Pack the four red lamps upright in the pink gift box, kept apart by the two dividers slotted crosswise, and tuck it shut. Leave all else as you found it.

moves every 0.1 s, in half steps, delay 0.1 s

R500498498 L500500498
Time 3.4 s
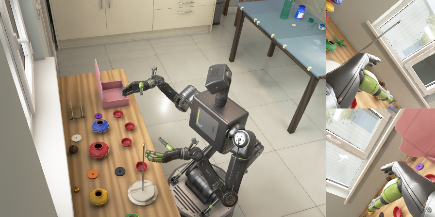C543 R468809614472491404404508527096t515488623i521606624m504606625r487607622l472604602e553870661 L502812511417493555555503584096t515512623i521394624m504394625r487393622l472396602e602870477

R500496498 L500496498
R500488496e500488500 L500488498e500488500
R500476496e500476500 L500476496e502476500
R500464496e502466498 L500466496e502466500
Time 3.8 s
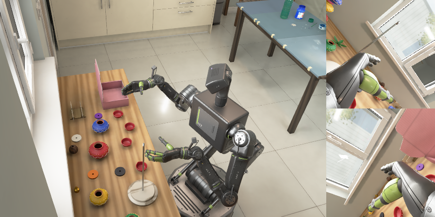C543 R468806614472490404404508527096t515488623i521606624m504606625r487607622l472604602e553868661 L502809511417493555555503584096t515512623i521394624m504394625r487393622l472396602e602867477

R500456498e500460500 L500460496e500460500
R500450498e494454504 L500450498e494456500
R500448498e494454506 L500448498e490454497
R500452498e496458504 L500454498e496458498
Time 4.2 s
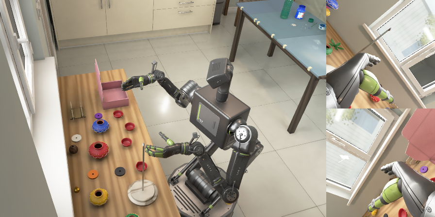C543 R468796614472490404404508527096t515488623i521606624m504606625r487607622l472604602e552858662 L502799511417493555555503584096t515512623i521394624m504394625r487393622l472396602e600858477

R500456496e498460500 L500458498e500460500
R502458496e500460498 L500460498e500460500
R502460498e502460498 L500460496e502460500
R500460498e502460500 L500460496e502460500
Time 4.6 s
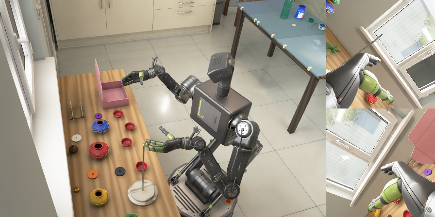C543 R468787614472491404404508527096t515488623i521606624m504606625r487607622l472604602e552849662 L502790511417493555555503584096t515512623i521394624m504394625r487393622l472396602e600849477

R500460498e502460500 L502462498e502462502
R500458498e500460500 L502460498e500460502
R500456498e498458500 L500456498e498458500
R500454498e498458500 L500456498e498458500
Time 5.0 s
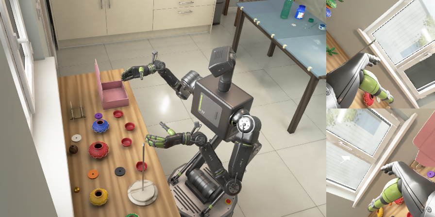C543 R468778614472490404404508527096t515488623i521606624m504606625r487607622l472604602e552840662 L502781511417493555555503584096t515512623i521394624m504394625r487393622l472396602e600840477

R500458498e500460500 L500460498e502460500
R502460498e502460498 L502460498e502460500
R502458498e502460498 L502458498e502460500
R502456498e500458500 L502458498e500458500
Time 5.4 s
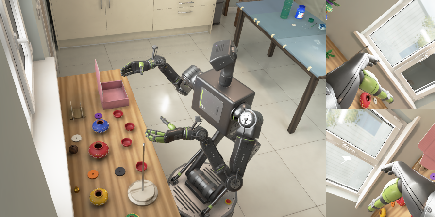C543 R468769614472490404404508527096t515488623i521606624m504606625r487607622l472604602e552832662 L502772511417493555555503584096t515512623i521394624m504394625r487393622l472396602e600831477

R500458498e500460500 L500460498e500460500
R500460498e500460500 L500460498e500460502
R502464498e504462496 L500464498e504462502
R502472496e511468491 L502474498e512468505
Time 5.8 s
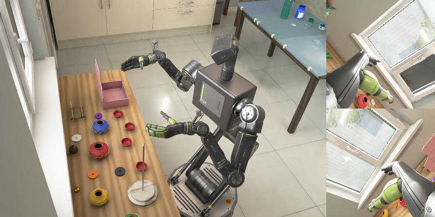C543 R468761615472490404404508527096t515488623i521606624m504606625r487607622l472604602e552823662 L502764511417493555555503584096t515512623i521394624m504394625r487393622l472396602e601822477

R502484496e506482494 L502486496e510482503
hold
hold
L502496500
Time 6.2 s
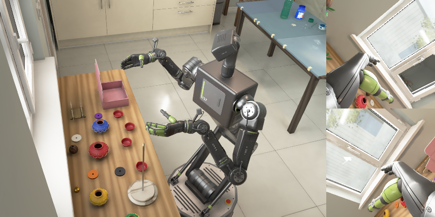C543 R468759614472490404404508527096t515488623i521606624m504606625r487607622l472604602e554821661 L502763511417493555555503584096t515512623i521394624m504394625r487393622l472396602e602820477

hold
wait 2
Li501500500r500508501l500501501
Li502500500m501500500r500538496l502520507
Lm502500500r502562471l505552498
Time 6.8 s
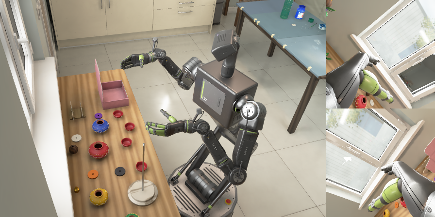C543 R468759614472490404404508527096t515488623i521606624m504606625r487607622l472604602e553821661 L502762511417493555555503584096t515512623i522395624m504394625r487400622l472397603e602820477

Li502500500r502552451l507561471
Lr503524452l505539452
Lr501504474l502512465
Ll500500484
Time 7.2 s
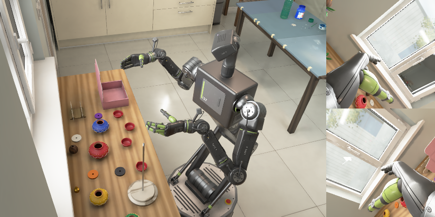C543 R468759614472490404404508527096t515488623i521606624m504606625r487607622l472604602e553821661 L502762511417493555555503584096t515512623i524395624m506394625r490460571l479462569e602820477

Lr500500498l500499495
Lr500500499
Ri501500500r500492501l500499501
Ri502500500m501500500r500462496l502480507
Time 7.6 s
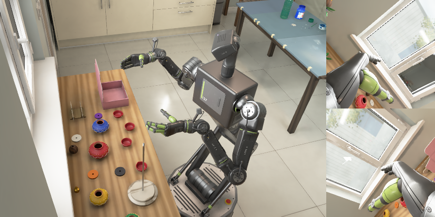C543 R468759614472490404404508527096t515488623i521606624m504606625r487606622l472604602e553821661 L502762511417493555555503584096t515512623i524395624m506394625r490460566l478461560e602820477

Rm502500500r502438471l505448498
Rm502500500r502448450l507439471
Ri501500500r503476452l505461452
Rl502488465
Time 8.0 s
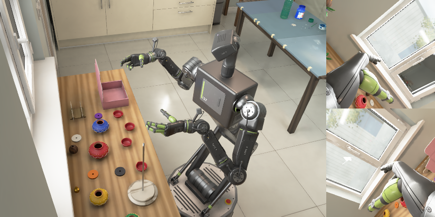C543 R468759614472490404404508527096t515488623i523606624m506606625r490541582l478542587e553821661 L502762511417493555555503584096t515512623i524395624m506394625r490460566l478461560e602820477

Rl500500484
Rl500501495
B501499498
B502495490
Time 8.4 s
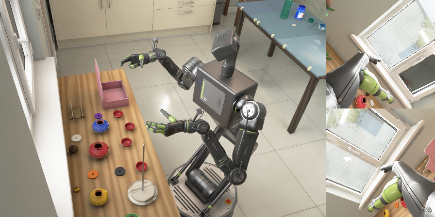C543 R468759614472490404404508527096t515488623i524605624m506606625r490540567l478539561e553821661 L502762511417493555555503584096t515512623i524395624m506394625r490460566l478461560e601820477

B505489480
B507483469
B509478459
B511473449
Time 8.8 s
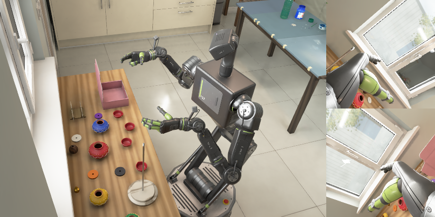C543 R467759625465491407406508534096t515488623i524605624m506606625r490540567l478539560e555821668 L494762520421493560560503580096t515512623i524395624m506394625r490460566l478461560e587820481

B513469441
B514465435
B515462429
B515459425
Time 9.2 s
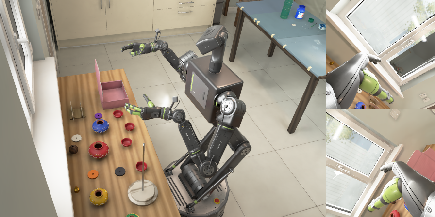C543 R465759657449491415414508551096t515488623i524605624m506606625r490540567l478539560e561821683 L472762548433493574574503567096t515512623i524395624m506394625r490460566l478461560e556820493

B516458423
B516457421
B516458421
B516458423
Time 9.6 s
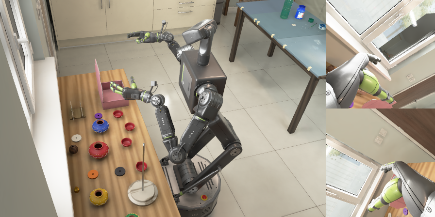C543 R472759697430491429428508569096t515488623i524605624m506606625r490540567l478539560e571821700 L453762590452493588588503548096t515512623i524395624m506394625r490460566l478461560e521820516

B515460426
B514463430
B513466437
B512470444
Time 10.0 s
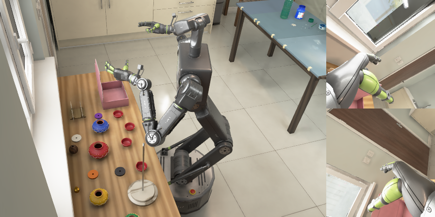C543 R487759731416490446445508583096t515488623i524605624m506606625r490540567l478539560e584821712 L445762631473493596596503527096t515512623i524395624m506394625r490460566l478461560e497820543

B511474452
B509479461
B507485471
B504491481
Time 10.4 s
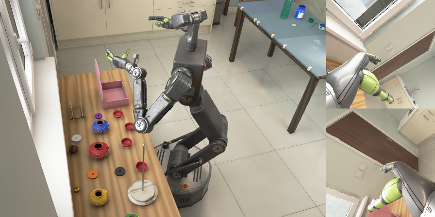C543 R499759749410491457456508589096t515488623i524605624m506606625r490540567l478539560e591821717 L445762655485493599599503515096t515512623i524395624m506394625r490460566l478461560e487820558

hold
hold
hold
hold
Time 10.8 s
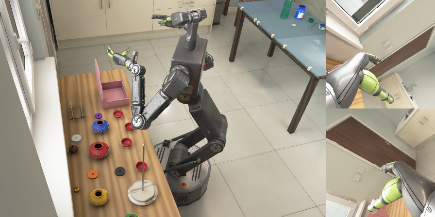C543 R503759753409491460459508591096t515488623i524605624m506606625r490540567l478539560e594821718 L446762660488493599599503512096t515512623i524395624m506394625r490460566l478461560e484820562

hold
R492498493494494504500t500504501i500494501m500495500 L488508495496500500500t500496501i500506501m500505500
R483494479483486507500t500512501i500485501m500488500 L473522484492498497500t500488501i500515501m500512500
R468488462471474512500t500512501i500486501m500488500 L452540469486498497500t500488501i500514501m500512500
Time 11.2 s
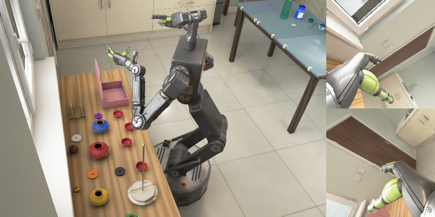C543 R502759752410487457456511589096t515490624i524601625m506603625r490540567l478539560e592821718 L444764660488495599599503512096t515510624i524399625m506397625r490460566l478461560e484819560

R457486449461464515500t500513500i500489500m500488500 L437554460480498495500t500487500i500511500m500512500
R453484447455460519500t500512500i500489500m500488500 L425564455478496495500t500488500i500511500m500512500
R453486451451460519500t500513500i500490500m500488500 L419568454476496494500t500487500i500510500m500512500e492460437
R459488459447464516500t500513500i500489500m500488500 L419570454474496494500t500487500i500511500m500512500e488454443
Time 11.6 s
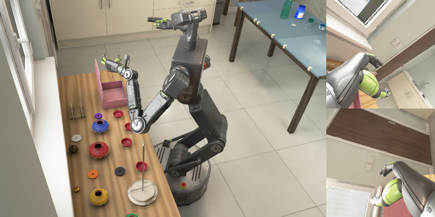C543 R493755741427461443432528568062t515508624i524583626m506586625r490540567l478539560e585824720 L430777652486510598599501514062t515492624i524417626m506414625r490460566l478461560e483812546

R466490468443466512500t500511500i500488500m500488500 L419568454474494494500t500489500i500512500m501512500e487456455
R470492474441468510500t500510500i500494500m500489500 L421568453474494494500t500490500i500506500m501511500
R469494480441470508500t500503500i500495500m500495500 L423570455474496494500t500496500i500505500m500505500
R469496486439472506500t500503500m500496500 L423572455474496494500t500497500m500503500
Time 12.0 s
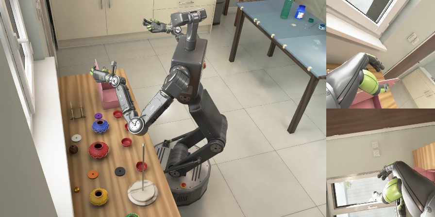C543 R486752735446431451416542533036t515521624i524572626m506572625r490540567l478539560e577828719 L412793642483529594598499518035t515479624i524428626m507429625r490460566l478461560e480803538

R468502494440474504500t500499500m500499500 L427574457472494494500t500501500
R468508498438476500500t500508499i500495499m500495499r500500498l501500498 L438580462466494494500t500493499i499505499m500505499r500500499l501500498
R468510502436476500500t500503500i500499500m500499500r500500499l501500499 L448588464460494491500t500499500i500501500m500501500r500500499l501500499
R468514504436478498500t500507499i500497499m500497499 L456592467457492491500t500499500r500500501e475484520
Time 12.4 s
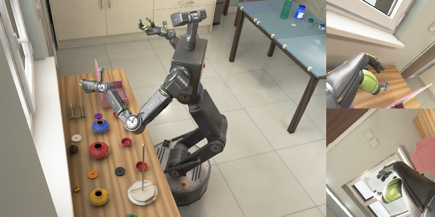C543 R479752735455413479412547494028t515525624i524568625m506568625r490540565l479539559e572830716 L396811632482551584598499521028t515475624i523432625m506432625r490460566l479461559e476799539

R466520504436478496500t500498500i500502500m500502500r500500501 L462596469455492491500i500498500r500500501
R464526506436480494500 L464594472457492491500
R462532505434480492500 L468588476460492491500
R462536505435482490500 L475564482470494494500
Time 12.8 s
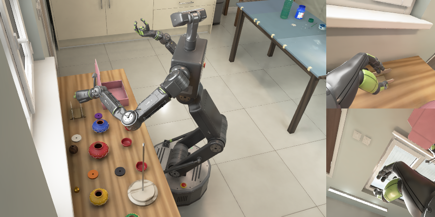C543 R470757738453413515417538459029t515525624i524569625m506569625r490540566l479539559e571831715 L387834625483576563596499527030t515476624i524431625m507431625r490460566l479461559e471798546

R462538503437482490500 L487538489480496497500
R466538498443484490500 L494516494490498497500
R470534492451486491500e533430602
R470536492451486491500e524412618
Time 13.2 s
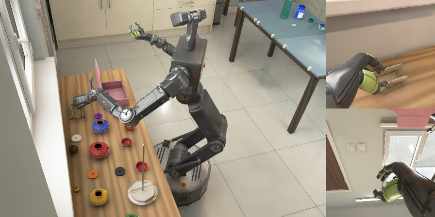C543 R461767739444430545426519436030t515524624i524569625m506570625r490540566l479539559e576822728 L384842623484584552596500529030t515476624i523431625m507431625r490460566l479461559e469798549

R464548494445486486500e496430588
R459552489439486486500
R459554481437486484500
R460556473435486482500
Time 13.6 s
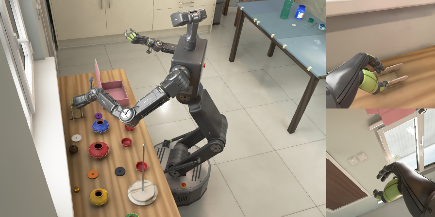C543 R452779738433460562434495425030t515524624i524569625m506570625r490540566l479539559e573812741 L384842623484584552596500529030t515476624i523431625m507431625r490460566l479461559e469799549

R462558465435486482500
R463558461435486480500
R463556455435488480500
R465554450437488478500 L502498498
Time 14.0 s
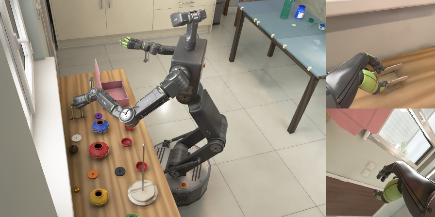C543 R443793730423502564439468428030t515524624i524569625m506570625r490540566l479539559e564813743 L384842623484584552596500529030t515476624i523431625m507431625r490460566l479461559e469799549

R468552438437488476500
R472550432435490476500
R475546428438490474500
R477542424438490472500
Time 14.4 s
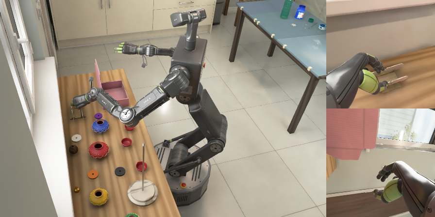C543 R436807716423543547436448444030t515524624i524569625m506570625r490540566l479539559e553816741 L384842623484584552596500529030t515476624i523431625m507431625r490460566l479461559e469799549

R482534417438492470500
R486530409440494468500
R490524403442494464500
R495518399442496462500
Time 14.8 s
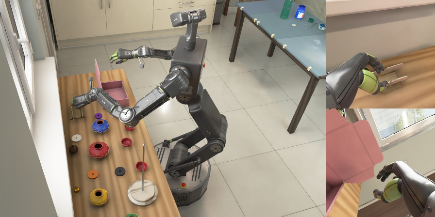C543 R432816696436575516425443466030t515524624i524569625m506570625r490540566l479539559e541820734 L384842623484584552596500529030t515476624i523431625m507431625r490460566l479461559e469799549

R501508398445498460500e433514451
R507500392447500456500e430510445
R513490391451502453500
R517482391455504451500e420498433
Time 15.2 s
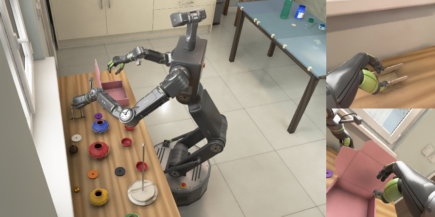C543 R434818671463591480410460485030t515524624i524569625m506570625r490540566l479539559e526823721 L384842623484584552596500529030t515476624i523431625m507431625r490460566l479461559e469799549

R525472393463506447500e418488432
R528468406471508450500e421474447
R525474431480506463500e440470474
R517484459488504477500e462474493
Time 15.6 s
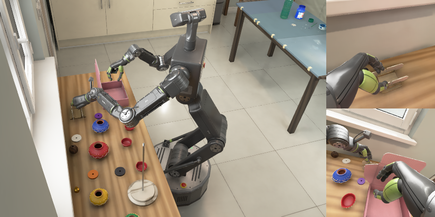C543 R439814650492591459401489495030t515524624i524569625m506570625r490540566l479539559e513820711 L384842622484584552596500529030t515476624i523431625m507431625r490460566l479461559e469798549

R509490485495502490500e482486499
R504494498e494494500
R502498502
hold
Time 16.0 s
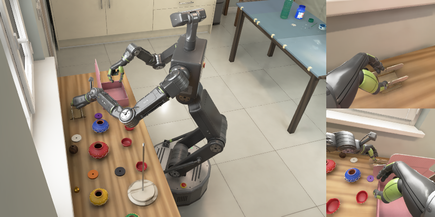C543 R441812645501589455400500497030t515524624i524569625m506570625r490540566l479539559e508816710 L384842622484584552596500529030t515476624i523431625m507431625r490460566l479461559e469798549

hold
hold
L504496500
R504496502
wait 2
L504508502t500499500i500501500m500501500
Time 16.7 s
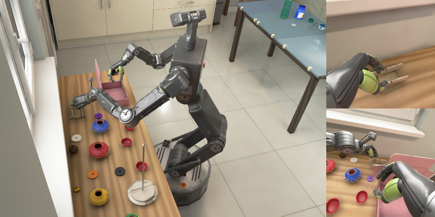C543 R442811645501589455400500497030t515524624i524569625m506570625r490540566l479539559e508816711 L385842622484584552596500529030t515476624i523431625m507431625r490460566l479461559e469798549

L504522500
L506540500498500502500e503512508
L506554500e505516512
L506556500
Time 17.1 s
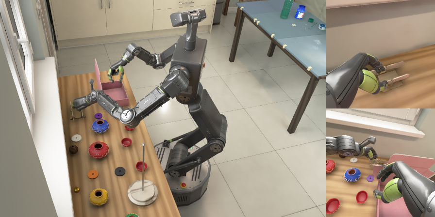C543 R441811645501589455400500497030t515524624i524569625m506570625r490540566l479539559e508816711 L385848622484584552596500529028t515475624i523432625m506432625r490460566l479461559e471801550

L504550500500498500500
L502540500
L502532500
L502520500
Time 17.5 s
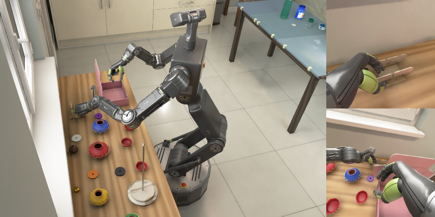C543 R441811645501589455400500497030t515524624i524569625m506570625r490540566l479539559e508816711 L385859622484584552595500530028t515475624i523432625m506432625r490460566l479461559e472805553

L504512500
L502506500
hold
hold
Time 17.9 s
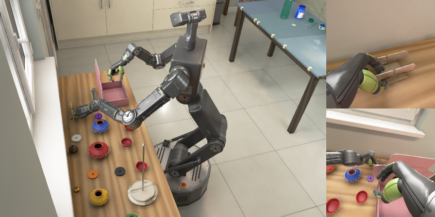C543 R442811645501589455400500497030t515524624i524569625m506570625r490540566l479539559e508816711 L385862622483584552595500530028t515475624i523432625m506432625r490460566l479461559e473806554

hold
Lt500495500i500505500m500505500
hold
Li500505500m500505500
Lt500496500i500505500m500505500
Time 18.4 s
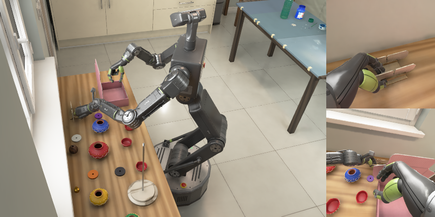C543 R441811645501589455400500497030t515524624i524569625m506570625r490540566l479539559e508816711 L385862622483584552595500530019t515470624i523437625m506437625r490460566l479461559e473806554

Lt500496500i500505500m500505500
Lt500496500i500505500m500505500
Lt500496500i500505500m500505500
Lt500496500i500505500m500505500
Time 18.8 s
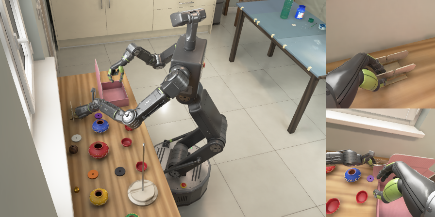C543 R441811645501589455400500497030t515524624i524569625m506570625r490540566l479539559e508816711 L385862622483584552595500530008t515466624i524443626m507443626r490460566l479461559e473806554

Lt500496500i500506500m500506500
Lt499495500i500505500m500505500
Lt499495500m500501500
Lt500493497i499504498m499504497r500500499
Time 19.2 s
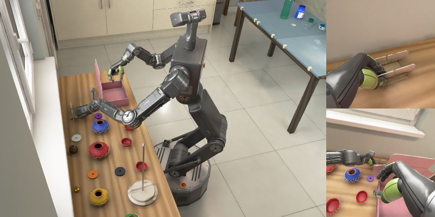C543 R442811645501589455400500497030t515524624i524569625m506570625r490540566l479539559e508816711 L385862622483584552595500530000t515463625i524447626m507447626r490460566l479461559e473806554

Lt502485494i498507496m499508495r500500497l500500498
Lt503479491i497510495m499511494
L504492500m499510495r500500497l501500497
L504484500r500500497
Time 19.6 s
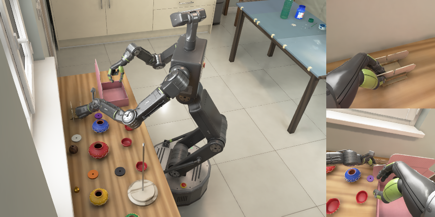C543 R441811645501589455400500497030t515524624i524569625m506570625r490540566l479539559e508816711 L385862622483584551595500530000t515461624i523448625m507448625r490460563l479461557e473806554

L502470500i498510496r500500497l501499498
L502454502r500500497l500500498
L508444495
L517440481r500500497l500500498e499474460
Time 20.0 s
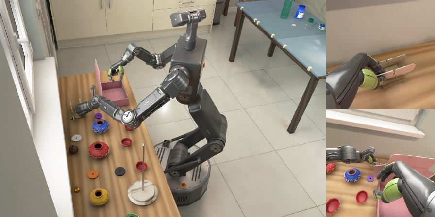C543 R441811645501589455400500497030t515524624i524569625m506570625r490540566l479539559e508816711 L386855622483584552595500530000t515461624i524448625m506448625r490460560l479460554e472804552

L533436458e510468437
L552436435e528466416
L565436420r500499499l500499499e542458405
L570436414
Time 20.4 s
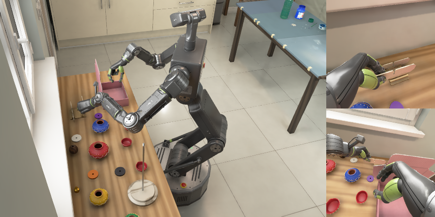C543 R441811645501589455400500497030t515524624i524569625m506570625r490540566l479539559e508817710 L396840609483584551595501531000t515461624i524448625m506448625r491460558l479460553e478796533

L570434414
L570436414r499499499l500499499
L570436416
L570436418
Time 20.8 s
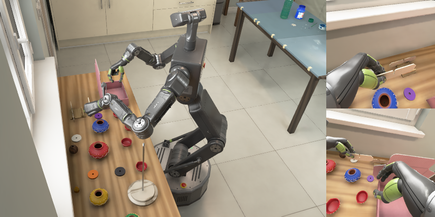C543 R442811645501589455400500497030t515524624i524569625m506570625r490540566l479539559e508816711 L411826590483584551595501531000t515461624i524448625m506448625r490459557l478459551e491781514

L570448443500504498500r500498499
L565468482500508498500
L558490532500512500500
L553514578500516500500
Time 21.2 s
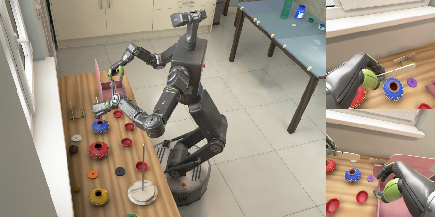C543 R442811645501589455400500497030t515524624i524569625m506570625r490540566l479539559e508816711 L425819586486584552597501526000t515461624i524448625m506448625r490457556l478458551e501770506

L551530604500520500500
L553532612502520498500e455566541
L551532610502520500500e455568549
L549528608500520502500e456572555
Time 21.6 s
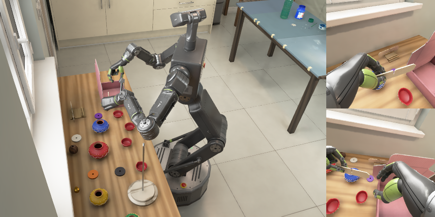C543 R441811645501589455400500497030t515524624i524569625m506570625r490540566l479539559e508816711 L434826606493584554599500513000t515461624i524448625m506448625r490457556l478458551e495780512

L544524589500516500500e466562552
L532516564500510500500
L518508535500506500500
L509502515
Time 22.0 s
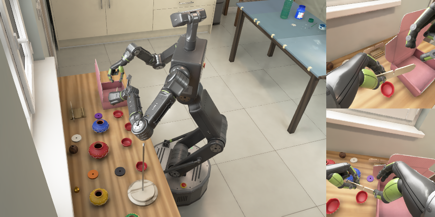C543 R441811645501589455400500497030t515524624i524569625m506570625r490540566l479539559e508816710 L442831623498584554600500503000t515461624i524448625m506448625r490457556l478458551e487794523

hold
L502498500
hold
R504504502498500500500t500503500i500499500m500499500
R506514502t501509498i499496499m500496499r500501498l500500499
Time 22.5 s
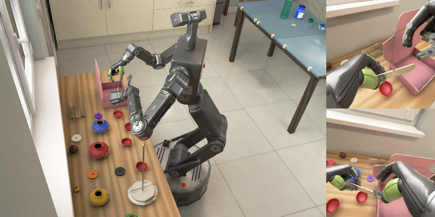C543 R442812645501589455400500497030t515525624i524569625m506569625r490540566l479539559e508817711 L442831624499584554600500502000t515461624i524448625m506448625r490457556l478458551e487794524

R508530501t500504500i500498500m500498500r500501500l499500500
R510546499498502500500t499498501i500500501m500500501l500500501
R510554499t499495501i501502501r500500501l500500501
R508552501i500501500
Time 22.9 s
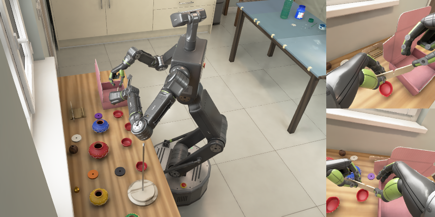C543 R443821644501589453400501498027t515527624i524568626m506568626r490541566l479539560e515821711 L442831624499584554600500502000t515461624i524448625m506448625r490457556l478458551e487794523

R506546500
R504538500
R502526500
R502518502
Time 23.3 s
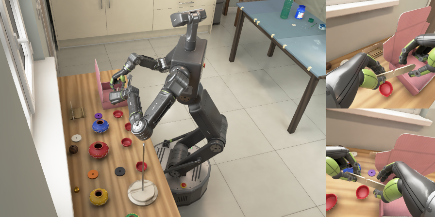C543 R443830644501589454400501498028t515525624i523568625m506568626r490541566l479539560e519824711 L442831624499584554600500502000t515461624i524448625m506448625r490457556l478458551e487794523

R502510502
hold
R504498500
hold
hold
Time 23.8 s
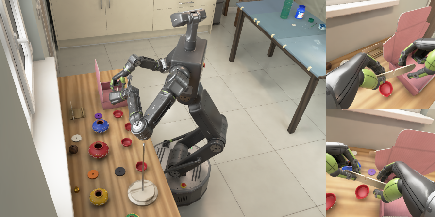C543 R444831644501589454400500498028t515525624i523568625m506568626r490541566l479539560e520824711 L442831624499584554600500502000t515461624i524448625m506448625r490457556l478458551e487794523

hold
Rt500505500i500495500m500494500
hold
Rt500505500i500495500m500494499
Rt500504500i500495500m500494499
Rt500504500i500495500m500495500
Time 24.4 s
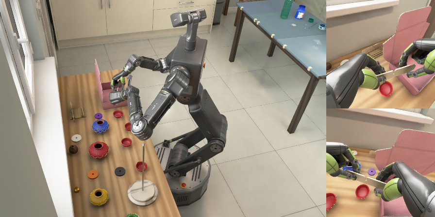C543 R444831644501589454400500498017t515530624i523563625m506562625r490541566l479539560e520824711 L442831624499584554600500502000t515461624i524448625m506448625r490457556l478458551e487794523

Rt500504500i500495500m500496500
Rt500504500i500494500m500495500
Rt500504500i500494500m500495500
Rt500504500i500494500m500495500
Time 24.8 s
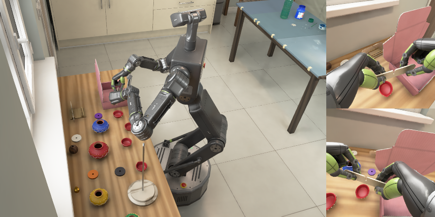C543 R444831644501589454400500498005t515535624i524556626m506555625r490541566l479539560e520824711 L442831624499584555600500502000t515461624i524448625m506448625r490457556l478458551e487794523

Rt500504500i500495500m500496500
Rt500501500i500498500m500499500
Rt501508497i499495498m500497498r500500499l500500499
Rt502516494i498492496m500493496r500500497l501500497
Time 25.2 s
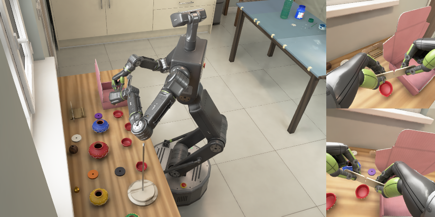C543 R444831644501589454400500498001t515536625i524552626m506552626r490540566l479539560e520824711 L442831623499584554600500502000t515461624i524449625m506448625r490457556l478458551e487794523

Rt502522491i497491495m499491495
Rm499493496r500500497l501501497
Rt502523491i497489495m499491496r500500497 Lt502484494i498508497m500507497
R502498502t503522492l500500498 Lt500495498i499503499m500502499
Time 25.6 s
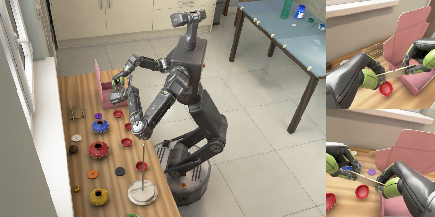C543 R444831644501589454400501498000t515539624i523552625m506551625r491540562l479540556e520824711 L442831624499584555600500502000t515461624i524448625m506448625r490457556l478458551e487794523

Rr499500497l500500498 Lt500501500i500499500m500499500
Lt500503500i500497500m500497500
Rt502521491m499490495r500501497l500501498 Lt500505500i500495500m500495500
Lt500516500i500484500m499483500r500500503l500501501
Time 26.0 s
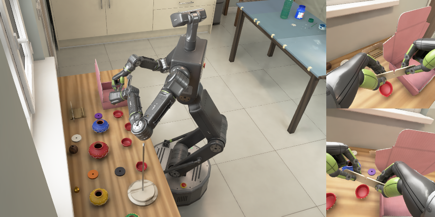C543 R444831644501589454400500498000t515539624i524552626m507551625r490541559l479540553e520824711 L442831624499584554600500502005t515465624i524445625m506445625r490457556l478458551e487794523

Lt500513500m500485500r500501504l501502505
Rm498490494r500501498l500501498 Lt500507500m500490500r500502507l500501504
Ll500501503
Lr500500503l500500502
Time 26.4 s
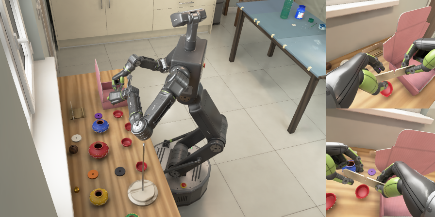C543 R444831644501589454400500498000t515539624i524552626m507551625r490542557l478541552e520824711 L442831624499584554600500502031t515476624i524431625m506430625r490459562l478460555e487794523

Rr499501499 L502496500r500500502
L502490496r500500502l500500502
L503478488
L501464478r500501501l500500502
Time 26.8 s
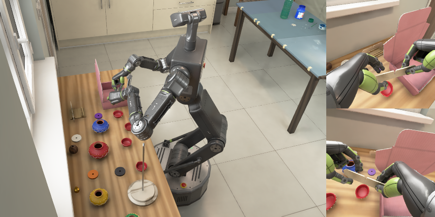C543 R443831644501589454400500498000t515539624i524552626m506551625r490543556l478542551e520824711 L442830623499584555600500502031t515476624i524431625m506430626r490459565l478460558e487794523

L494454472498500500500r500501501l501500501
L474464476496498500500l501500501
L449484485492494499500
L418506496490490499500
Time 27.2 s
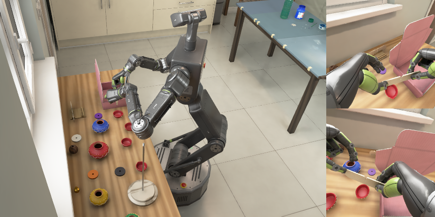C543 R444831644501589454400500498000t515539624i524552626m506551625r490543556l478542551e520824711 L436822617498585552600500504031t515476624i524431625m506430626r490460566l479461559e486787520

L397524505488488497500e453514549
L389532511486488497500
L389532511484486499500
L391534511484486499500
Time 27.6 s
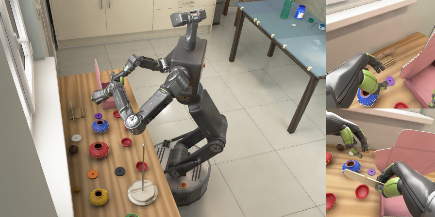C543 R443831644501589454400500498000t515539624i524552626m506551625r490543556l478542551e520824711 L412829618496590543599498514031t515476624i524431625m506430626r490460566l479461559e476791532

L389534511484486499500
L389534511486486501500e452502581
L389534511486486501500
L391532509484488501500
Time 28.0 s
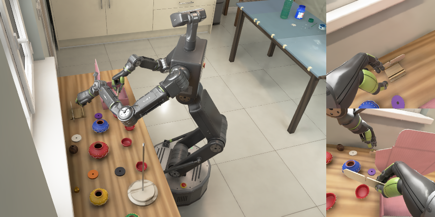C543 R444831644501589454400500498000t515539624i524552626m506551625r490543556l478542551e520824711 L388837619494594533597498523031t515476624i524431625m506430626r490460566l479461559e465792550

L401530509486488501500
L425520507490490501500
L456512503494494502500
Rm499491495 L480504501496496502500
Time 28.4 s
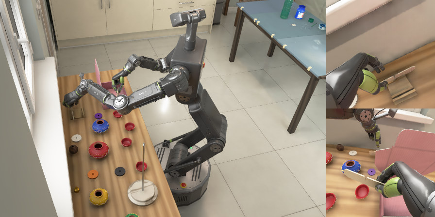C543 R443831644501589454400500498000t515539624i524552626m506551625r490543556l478542551e520824711 L371843620493596525596499529031t515476624i524431625m506430626r490460566l479461559e459790567

hold
hold
hold
L502510500t500499500i500501500m500501500
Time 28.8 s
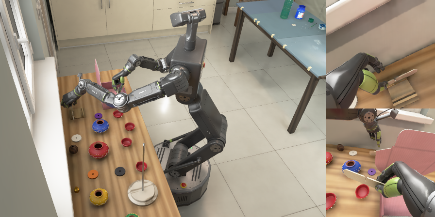C543 R444831644501589454400500498000t515539624i524552626m505551625r490543556l478542551e520824711 L370843620492597525595500530031t515476624i524431625m506430626r490460566l479461559e459790569

L504522500t500495499i499503499m500503499r500500499
L506538500t500499500i500501500m500501500r500499500
L506550498
L506552500500498500500
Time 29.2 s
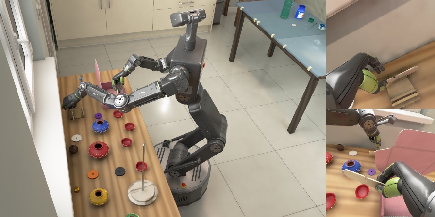C543 R444831644501589454400500498000t515539624i524552626m505551625r490543556l478542551e520824711 L370849620492597524595500530027t515474624i524432625m506432625r490460566l479461559e460792570

L504544500
L504536500r500501500
L504532500
L502520500
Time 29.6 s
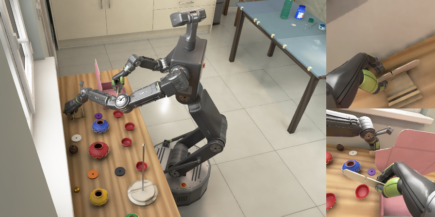C543 R444831644501589454400500498000t515539624i524552626m505551625r490543556l478542551e520824711 L371860620492597524595500531028t515475624i524432625m506432625r490460566l479461559e462797575

L502510500
L502504498
hold
hold
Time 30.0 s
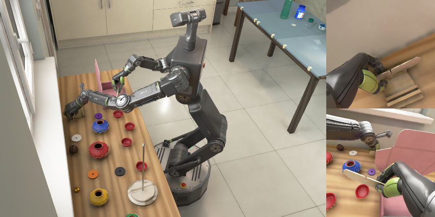C543 R444831644501589454400500498000t515539624i524552626m505551625r490543556l478542551e520824711 L371862620492597524595500531028t515475624i524432625m506432625r490460566l479461559e462797576

hold
Lt500495500i500505500m500505500
hold
Li500505500m500505500
Lt500496500i500506500m500505500
Rt502521491i497487494m500491496 Lt500496500i500505500m500505500
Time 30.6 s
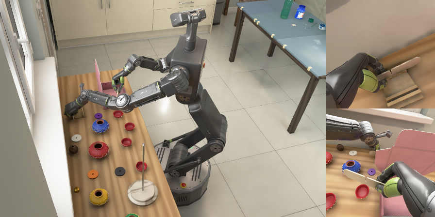C543 R444831644501589454400500498000t515539624i524552626m505551625r490543556l478542551e520824711 L371862620492597524595500531016t515469624i524438626m506438626r490460566l479461559e462797576

Lt500496500i500506500m500506500
Lt500496500i500506500m500506500
Lt500496500i500506500m500506500
Lt500496500i499506500m500506500
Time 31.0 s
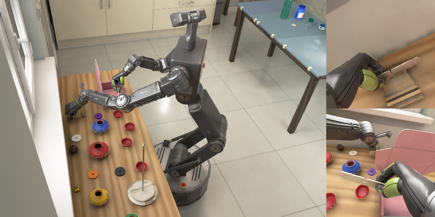C543 R444831644501589454400500498000t515539624i525550625m506552626r490543556l478542551e520824711 L371862620492597524595500531004t515464624i524446626m506445626r490460566l479461559e462797576

Lt500496500
R500492504496500502500 L502492500t500499500m500501499
R495480512489500507500 L504484500t501491497i499505498m500504497r500499499l500500499e494490494
R488462523479502515500 L504470500t502483493i498508496m499508495r500500497l500500497
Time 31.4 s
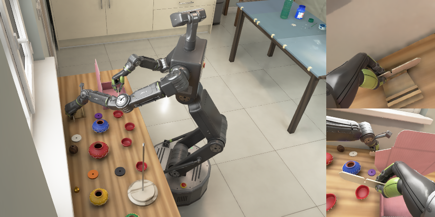C543 R443829645499587450400498498000t515539624i525550625m506552626r490543556l478542551e521825712 L371861620492597524595500531000t515463625i524448626m506448625r490460566l479461559e461796575

R479442537468502522500 L502456500t502478491i497510495m499510495
R473426546458502527500 L508440503504500498500t502480491m499509495r500500497l501500497
R469422550454504531500 L518428501506500494500t502480492i497511496r500500497
R469420550454506533500 L530414502513500491500i498512495m499509495r500500497l501499498
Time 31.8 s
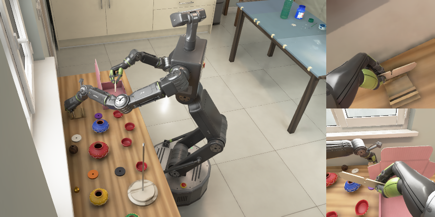C543 R436815654483568428402480504000t515539624i525550625m506552626r490543556l478542551e528825718 L372849620493596526595498532000t516461624i523448626m506449625r490460562l479460555e460793568

R469418550452504533500 L544400505521498485500t501481492r500500497l500500498
R467420548452504533500 L554392506525498480500e498468448
R465422548452506533500t503522491i495489495m499489494 L558390506528498478500t501480492i497510496r500499497l500500498e499466452
R465422548452506533500 L558388506528498478500e501470460
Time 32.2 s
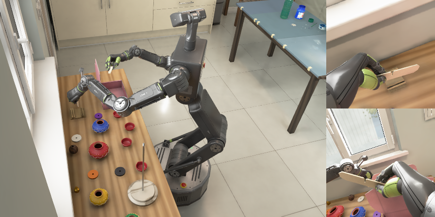C543 R429798662469537412409462516000t515539624i525550625m506552626r490543556l478542551e531825720 L381830622503591540593483532000t516461624i524449625m505449625r491460559l479460553e460789559

R465420548452504533500 L560388506528498476500e500472468
R465420548452504533500 L562388508528498476500i497511495r499499499l500499499e500472474
R465420544452504533500e457510425 L561390510530498476500e499476478
R467424540454504533500e449500428 L567404519532498474500
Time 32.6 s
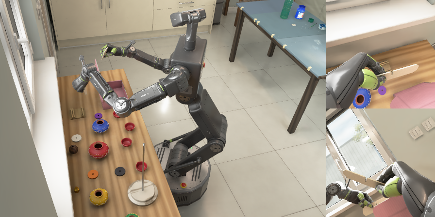C543 R419778674462490408422450537000t514539624i522551625m504551625r490543556l478542551e524827709 L396803624517578561588460527000t515461624i523449625m505449625r490459557l479459552e461782550

R467428540458506531500e441492422 L576422535534498472500r500499499l500499499
R474440532464504524500 L585442552538498470500
R485458519477502516500 L592456564540498469500
R493478510487502509500 L598462569540498467500
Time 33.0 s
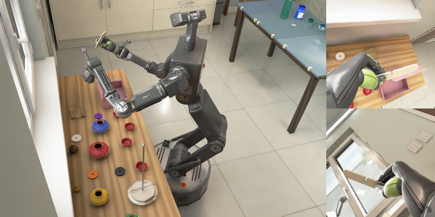C543 R413764681464461415432448552000t514539624i522551626m504551625r490543556l478542551e514825695 L414789635529554579577437514000t515461624i523449625m505449625r490458556l478458551e462784548

R500490506 L599464573542496467500
L597464573542496467500
L599466573542498467500
L595466573540498469500
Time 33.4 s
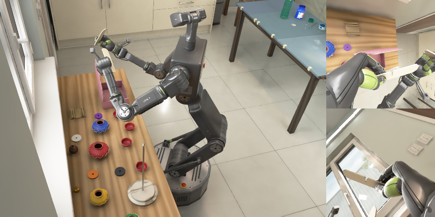C543 R413763682464458416433449554000t514539624i522551625m504551625r490543556l478542551e513825694 L435780651536519591559420494000t515461624i523449625m505449625r490458556l478458551e466794551

L591464572538496470500
L571462573534498474500
L539460575523498482500t500480492m500509496r500499500
L501456572513500491500
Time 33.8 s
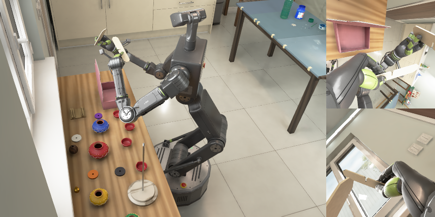C543 R413763681464458416433449554000t514539624i522551625m504551625r490543556l478542551e513825694 L450771667535490593543414475000t515461624i523449625m506449625r490458556l478458551e467802561

L468452566506500496500
L448454557
L443456546
L450462533
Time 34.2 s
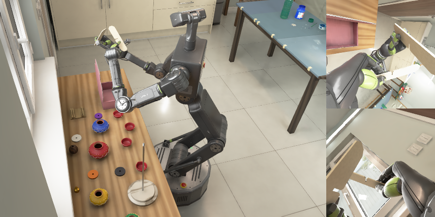C543 R412763682464458416433449554000t514539624i522551626m504551625r490543556l478542551e513825694 L440761680535487593542414472000t515461624i523449625m506449625r490457556l478458551e460794575

L466472522
L483482511
L496492504
L500496500
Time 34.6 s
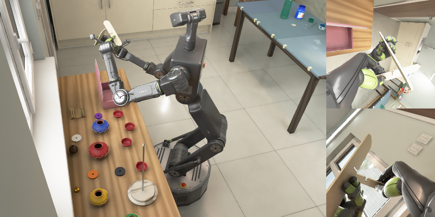C543 R413763682464458416433449554000t514539624i522551626m504551625r490543556l478542551e513825694 L435758683535487593542414472000t515461624i523449625m506449625r490457556l478458551e458790580

Rt502521491i499488495
hold
hold
hold
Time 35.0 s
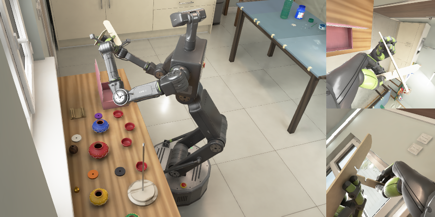C543 R413763682464458416433449554000t514538624i525551625m504551625r490543556l478542551e513825694 L434758683535487593542414472000t515461624i523449625m506449625r490457556l478458551e458790580

R504496496 L502500496
Li498510496m499510495
hold
hold
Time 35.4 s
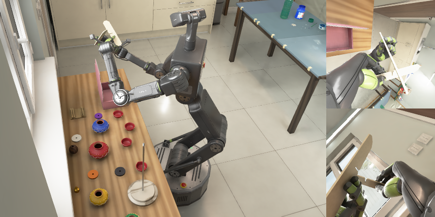C543 R413763681464458416433449554000t514538624i525551625m504551625r490543556l478542551e513825694 L434758683534487593542414472000t515461624i524449625m506449626r490457556l478458551e458790579

R504498500500502500500 L500496498
R508496503498506500500e508504503 L498496496
R512496503498512500500e516510501 L497496492
R516496505496518500500e519512491 L493498489
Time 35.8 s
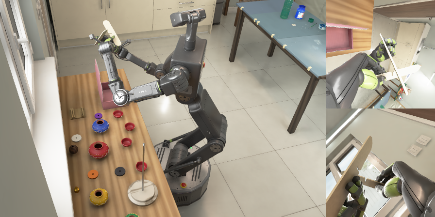C543 R414763682460458419436449558000t514538624i525550625m504551625r490543556l478542551e515826694 L434758682535487593542414472000t515461624i524449625m506448626r490457556l478458551e458790579

R518496505496522502500e521514483 L491498489
R518496505496522502500t503522491i496488495e521514481 L491496489
R518496505496522500500e519512481 L493498491
R516494505496520500500e517510481 L496498494
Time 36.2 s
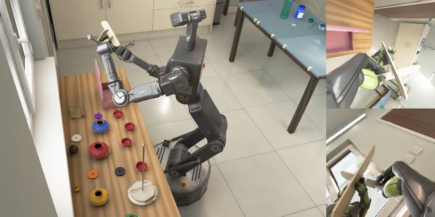C543 R416762684447455428446451569000t514538624i525550625m504551625r490543556l478542551e520829691 L431757680534487593542414472000t515461624i524449625m506448626r490457556l478458551e458790578

R512496503496514502500e509506483
R508498503498508502500
Ri495488494m501489494
hold
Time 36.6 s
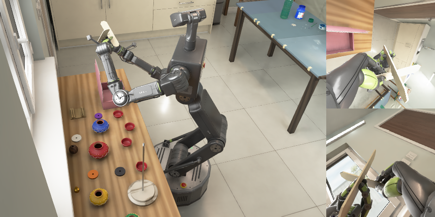C543 R418762685443454432452452573000t514538624i525550625m504551625r490543556l478542551e522830688 L431757680535487593542414472000t515461624i524449625m506448626r490457556l478458551e458790578

hold
R504496498
R504494500 L502498498
R504494502500498498500 L498498496
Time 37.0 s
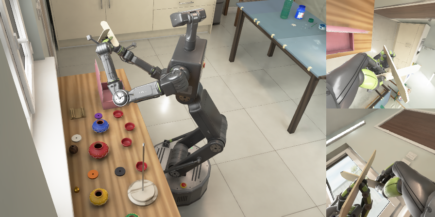C543 R418762685443454432452452573000t514538624i524550625m504551625r490543556l478542551e522830688 L431757680535487593542414472000t515461624i524449625m506448626r490457556l478458551e458790578

R504494502500496498500e502498528 L496498494
R508496505 L494496494
R510498507500498500500 L494496494
R510498507 L495496492
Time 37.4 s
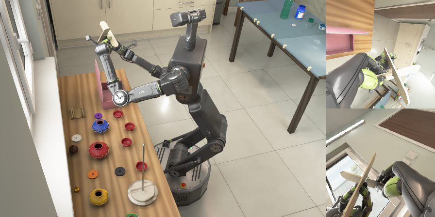C543 R419762686444454431450453572000t514538624i524550625m504551625r490543556l478542551e523830693 L429757678535487593542414472000t515461624i524449625m506448626r490457556l478458551e458789577

R510498505 L495498492
R510498505 L495498492
R508498507 L496496494
R508498507 L496496494
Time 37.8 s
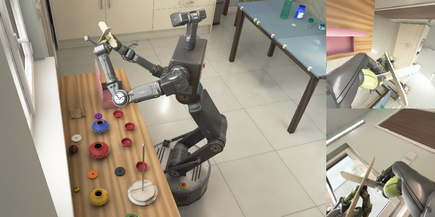C543 R420762687444454431449453572000t514538624i524550625m504551625r490543556l478542551e524831694 L428757677534487593542414472000t515461624i524449625m506449626r490457556l478458551e458789577

R510498505 L496498496
R508498505 L498498496
R508498503
R506498502 L502496498
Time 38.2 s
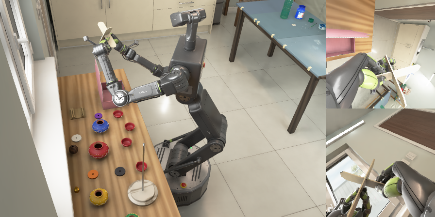C543 R421762688444454431450453572000t514538624i524550625m504551625r490543556l478542551e526831695 L427757676534487593542414472000t515461624i524449625m506449626r490457556l478458551e458789576

hold
hold
hold
Rt502512496i498494498m501494497
Rt501500500i500499500m500499500
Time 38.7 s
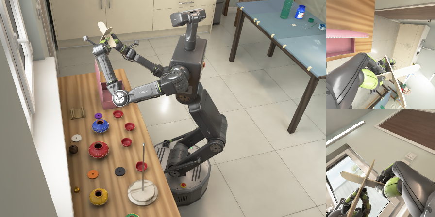C543 R422762688444454431450453572000t514538624i524550625m504551625r490543556l478542551e526831695 L427757676534487593542414472000t515461624i524449625m506449626r490457556l478458551e458789576

Rt500498500i500502500m499502500 Li497509496m499511494
Rt500496500i500504500m499504500
Rt500491499i500513499m499512499r500499502l500499501
Rt500490500i500514500m501512500r501497503l501497503
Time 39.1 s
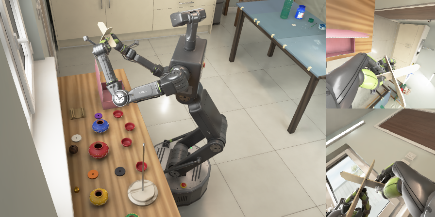C543 R422762689444454431450453572009t514533624i524556625m504557625r490542556l478541551e526831695 L427757676535487593542414472000t515461624i524449625m505449625r490457556l478458551e458789576

Rt501495500i500510500m502509500r500498506l501498505
Rr500499504
Ri499500500r500500503l500500502
Rt500501500m501500500r500500502l500500502
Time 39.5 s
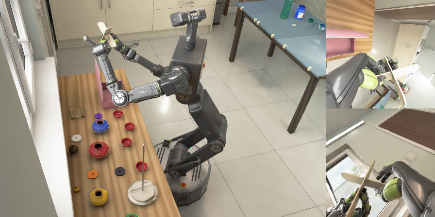C543 R422762688444454431450453572023t515528624i524565625m506566625r490540562l478539556e526831695 L427757676535487593542414472000t515461624i524449625m505449625r490457556l478458551e458789576

R506500502r500500502
R510502507r500500502l500500502
R515506515r500500502
R522512524r500500502l501500502 L502500498
R528518530r500500502 L506510494495502508500
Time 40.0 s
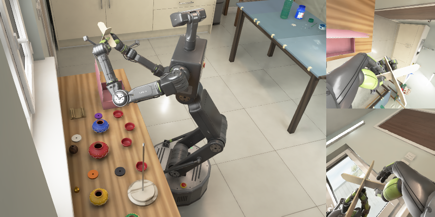C543 R424763691444454431450453572022t515528624i523565625m506565625r490540565l478539558e529832697 L427757676535487593542414472000t515461624i524449625m505449625r490457556l478458551e458789576

R530520530 L515530485491504517500
R524514526 L524556474484506527500
R517510517 L533580462477508539500e514518447
R509504509 L539594459473512548500
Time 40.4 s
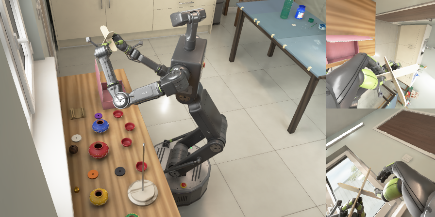C543 R429767697444454431450453572022t515528624i523565625m506565625r490540566l479539559e534834698 L430767672539501592554419478000t515461624i524449625m505449625r490457556l478458551e460792568

L541598457471512550500
L541602457469512550500
L543600457469512550500
L545602457470512552500
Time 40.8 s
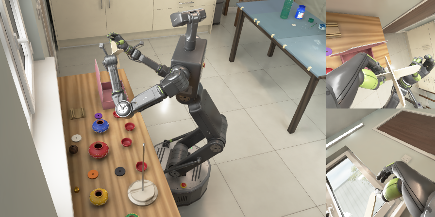C543 R429768698444454431450453572022t515528624i523565625m506565625r490540566l479539559e534834699 L439791663539537584580441489000t515461624i524449625m505449625r490457556l478458551e466797555

L545602459470512552500
L545602459471512550500
L545602459471512550500t499480492i497510496m501511493
L545602461471512550500
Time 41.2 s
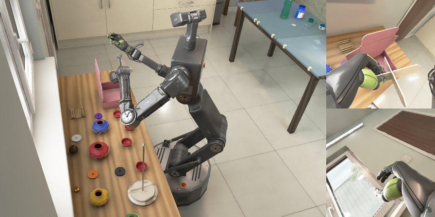C543 R429768698444454431450453572022t515528624i523565625m506565625r490540566l479539559e534834698 L448814653526567570596473491000t515461624i524449625m505449625r490457556l478458551e474802545

L545600463471512548500m499510494e544526469
L538582468475510540500e538522474
L526556478484506531500e529520484
L515530487491502517500
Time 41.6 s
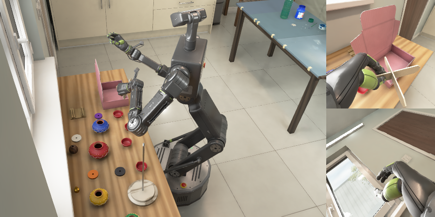C543 R429768698444454431450453572022t515528624i523565625m506565625r490540566l479539559e534834698 L456835645506585553599502485000t515462624i524449625m508449625r490457556l478458551e483808539

L506512494
hold
L500498500500500500500
R504498500
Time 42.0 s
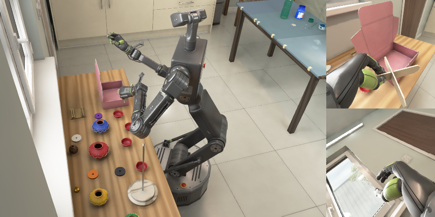C543 R429768698444454431450453572022t515528624i523565625m506565625r490540566l479539559e534834699 L456838644502586551598507484000t515462624i524449625m508449625r490457556l478458551e484809539

B500498502
B501490509
B502479520
R503500508500500500500 Lt500480492i498509497 B504469530
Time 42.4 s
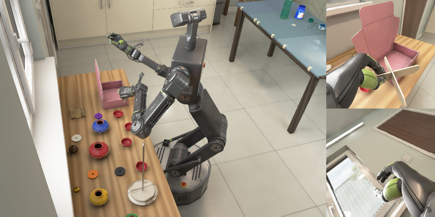C543 R428768697446455429447453571022t515528624i523565625m506565625r490540566l479539559e533834702 L456838644500586551599507487000t515462624i524449625m508449625r490457556l478458551e487809541

R503500512 B505459539
B507451546
B508445552
B509440557
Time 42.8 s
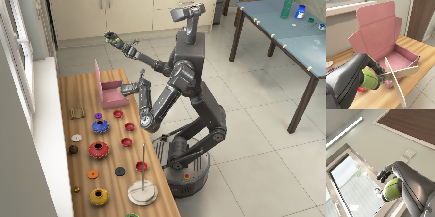C543 R422768702456455423438453563022t515528624i523565625m506565625r490540566l479539559e524834720 L457838652494586550600507500000t515462624i524449626m508449625r490457556l478458551e501809554

B509438560
B510437560
B510438559
B509441557
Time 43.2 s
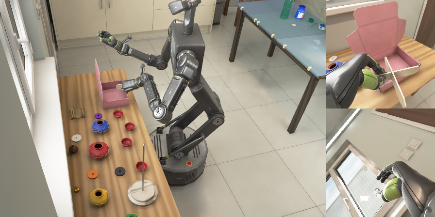C543 R412768704470455416428453551022t515528624i523565625m506565625r490540566l479539559e510834740 L456838662485586548598507519000t515462624i524449626m508449625r490457556l478458551e517808573

B508446552
Lt501480492 B506453545
B505460537
B504470529
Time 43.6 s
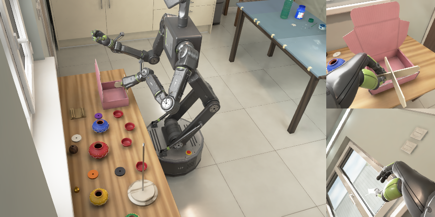C543 R404768705483454413422453540022t515528624i523565625m506565625r490540566l479539559e496834755 L453838670478586545594507532000t516462624i524449626m508449625r490457556l478458551e527808590

B502481519
B501491509
hold
hold
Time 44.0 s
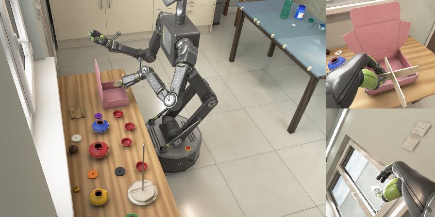C543 R402768705486455412420453537022t515528624i523565625m506565625r490540566l479539559e492834758 L453838671476586545593507536000t516462624i524449626m508449625r490457556l478458551e529808594

hold
hold
hold
L488498501
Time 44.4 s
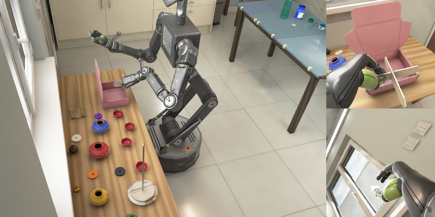C543 R402768705486455412420453537022t515528624i523565625m506565625r490540566l479539559e492834758 L453838671476586545593507536000t516462624i524449626m508449625r490457556l478458551e529809594

L472498496
L450498493
L436498492
L444498492
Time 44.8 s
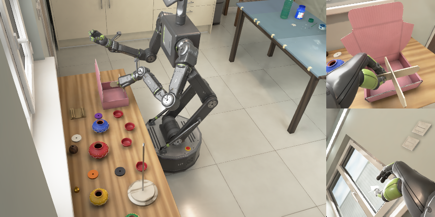C543 R402768705486455412420453537022t515528624i523565625m506565625r490540566l479539559e492834758 L443838670477586545593507536000t516462624i524449626m508449625r490457556l478458551e523808596

L462496495t502479491i497508496m497511494
L482496497
hold
hold
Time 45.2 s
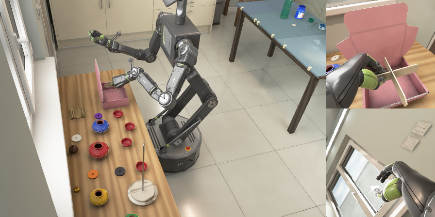C543 R402768705486455412420453537022t515528624i523565625m506565625r490540566l479539559e492834758 L437838669476586545593507535000t516461624i524448626m505449625r490457556l478458551e520807597

Lt502481492i497510496m500510495
L502500500
L498504498500500502500
L492510495500502504500
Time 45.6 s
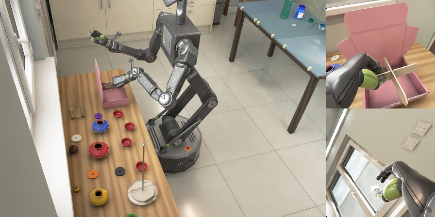C543 R402768705486455412420453537022t515528624i523565625m506565625r490540566l479539559e492834758 L437838668476586545593508536000t516461624i523448626m506449625r490457556l478458551e521808597

L484520493501504508500e504498496
L481528491501504508500e504500498
L482530493498504506500
L488532497494502504500
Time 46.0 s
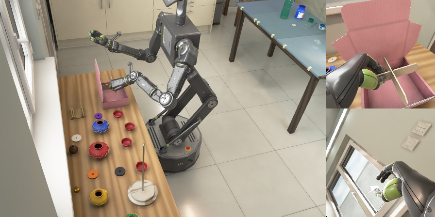C543 R402768705486455412420453537022t515528624i523565625m506565625r490540566l479539559e492834758 L433843667473585546594511533000t516461624i523448626m506449625r490457556l478458551e521808596

L492534499490502501500t501481492i498511496m499510494
L496536502486500497500
L498534502482500495500
L498532502482500495500
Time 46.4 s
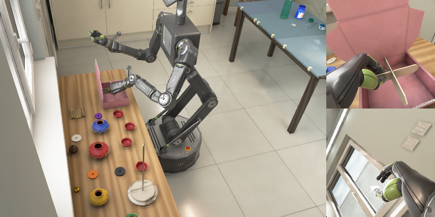C543 R402768705486455412420453537022t515528624i523565625m506565625r490540566l479539559e492834758 L431852666475590537594514531000t516461624i524449626m505449625r490457556l478458551e520811600

L500528502486500497500
L500524502490500497500
L502522500
L502520500
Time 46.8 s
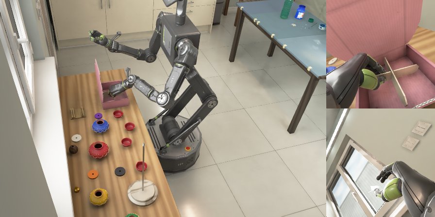C543 R402768705486455412420453537022t515528624i523565625m506565625r490540566l479539559e492834758 L431858666477593530595514530000t516461624i524449626m505449625r490457556l478458551e518812603

L502520502
L502518502
L502514500
L502508500
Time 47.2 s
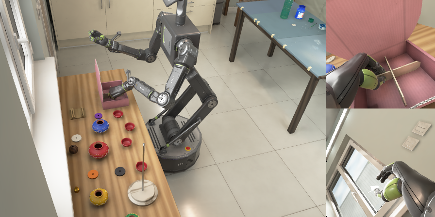C543 R402768705486455412420453537022t515528624i523565625m506565625r490540566l479539559e492834758 L431862666477593530595513530000t516461624i524449626m505449625r490457556l478458551e519814604

hold
Lt500481493i497509496
hold
hold
Lt500490496i499505498m500505497
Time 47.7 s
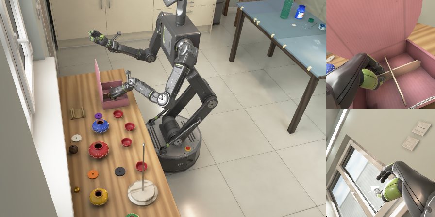C543 R402768705486455412420453537022t515528624i523565625m506565625r490540566l479539559e492834758 L431863666477592530595514530000t515461624i524448626m505449625r490457556l478458551e519814604

Lt501500500i500501500m500501500
Lt500502500i500498500m500498500
Lt500504500i500496500m500496500
Lt500510499i501487500m500488499r500501502l500501501
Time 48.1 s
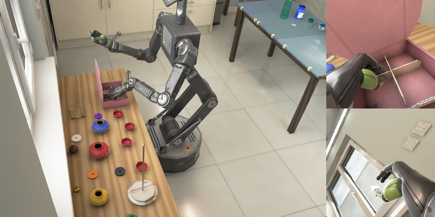C543 R402768705486455412420453537022t515528624i523565625m506565625r490540566l479539559e492834758 L431863666477593530595513530003t516464624i524446626m505446626r490457556l478458551e519814604

Lt500510500i500487500r500502504l501503503
Lt500504500i499492499m501493500r500501503l500501504
Li499499500r500501506l500501503
L502492500l500499504e494494496
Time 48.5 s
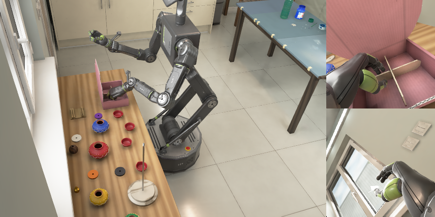C543 R402768705486455412420453537022t515528624i523565625m506565625r490540566l479539559e492834758 L431863666477593530595513530021t516472624i524435625m506436625r490459560l478460554e519814604

L502482500i500501500r500501505l501501504e492490493
L500464498r500500502l501501504e493486489
L502446494500498500500r500500502e493480485
L509440479498494498500e498476476
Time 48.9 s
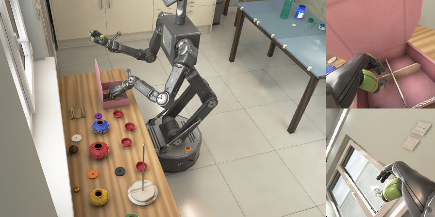C543 R402768705486455412420453537022t515528624i523565625m506565625r490540566l479539559e492834758 L431856666477593530594514530020t516471624i524436625m506436625r490460565l479461559e518811602

L517442453498488496500e508470464
L525450426497484492500
L531454402495478490500
L537460392493476489500
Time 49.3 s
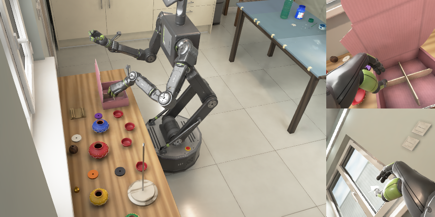C543 R402768705486455412420453537022t515528624i523565625m506565625r490540566l479539559e492834758 L436845650479594525591510541020t516471624i524436625m506436625r490460566l479461560e522804593

L537462390493474489500e543452451
L536464388495474490500e543448455
L536464388495474490500e545448459
L536474388493474487500e544452465
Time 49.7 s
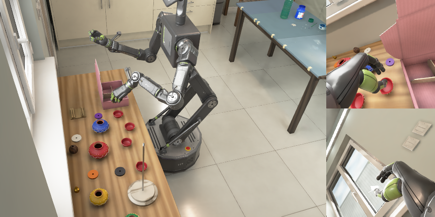C543 R402768705486455412420453537022t515528624i523565625m506565625r490540566l479539559e492834758 L443839629481597518583506556020t516471624i524436625m506436625r490460566l479461560e530796585

L532488388493474487500e542458473
L528504388493474489500e539466481
L526516387493474489500
L526524385495474488500
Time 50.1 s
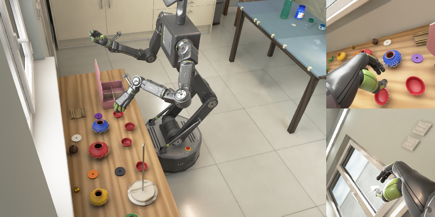C543 R402768704486455412420453537022t515528624i523565625m506565625r490540566l479539559e492834758 L451838600488599509569502573020t516471624i524436625m506436625r490460566l479461560e542785578

L526526387495474490500
L526524387493476489500
L523524391493476489500
L520520411495480492500
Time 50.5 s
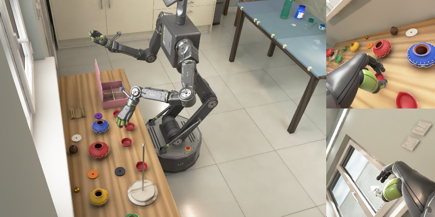C543 R402768704486455412420453537022t515528624i523565625m506565625r490540566l479539559e492834758 L456844575495600504554500584020t516471624i524436625m506436625r490460566l479461560e546783576

L514512439494486494500
L508504466496492498500
L503498488498496500500
hold
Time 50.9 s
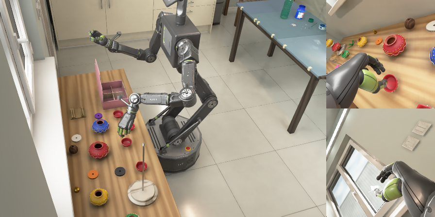C543 R402768704486455412420453537022t515528624i523565625m506565625r490540566l479539559e492834758 L459846566497600502548500588020t516471624i524436625m506436625r490460566l479461560e547782576

hold
L502498504
Lt499501501i500498501
Lt499510502i499488502m499508494
Lt499524502i497473502m499519477
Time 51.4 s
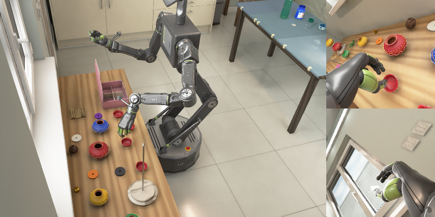C543 R402768704486455412420453537022t515528624i523565625m506565625r490540566l479539559e492834758 L459846566497600501548500588024t515474625i524432627m506438624r490460566l479461560e547782576

Lt500534500i494466499m500519461
Lt501531497i495472496m501510460
Li495485496m501503477
hold
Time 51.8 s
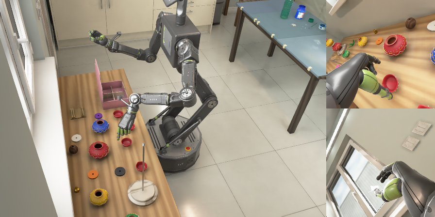C543 R402768704486455412420453537022t515528624i523565625m506565625r490540566l479539559e492834758 L459846566497600501548500588069t515510624i517395624m506457578r490460566l479461560e547782576

Lm500499496
Li499500500m500499497
L502502502t500490502i499511502
L504512502t500495502i500505502m500500499r500500499
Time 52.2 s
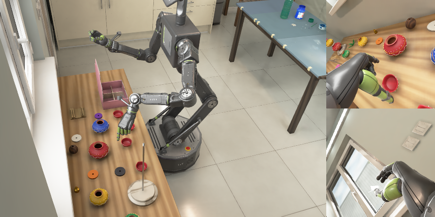C543 R402768704486455412420453537022t515528624i523565625m506565625r490540566l479539559e492834758 L459847566497600501548500588068t515510624i515397625m506457574r490460566l479461560e547783576

L510528503t500494501i500505501r499500500e498500500
L514544503i500502500e500508502
L514550503t500491502i500511502m500500499r500500499l500500499e500518506
L510550505t500497500i500497499m500500501r501500500l500499500e497520508
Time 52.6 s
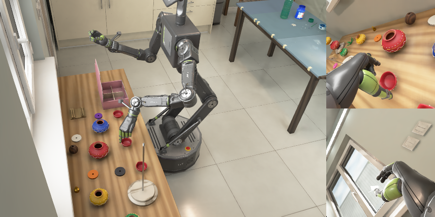C543 R402768704486455412420453537022t515528624i523565625m506565625r490540566l479539559e492834758 L461856566498600501548500588055t515502625i515409628m506456574r490460566l479461559e547785577

L506542504i500494498m500500501l500500501
L504538502r500500501l500500501
L502528502i500494498
L500516502
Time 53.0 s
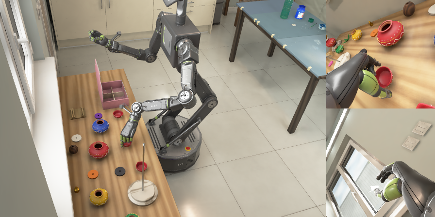C543 R402768704486455412420453537022t515528624i523565625m506565625r490540566l479539559e492834758 L461864566497600501548500588054t516501625i515407627m506457575r490460566l479461560e546788579

L502508502
Lt500496500i500497499m500500499r500500499l500500499
Lt500487501i500506501m500500497r500500497l501500497
Lt499502499i499495498m501500500r499500500l501500500
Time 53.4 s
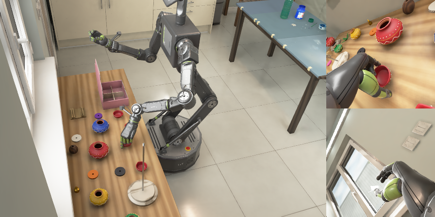C543 R402768704486455412420453537022t515528624i523565625m506565625r490540566l479539559e492834758 L461866566497600501548500588048t516496625i516410628m506456573r490460565l479461559e546789579

Lm500500501r500500501l500500501
hold
Lt500503500i500495498
L500496502i500496498
Lt500499500i500494498
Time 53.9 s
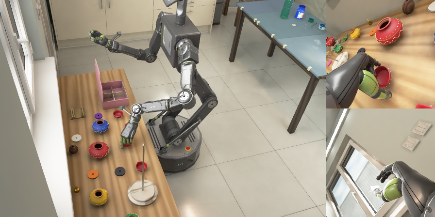C543 R402768704486455412420453537022t515528624i523565625m506565625r490540566l479539559e492834758 L461866566497600501548500588055t515502624i515407627m506456574r490460566l478461560e546789579

L500496504t500490501i501500500m500500499r500500499l501500499
Lt501500500i500495498m500500501r499500500l501500500
Lt500503500i500496498m500500501r500500501
Lt500499500i500494498r500500501
Li500495498
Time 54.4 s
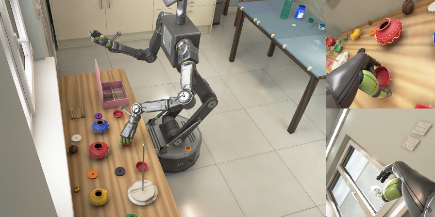C543 R402768704486455412420453537022t515528624i523565625m506565625r490540566l479539559e492834758 L461866566497600501548500588052t515499625i515407627m506456575r490460566l479461560e546789579

Lt500497500
Lt500497499m500500499
Li500491498
Lt500496500
Lt500495500
Lt500495500
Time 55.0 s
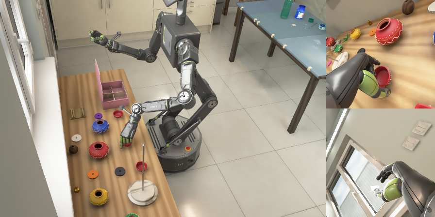C543 R402768704486455412420453537022t515528624i523565625m506565625r490540566l479539559e492834758 L461866566497600501548500588050t515493624i515400626m506456574r490460566l479461560e546789579

Lt500496500
Lt500496500
Lt500496500
hold
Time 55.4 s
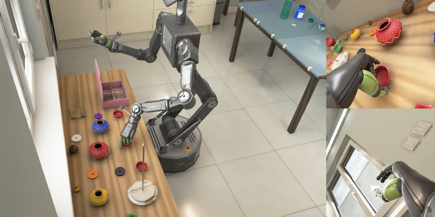C543 R402768704486455412420453537022t515528624i523565625m506565625r490540566l479539559e492834758 L461866566497600501548500588045t515488624i515399625m506456574r490460566l479461560e546789579

Lt500497500
hold
Lt500498500
Lt500501500i500502500
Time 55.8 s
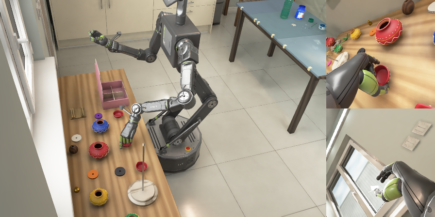C543 R402768704486455412420453537022t515528624i523565625m506565625r490540566l479539559e492834758 L461866566497600501548500588042t515485624i515399625m506456574r490460566l479461560e546789579

Lt500496500i500507502m500500498r500500498l500500498
Lt500498500i500502500m500500501r500500499l499500500
Li500499499m500500501l500500501
Lt500499500r500500501l500500501
Lt500499500i500496499
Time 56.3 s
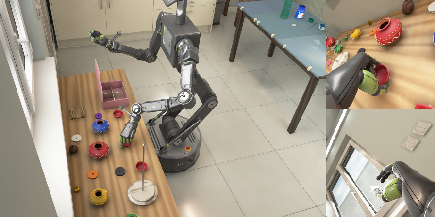C543 R402768704486455412420453537022t515528624i523565625m506565625r490540566l479539559e492834758 L461866566497600501548500588038t515484624i515405627m506456574r490460566l478461560e546789579

Lt500495499i499500500m500500498r500500498l500500498
Lt501491499i500505501m500500497r500500497l501500497
Lm500500497r500500497
L500496500t500493499i500507501m500500497r500500497l501499497
L500486502m500500497r500500497
L500474504500502500500t500493499m500500497r500500497l501499498
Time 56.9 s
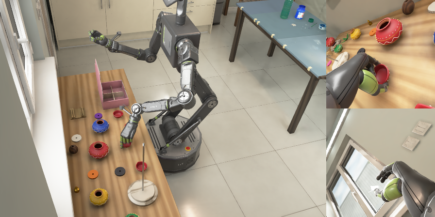C543 R402768704486455412420453537022t515528624i523565625m506565625r490540566l479539559e492834758 L461865566498600501548500588034t515481624i515407627m506456570r490460562l479460556e546789579

L501460510500504500500t500492499i500506501m500500497r500500497l500500498
L499448520500508500500m500500497l500500498
L491448551500518500500m500500497r500499497l500500498
L484458583500530500500
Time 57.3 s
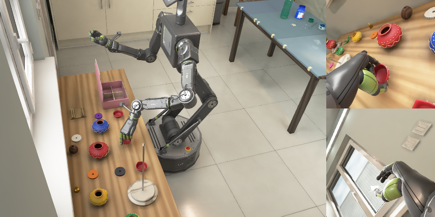C543 R402768704486455412420453537022t515528624i523565625m506565625r490540566l479539559e492834758 L460857569498600501552500585034t515480624i515407627m506456566r490460559l479460553e547785577

L479468607500540498500i501507501m500499497l500499498
L476470619500546500500e480504503
L476472625500548500500r499499499l500499499e474508504
L478472625500548500500e467514508
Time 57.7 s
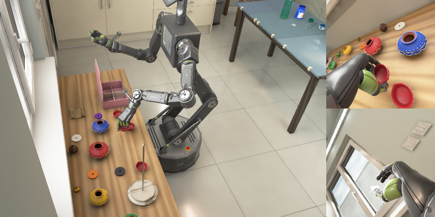C543 R402768704486455412420453537022t515528624i523565625m506565625r490540566l479539559e492834758 L455850593498600502576500566034t515480624i516407627m506455563r490459557l478459551e543786578

L478472625502548500500e461518511
L477472627502548500500t501491499r500498499e453520515
L476476623500548500500e447522520
L476482625500548500500e440522524
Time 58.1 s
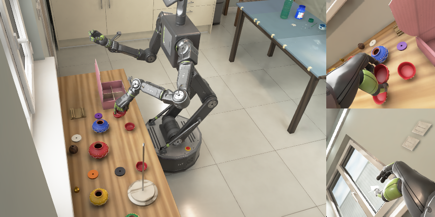C543 R402768704486455412420453537022t515528624i523565625m506565625r490540566l479539559e492834758 L450845620499600502594500535034t515480624i516407627m506455563r490457556l478459551e533791581

L476490625502548500500i499507500
L478496625502548500500
L478498625500548500500
L478500625500548500500t501491498i500508500
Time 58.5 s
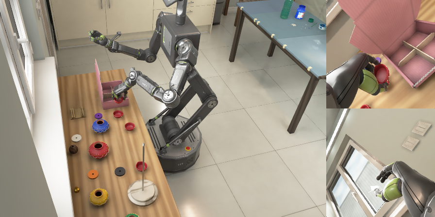C543 R402768704486455412420453537022t515528624i523565625m506565625r490540566l479539559e492834758 L445843647501600502600499499033t515479624i515408627m506455563r490457556l478459551e519796589

L476500625502548502500e424512553
L478502623502546502500e426506555
L478500619502546500500
L481500611500542500500t501491499i501509501
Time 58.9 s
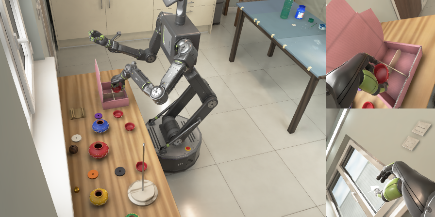C543 R402768705486455412420453537022t515528624i523565625m506565625r490540566l479539559e492834758 L439844674502600502593499463032t515479624i515408626m506455563r490457556l478459551e502798602

L486500583500532502500
L492498556502520502500
L496498524502510500500
hold
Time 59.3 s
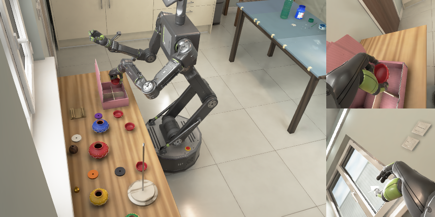C543 R402768705486455412420453537022t515528624i523565625m506565625r490540566l479539559e492834758 L436845690502600502583499445032t516479624i515408626m506455563r490457556l478459551e495798610

hold
Lt499490498i500510501
hold
hold
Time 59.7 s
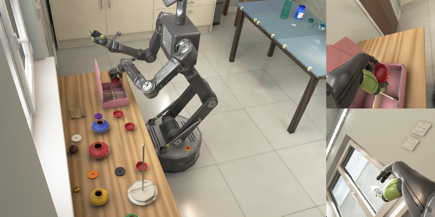C543 R402768705486455412420453537022t515528624i523565625m506565625r490540566l479539559e492834758 L436845690502600502583499444032t515478624i515408626m506455563r490457556l478459551e495798610

hold
L502498498
hold
Lt502491498
hold
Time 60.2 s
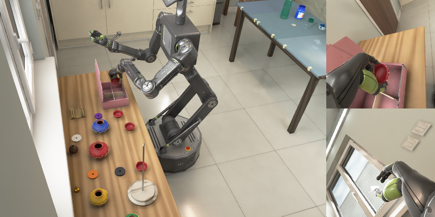C543 R402768705486455412420453537022t515528624i523565625m506565625r490540566l479539559e492834758 L436845690502600502583500444032t514478624i515408626m506455563r490457556l478459551e495798610

hold
L506504498
L512512497
L514526497500500502500
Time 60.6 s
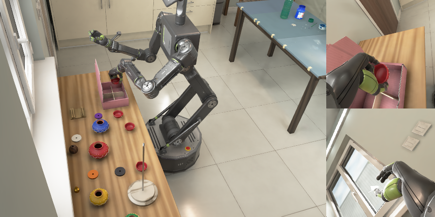C543 R402768705486455412420453537022t515528624i523565625m506565625r490540566l479539559e492834758 L436846690502600502583499444032t515479624i515408626m506455563r490457556l478459551e496799610

L514536497
L510546497
L504548498
L502546500e507514509
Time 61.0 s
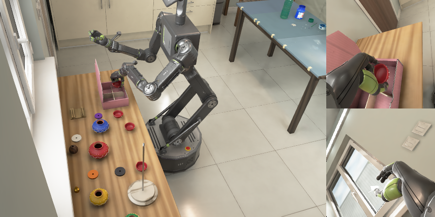C543 R402768705486455412420453537022t515528624i523565625m506565625r490540566l479539559e492834758 L438855689501600502583500444032t515479624i515408626m506455563r490457556l478459551e499804610

L502540500e505512508
L502532500e506512506
L502524500e504510506
L502514500e502506504
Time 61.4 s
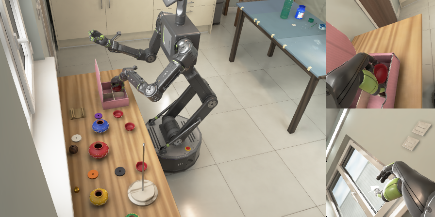C543 R402768705486455412420453537022t515528624i523565625m506565625r490540566l479539559e492834758 L438863689502600502583500444032t515479624i515408626m506455563r490457556l478459551e501806612

L502508500
Lt500490499
hold
hold
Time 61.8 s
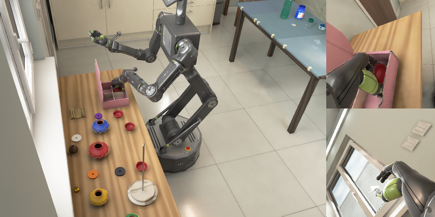C543 R402768705486455412420453537022t515528624i523565625m506565625r490540566l479539559e492834758 L438865689502600502583500444032t515479624i515408626m506455563r490457556l478459551e501807612

hold
Rt500494500i500506500m500506500 Lt500492499i501507501
Rt500482500i500518500m500518500 Lt500497499i500502500
Rt500471500i500529500m500527500 Lt500501500i500499500
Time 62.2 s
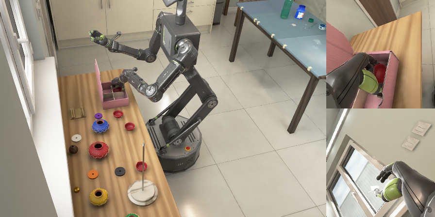C543 R402768705486455412420453537029t515525624i523569625m506569625r490540566l479539559e492834758 L438865689501600502583500444032t515479625i515408626m506455563r490457556l478459551e501807612

Rm500522500 Lt500503500i499497500
Lt500505500i500496500
Lt500523500i500490498m500501505r500502504l500500503
Lt501525499i501492498m500502507l500501503
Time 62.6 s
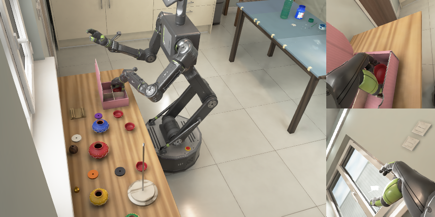C543 R402768705486455412420453537081t515499624i524595625m506594626r490540566l479539559e492834758 L438865689501600502583500444039t515483625i515403626m506455563r490457556l478459551e501807612

Lt501522498i500498500m500502507r500502507l501502506
Lt501513497i500504501m500500506r500500504l500501503
L500498500t501504499i500507501m500499505r500501506l501501505
L498498502t500493501i500505501m500499503r500501503
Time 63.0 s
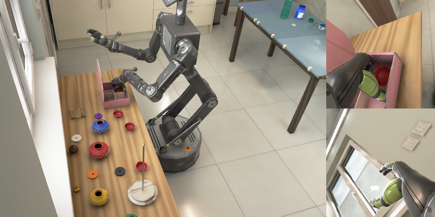C543 R402768705486455412420453537082t515498624i524595625m506595626r490540566l479539559e492834758 L438865689501600502583500444065t515509623i515400625m506457572r490459563l478460557e501807612

L496498504t500485503i500508502m500500499r500500501l501500500
L494498506t500482502i500511502m500500497r500500497l501500497
L494498506t499500500i500500499m500500501r500500501l500500501
L496498504t500501500i500496499m500500502l500500502
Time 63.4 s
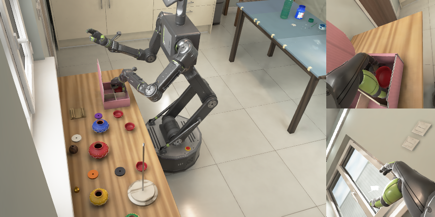C543 R402768705486455412420453537082t515498624i524595625m506595626r490540566l479539559e492834758 L437865690501600502583500444045t515494625i515411628m506457572r490460564l479461557e500807613

L500492502t500508499i500493498r500500502l500500502
R504500498 L502484500
R512510495508498503500 L502466500i500498499
R521524491516496505500 L502448500500498500500
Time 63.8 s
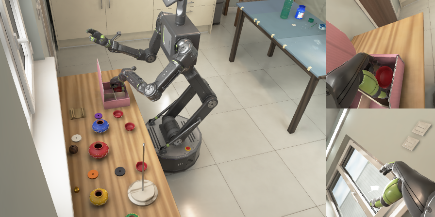C543 R403768704486455412420452537082t515498624i524595625m506595626r490540566l479539559e493834759 L437863690501600502583500444056t515501624i515405625m506457574r490460566l479461559e499805613

R537548484529490510500 L502434496
R552572475543486513500 L505432488500496500500
R560586470551484515500 L510446465500490500500
R562588466555484518500e506482585 L520464439500480500500e527482454
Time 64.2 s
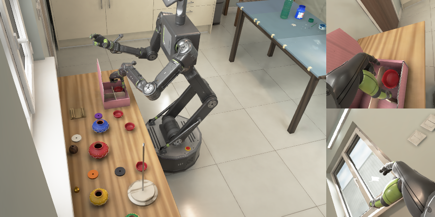C543 R411782700496478403422439517082t515498624i524595625m506595626r490540566l479539559e496834772 L437849689501600502584501446057t515502624i515404625m506457574r490460566l479461559e499801608

R559584456557482518500e491474582 L526480410500470500500e550486439
R554576443555482518500e471466570 L531494390500464500500e569490432
R545568427555484516500e444458556 L536500380500462498500
R536562416555484516500e415444542 L536500378500460498500
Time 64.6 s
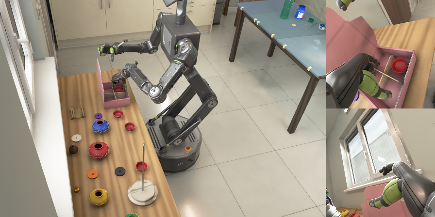C543 R424802689509520402431430480082t515498624i523595625m506595626r490540566l479539559e491827787 L443846668500600503595501467057t515502624i515404625m506457574r490460566l479461559e512798594

R530556412555484518500e394428527 L534500382500462500500
R528552412553484518500e385420504 L532500386500462500500
R528550414551484515500 L531498390500464500500
R526548418549486515500 L531498396500466500500
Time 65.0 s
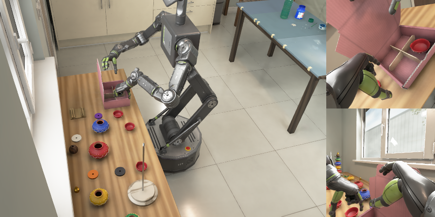C543 R431816670515558420445438445082t515498624i523595625m506595626r490540566l479539559e468812788 L450846642500600503600500496057t515502624i515404625m506457574r490460566l479461559e530793583

R528548412551486515500 L533498394498464498500
R528552406553486518500 L534498388498462498500
R531556402555484518500 L534498382500460500500
R531556402557484518500e459470361 L534500382500460500500
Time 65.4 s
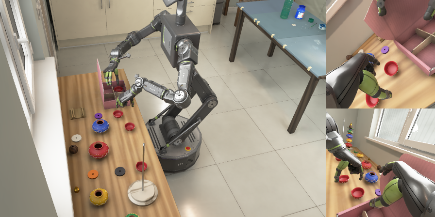C543 R437830652514585450459459419082t515498624i523595625m506595626r490540566l479539559e458810765 L457846618499600503597500524057t515502624i515404625m506457574r490460566l479461559e545785577

R531556404555484518500e466454355 L534500382500462500500
R530556406553484518500e486450349 L534498382500462500500
R527546426541488515500e505460372 L536498384498460500500
R521530449529492510500e508462408 L534496384498460500500
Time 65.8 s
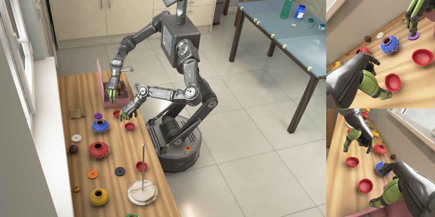C543 R443843632506599489473491404082t515498624i523595625m506595626r490540566l479539559e454800735 L464847592498600503586500551057t515502624i515404625m506457574r490460566l479461559e556776575

R512514477516496507500e505474448 L534498386500460500500
R504502494 L534496386498460500500
L534496386498462498500
L534498384498462498500
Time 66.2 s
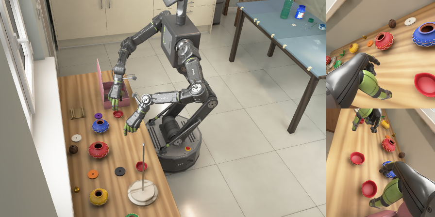C543 R445846628502600500476500403082t515498624i523595625m506595626r490540566l479539559e455797728 L472846566498600502567500574057t515502624i515404625m506457574r490460566l479461559e561770574

L534498382500460500500
L534498382500460500500
L534498386498462500500
L531496392498464500500
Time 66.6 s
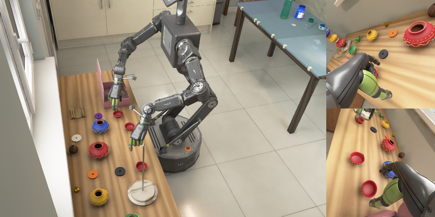C543 R445846628502600499476500403082t515498624i523595625m506595626r490540566l479539559e455797728 L479847540498600502542499591057t515502624i515404625m506457574r490460566l479461559e561770574

L526496414498470500500
L518496441498480500500
L510496469498488500500
hold
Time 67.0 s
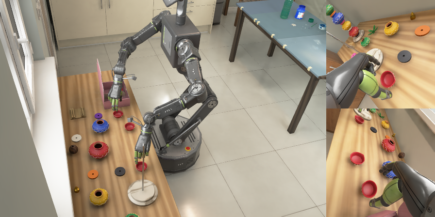C543 R445846628502600499476500403082t515498624i523595625m506595626r490540566l479539559e455797729 L484847523497600501525499597057t515502624i515404625m506457574r490460566l479461559e559772574

hold
hold
hold
hold
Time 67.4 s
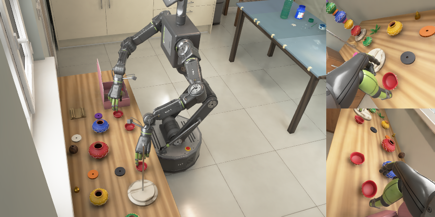C543 R445846628502600499476500403082t515498624i523595625m506595626r490540566l479539559e455797729 L484847522497600501523500597057t515502624i515404625m506457574r490460566l479461559e558772574

R500498502 L502496504
hold
L502496504
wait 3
Rt500499500i499502500m499493499
Rt500496500i496506500m499472490
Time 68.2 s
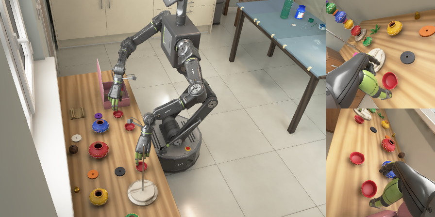C543 R445846628502600499476500403082t515498624i523596625m506593625r490540566l479539559e455797729 L484846522497600501523500597057t515502624i515404625m506457574r490460566l479461559e558772574

Rt500492499i493508499m499454468
Rt500492499i493507499m500461455
Rm501480467
hold
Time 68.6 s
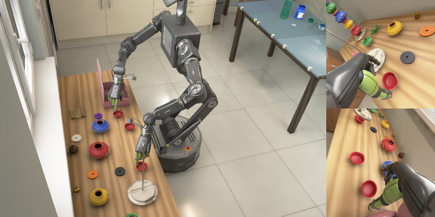C543 R445846628502600499476500403071t515489623i516605624m506545582r490540566l479539559e455797729 L484846522497600501523500597057t515502624i515404625m506457574r490460566l479461559e558772574

Rt501499500m501498493
Rm500500495
R500500504t500506501i500495501m500500496 L502500502i500501500
R500508504t500511501 L504508502
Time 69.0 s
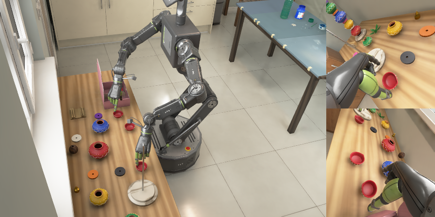C543 R445847628502600499476500403068t515490624i515602625m506543575r490540566l479539559e455797729 L484847522497600501523500597057t515502624i515404625m506457574r490460566l479461559e558772574

R500522504t500508501i500496500e498494494 L506520500e492504499
R498540502t500504500e497490492 L508538499
R494550504500500500500e499490490 L508550499500502500500
R498550504e505502488 L508552501
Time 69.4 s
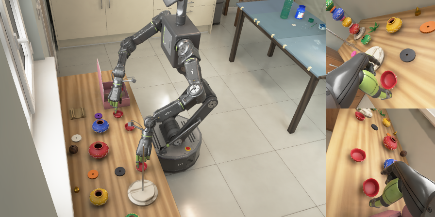C543 R444855628502600500476500403055t515498624i515594627m506543574r490540566l479539559e455796728 L485855521498600501523499597056t515502624i515405625m506457574r490460566l479461559e557775575

R500544504i500504498 L506544500
R502540504i500504498 L504538502
R502530502t500503501i500506499 L502530502
R502520502500500500500t500511501i500498500m500500498r500501498l500500499 L502520502
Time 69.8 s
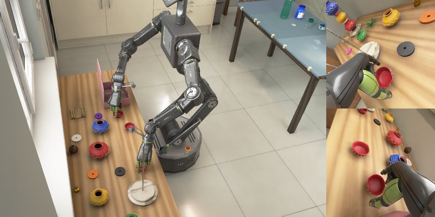C543 R444864628503600499476500403055t515499624i515594627m506543574r490540566l479539559e457799727 L486864521498600501524499597056t515502624i515405625m506457574r490460566l479461559e554779576

R500512504t500499500i500503498m500501500r500501500l499500500 L502512502498500500500
R502504502t500496499l500500501
R502500502m500500501r500500501l500500501
Ri500505498
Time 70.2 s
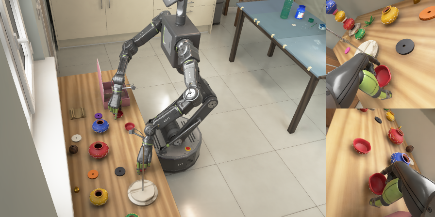C543 R444866628503600500476500403055t515499624i515593627m506544574r490541566l479539560e458800726 L486866521498600501524500597056t515502624i515405625m506457574r490460566l479461559e553781576

Ri500505498
Rt500502500i500507498
Rt500510501i500499500m500500498r500500498l501500498
Rt500519501i500489501m500500497r500500497l501500497
Rt500497500i500504498m500500501r500499500l501500500 L500496502
Rt500497500m500500502l500500501
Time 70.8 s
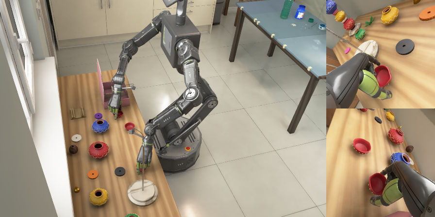C543 R444866628503600500476500403040t515509625i516585628m506544572r490541564l479539558e458800726 L486866521498600500524500597056t515502624i515405625m506457574r490460566l479461559e553781576

Rt500488499i499513496r500500502
Rt500494499i500508497l500500501
Rt500497499i500505498 Lt500499500i500502500
Rt500504500 Lt500495500i500506500
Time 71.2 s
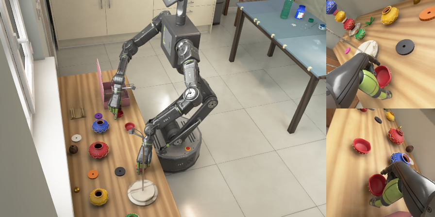C543 R444866628503600500476500403055t515498624i515594627m506544574r490540566l479539560e458800726 L486866521498600500524500597056t515502624i515405625m506457574r490460566l479461559e553781576

Rt500506500 Lt500495500i500506500
Rt500506500i500504498 Lt500495500i500506500
Rt500505500i500509498 Lt500495500i500506500
Rt500505500 Lt500495500i500506500
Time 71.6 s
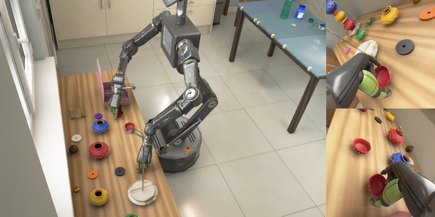C543 R444866628503600500476500403049t515505624i515594627m506544574r490540566l479539560e458800726 L486866521498600500524500597047t515496624i515413625m506457574r490460566l479461559e553781576

Rt500505500 Lt500495500i500506500
Rt500505500 Lt500496500i500505500
Rt500505500 Lt500496500i500505500
Rt500504500 Lt500498500i500502500
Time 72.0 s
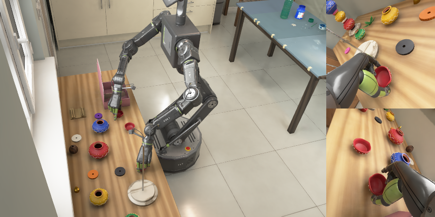C543 R444866628503600500476500403047t515510624i515601625m506544574r490540566l479539560e458800726 L486866521498600501524500597039t515492624i515419625m506457574r490460566l479461559e553781576

Rt500503500 Lt500494500i500506500m500500498r500500499l500500499
Rt500503500 Lt501489499i501511499m500500497r500500497l500500497
Lm500500497l501500497
Rt500503500 Lt500487499i501513498m500500497r500500497
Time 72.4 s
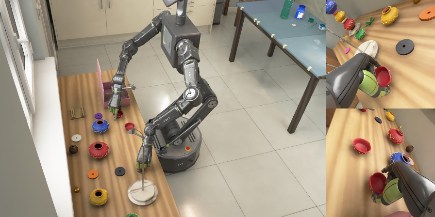C543 R444866628503600500476500403043t515514624i515601625m506544574r490540566l479539560e458800726 L486866521498600501524500597037t515490624i515420625m506457572r490460564l479461557e553781576

Li501513499m500500497r500500497l501499498
Ri500496501m500500499r500500499l500500499 Li501512499m500500497l501500498
Rt500506499i500491502m500500497r500500497l500500497 Lm500500497r500500497l500500498
Rt500502500i500498500m500500501r499500500l500501500 Lm500500497l500500498
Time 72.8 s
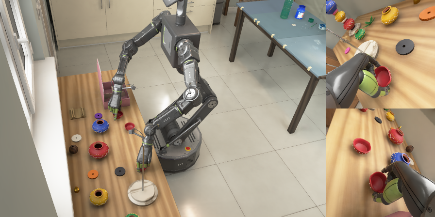C543 R444866628503600500476500403039t515516624i515597626m506544574r490540566l479539559e458800726 L486866521498600501524500597037t515490624i515420625m506457568r490460561l479461555e553781576

Rt500497500i500506498m500500501r500500501l500500501 Lm500500497r500499497l500500498
Rt500502500i499504499m500500501r500500501l500500501
Rt501507499i500498500m500500497r500500498l500500498 Lt502487500m500499498l500499498
Rt501510499i500493501r500500497l501500497 Lm500499498r499499499
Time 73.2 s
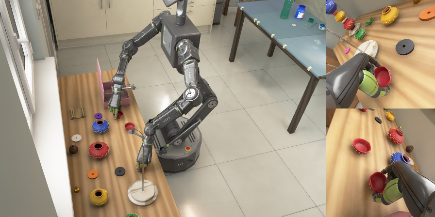C543 R444866628503600500476500403038t515517624i515596627m506544574r490540566l478539559e458800726 L486866521498600501524500597037t515490624i515420625m506456565r491459558l479461553e553781576

Rm500500497r500500497
R502492502t500509499m500500497r500500497l501501498 L502490502
R502482502m500500497r500500497l501501498 L502480502t500488499r500499499l500499499
R502464504i500497500m500500497r500500497l500500498 L500464506
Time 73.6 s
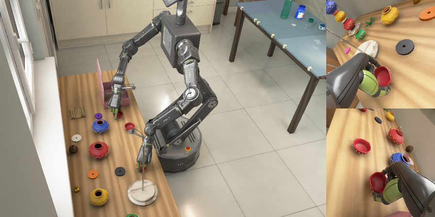C543 R444866628503600500476500403036t515517624i515592627m506544570r490540562l479540556e458800726 L486866521498600501524500597037t516490625i515420625m506456563r490459557l479459551e554780576

R505446508500504500500m500500497r500500497l500500498 L497450514
R515432521500512500500 L489448537
R528422536500520500500t502511498m500500497r500501498l500501498 L477454567500502500500
R528424558500526500500 L466462592500504500500
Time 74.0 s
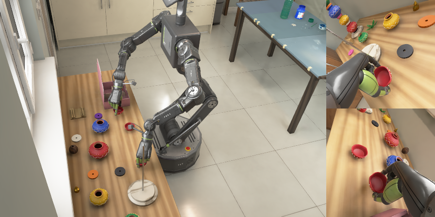C543 R446853631503600500470500404036t515517624i515592627m506544566r490540559l479540553e453796733 L484856526498600500524500597037t515490625i515420625m506456563r490458556l478459551e557775575

R525436578500530500500e476490565 L461466608500504500500
R512456597500526500500t501510499m500501498r499501499l500501499e479494581 L458470615
R498476612500520498500e486498595 L456472617502504500500
R490490624502516498500e493500608 L456472617
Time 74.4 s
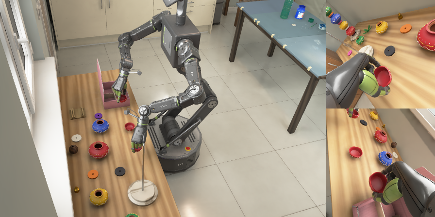C543 R450842648502600498452499412036t516517624i515592627m506544563r490541557l478541552e448795751 L475849549497600500526501596037t515490625i515420625m506456563r490458556l478459551e555776575

R486494625502514498500r500501499e500498612 L456470617500504500500
R486496625502514500500e508492615 L456472615500504500500e449530507
R486496625500514500500e516486617 L456472615500504500500e439532512
R488496625500512498500e524480618 L456474615500504500500e431538519
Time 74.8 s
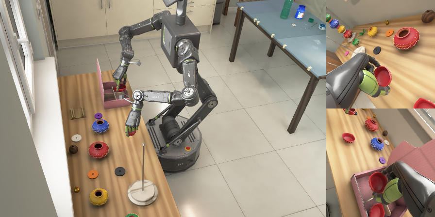C543 R446840675502600498443499418036t516517624i515592627m506545563r490542556l478542551e450794777 L465844574497600500529501596037t515490625i515420625m506456563r490458556l478459551e545782577

R488494623502512498500e532474614 L458478615500504500500e424542525
R486492621502514500500e541468611 L456486617500504498500e416544534
R486494615500514500500e549462604 L454496615500504498500e411544544
R490496596500510500500 L452502615500504500500e410544552
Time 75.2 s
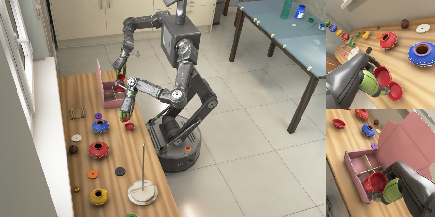C543 R443839701502600498434500424036t516517624i515592627m506545563r490542556l478542551e459787801 L455840599497600500532500595037t515490625i515420625m506456563r490458556l478459551e527792584

R494496566502506500500 L454506617e412540560
R498498534502504500500 L454506615500504500500e413536568
R499496512 L452506613e417530577
L452508615502504500500e420524583
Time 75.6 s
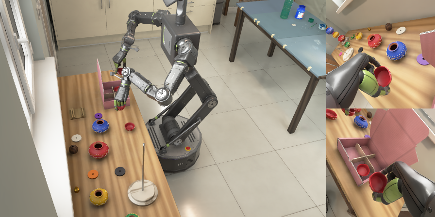C543 R441839713502600498431500427036t516517624i515592627m506545563r490542556l478542551e463783809 L446841622498600500534501594037t515490625i515420625m506456563r490458556l478459551e512798594

L454506615502504502500e426516587
L456506611500504502500e434512590
L457504609e438504590
L466502588500502500500e447488571
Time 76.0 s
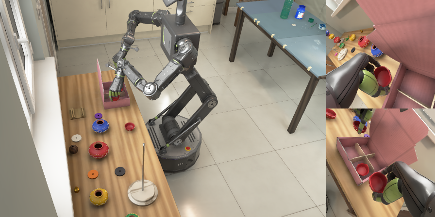C543 R441839714502600498431500428036t516517624i515592627m506545563r490542556l478542551e464783809 L434844650497600501536500593037t515490625i515420625m506456563r490458556l478459551e493802618

R502498498 L478502559e461476543
L490500529e477480520
L497498510502502502500
hold
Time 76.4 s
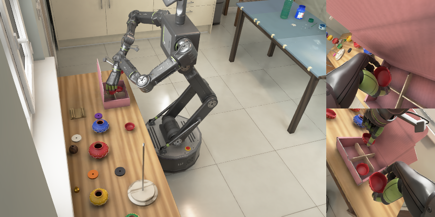C543 R441839714502600498431500428036t516517624i515592627m506545563r490542556l478542551e463783809 L429845661498600501537500593037t515490625i515420625m506456563r490458556l478459551e487799624

hold
hold
hold
hold
L504500494
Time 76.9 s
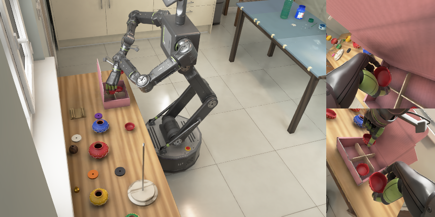C543 R441839714502600498431500428036t516517624i515592627m506545563r490542556l478542551e463783809 L429844661497600501538500593037t515490625i515420625m506456563r490458556l478459551e487799624

R504498496
hold
hold
hold
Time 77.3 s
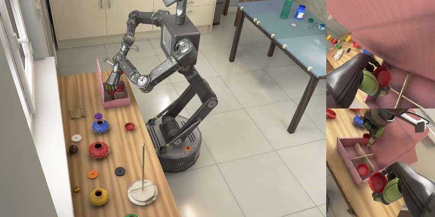C543 R441839714502600498431500428036t516517624i515592627m506545563r490542556l478542551e463783809 L429845661497600501538500593037t515490625i515420625m506456563r490458556l478459551e487799623

L496502498
L492506495
L486514495500498498500
L482524493
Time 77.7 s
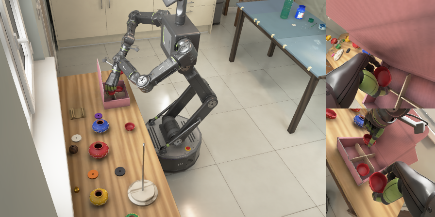C543 R441839714502600498431500428036t516517624i515592627m506545563r490542556l478542551e463783809 L427847660498600501537500593037t515490625i515420625m506456563r490458556l478459551e487799625

L484532495
L492538497
L498544498
L502544498
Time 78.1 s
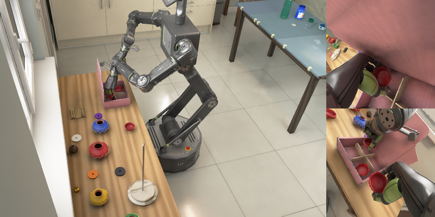C543 R441839714502600498431500428036t516517624i515592627m506545563r490542556l478542551e463783809 L424855659498600501537500593037t515490625i515420625m506456563r490458556l478459551e488802627

L502538498
L502532498
L502526498
L504518500e500500506
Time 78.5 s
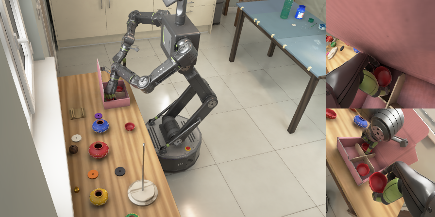C543 R441839714502600498431500428036t516517624i515592627m506545563r490542556l478542551e463783809 L424863659498600501537500593037t515490625i515420625m506456563r490458556l478459551e489805629

L502510500
L502504498
L502502498
hold
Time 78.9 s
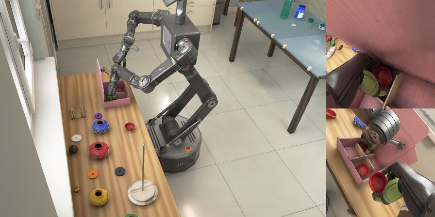C543 R441839714502600498431500428036t516517624i515592627m506545563r490542556l478542551e463783809 L425865659498600501537500593037t515490625i515420625m506456563r490458556l478459551e489804629

L502498500
hold
Lt501491499i500509499r500499500
Lt500497500i500503500
Lt500501500i500499500r500501500
Lt500503500i501497500r500501500
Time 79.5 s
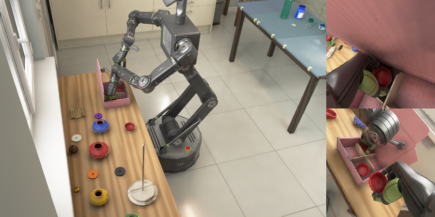C543 R441839714502600498431500428036t516517624i515592627m506545563r490542556l478542551e463783809 L424865659498600501537500593039t515491624i515420625m506456563r490457556l478459551e489804629

Lt500505500i500495500
Lt500505500i500492500m500501505r500501504l501502502
Lt500501500i500494500m500500506l500502505
Lm500500506r500501507l500501504
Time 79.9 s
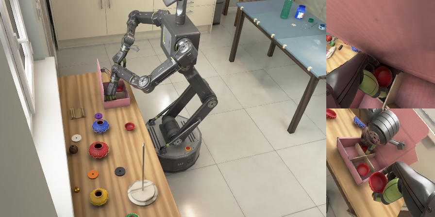C543 R441839714502600498431500428036t516517624i515592627m506545563r490542556l478542551e463783809 L425865659498600501537500593047t515496624i515413626m506456566r490459558l479460552e489804629

L502496498i500499500m500500506l500501506
L502486498m500501505r500500504
L502474498
L502454498r500500502
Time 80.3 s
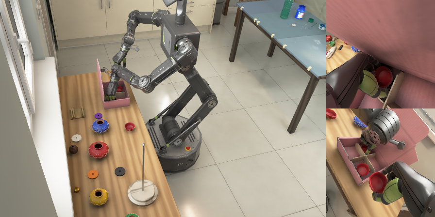C543 R441839714502600498431500428036t516517624i515592627m506545563r490542556l478542551e463783809 L425864659498600501537500593046t515495624i515411626m506457573r490460564l478461558e489804629

R500498496500504500500 L502436498i500501500l501500501
R495500490500514500500 L509432491498502500500
R489500481500526500500 L517438479498506500500
R484502471500540500500 L535458452500516500500e523482429
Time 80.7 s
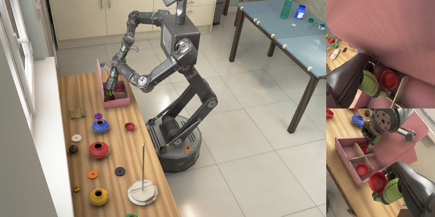C543 R440839712502600498426500433036t516517624i515592627m506545563r490542556l478542551e462786806 L426851658498600500538501592046t515495624i515412626m506457574r490460566l479461559e488800623

R478504464500550500500 L553476423502524500500e547482399
R477506460500554500500 L569490404502528500500e574484383
R477504460500556500500 L573496399500530500500e590478386
R476504462500556502500 L577498397500532500500e606470391
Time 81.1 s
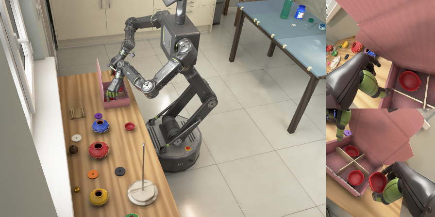C543 R435841705502600497407501464036t516517624i515592627m506545563r490542556l478542551e456795791 L437846641497600501554500584046t515495624i515412626m506457574r490460566l479461560e503796599

R474506462502556502500 L575498397500532498500e617460398
R474506462502556500500 L575498397500532498500e626450410
R474506464500556500500 L575498399500532500500e631440427
R474506464500556502500 L573498399500530500500e634434441
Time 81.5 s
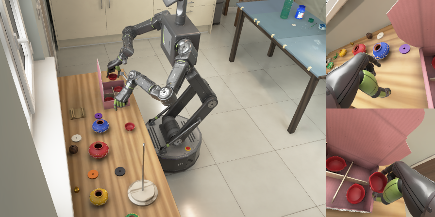C543 R429842696501600497400501506036t516517624i515592627m506545563r490542556l478542551e453802771 L453846619498600501573500568046t515495624i515412626m506457574r490460566l479461560e530785580

R476506464500556502500 L566498406502528500500e623434460
R478504466500554500500 L551496431502522500500
R476504470500548500500t499510498i500498500r500501499 L533496458500514500500
R481504479500536500500e502496442 L515498481
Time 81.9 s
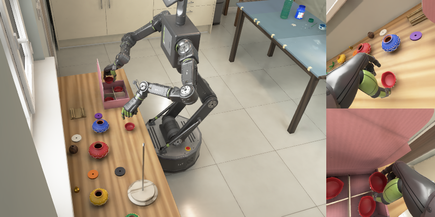C543 R424844688499600498411501546036t516517624i515592627m506545563r490542556l478542551e454805752 L466846601499600502585500553046t515495624i515412626m506457574r490460566l479461560e551774574

R489502487500522502500e499492462
R496498496500510502500t501509499
hold
hold
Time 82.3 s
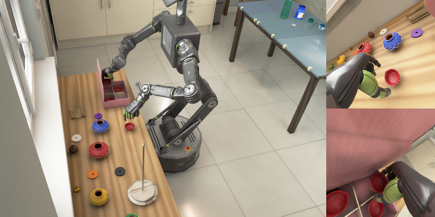C543 R421845685499600498419500559036t514517624i515593627m506545563r490543556l478542551e454804748 L467846599499600502585500552046t515495624i515412626m506457574r490460566l479461560e552773574

hold
hold
hold
R500498504 L500496504
hold
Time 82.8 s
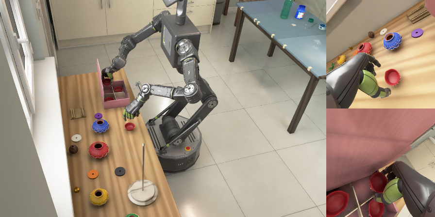C543 R421845685498600498419500558036t514517624i515593627m506545563r490543556l478542551e454804748 L467846599499600502585500552046t515495624i515412626m506457574r490460566l479461560e551773574

R500498504 L500498504
Rt502510499
hold
hold
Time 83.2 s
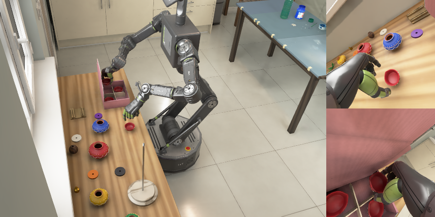C543 R421845686498600498419500558036t515517624i515593627m506545563r490543556l478542551e454804748 L467846600499600502585500552046t515495624i515412626m506457574r490460566l479461560e551773574

R502504498 L500506502500504500500t500507500i500493500
R503512492 L496520502500506500500
R503526490 L492538501500510502500
R503536490500502500500 L490552503500512502500
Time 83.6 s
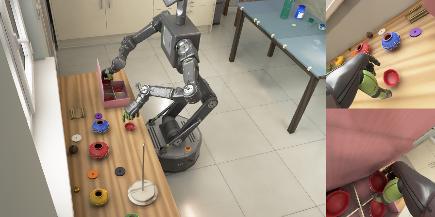C543 R421848684499600498419500558036t515517624i515593627m506545563r490543556l478542551e455805746 L466851600498600502587500548055t515501625i515405626m506457574r490460566l479461560e550775574

R502544494 L492554503500510500500
R502548500 L496548502500506500500
R502546504 L498538502
R502542502 L502532504
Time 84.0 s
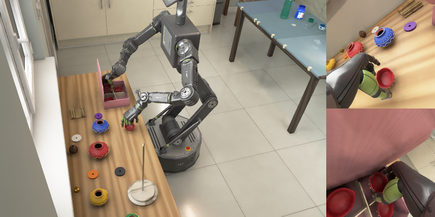C543 R421858683499600498419500559036t515517624i515593627m506545563r490543556l478542551e458809745 L464862600499600502590500544056t515502624i515405626m506457574r490460566l479461560e548780576

R502532500 L502522502
R502524502 L502514500
R502514502 L500504502
R500508502
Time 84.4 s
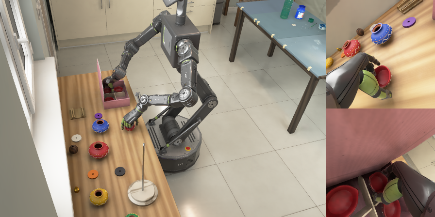C543 R422864683499600498419500559036t515518624i515593627m506545563r490543556l478542551e460811745 L464866600499600502590500544056t515502624i515405626m506457574r490460566l479461560e547782576

Re496494500
hold
hold
L502498502
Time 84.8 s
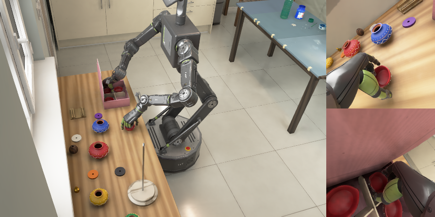C543 R421865683498600498419500559036t515518624i515593627m506545563r490543556l478542551e459810745 L464866600498600502590500544056t515502624i515405626m506457574r490460566l479461560e547782576

hold
R502498502
R504498502
hold
hold
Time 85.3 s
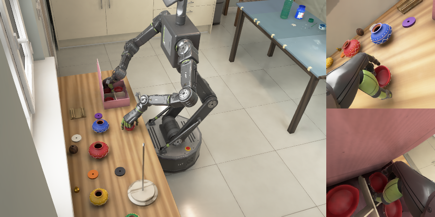C543 R422865683499600498419500559036t515518624i515593627m506545563r490543556l478542551e459810745 L464866600499600502590500544056t515502624i515405626m506457574r490460566l479461560e547782576

hold
Rt501505499i500499500 Lt500495500i500504500
Rt499500500i500501500
Rt500498500i500502499 Lt500496500i500504500
Rt500496500i500504499 Lt500496500i500504500
Lt500496500i500504500
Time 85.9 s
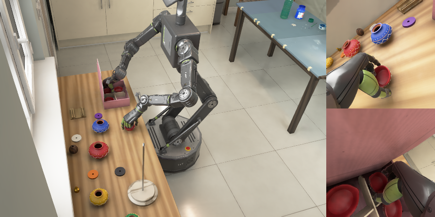C543 R422865683499600498419500559039t515515624i515593627m506545563r490543556l478542551e459810745 L464866600499600502590500544048t515497625i515409626m506457574r490460566l479461560e547782576

Lt500496500i500504500
Rt500493500i500505499m500499503r500499502l500499501 Lt500496500i500504500
Rt500486500i500505499m500499506r500497503l500500503 Lt500496500i500504500
Ri500503499m500500506r500498506l500499504 Lt500496500i500504500
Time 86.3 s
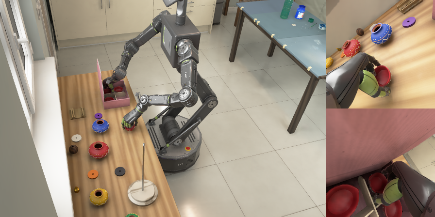C543 R422865683498600498419500559046t515509624i515596627m506544564r490542557l478541552e459810745 L464866600499600502590500544041t515492625i515415626m506457574r490460566l479461560e547782576

Ri500499499m500500506r500499504l501497504 Lt500497500i500504500
Ri500497499m500500505l501498504 Lt499500500i500501500
Rm500500504r500500502l501499503 Lt500496500i500505500r500500499l500499499
Rr500500502 Lt501491499i501509499m500500497r500500497l500500498
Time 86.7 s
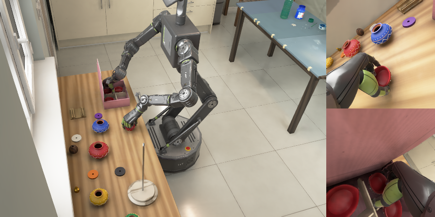C543 R422865683498600498419500559055t515499624i515595626m506544572r490540562l479539557e459810745 L464866600499600502590500544039t515491625i515416626m506457574r490460566l479461559e547782576

Ri500501500r500500502l500500502 Lt501489499i501511499l501500497
Rt500499500m500500501r500500502 Lm500500497r500500497l501500497
R500498504r500500502 Lt500487499i500512499m500500497r500500497
R498498506r500500502 Lm500500497r500500497l500500498
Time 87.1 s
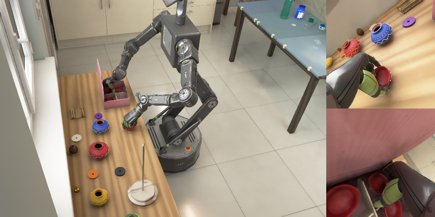C543 R422865683499600498419500559056t515499624i515595625m506544574r490540564l478539559e459810745 L464866600499600502590500544037t515489624i516418625m506457570r490460562l479461556e547782576

R496498506 L502496502t501487499m500500497r500500497l500500498
R496496506
R496496506 Lm500500497r500499497l500499498
R498490504
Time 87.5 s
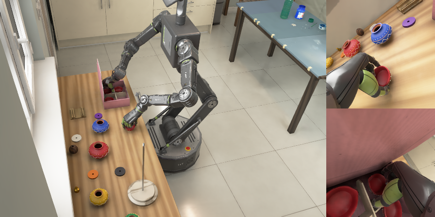C543 R421865684499600498419500559056t515498624i515595625m506544574r490540566l478539559e459810745 L464866600499600502590500544036t515489624i515418625m506457567r491460559l479461554e547782576

R500478504
R502458502 Lm500499498r499499498l500499499
R502440502
R501432508500496500500 L502490502
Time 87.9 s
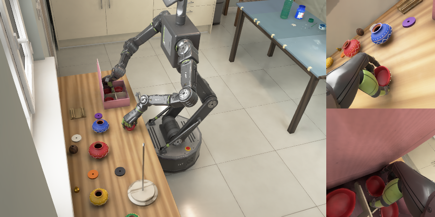C543 R420859684499600498419500559056t515498624i515595625m506544574r490540566l478539559e457808746 L464866600499600502590500544037t515489624i515418625m506456564r490458557l479459552e547782576

R503436516500490500500 L502476502m500499499r500498499l500499499
R508452537500478500500e480482553 L499460508500502500500
R510470563500464500500e484482593 L497448520500508500500
R513488581500452500500e494484622 L491442542500518500500
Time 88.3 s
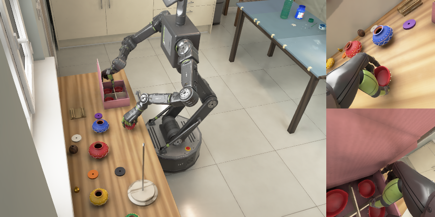C543 R421847689498600498413500549056t515498624i515595625m506544574r490540566l478539559e453804758 L464860600499600503590500543037t515489624i515418625m506455563r490457556l478458551e548779575

R516496589500448498500e507480633 L483444571500530500500
R515498577500454498500e512476615 L478450593500542500500
R510498553500468500500 L475452605500548500500e452500505
R506500528500482500500 L473458608500550500500e439502508
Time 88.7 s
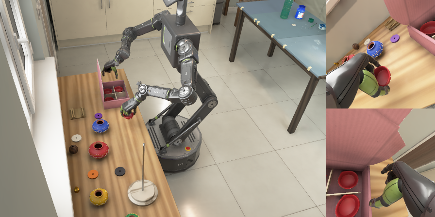C543 R424846706500600497401500516056t515498624i515595625m506544574r490540566l478539559e455800782 L460849617499600502598500519037t515489624i515418625m506455563r490457556l478458551e542778576

R503498512 L473466610500552500500
L472478614500554500500
L472492616500554500500
L472500616502554500500
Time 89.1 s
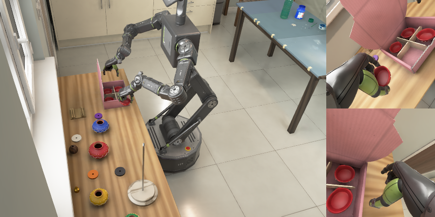C543 R424846709500600497401500511056t515498624i515595625m506544574r490540566l478539560e456799785 L453843641501600502598500479037t515489624i515418625m506455563r490457556l478458551e525781580

L474502613502552500500e413508540
L480502593500542500500e425504539
L486500565500530502500e448502531
L492500536502516502500e473500516
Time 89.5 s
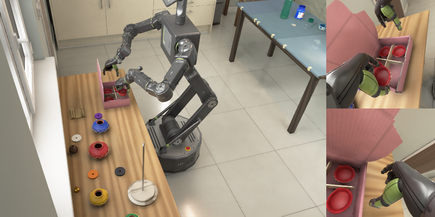C543 R424846709500600497401500511056t515498624i515595625m506544574r490540566l478539559e456799785 L448844663502600502585499447037t515489624i515418625m506455563r490457556l478458551e510783588

L499500512502506500500
L502498500
hold
hold
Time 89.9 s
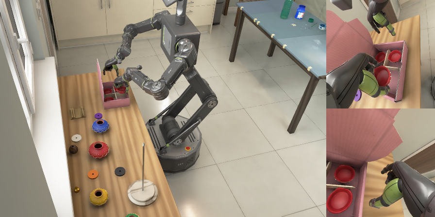C543 R424846709500600497401500511056t515498624i515595625m506544574r490540566l478539559e456799785 L447845666502600502582500443037t515489624i515418625m506455563r490457556l478458551e508782589

hold
Lt500488499
R500498498
hold
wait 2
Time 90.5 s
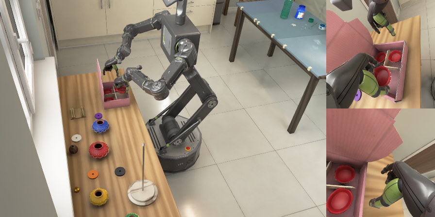C543 R424846708500600497401500511056t515498624i515595625m506544574r490540566l478539559e456799785 L447844666502600502582500443037t515489624i515418625m506455563r490457556l478458551e508782589

L506504500
L510512503
L514526503
L514538503498500502500
L510546503
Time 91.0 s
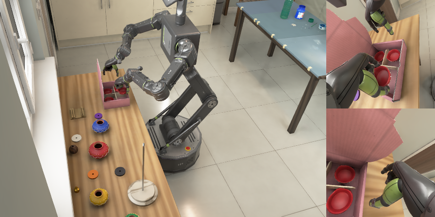C543 R424846708500600497401500511056t515498624i515595625m506544574r490540566l478539559e456799785 L449849666502600502582500443037t515489624i515418625m506455563r490457556l478458551e510786589

L506550502
L504550500
L506566496t501484499i501511499
L509578493
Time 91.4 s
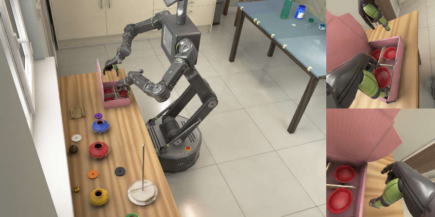C543 R425846709500600497401500511056t515498624i515595625m506544574r490540566l478539559e456799784 L449853667501600501582499443040t513493623i515422625m506455563r490457556l478458551e508788591

L496500498502500500500
hold
hold
hold
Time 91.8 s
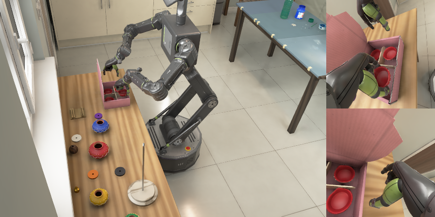C543 R423847708500600497401501511056t515498624i515595625m506544574r490540566l478539559e456799784 L448854667505600500582496442038t514490624i515419625m506455563r490457556l478458551e508788591

hold
L504494500502500506500
L498498498
L496500496502500502500t500486500
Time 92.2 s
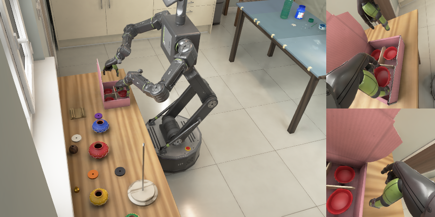C543 R424846709500600497401500511056t515498624i515595625m506544574r490540566l478539560e456799785 L448853667501600501582500442038t514490624i515419625m506455563r490457556l478458551e509789591

L494502494502500502500
L494504494502500502500
L496506496
L500506498
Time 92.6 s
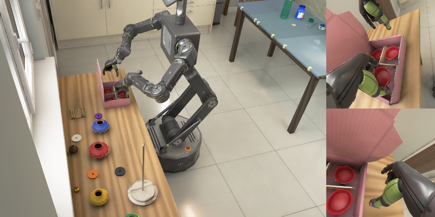C543 R424846708500600497401500511056t515498624i515595625m506544574r490540566l478539559e456799785 L447855666500600502582502442038t513490625i515419625m506455563r490457556l478458551e510789590

L500508500
L500510500
L502510500
L502510500
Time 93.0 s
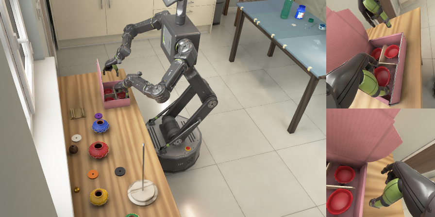C543 R424846709500600497401500511056t515498624i515595625m506544574r490540566l478539559e456799785 L446857666500600503582502443038t513490625i515419625m506455563r490457556l478458551e510790591

L502508500
L502508502t500486499i502513499
L502510502
L500510500
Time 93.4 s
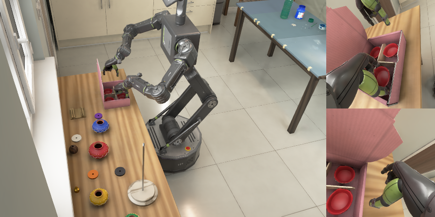C543 R424846708500600497401500511056t515498624i515595625m506544574r490540566l478539560e456799785 L446859666500600503582502442037t513490625i516419626m506455563r490457556l478458551e510791592

L500510500
L502508500
L502508500
L502508500
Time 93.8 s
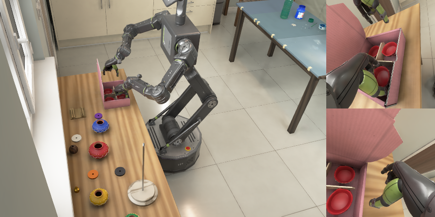C543 R424846709500600497401500511056t515498624i515595625m506544574r490540566l478539559e456799785 L446862666500600503582502442037t512490625i516419626m506455563r490457556l478458551e510792592

L502510500
L502508500
L502504500
hold
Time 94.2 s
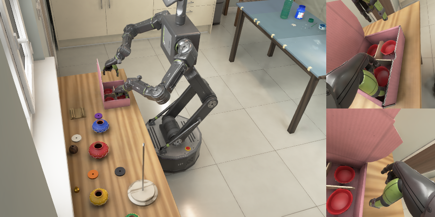C543 R424846709500600497401500511056t515498624i515595625m506544574r490540566l478539560e456799785 L446864666500600503582502442037t512490625i516419626m506455563r490457556l478458551e510794593

hold
R500480502500498502500t500503500i500497500 L502500500t502488499i500512499
R498458504t500512500i500488500 L502502500t501495500i500505500
R493424508500494504500t500512500i500488500 L502502502t500501500i500499500
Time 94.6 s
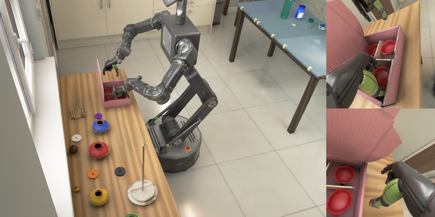C543 R424844709499600497401499510053t515500624i515593625m506544574r490540566l478539560e455798785 L446865666500600503582502442038t513490625i516419626m506455563r490457556l478458551e510794593

R489398511500492506500t500512500i500488500 L502502502t499503500i500498500
R487384513499490508500t500511500i500488500e479444515 Lt499504500i500496500
R487378511501490508500t500510500i500488500e477440510 Lt501505500i500494500m500501504r500501502l500501501
R486380499501490508500t500509500i500495500e474442496 L500492500t502503500m500502507r500502506l501502505
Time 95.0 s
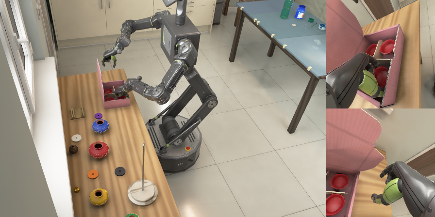C543 R421822711495600497400495504029t515516624i515576626m506544574r490540566l478539560e451787788 L446865666500600503582502442043t512493625i516415626m506455563r490457556l478458551e510794593

R483388481501488508500t500503500i500498500 L502482498t502501500i499497500m500502507r500501504l500501504
R481400453501484512500t500502499i500494499m500500499r500500499 L502462498m500500506r500503504l501502504
R481408431499482514500t500503500i500497500m500499500r499500500 L502442498t501500500m500499505r500502504l501502503e495468486
R482418417499482514500t500503500i500497500m500500499r499500500 L500432496l501501503e493460483
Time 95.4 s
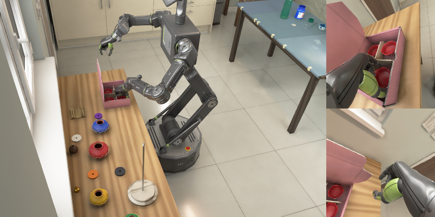C543 R416799704487599497401487493020t515522624i515569625m506544574r490540566l478539559e444777779 L446860666500600503582502443046t514495625i515411626m506457572r490460562l479461556e510790591

R480430412499482514500i499500500m500500501r500500501 L501426492504496500500e499460482
R482462411501480514500t500503499i500496499m500501500r501500500 L495420478510486497500r500500502
R484492411499480516500t500501500i500501500m500500501 L491412461517476493500l500500501
R489508431499486512500i500501500 L486410443523466490500
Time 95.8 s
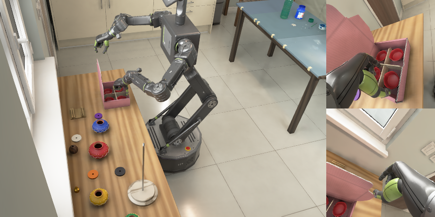C543 R411787685478597494405477479015t515525624i515567625m506544574r490540566l478539560e440772764 L445843662500600508586504449047t515495625i515411626m506456574r490460565l479461558e513781586

R495514456499492508500 L483406431527458490500r500499501
R499510480t500499500 L481404427529456490500
R500504496498498502500 L481408429529456488500
L471418432529456488500
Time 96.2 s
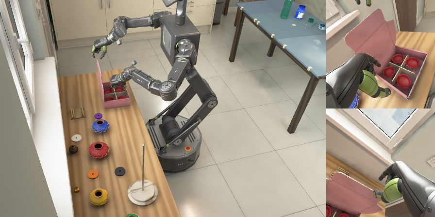C543 R410789676473596493407473474017t515525624i515569625m506543574r491540566l478539560e440773760 L442823648502596529597504478047t515495625i515411626m506456574r490460566l479461559e524773579

L456430435529456490500
R502498504 L438454446527458490500e490488501
L425474457525462490500e465494512
L434488473519470491500
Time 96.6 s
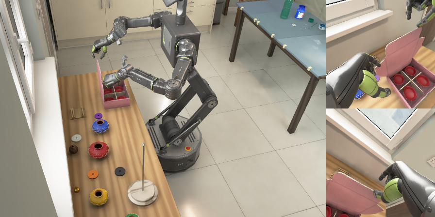C543 R410789676473596492408472474017t515524624i515569625m506543574r491540566l478539560e440773760 L430810635497587549599497510047t515495625i515411626m506456574r490460566l479461559e523770578

L455494485510480497500
L480498495504490500500
hold
L504498502500500500500
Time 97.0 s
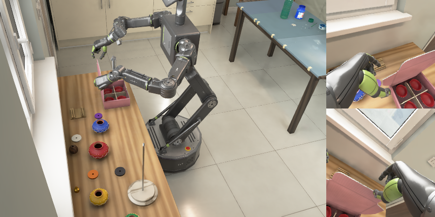C543 R410790676473596492407472474017t515524624i515569625m506543574r491540566l478539560e440773760 L422809632493583555597493522047t515495625i515411626m506456574r490460566l479461559e519771580

hold
hold
L500498502
hold
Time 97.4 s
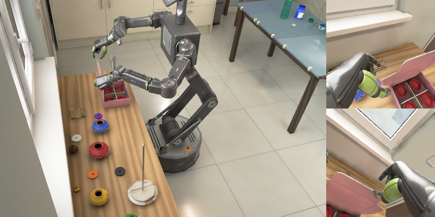C543 R410789676473596492407472474017t515524624i515569625m506543574r491540566l478539560e440773760 L422809632494583555597493522047t515495625i515411626m506456574r490460566l479461559e519771580

R502498504
hold
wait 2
R502506504500500498500t500504500i500496500
R504518506502500494500
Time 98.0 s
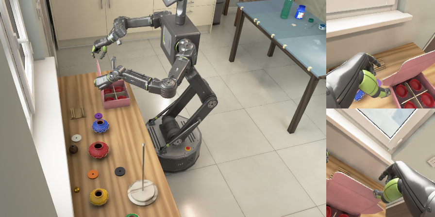C543 R410790676474596492407473474016t515525624i515568625m506543574r491540566l478539560e440774761 L422809632494583555597493522047t515495625i515411626m506456574r490460566l479461559e519771580

R504532506503500490500t500504500i500496500e502508504
R504542506503500488500t500504500i500496500
R502546504503500490500t500501500i500498500
R502542504503500492500t500506499i501494499m500500498r500500498l500500498
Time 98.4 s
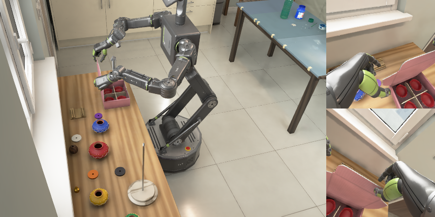C543 R411799677481598495406481473009t516530624i515564625m506543574r491540566l478539560e441777762 L422809632494583555597493522047t515495625i515411626m506456574r490460566l479461559e519771580

R502528502t500501500i500499500m500501500r499500500l501500500
R502518502500500498500t500504499i500495499m500500499r500500499l501500499
R500508502t500499500i499500500m500500501r500500501l500500501
Rt499499501i499502501r500500501
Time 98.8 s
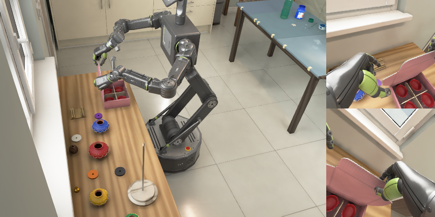C543 R411804677484599496405483473004t516533623i516560625m506544574r490540565l479539559e442779762 L422809632494583555597493522047t515495625i515411626m506456574r490460566l479461559e519771580

hold
hold
Rt500506500i501494500
hold
Rt500506500i501493500
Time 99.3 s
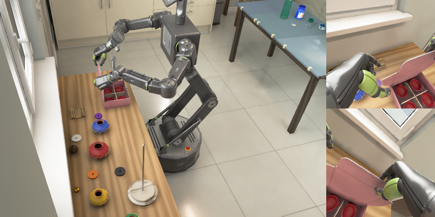C543 R410804677484599496405483473002t515534625i516560626m506544574r490540566l478539559e442779762 L422809632494583555597493522047t515495625i515411626m506456574r490460566l479461559e519771580

Rt500505500i501494500
Rt500505500i501494500
hold
Rt501506497i501493497m500500499r500500499
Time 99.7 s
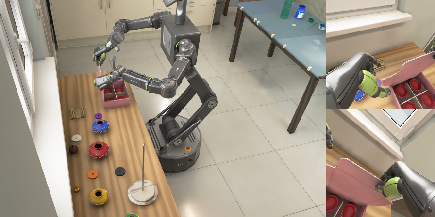C543 R410804677484599496405483473000t515539625i517554626m506544574r490540566l478539559e442779762 L422809632494583555597493522047t515495625i515411626m506456574r490460566l479461559e519771580

Rt501511495i502488495m500500497r500500497l501501498
R504498502t501514494i502484494
R508498505497500508500m500500497r500500497l501501497
R512498505497500516500i503486494m500500497r500500497
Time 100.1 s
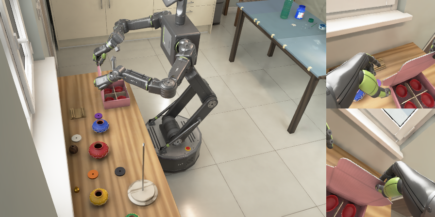C543 R411804677483598495405482473000t515540624i516553626m506544571r490540563l479540558e442780762 L422809632494583555597493522047t515495625i515411626m506456574r490460566l479461559e519771580

R520500507492500526500t502514495m500500497r500500497l500500498
R526504508489500537500m500500497r500500497l500500498
R531506510487500545500e511524521
R533510510487500545500t501513495i501485494m500500497r500501497l500501498
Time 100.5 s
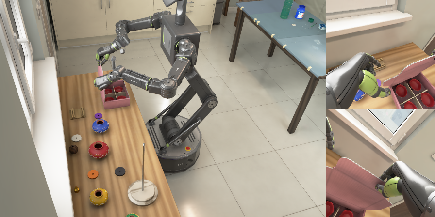C543 R414805678461592490412460475000t516540624i518553626m507544568r490540560l479540555e444784766 L422809632494583555597493522047t515495625i515411626m506456574r490460566l479461559e519771580

R533514510487498547500
R531518510489500547500m500500497l500501498
R530524508489500547500m500501498r500501498l500501498e516536503
R526530508487500547500e516534501
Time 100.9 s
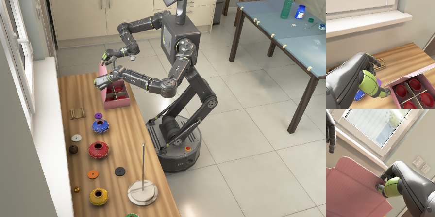C543 R420806680432571481432430481000t516541624i518554626m507544564r490541557l478541552e447792768 L422809632494583555597493522047t515495625i515411626m506456574r490460566l479461559e519771580

R522536507487500547500e518538497
R518542505489500547500t502511496m500501499r499502499
R512546505491500545500e530552496
R506546502491500540500t502507498e532552496
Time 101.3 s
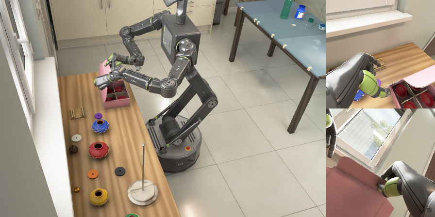C543 R424810681412540475461408490000t515544622i518557627m506545563r490543556l478542551e452800767 L422809632494583555597493522047t515495625i515411626m506456574r490460566l479461559e519771580

R500540502494500530500e524540494
R498530500497500518500e518528495
R498518500499500508500i501480492
hold
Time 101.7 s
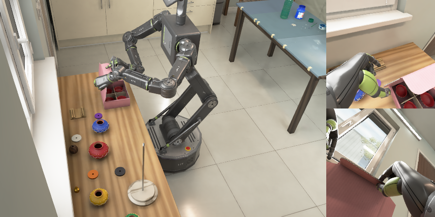C543 R424815681406520473480402495000t515543623i517557627m506545563r490543555l478542551e456806767 L422809632494583555597493522047t515495625i515411626m506456574r490460566l479461559e519771580

hold
hold
R502498502500500500500
hold
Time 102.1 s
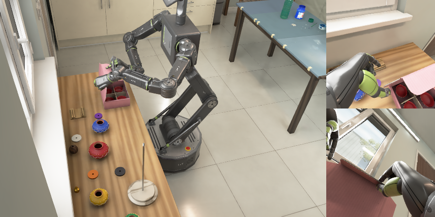C543 R425815681406519472481402496000t514542624i516556626m507545563r490543555l478542551e456806767 L422809632494583555597493522047t515495625i515411626m506456574r490460566l479461559e519771580

hold
hold
R502498502500500500500
hold
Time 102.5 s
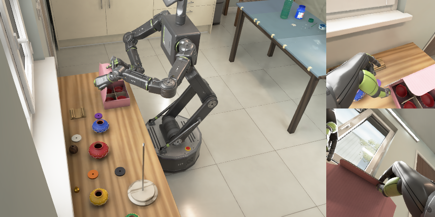C543 R425814681406518472482402496000t514542624i516555626m507545563r490543555l478542551e456806767 L422809632494583555597493522047t515495625i515411626m506456574r490460566l479461559e519771580

hold
hold
R498504500i503483494
R494510500504502496500t501504499i501492498
R490514499506504494500t500499500i500500499
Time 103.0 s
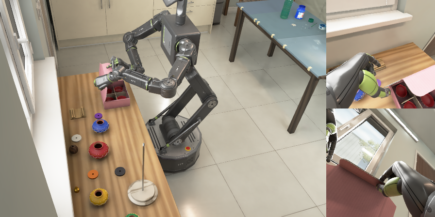C543 R425814681406518471482402497000t514542623i516556626m507545563r490543555l478542551e456806767 L422809632494583555597493522047t515495625i515411626m506456574r490460566l479461559e519771580

R490508501507504490500t500497500i500501499
R492498501507502482500t500495500i500502499
R490484501510502475500t500488501i499507499m500499503r500498502l500499502
R490476503510502467500t501485501i500510498m500499504r500499504
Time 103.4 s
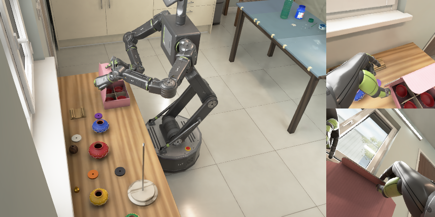C543 R424814681408528474473404492001t514539623i515563627m507545563r490543556l478542551e455805768 L422809631494583555597493522047t515495625i515411626m506456574r490460566l479461559e519771580

R490470505511502463500i500509498m500499507r500498507l501498505e483472511
R493464508513502461500i500505498m500500504l501499504e479468509
R493460514513502459500i500499500m500500506r500500504l500500503e481466511
R494460524511500459500t500499500i500497501m500499505r500500502l500500502e485466519
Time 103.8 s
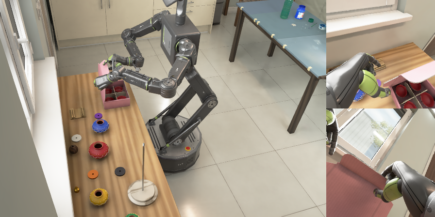C543 R422810681417551478451414486018t515526624i515573624m507544569r490541562l478540556e452801770 L422809632494583555597493522047t515495625i515411626m506456574r490460566l479461559e519771580

R491464542511500461500t500499500i500497501r500500502e488462535
R484474559510500465500r500500502l501500501e492458556
R481482571508500468500r500500502l501500501
R479486575504500468500r500499501
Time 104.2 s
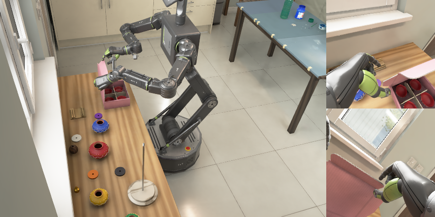C543 R420804691438577484426436479017t515525624i515570625m507543574r490541565l478540558e450790782 L422809632494583555597493522047t515495625i515411626m506456574r490460566l479461559e519771580

R474494564496498464500l500499501
R469502548491494461500
R468510532483492457500
R464516522477490452500
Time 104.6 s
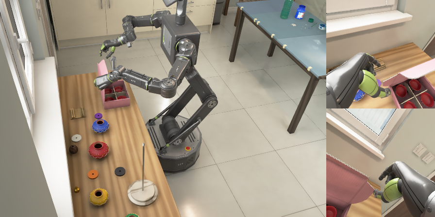C543 R414804703462590479412458478017t515525624i515570625m507543574r490540566l478539559e454783797 L422809632494583555597493522047t515495625i515411626m506456574r490460566l479461559e519771580

R463520518473490452500e521474544
R463520518473490452500
R465518518473490454500
R469516516475492458500
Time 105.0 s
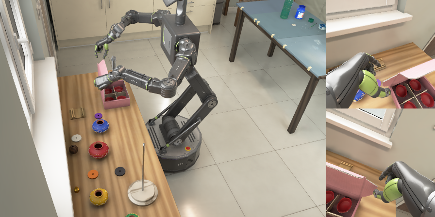C543 R407808706498592460404487476017t515524624i515570625m507543574r490540566l478539559e458779805 L422809632494583555597493522047t515495625i515411626m506456574r490460566l479461559e519770580

R475512512480494469500
R486506505487496479500
R496502502495498490500
hold
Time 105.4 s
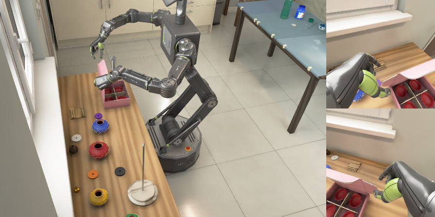C543 R403811708518584449404504473017t515524624i515570625m507543574r490540566l478539559e458779805 L422809632494583555597493522047t515495625i515411626m506456574r490460566l479461559e519770580

hold
hold
hold
R504500500
R504502498
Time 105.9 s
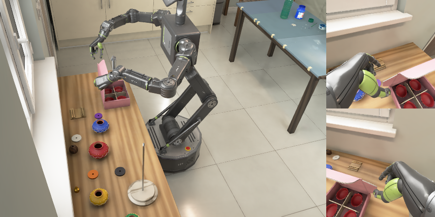C543 R403811708519584449404505473017t515524624i515570625m507543574r490540566l478539559e458779805 L422809632494583555597493522047t515495625i515411626m506456574r490460566l479461559e519770580

hold
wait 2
Lm500500501
Lt500504500i501495500m499500512r500501505l500500502
Lt500510500i504489500m498491532r499499525l502503512
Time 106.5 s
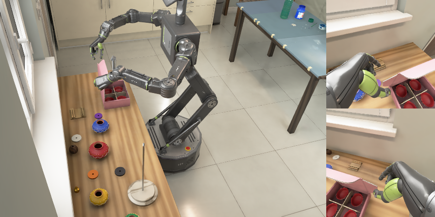C543 R403811708519584449404505473017t515524624i515570625m507543574r490540566l478539559e458779805 L422809632494583555597493522048t515496625i515410626m506457578r490460567l479462560e519770580

Lt500514499i505486499m498462546r497474550l499490538
Lt500512498i505490498m498441535r497445548l494457546
Li503495499m500449516r498438526l491437528
Lm501476501r500466506l495451505
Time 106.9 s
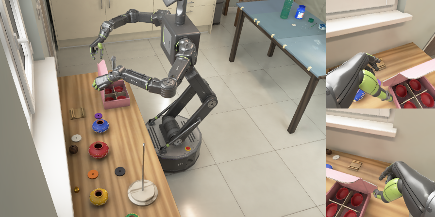C543 R403811708519584449404505473017t515524624i515570625m507543574r490540566l478539559e458779805 L422809632494583555597493522096t515511623i521397625m504402626r487411624l473422610e519770580

Li500497499m500491500r501483498l499474493
Lm500497500r500493498l500490495
hold
Rt500498501i500503501m499500502
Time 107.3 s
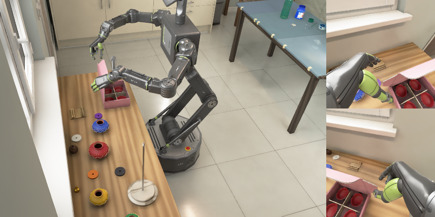C543 R403811708519584449404505473017t515524624i515570625m507543574r490540566l478539559e458779805 L422809632494583555597493522096t515512623i521395624m504394625r487394622l472397603e519770580

Rt500489502i500513502m499501514r500499506l501499503
Rt500476501i500524501m498517537r499503529l502497517
Rt500470498i504528498m498548546r497531552l498515542
Rt500475497i504520497m498558533r498558546l493549544
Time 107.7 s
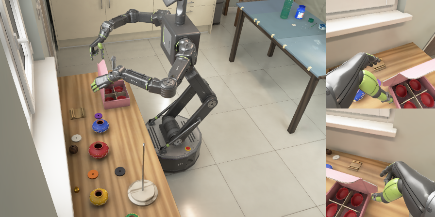C543 R403811708518584449404505473061t515502626i516594627m504561614r489544599l480537582e458779805 L422809632494583555597493522096t515512623i521395624m504394625r487393622l472397603e519770580

Ri505511497m500538512r499555523l491562523
Rm500520501r500532503l494547500
Rm500509499r500515498l500519494
Rr500509499l501507496
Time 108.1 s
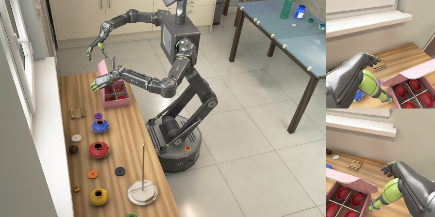C543 R403811708519584449404505473096t515488623i521605624m504604626r488601622l471600605e458779805 L422809632494583555597493522096t515512623i521395624m504394625r487393622l472397603e519770580

Ri500501500l501504498
Rl500502499
Rl500501500
Rl500501500
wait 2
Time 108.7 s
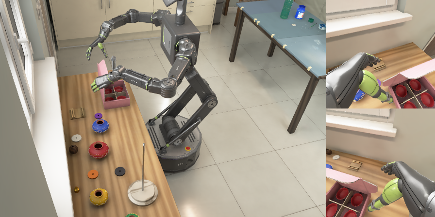C543 R403811708518584449404505473096t515488623i521606624m504606625r488607622l472604602e458779805 L422809632494583555597493522096t515512623i521395624m504394625r487393622l472397603e519770580

hold
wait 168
Rt500508501i500493501m500495500r500495500l500496502 Lt500492502i500504501m500505500r500505500l500504502
Rt500516501i500483501m500487500r500488500l500490505 Lt500482502i500512501m500512500r500512500l500510505
Rt500515501i500485501m500487500r500489500l500489505 Li500511500m500512500r500512500l500510505
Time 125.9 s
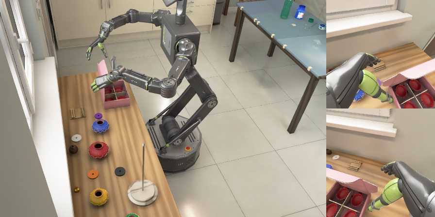C543 R403811708518584449404505473096t515490624i521604624m504605625r488605622l472601604e458779805 L422809632494583555597493522096t515510623i521396625m504395625r487395622l472398604e519770580

Rt500512500i500487500m500487500r500489500l500488503 Lt500489500i500509499m500512500r500512500l500511503
Rt500513500i500487500m500488500r500489500l500488501 Lt500491499i500509499m500512500r500512500l500511502
Rt500513500i500488500m500488500r500489500l500488500 Lt500489500i500512500m500512500r500512500l500513500
Rt500512500i500488500m500488500r500488500l500489500 Lt500488500i500513500m500512500r500512500l500511500
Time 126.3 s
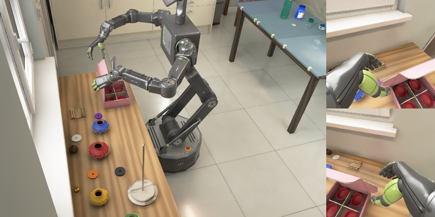C543 R403811708518584449404505473057t515511624i521581625m504585625r488587622l472582609e458779805 L422809632494583555597493522062t515490624i521413625m504414625r487414622l472416610e519770580

Rt500510500i500488500m500488500r500488500l500488500 Lt500490500i500512500m500512500r500512500l500511500
Rt500509500i500488500m500488500r500488500l500488500 Lt500491500i500512500m500512500r500512500l500512500
Rt500509500i500495500m500488500r500488500l500495500 Lt500491500i500512500m500512500r500512500l500507500
Rt500509500i500495500m500493500r500489500l500496500 Lt500490500i500510500m500507500r500505500l500505500
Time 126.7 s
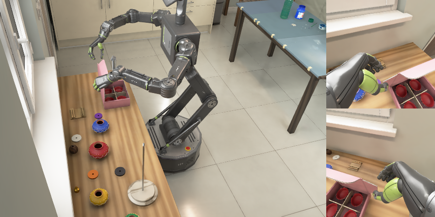C543 R403811708518584449404505473029t515524625i521566625m504570625r488572622l472567609e458779805 L422809632494583555597493522033t515477625i521429625m504429626r487429622l472432609e519770580

Rt500504500m500495500r500494500 Lt500496500i500505500m500506500r500505500
Rt500500499i500499500m500499500r500496500 Lt500496500i500503500r500504500
Rt500504498i500497499m500498499 Lt501496499i500502500
Rt500502500i500499500m500498500 Lt500498500i500501500
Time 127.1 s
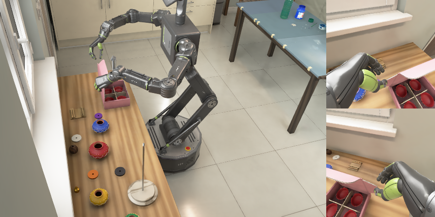C543 R403811708518584449404505473019t515529624i521563625m504564625r488564622l472565609e458779805 L422809632494583555597493522019t515471625i521437625m504436626r487436622l472435609e519770580

Rt500504500i500497500m500499500
Rt501507499i500496499m500499500
R502500498t500499500i500501500 L502502504
R504506494500498500500 L503508508500500502500
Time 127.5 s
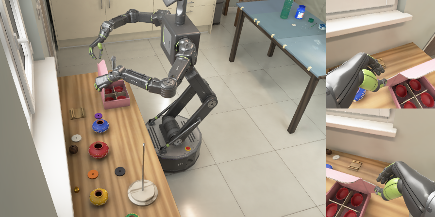C543 R403811708518584449404505473010t516536623i521559625m504562625r488563622l472565609e458779805 L422809632494583555597493522016t515469625i521438625m504437626r487437622l472435609e519771580

R505516486500496500500 L503520516
R505526478500496500500t500498501 L503530522498500504500
R508532472498496500500 L502538528498500504500
R508532470498496502500 L502536528500500504500
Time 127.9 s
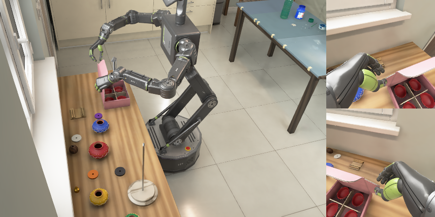C543 R404815705520584450405505470016t515531624i521563625m504562625r488563622l472565609e458781803 L422813635492584554597494522016t515469625i521438625m504437626r487437622l472435609e519773580

R505524478 L503528522500502504500
R505514486500498500500 L503516514
R504504494 L503508508
R504500498
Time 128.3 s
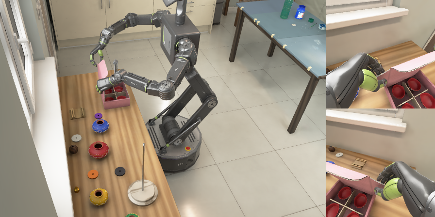C543 R405821700521584450405504468016t515531625i521563625m504562625r488563622l472565609e457785800 L422820640491584554598497521016t515469625i521438625m504437626r487437622l472435609e518776582

hold
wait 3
R500496500
hold
hold
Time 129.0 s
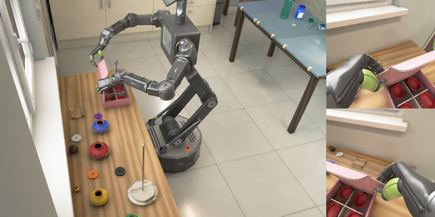C543 R405821700521584450405504468016t515531625i521563625m504562625r488563622l472565609e457785799 L422820640491584554598497521016t515469625i521438625m504437626r487437622l472435609e518776582

hold
Rt500506500i500495500m500496500r500494500l500494500 Lt500494500i500505500m500506500r500505500l501506500
hold
Rt500506500i500495500m500496501r500494500l501494500 Lt500494500i500506500m500506500r500506500l500506500
Rt500505500i500495500m500496501r500494500l501494500 Lt500494500i500506500m500506500r500506500l500506500
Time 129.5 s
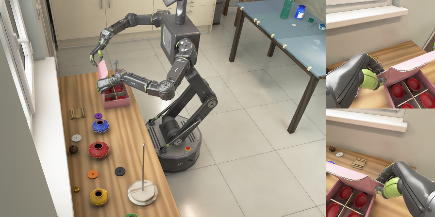C543 R405821700521584450405504468006t515537625i521558625m504558625r488557622l472559609e457785799 L422820640491584554598497521006t515463625i521442626m504443626r487442622l472441609e518776582

Rt500505500i500495500m500495500r500494500l500494500 Lt500495500i500506500m500506500r500506500l500506500
Rt500505500i500495500m500494500 Lt500498499i500502499m500501499r500506500l500506500
Rt500505498i500498499m500499499r500498499l500497500 Lt501491496i500504498m500501498
Rt501513495i500496498m500498498r500497498 Lt502483493i500507496m500503497r501503499
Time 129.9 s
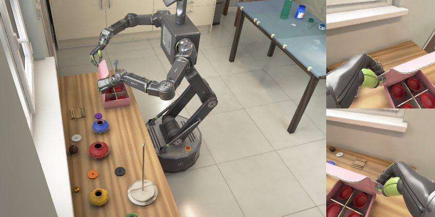C543 R405820700521584450405504468000t515538625i521554626m504554626r487553623l472553609e457785800 L422820640491584554598497521000t515461625i521446625m504446625r487448623l472448610e518776582

Rt502520492i499492496m501497497r500496498 Lt502479492i499510496m500505498r501504498
Rt502521492i499490496m501495498 Lt502481492
R504496502500504500500l500499500 L504496500500496500500
R506496502498512500500t502519492m500495498r501496498 L506496500500488500500
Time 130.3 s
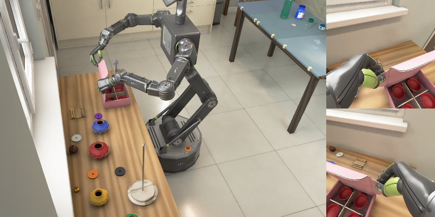C543 R405821700521584450405504468000t515541624i521554625m505554625r487553622l472552609e457785799 L422820640491584554598497522000t515459624i520446625m504447625r487449622l472448610e518776582

R512498503498524500500 L510498503500474500500i500511496
R518500503498538500500i500489495 L516498507502460500500
R522500503498550498500 L519498509504450498500
R524498502494556494500 L519498511508444497500
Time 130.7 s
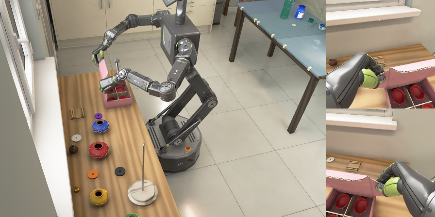C543 R407821700507583445400504494000t515540624i522553625m504554625r487553622l472551610e458788800 L424820641477583550588496547000t515460624i521447625m504447625r487448622l472448610e519780582

R524498498491558489500i499491496e496526474 L519498513512442495500i499508496e483524515
R526500496489556487500 L521498517516444495500e477522518
R528502494485556485500 L521500519520444495500
R531502492481556487500 L520502523522444497500
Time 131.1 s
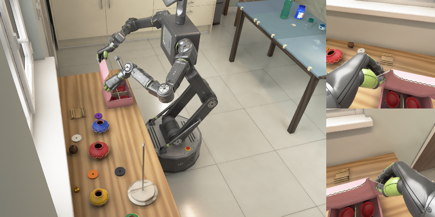C543 R412821700488579439407514535000t515540624i522553625m504554625r487553622l472551609e458794794 L427820643458579545561487578000t514460624i521447625m504447625r487447622l472448610e515785586

R531504490479556489500 L520502525524444502500
R531506488476554492500 L520504527526446506500
R529508486474554496500e509546451 L518506527525448510500e477544539
R529510486472552500500t502521492r501497499e513544449 L518508527523448514500e477546545
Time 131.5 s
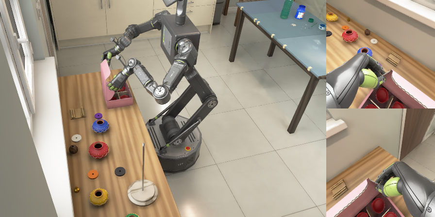C543 R417821698466569436430526566000t515539625i522553624m504553624r487552621l472551609e459804784 L431821647438569537526474593000t515461624i521446625m504446625r487449622l472448610e511794593

R531514488472546504500e525554452 L518512529521454517500e490566553
R533518490475536512500e547568459 L522516530516464523500e512582557
R537522492479524521500t502523491i499493497r500497499e566572476 L528520526510474529500i500507498e537584551
R542528499482512527500e580566503 L537528523502488534500e560576536
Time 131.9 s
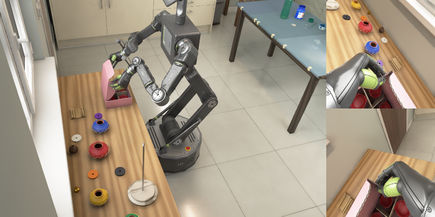C543 R422823698442554439448533579001t515538625i522553624m504555625r488553622l472551609e468817777 L435823650419554522504467594002t515463625i521447625m504445625r487447622l472448610e513809603

R544536503484502533500e588556526 L539534519498498536500e577566523
R542542503486496535500e588542536 L539540517496502536500e583554514
R540544505490494533500e582530540 L537544517494506534500e584540510
R538548507494490528500e575518541 L535550514494510530500e590534510
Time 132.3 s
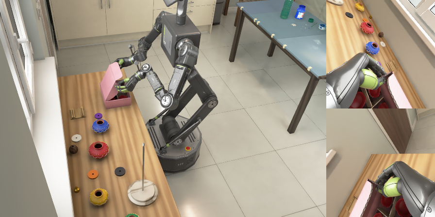C543 R430830700430532436442525577001t514538625i522553624m504556625r487554622l472551609e486826783 L443829652407533518510475596002t514463624i521448625m504445626r487446623l472448610e529821607

R536552504499486522500e567510541 L533554512493514522500e599534517
R532554504501484518500t505522491r501494498e560506536 L529554510491516515500t505478492i499505498m501507496r501508496e603532525
R526548502503484514500e556506528 L523550510491514511500e592526530
R516538499503488510500t506522491m500492496e551508515 L516540507494512506500e568518527
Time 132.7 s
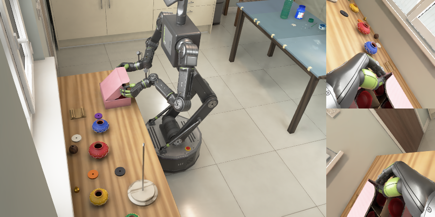C543 R437839703431521431433515572001t513539625i522553624m504557626r487555623l472551609e499828790 L449838654405521523520486597002t513462624i521447625m505444626r487445623l472448610e549827613

R508526497504492504500e538506507 L508526505496510502500e541508517
Re518502503 L504516504
L500510504
hold
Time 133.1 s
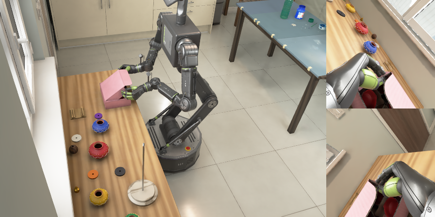C543 R438841703431519430431511571001t513539625i522553624m504556626r487555623l472551609e504829791 L451840654405519524523489597003t514463624i521446625m505444626r487445623l472448610e554828615

Rt507522492m500491496r501493497
L498500498500500500500
Lt506478492m500508496
R500506494
hold
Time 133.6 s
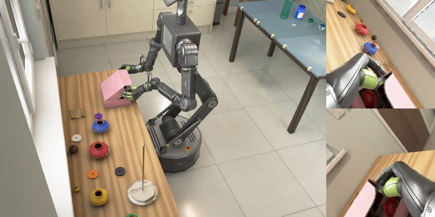C543 R438841703431519430431511571001t514538625i522553624m503556626r487554622l472551609e504829791 L451840654404519523521491597002t514462624i521446625m505444625r487446623l472448610e554829616

Lt505480493m500507497
Rt506520493i499494499m501493497r501495498 Lt502490497i500503499m500504499r501503498
Rt506517494i499496499m501494497 Lt500501500i500499500m500499500r500499500
Rt506515495 Lt500502500i500498500m500497500r500497500l500497500
Rt505514495i499496498r501496498 Lt500504500i500496500m500495500r500495500l500495500
Rt504513496i499497499 Lt500511500i500487500m500489500r500487500l500484500
R500504496500496498500t504512496m500495498 L500498500t501519500i500476499m500482500r501483499l500478500
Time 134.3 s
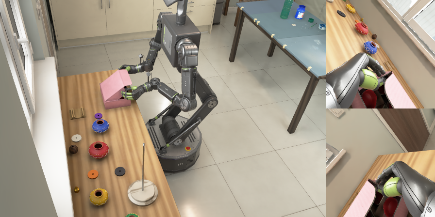C543 R438841703432520430431512571002t516538625i521554625m504556626r487553622l472551609e504829791 L451841654405519524522490597008t514465625i521443625m505441625r487443622l472446610e554829615

Rt503512496r500498499 Lt501515500i500482500r501488499
Li500492500r500490499l501489499
Rt501511497m501496498 Ll501494499
Lm499499500
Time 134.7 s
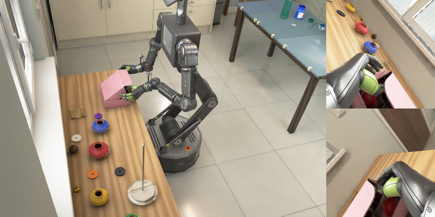C543 R438842702432520429430512570003t517538625i521555625m504556626r487553622l472551609e504829791 L451840654405519524523489597045t515483625i521423625m505423625r487425621l472423609e554828615

Rm500495498r500499500
Rm500495498
hold
Rt500511497
Rr501498499 L500502502500502498500
L504504504502502496500
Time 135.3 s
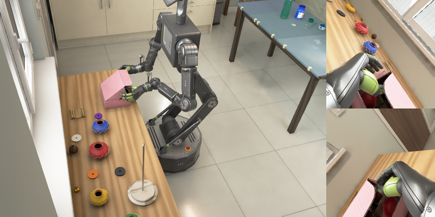C543 R438842702432520429430512570003t517538625i521555625m504556626r487553622l472551609e504829791 L451841654405519524523489597045t515483625i521423625m504423625r487422621l473421609e554828615

L514500503502502498500e518500503
R500500498 L530494502e540500509
Ri500497499r500499500 L541492491e558496506
L546492473e570486499
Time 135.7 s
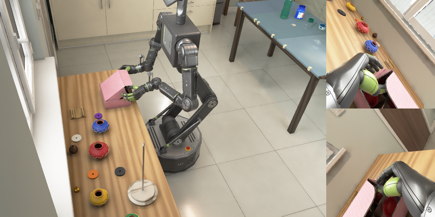C543 R438842702433520429430512570003t517538625i521555625m504556626r488553622l472551609e504829791 L455840655406520526524488596045t515483625i521423625m504423625r487422621l473421609e562828616

Rt499510497 L537486454496504498500e569476487
L522480447490508493500e556470476
L497468454479516489500e519466455
L474454470469526484500
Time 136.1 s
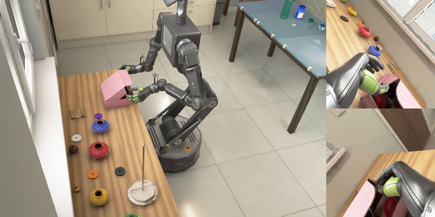C543 R438842702433520429430512570003t516538625i521555625m504556626r488554622l472551609e504829791 L462837645408526529528492596045t515483625i521423625m504423625r487422621l473421609e572822610

L459444483461532479500
L455440489457536477500
L453438491456536475500
L452440493456536475500
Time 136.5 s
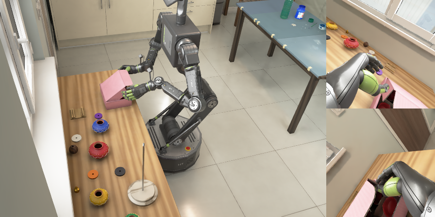C543 R438842702433521429430512570003t516538625i521555625m504556626r488554622l472551609e504829791 L453826642422549539551513585045t515483625i521423625m504423625r487422621l473421609e559812594

L456444501456536475500e414438444
L461450509456536475500
L474466532458536475500
Rt498510496r500498499 L488484559458538475500
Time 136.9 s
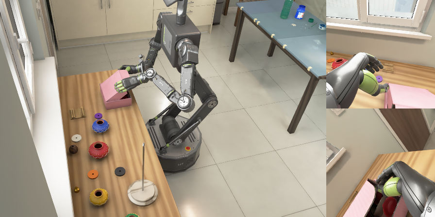C543 R438842702433521429430512570003t516538625i521555625m504556626r488554622l472551609e504829791 L446816642441572537571525565045t515483625i521423625m504423625r487422621l473421609e544802586

L498498582456538475500
L504504592455536477500
L506508595455536477500e384500554
L506510595457536477500e382486560
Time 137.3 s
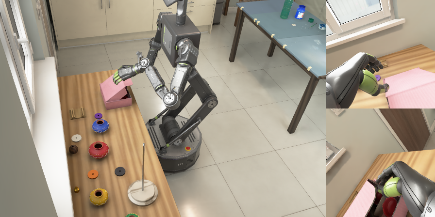C543 R438842702433521429430512570002t516538625i521554625m504556625r487553622l472551609e504829791 L446816660468592521592525530045t515483625i521423625m504423625r487422621l473421609e516802595

L509516581463530479500e400480557
L514524565471524484500e433490550
L515524539483514491500e468500534
L513522519494506496500
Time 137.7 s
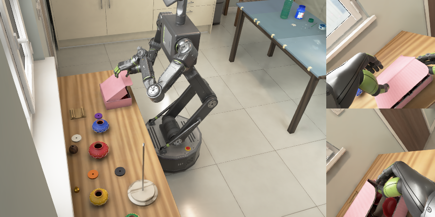C543 R438842702433521429430512570002t515538625i521554625m504555625r487553622l472551609e504829791 L448821675484599501599516505045t515483625i521423625m504423625r487422621l473421609e501799605

L510514505
hold
hold
Rt499510497r500499500 L500498500
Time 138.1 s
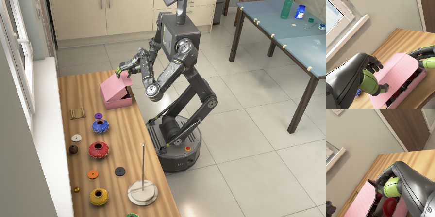C543 R438842702433521429430512570002t515538625i521554625m504556625r487553622l472551609e504829791 L450824676485599501599515504045t515483625i521423625m504423625r487422621l473421609e501800606

Rt499505499i500499500m500498499 L502502500500498502500
Rt500499500i500501500m500501500r500501500 L506508500498496504500
Rt500498500i500502500m500503500r500503500l500503500 L508514501498492506500
Rt500496500i500505500m500505500r500505500l500505500 L510518501499488508500
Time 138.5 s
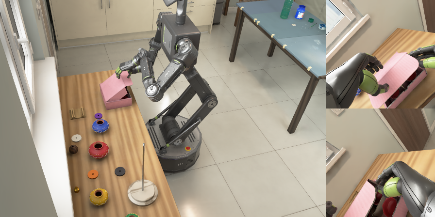C543 R438842702433521429430512570004t515536625i521555625m504556625r487554622l472551609e504829791 L450825676483599499598517506045t515483625i521423625m504423625r487422621l473421609e502802607

R502498500t500491499i500510500m500509500r500510500l499515500e514504499 L510516501500490506500
R508496503i500509500r500509500l500514500e524506500 L508510501500494504500
R520492507t500495500m500504500r500507500e536504504 L504506500
R529490516t500499500e547500511
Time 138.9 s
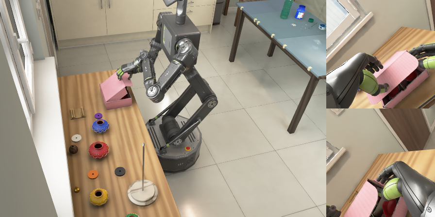C543 R439842702433521429429512570022t515528624i521565625m504565625r487564622l472566610e509829791 L451828676479598498597521512045t515483625i521423625m504423625r487422621l473421609e503805608

R530490534e558492526
R521488550e560482538
R504482554504494504500e547474547 L502498500
R489476547510486507500e529470550 Lt500501499
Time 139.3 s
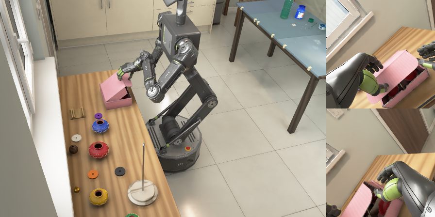C543 R444840711433521428429512569022t515528624i521566625m504565625r487566622l472568609e520826799 L451828676479598498597521512045t515483625i521423625m504423625r487422621l473421609e503805608

R476464524519476513500e495468548
R470450498527466520500e455464549 Lt500502500
R467440482531458522500
R468438476535456522500
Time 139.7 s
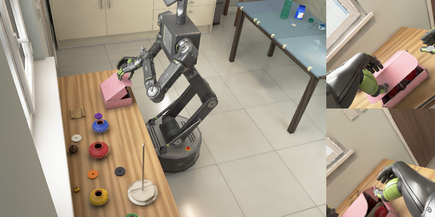C543 R439831714447526419416493553022t515528624i521566625m504565625r487566622l472568609e512818810 L451828676479598498597521512045t515483624i521423625m504423625r487422621l473421609e503805608

R468438474535456522500
R468438474534456524500e399426537
R468436472532456524500e398414531
R468438472535456522500 Lt501500500
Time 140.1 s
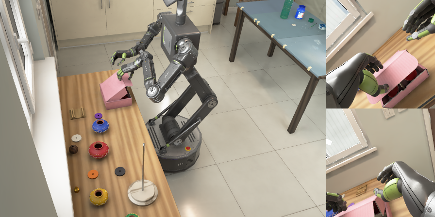C543 R432819708470540414407468518022t515528624i521566625m504565625r487566622l472568609e491802817 L451828677479598498597521512046t515484624i521423625m504423625r487422621l473421609e503805608

R470452472533460520500
R470466470529462520500
R467494460531460522500
R463526447533458522500
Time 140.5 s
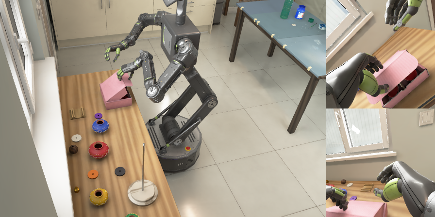C543 R425811702488557419414453480022t515528624i521566625m504565625r487566622l472568609e475788816 L451828676479598498597521512046t515484624i521423625m504423625r487422621l473421609e503805608

R462552435533456522500 Lt500499500
R461566429533456522500
R461570427534456524500
R461572427534456524500
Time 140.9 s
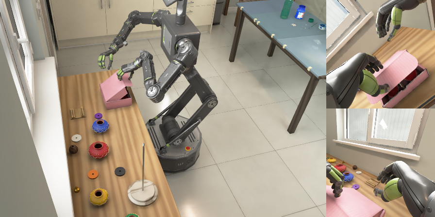C543 R417824688502574433435450442022t515528624i521566625m504565625r487566622l472568609e455779800 L451828677479598498597521512046t515484624i521423625m504423625r487422621l473421609e503805608

R463572429534456524500
R463572429536456524500
R463572431536456524500e456482353 Lt500498501
R463574431534458524500e476504346
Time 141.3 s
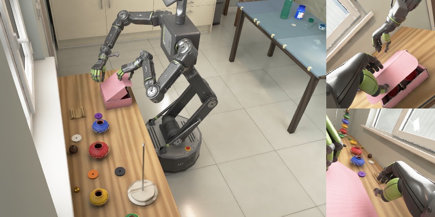C543 R409841673506590456469460414022t515528624i521566625m504565625r487566622l472568609e441771771 L451828676479598498597521512046t515484624i521423625m504423625r487422621l473421609e503805608

R474570440531462520500e494520355
R485558451525470518500
R498542474517482513500 Lt500498499
R509522491508492507500 Lt500499499
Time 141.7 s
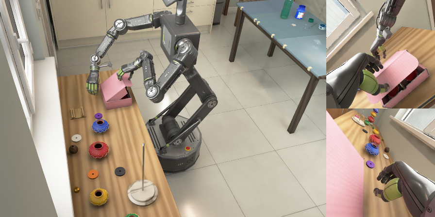C543 R404855662502597477498477403022t515528624i521566625m504565625r487566622l472568609e442776746 L451828676479598498597521512045t515483625i521423625m504423625r487422621l473421609e503805608

R510508503502498502500
R506502502
hold
hold
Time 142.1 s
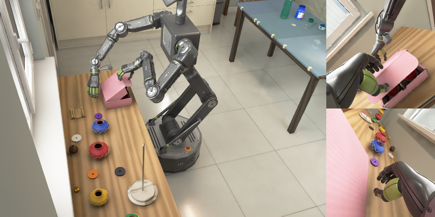C543 R405858662500598479501479402022t515528624i521566625m504565625r487566622l472568609e442776746 L451828676479598498597521512044t515482624i521423625m504423625r487422621l473421609e503805608

R508500501t500503500i500498500m500497500r500497500l500497500
R516504501t500505500i500495500m500495500r500494500l500494500
R524510502t500505500m500495500r500494500 Lt499501500
R530514500500502500500t500504500i500495500m500495500r500494500l500494500 L502500500498498502500
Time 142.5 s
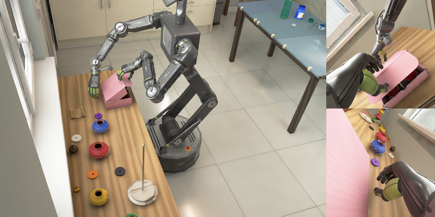C543 R407859662500598479500479402016t515531624i521562625m504562625r487562622l472563609e442776747 L451828676479598498597521512044t515482624i521423625m504423625r487422621l473421609e503805608

R526512500t500504500i500495500m500495500r500494500l500494500 L502504500497498508500
R518506499500502502500t499504500i500495500m500495500r500494500l501494500 L502510500497500514500
R510502501t499504500i500495500m500495500r500494499l501494500 L504516500496500524500
Rt500504500i500495500m500494500 L504522500496500534500
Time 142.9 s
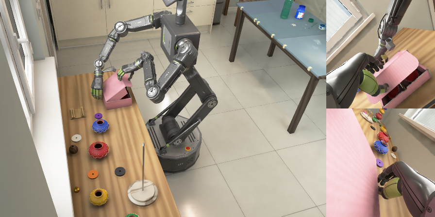C543 R411861662499598479499479402005t514536624i521556626m504555626r487554622l472556610e441777749 L451830676472596496595528512045t515483624i521423625m504423625r487422621l473421609e505807608

Rt501505500i500494500r500497500 L502528498496500536500e529518490
Rt501505500i500496500 L498532496498500532500e527514492
Rt501504499i500497499m500498499 L492532495498500524500t500498500
Rt501508498i499495498m500498499 L490530495497500518500
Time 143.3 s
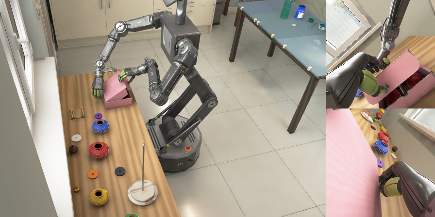C543 R411861662499598479499479402000t514541625i521552626m504551626r487551622l473553610e441777749 L450835676451587494586550511047t514485624i521423625m504423625r487422621l473421609e511810606

Rt502508497i499495498 L490524495497500512500t501497500
Rt502504499i500497499 L492516495499500508500t501496500
Rt502503499i500497499m500499500 L494506498
Lt501496500
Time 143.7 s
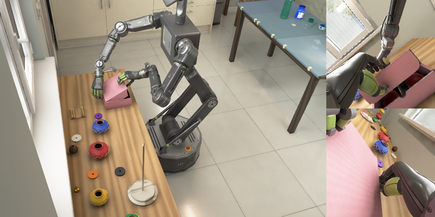C543 R411861662499598479499479402000t514542624i521551626m504550625r487551622l473553610e441777749 L448840675444583493582556510046t515484624i521423625m504423625r487422621l473421609e513812606

L498500500
hold
Lt501496500
hold
hold
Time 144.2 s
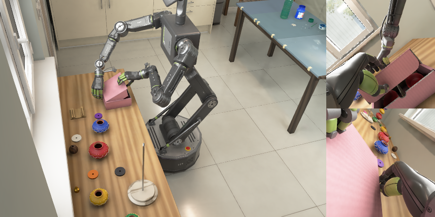C543 R411861662499598479499479402000t514542624i521551626m504550626r487551622l473553610e441777749 L448840675444583493582556510046t515484624i521423625m504423625r487422621l473421609e513812606

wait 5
Lt501496500
hold
hold
hold
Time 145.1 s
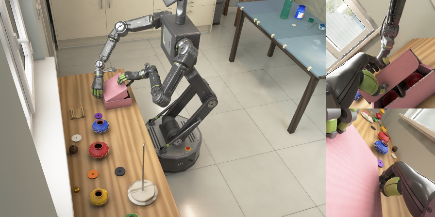C543 R411861662499598479499479402000t514542624i521551626m504550626r487551622l473553610e441777749 L448840675444583493582556510045t515483624i521423625m504423625r487422621l473421609e513812606

hold
hold
hold
Lt501497500
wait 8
L498504500
L498510500500500500500
L498520500500500498500
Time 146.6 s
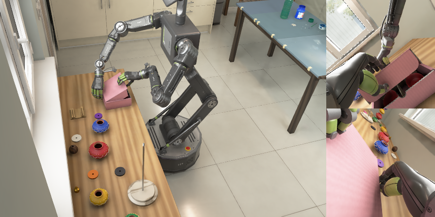C543 R411861662499598479499479402000t514542624i521551626m504550626r487551622l473553610e441777749 L448840675444583493582556510044t515482624i521423625m504423625r487422621l473421609e513812606

L498528500502500494500t501498500
L500532500503500490500e498500502
L502532502501500486500t501498500i499501500
L502524502501500486500
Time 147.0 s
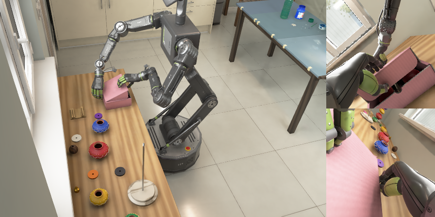C543 R411861662499598479499479402000t514542624i521551626m504550626r487551622l473553610e441777749 L448845675448585494585552511046t516483625i521422625m504423625r487422621l473421609e513812606

L500516500501500490500t500496500m501501500
L500510500t499495499m501502500
Lm501501500r500504500l500504500
Lt499492499i500503500m500503500r500505500l500505500
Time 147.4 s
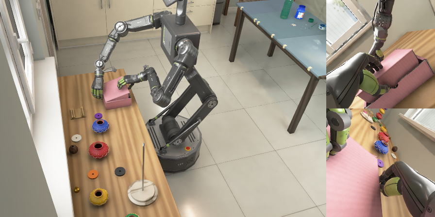C543 R411861662499598479499479402000t514542624i521551626m504550626r487551622l473553610e441777749 L449849676454588494588547511048t516485625i521423625m504421625r487423621l473421609e513813607

L500504498500500498500t499491499i500504500m500503499
hold
hold
hold
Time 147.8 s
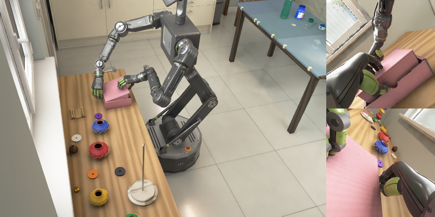C543 R411861662499598479499479402000t514542624i521551626m504550626r487551622l473553610e441777749 L449849676454589495588546511047t516485624i521423625m504422625r487427621l473425609e513812607

hold
hold
hold
hold
hold
Lt500492499
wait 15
L500504500500500494500t500495500i500503500m500502500
L500506498501500488500t500499500i500501500m500501500
L500508498501500478500t500502500i500498500m500498500r500498500l500498500
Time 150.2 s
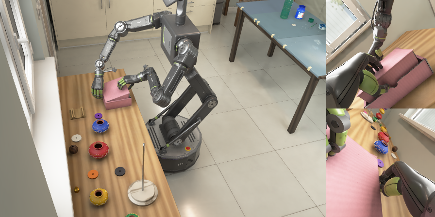C543 R411861662499598479499479402000t514542624i521551626m504550626r487551622l473553610e441777749 L449849676456590495589544511047t516484624i521423625m504422625r487427621l473425609e513812607

L502510498502500468500t500504500i500496500m500496500r500496500l500496500
L502512498503500462500t499504500e476482500
L502510500505500462500i500498500e474480502
L500508500504500464500t500501500m500499500
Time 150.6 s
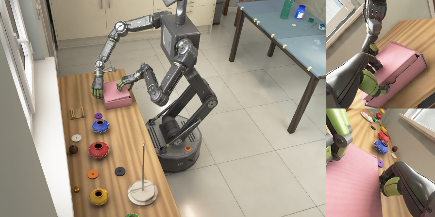C543 R411861662500598479499479402000t514542624i521551626m504550626r487551622l473553610e441777749 L450852675481598498597519512055t516488624i521419625m504418625r487424621l473422609e509809607

L502508502502500468500
L502508502502500476500
L504508502501500484500
L502508500501500490500
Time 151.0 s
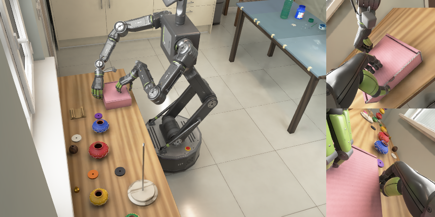C543 R411861662499598479499479402000t514542624i521551626m504550626r487551622l473553610e441777749 L450853676499600500599501512056t516489624i520417625m504417625r487423621l473422609e505807608

L504508500
Li500503500
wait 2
Li500504501
hold
R502496500r500501500 Lt500506500i500497501m500493501r500489500l500491500
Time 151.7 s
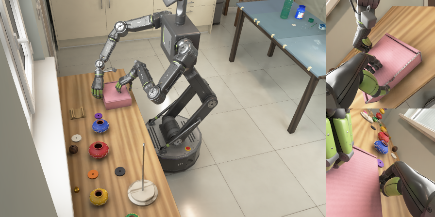C543 R411861662499598479499479402000t514542624i521551626m504550626r487551622l473553610e441777749 L450853676499600500599501512056t516489624i520417626m504418625r487423621l473422609e505807608

R498490498t501497500i500503500m500505500r500506500l499506500 L506500500500500496500t499512500i501488500m500488500r500482500l500483498
R494478500t501486501i500514502m500512501r500511500l498514501 L504486498500500498500i501486500m500490500
R489460509t501479500i501520500m500521500r500521500l498520500 L501460488500502504500i501486499m500493500
R488442523t500482500i500517500m501516499l500513500 L500434476499502512500i500497499m500498500e502470470
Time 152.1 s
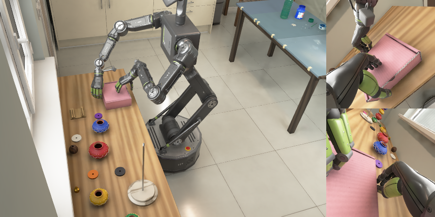C543 R410858662499598479499479402010t515534625i521560627m504559626r487559622l471563610e441775749 L451851675500600500599500512078t516499624i521405626m504407625r487406621l473405607e505807608

R493430544i500511498m500512499r500512500l501509499 L503424460498504524500i500502500e517464453
R500426562t500496500i499505499l502505499 L504422446498508532500i500503500e536462438
R503424572m500503500 L504424440498508536500e551462433
R503424572i500501500 L502428442498506534500
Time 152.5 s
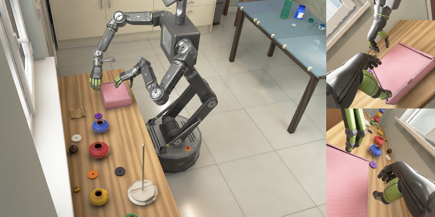C543 R409842674499598479499479402040t515519625i521574625m504574625r487575622l473576609e439759763 L450833664478597499597522507080t515501624i521406625m504405625r487406621l473405607e512798594

R503426572l500501500 L503446454498506526500
R503434568 L502466470499504518500
R503450550 L501484488
R502466532
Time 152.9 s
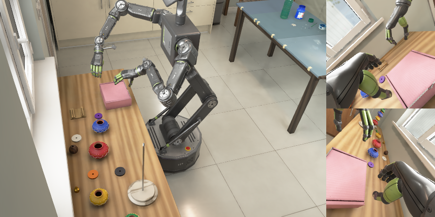C543 R409828688499598479499479402040t515519625i521574625m504574625r487575622l473577609e442748777 L450824657464593499593536504080t515501624i521406625m504405625r487406621l473405607e520793587

R501482516
hold
hold
hold
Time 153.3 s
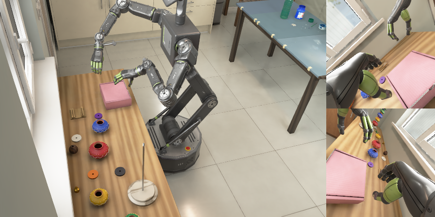C543 R409826690499598479499479402040t515519625i521574625m504574625r487575622l473577609e443746778 L449825657464593499593536504080t515501624i521406625m504405625r487406621l473405607e520793587

hold
L502498500
hold
hold
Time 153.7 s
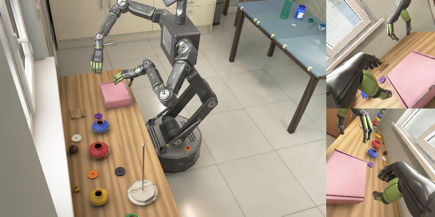C543 R409826690499598479499479402040t515519625i521574625m504574625r487575622l473577609e443746778 L449825657464593499593536504080t515501624i521406625m504405625r487406621l473405607e520793587

L502498500
hold
hold
hold
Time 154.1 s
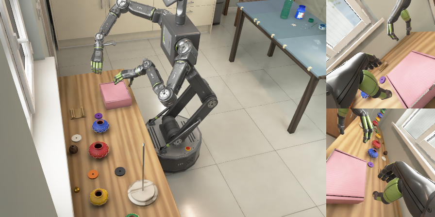C543 R409826690499598479499479402040t515519625i521574625m504574625r487575622l473577609e443746778 L449825657464593499593536504080t515501624i521406625m504405625r487406621l473405607e520793587

done
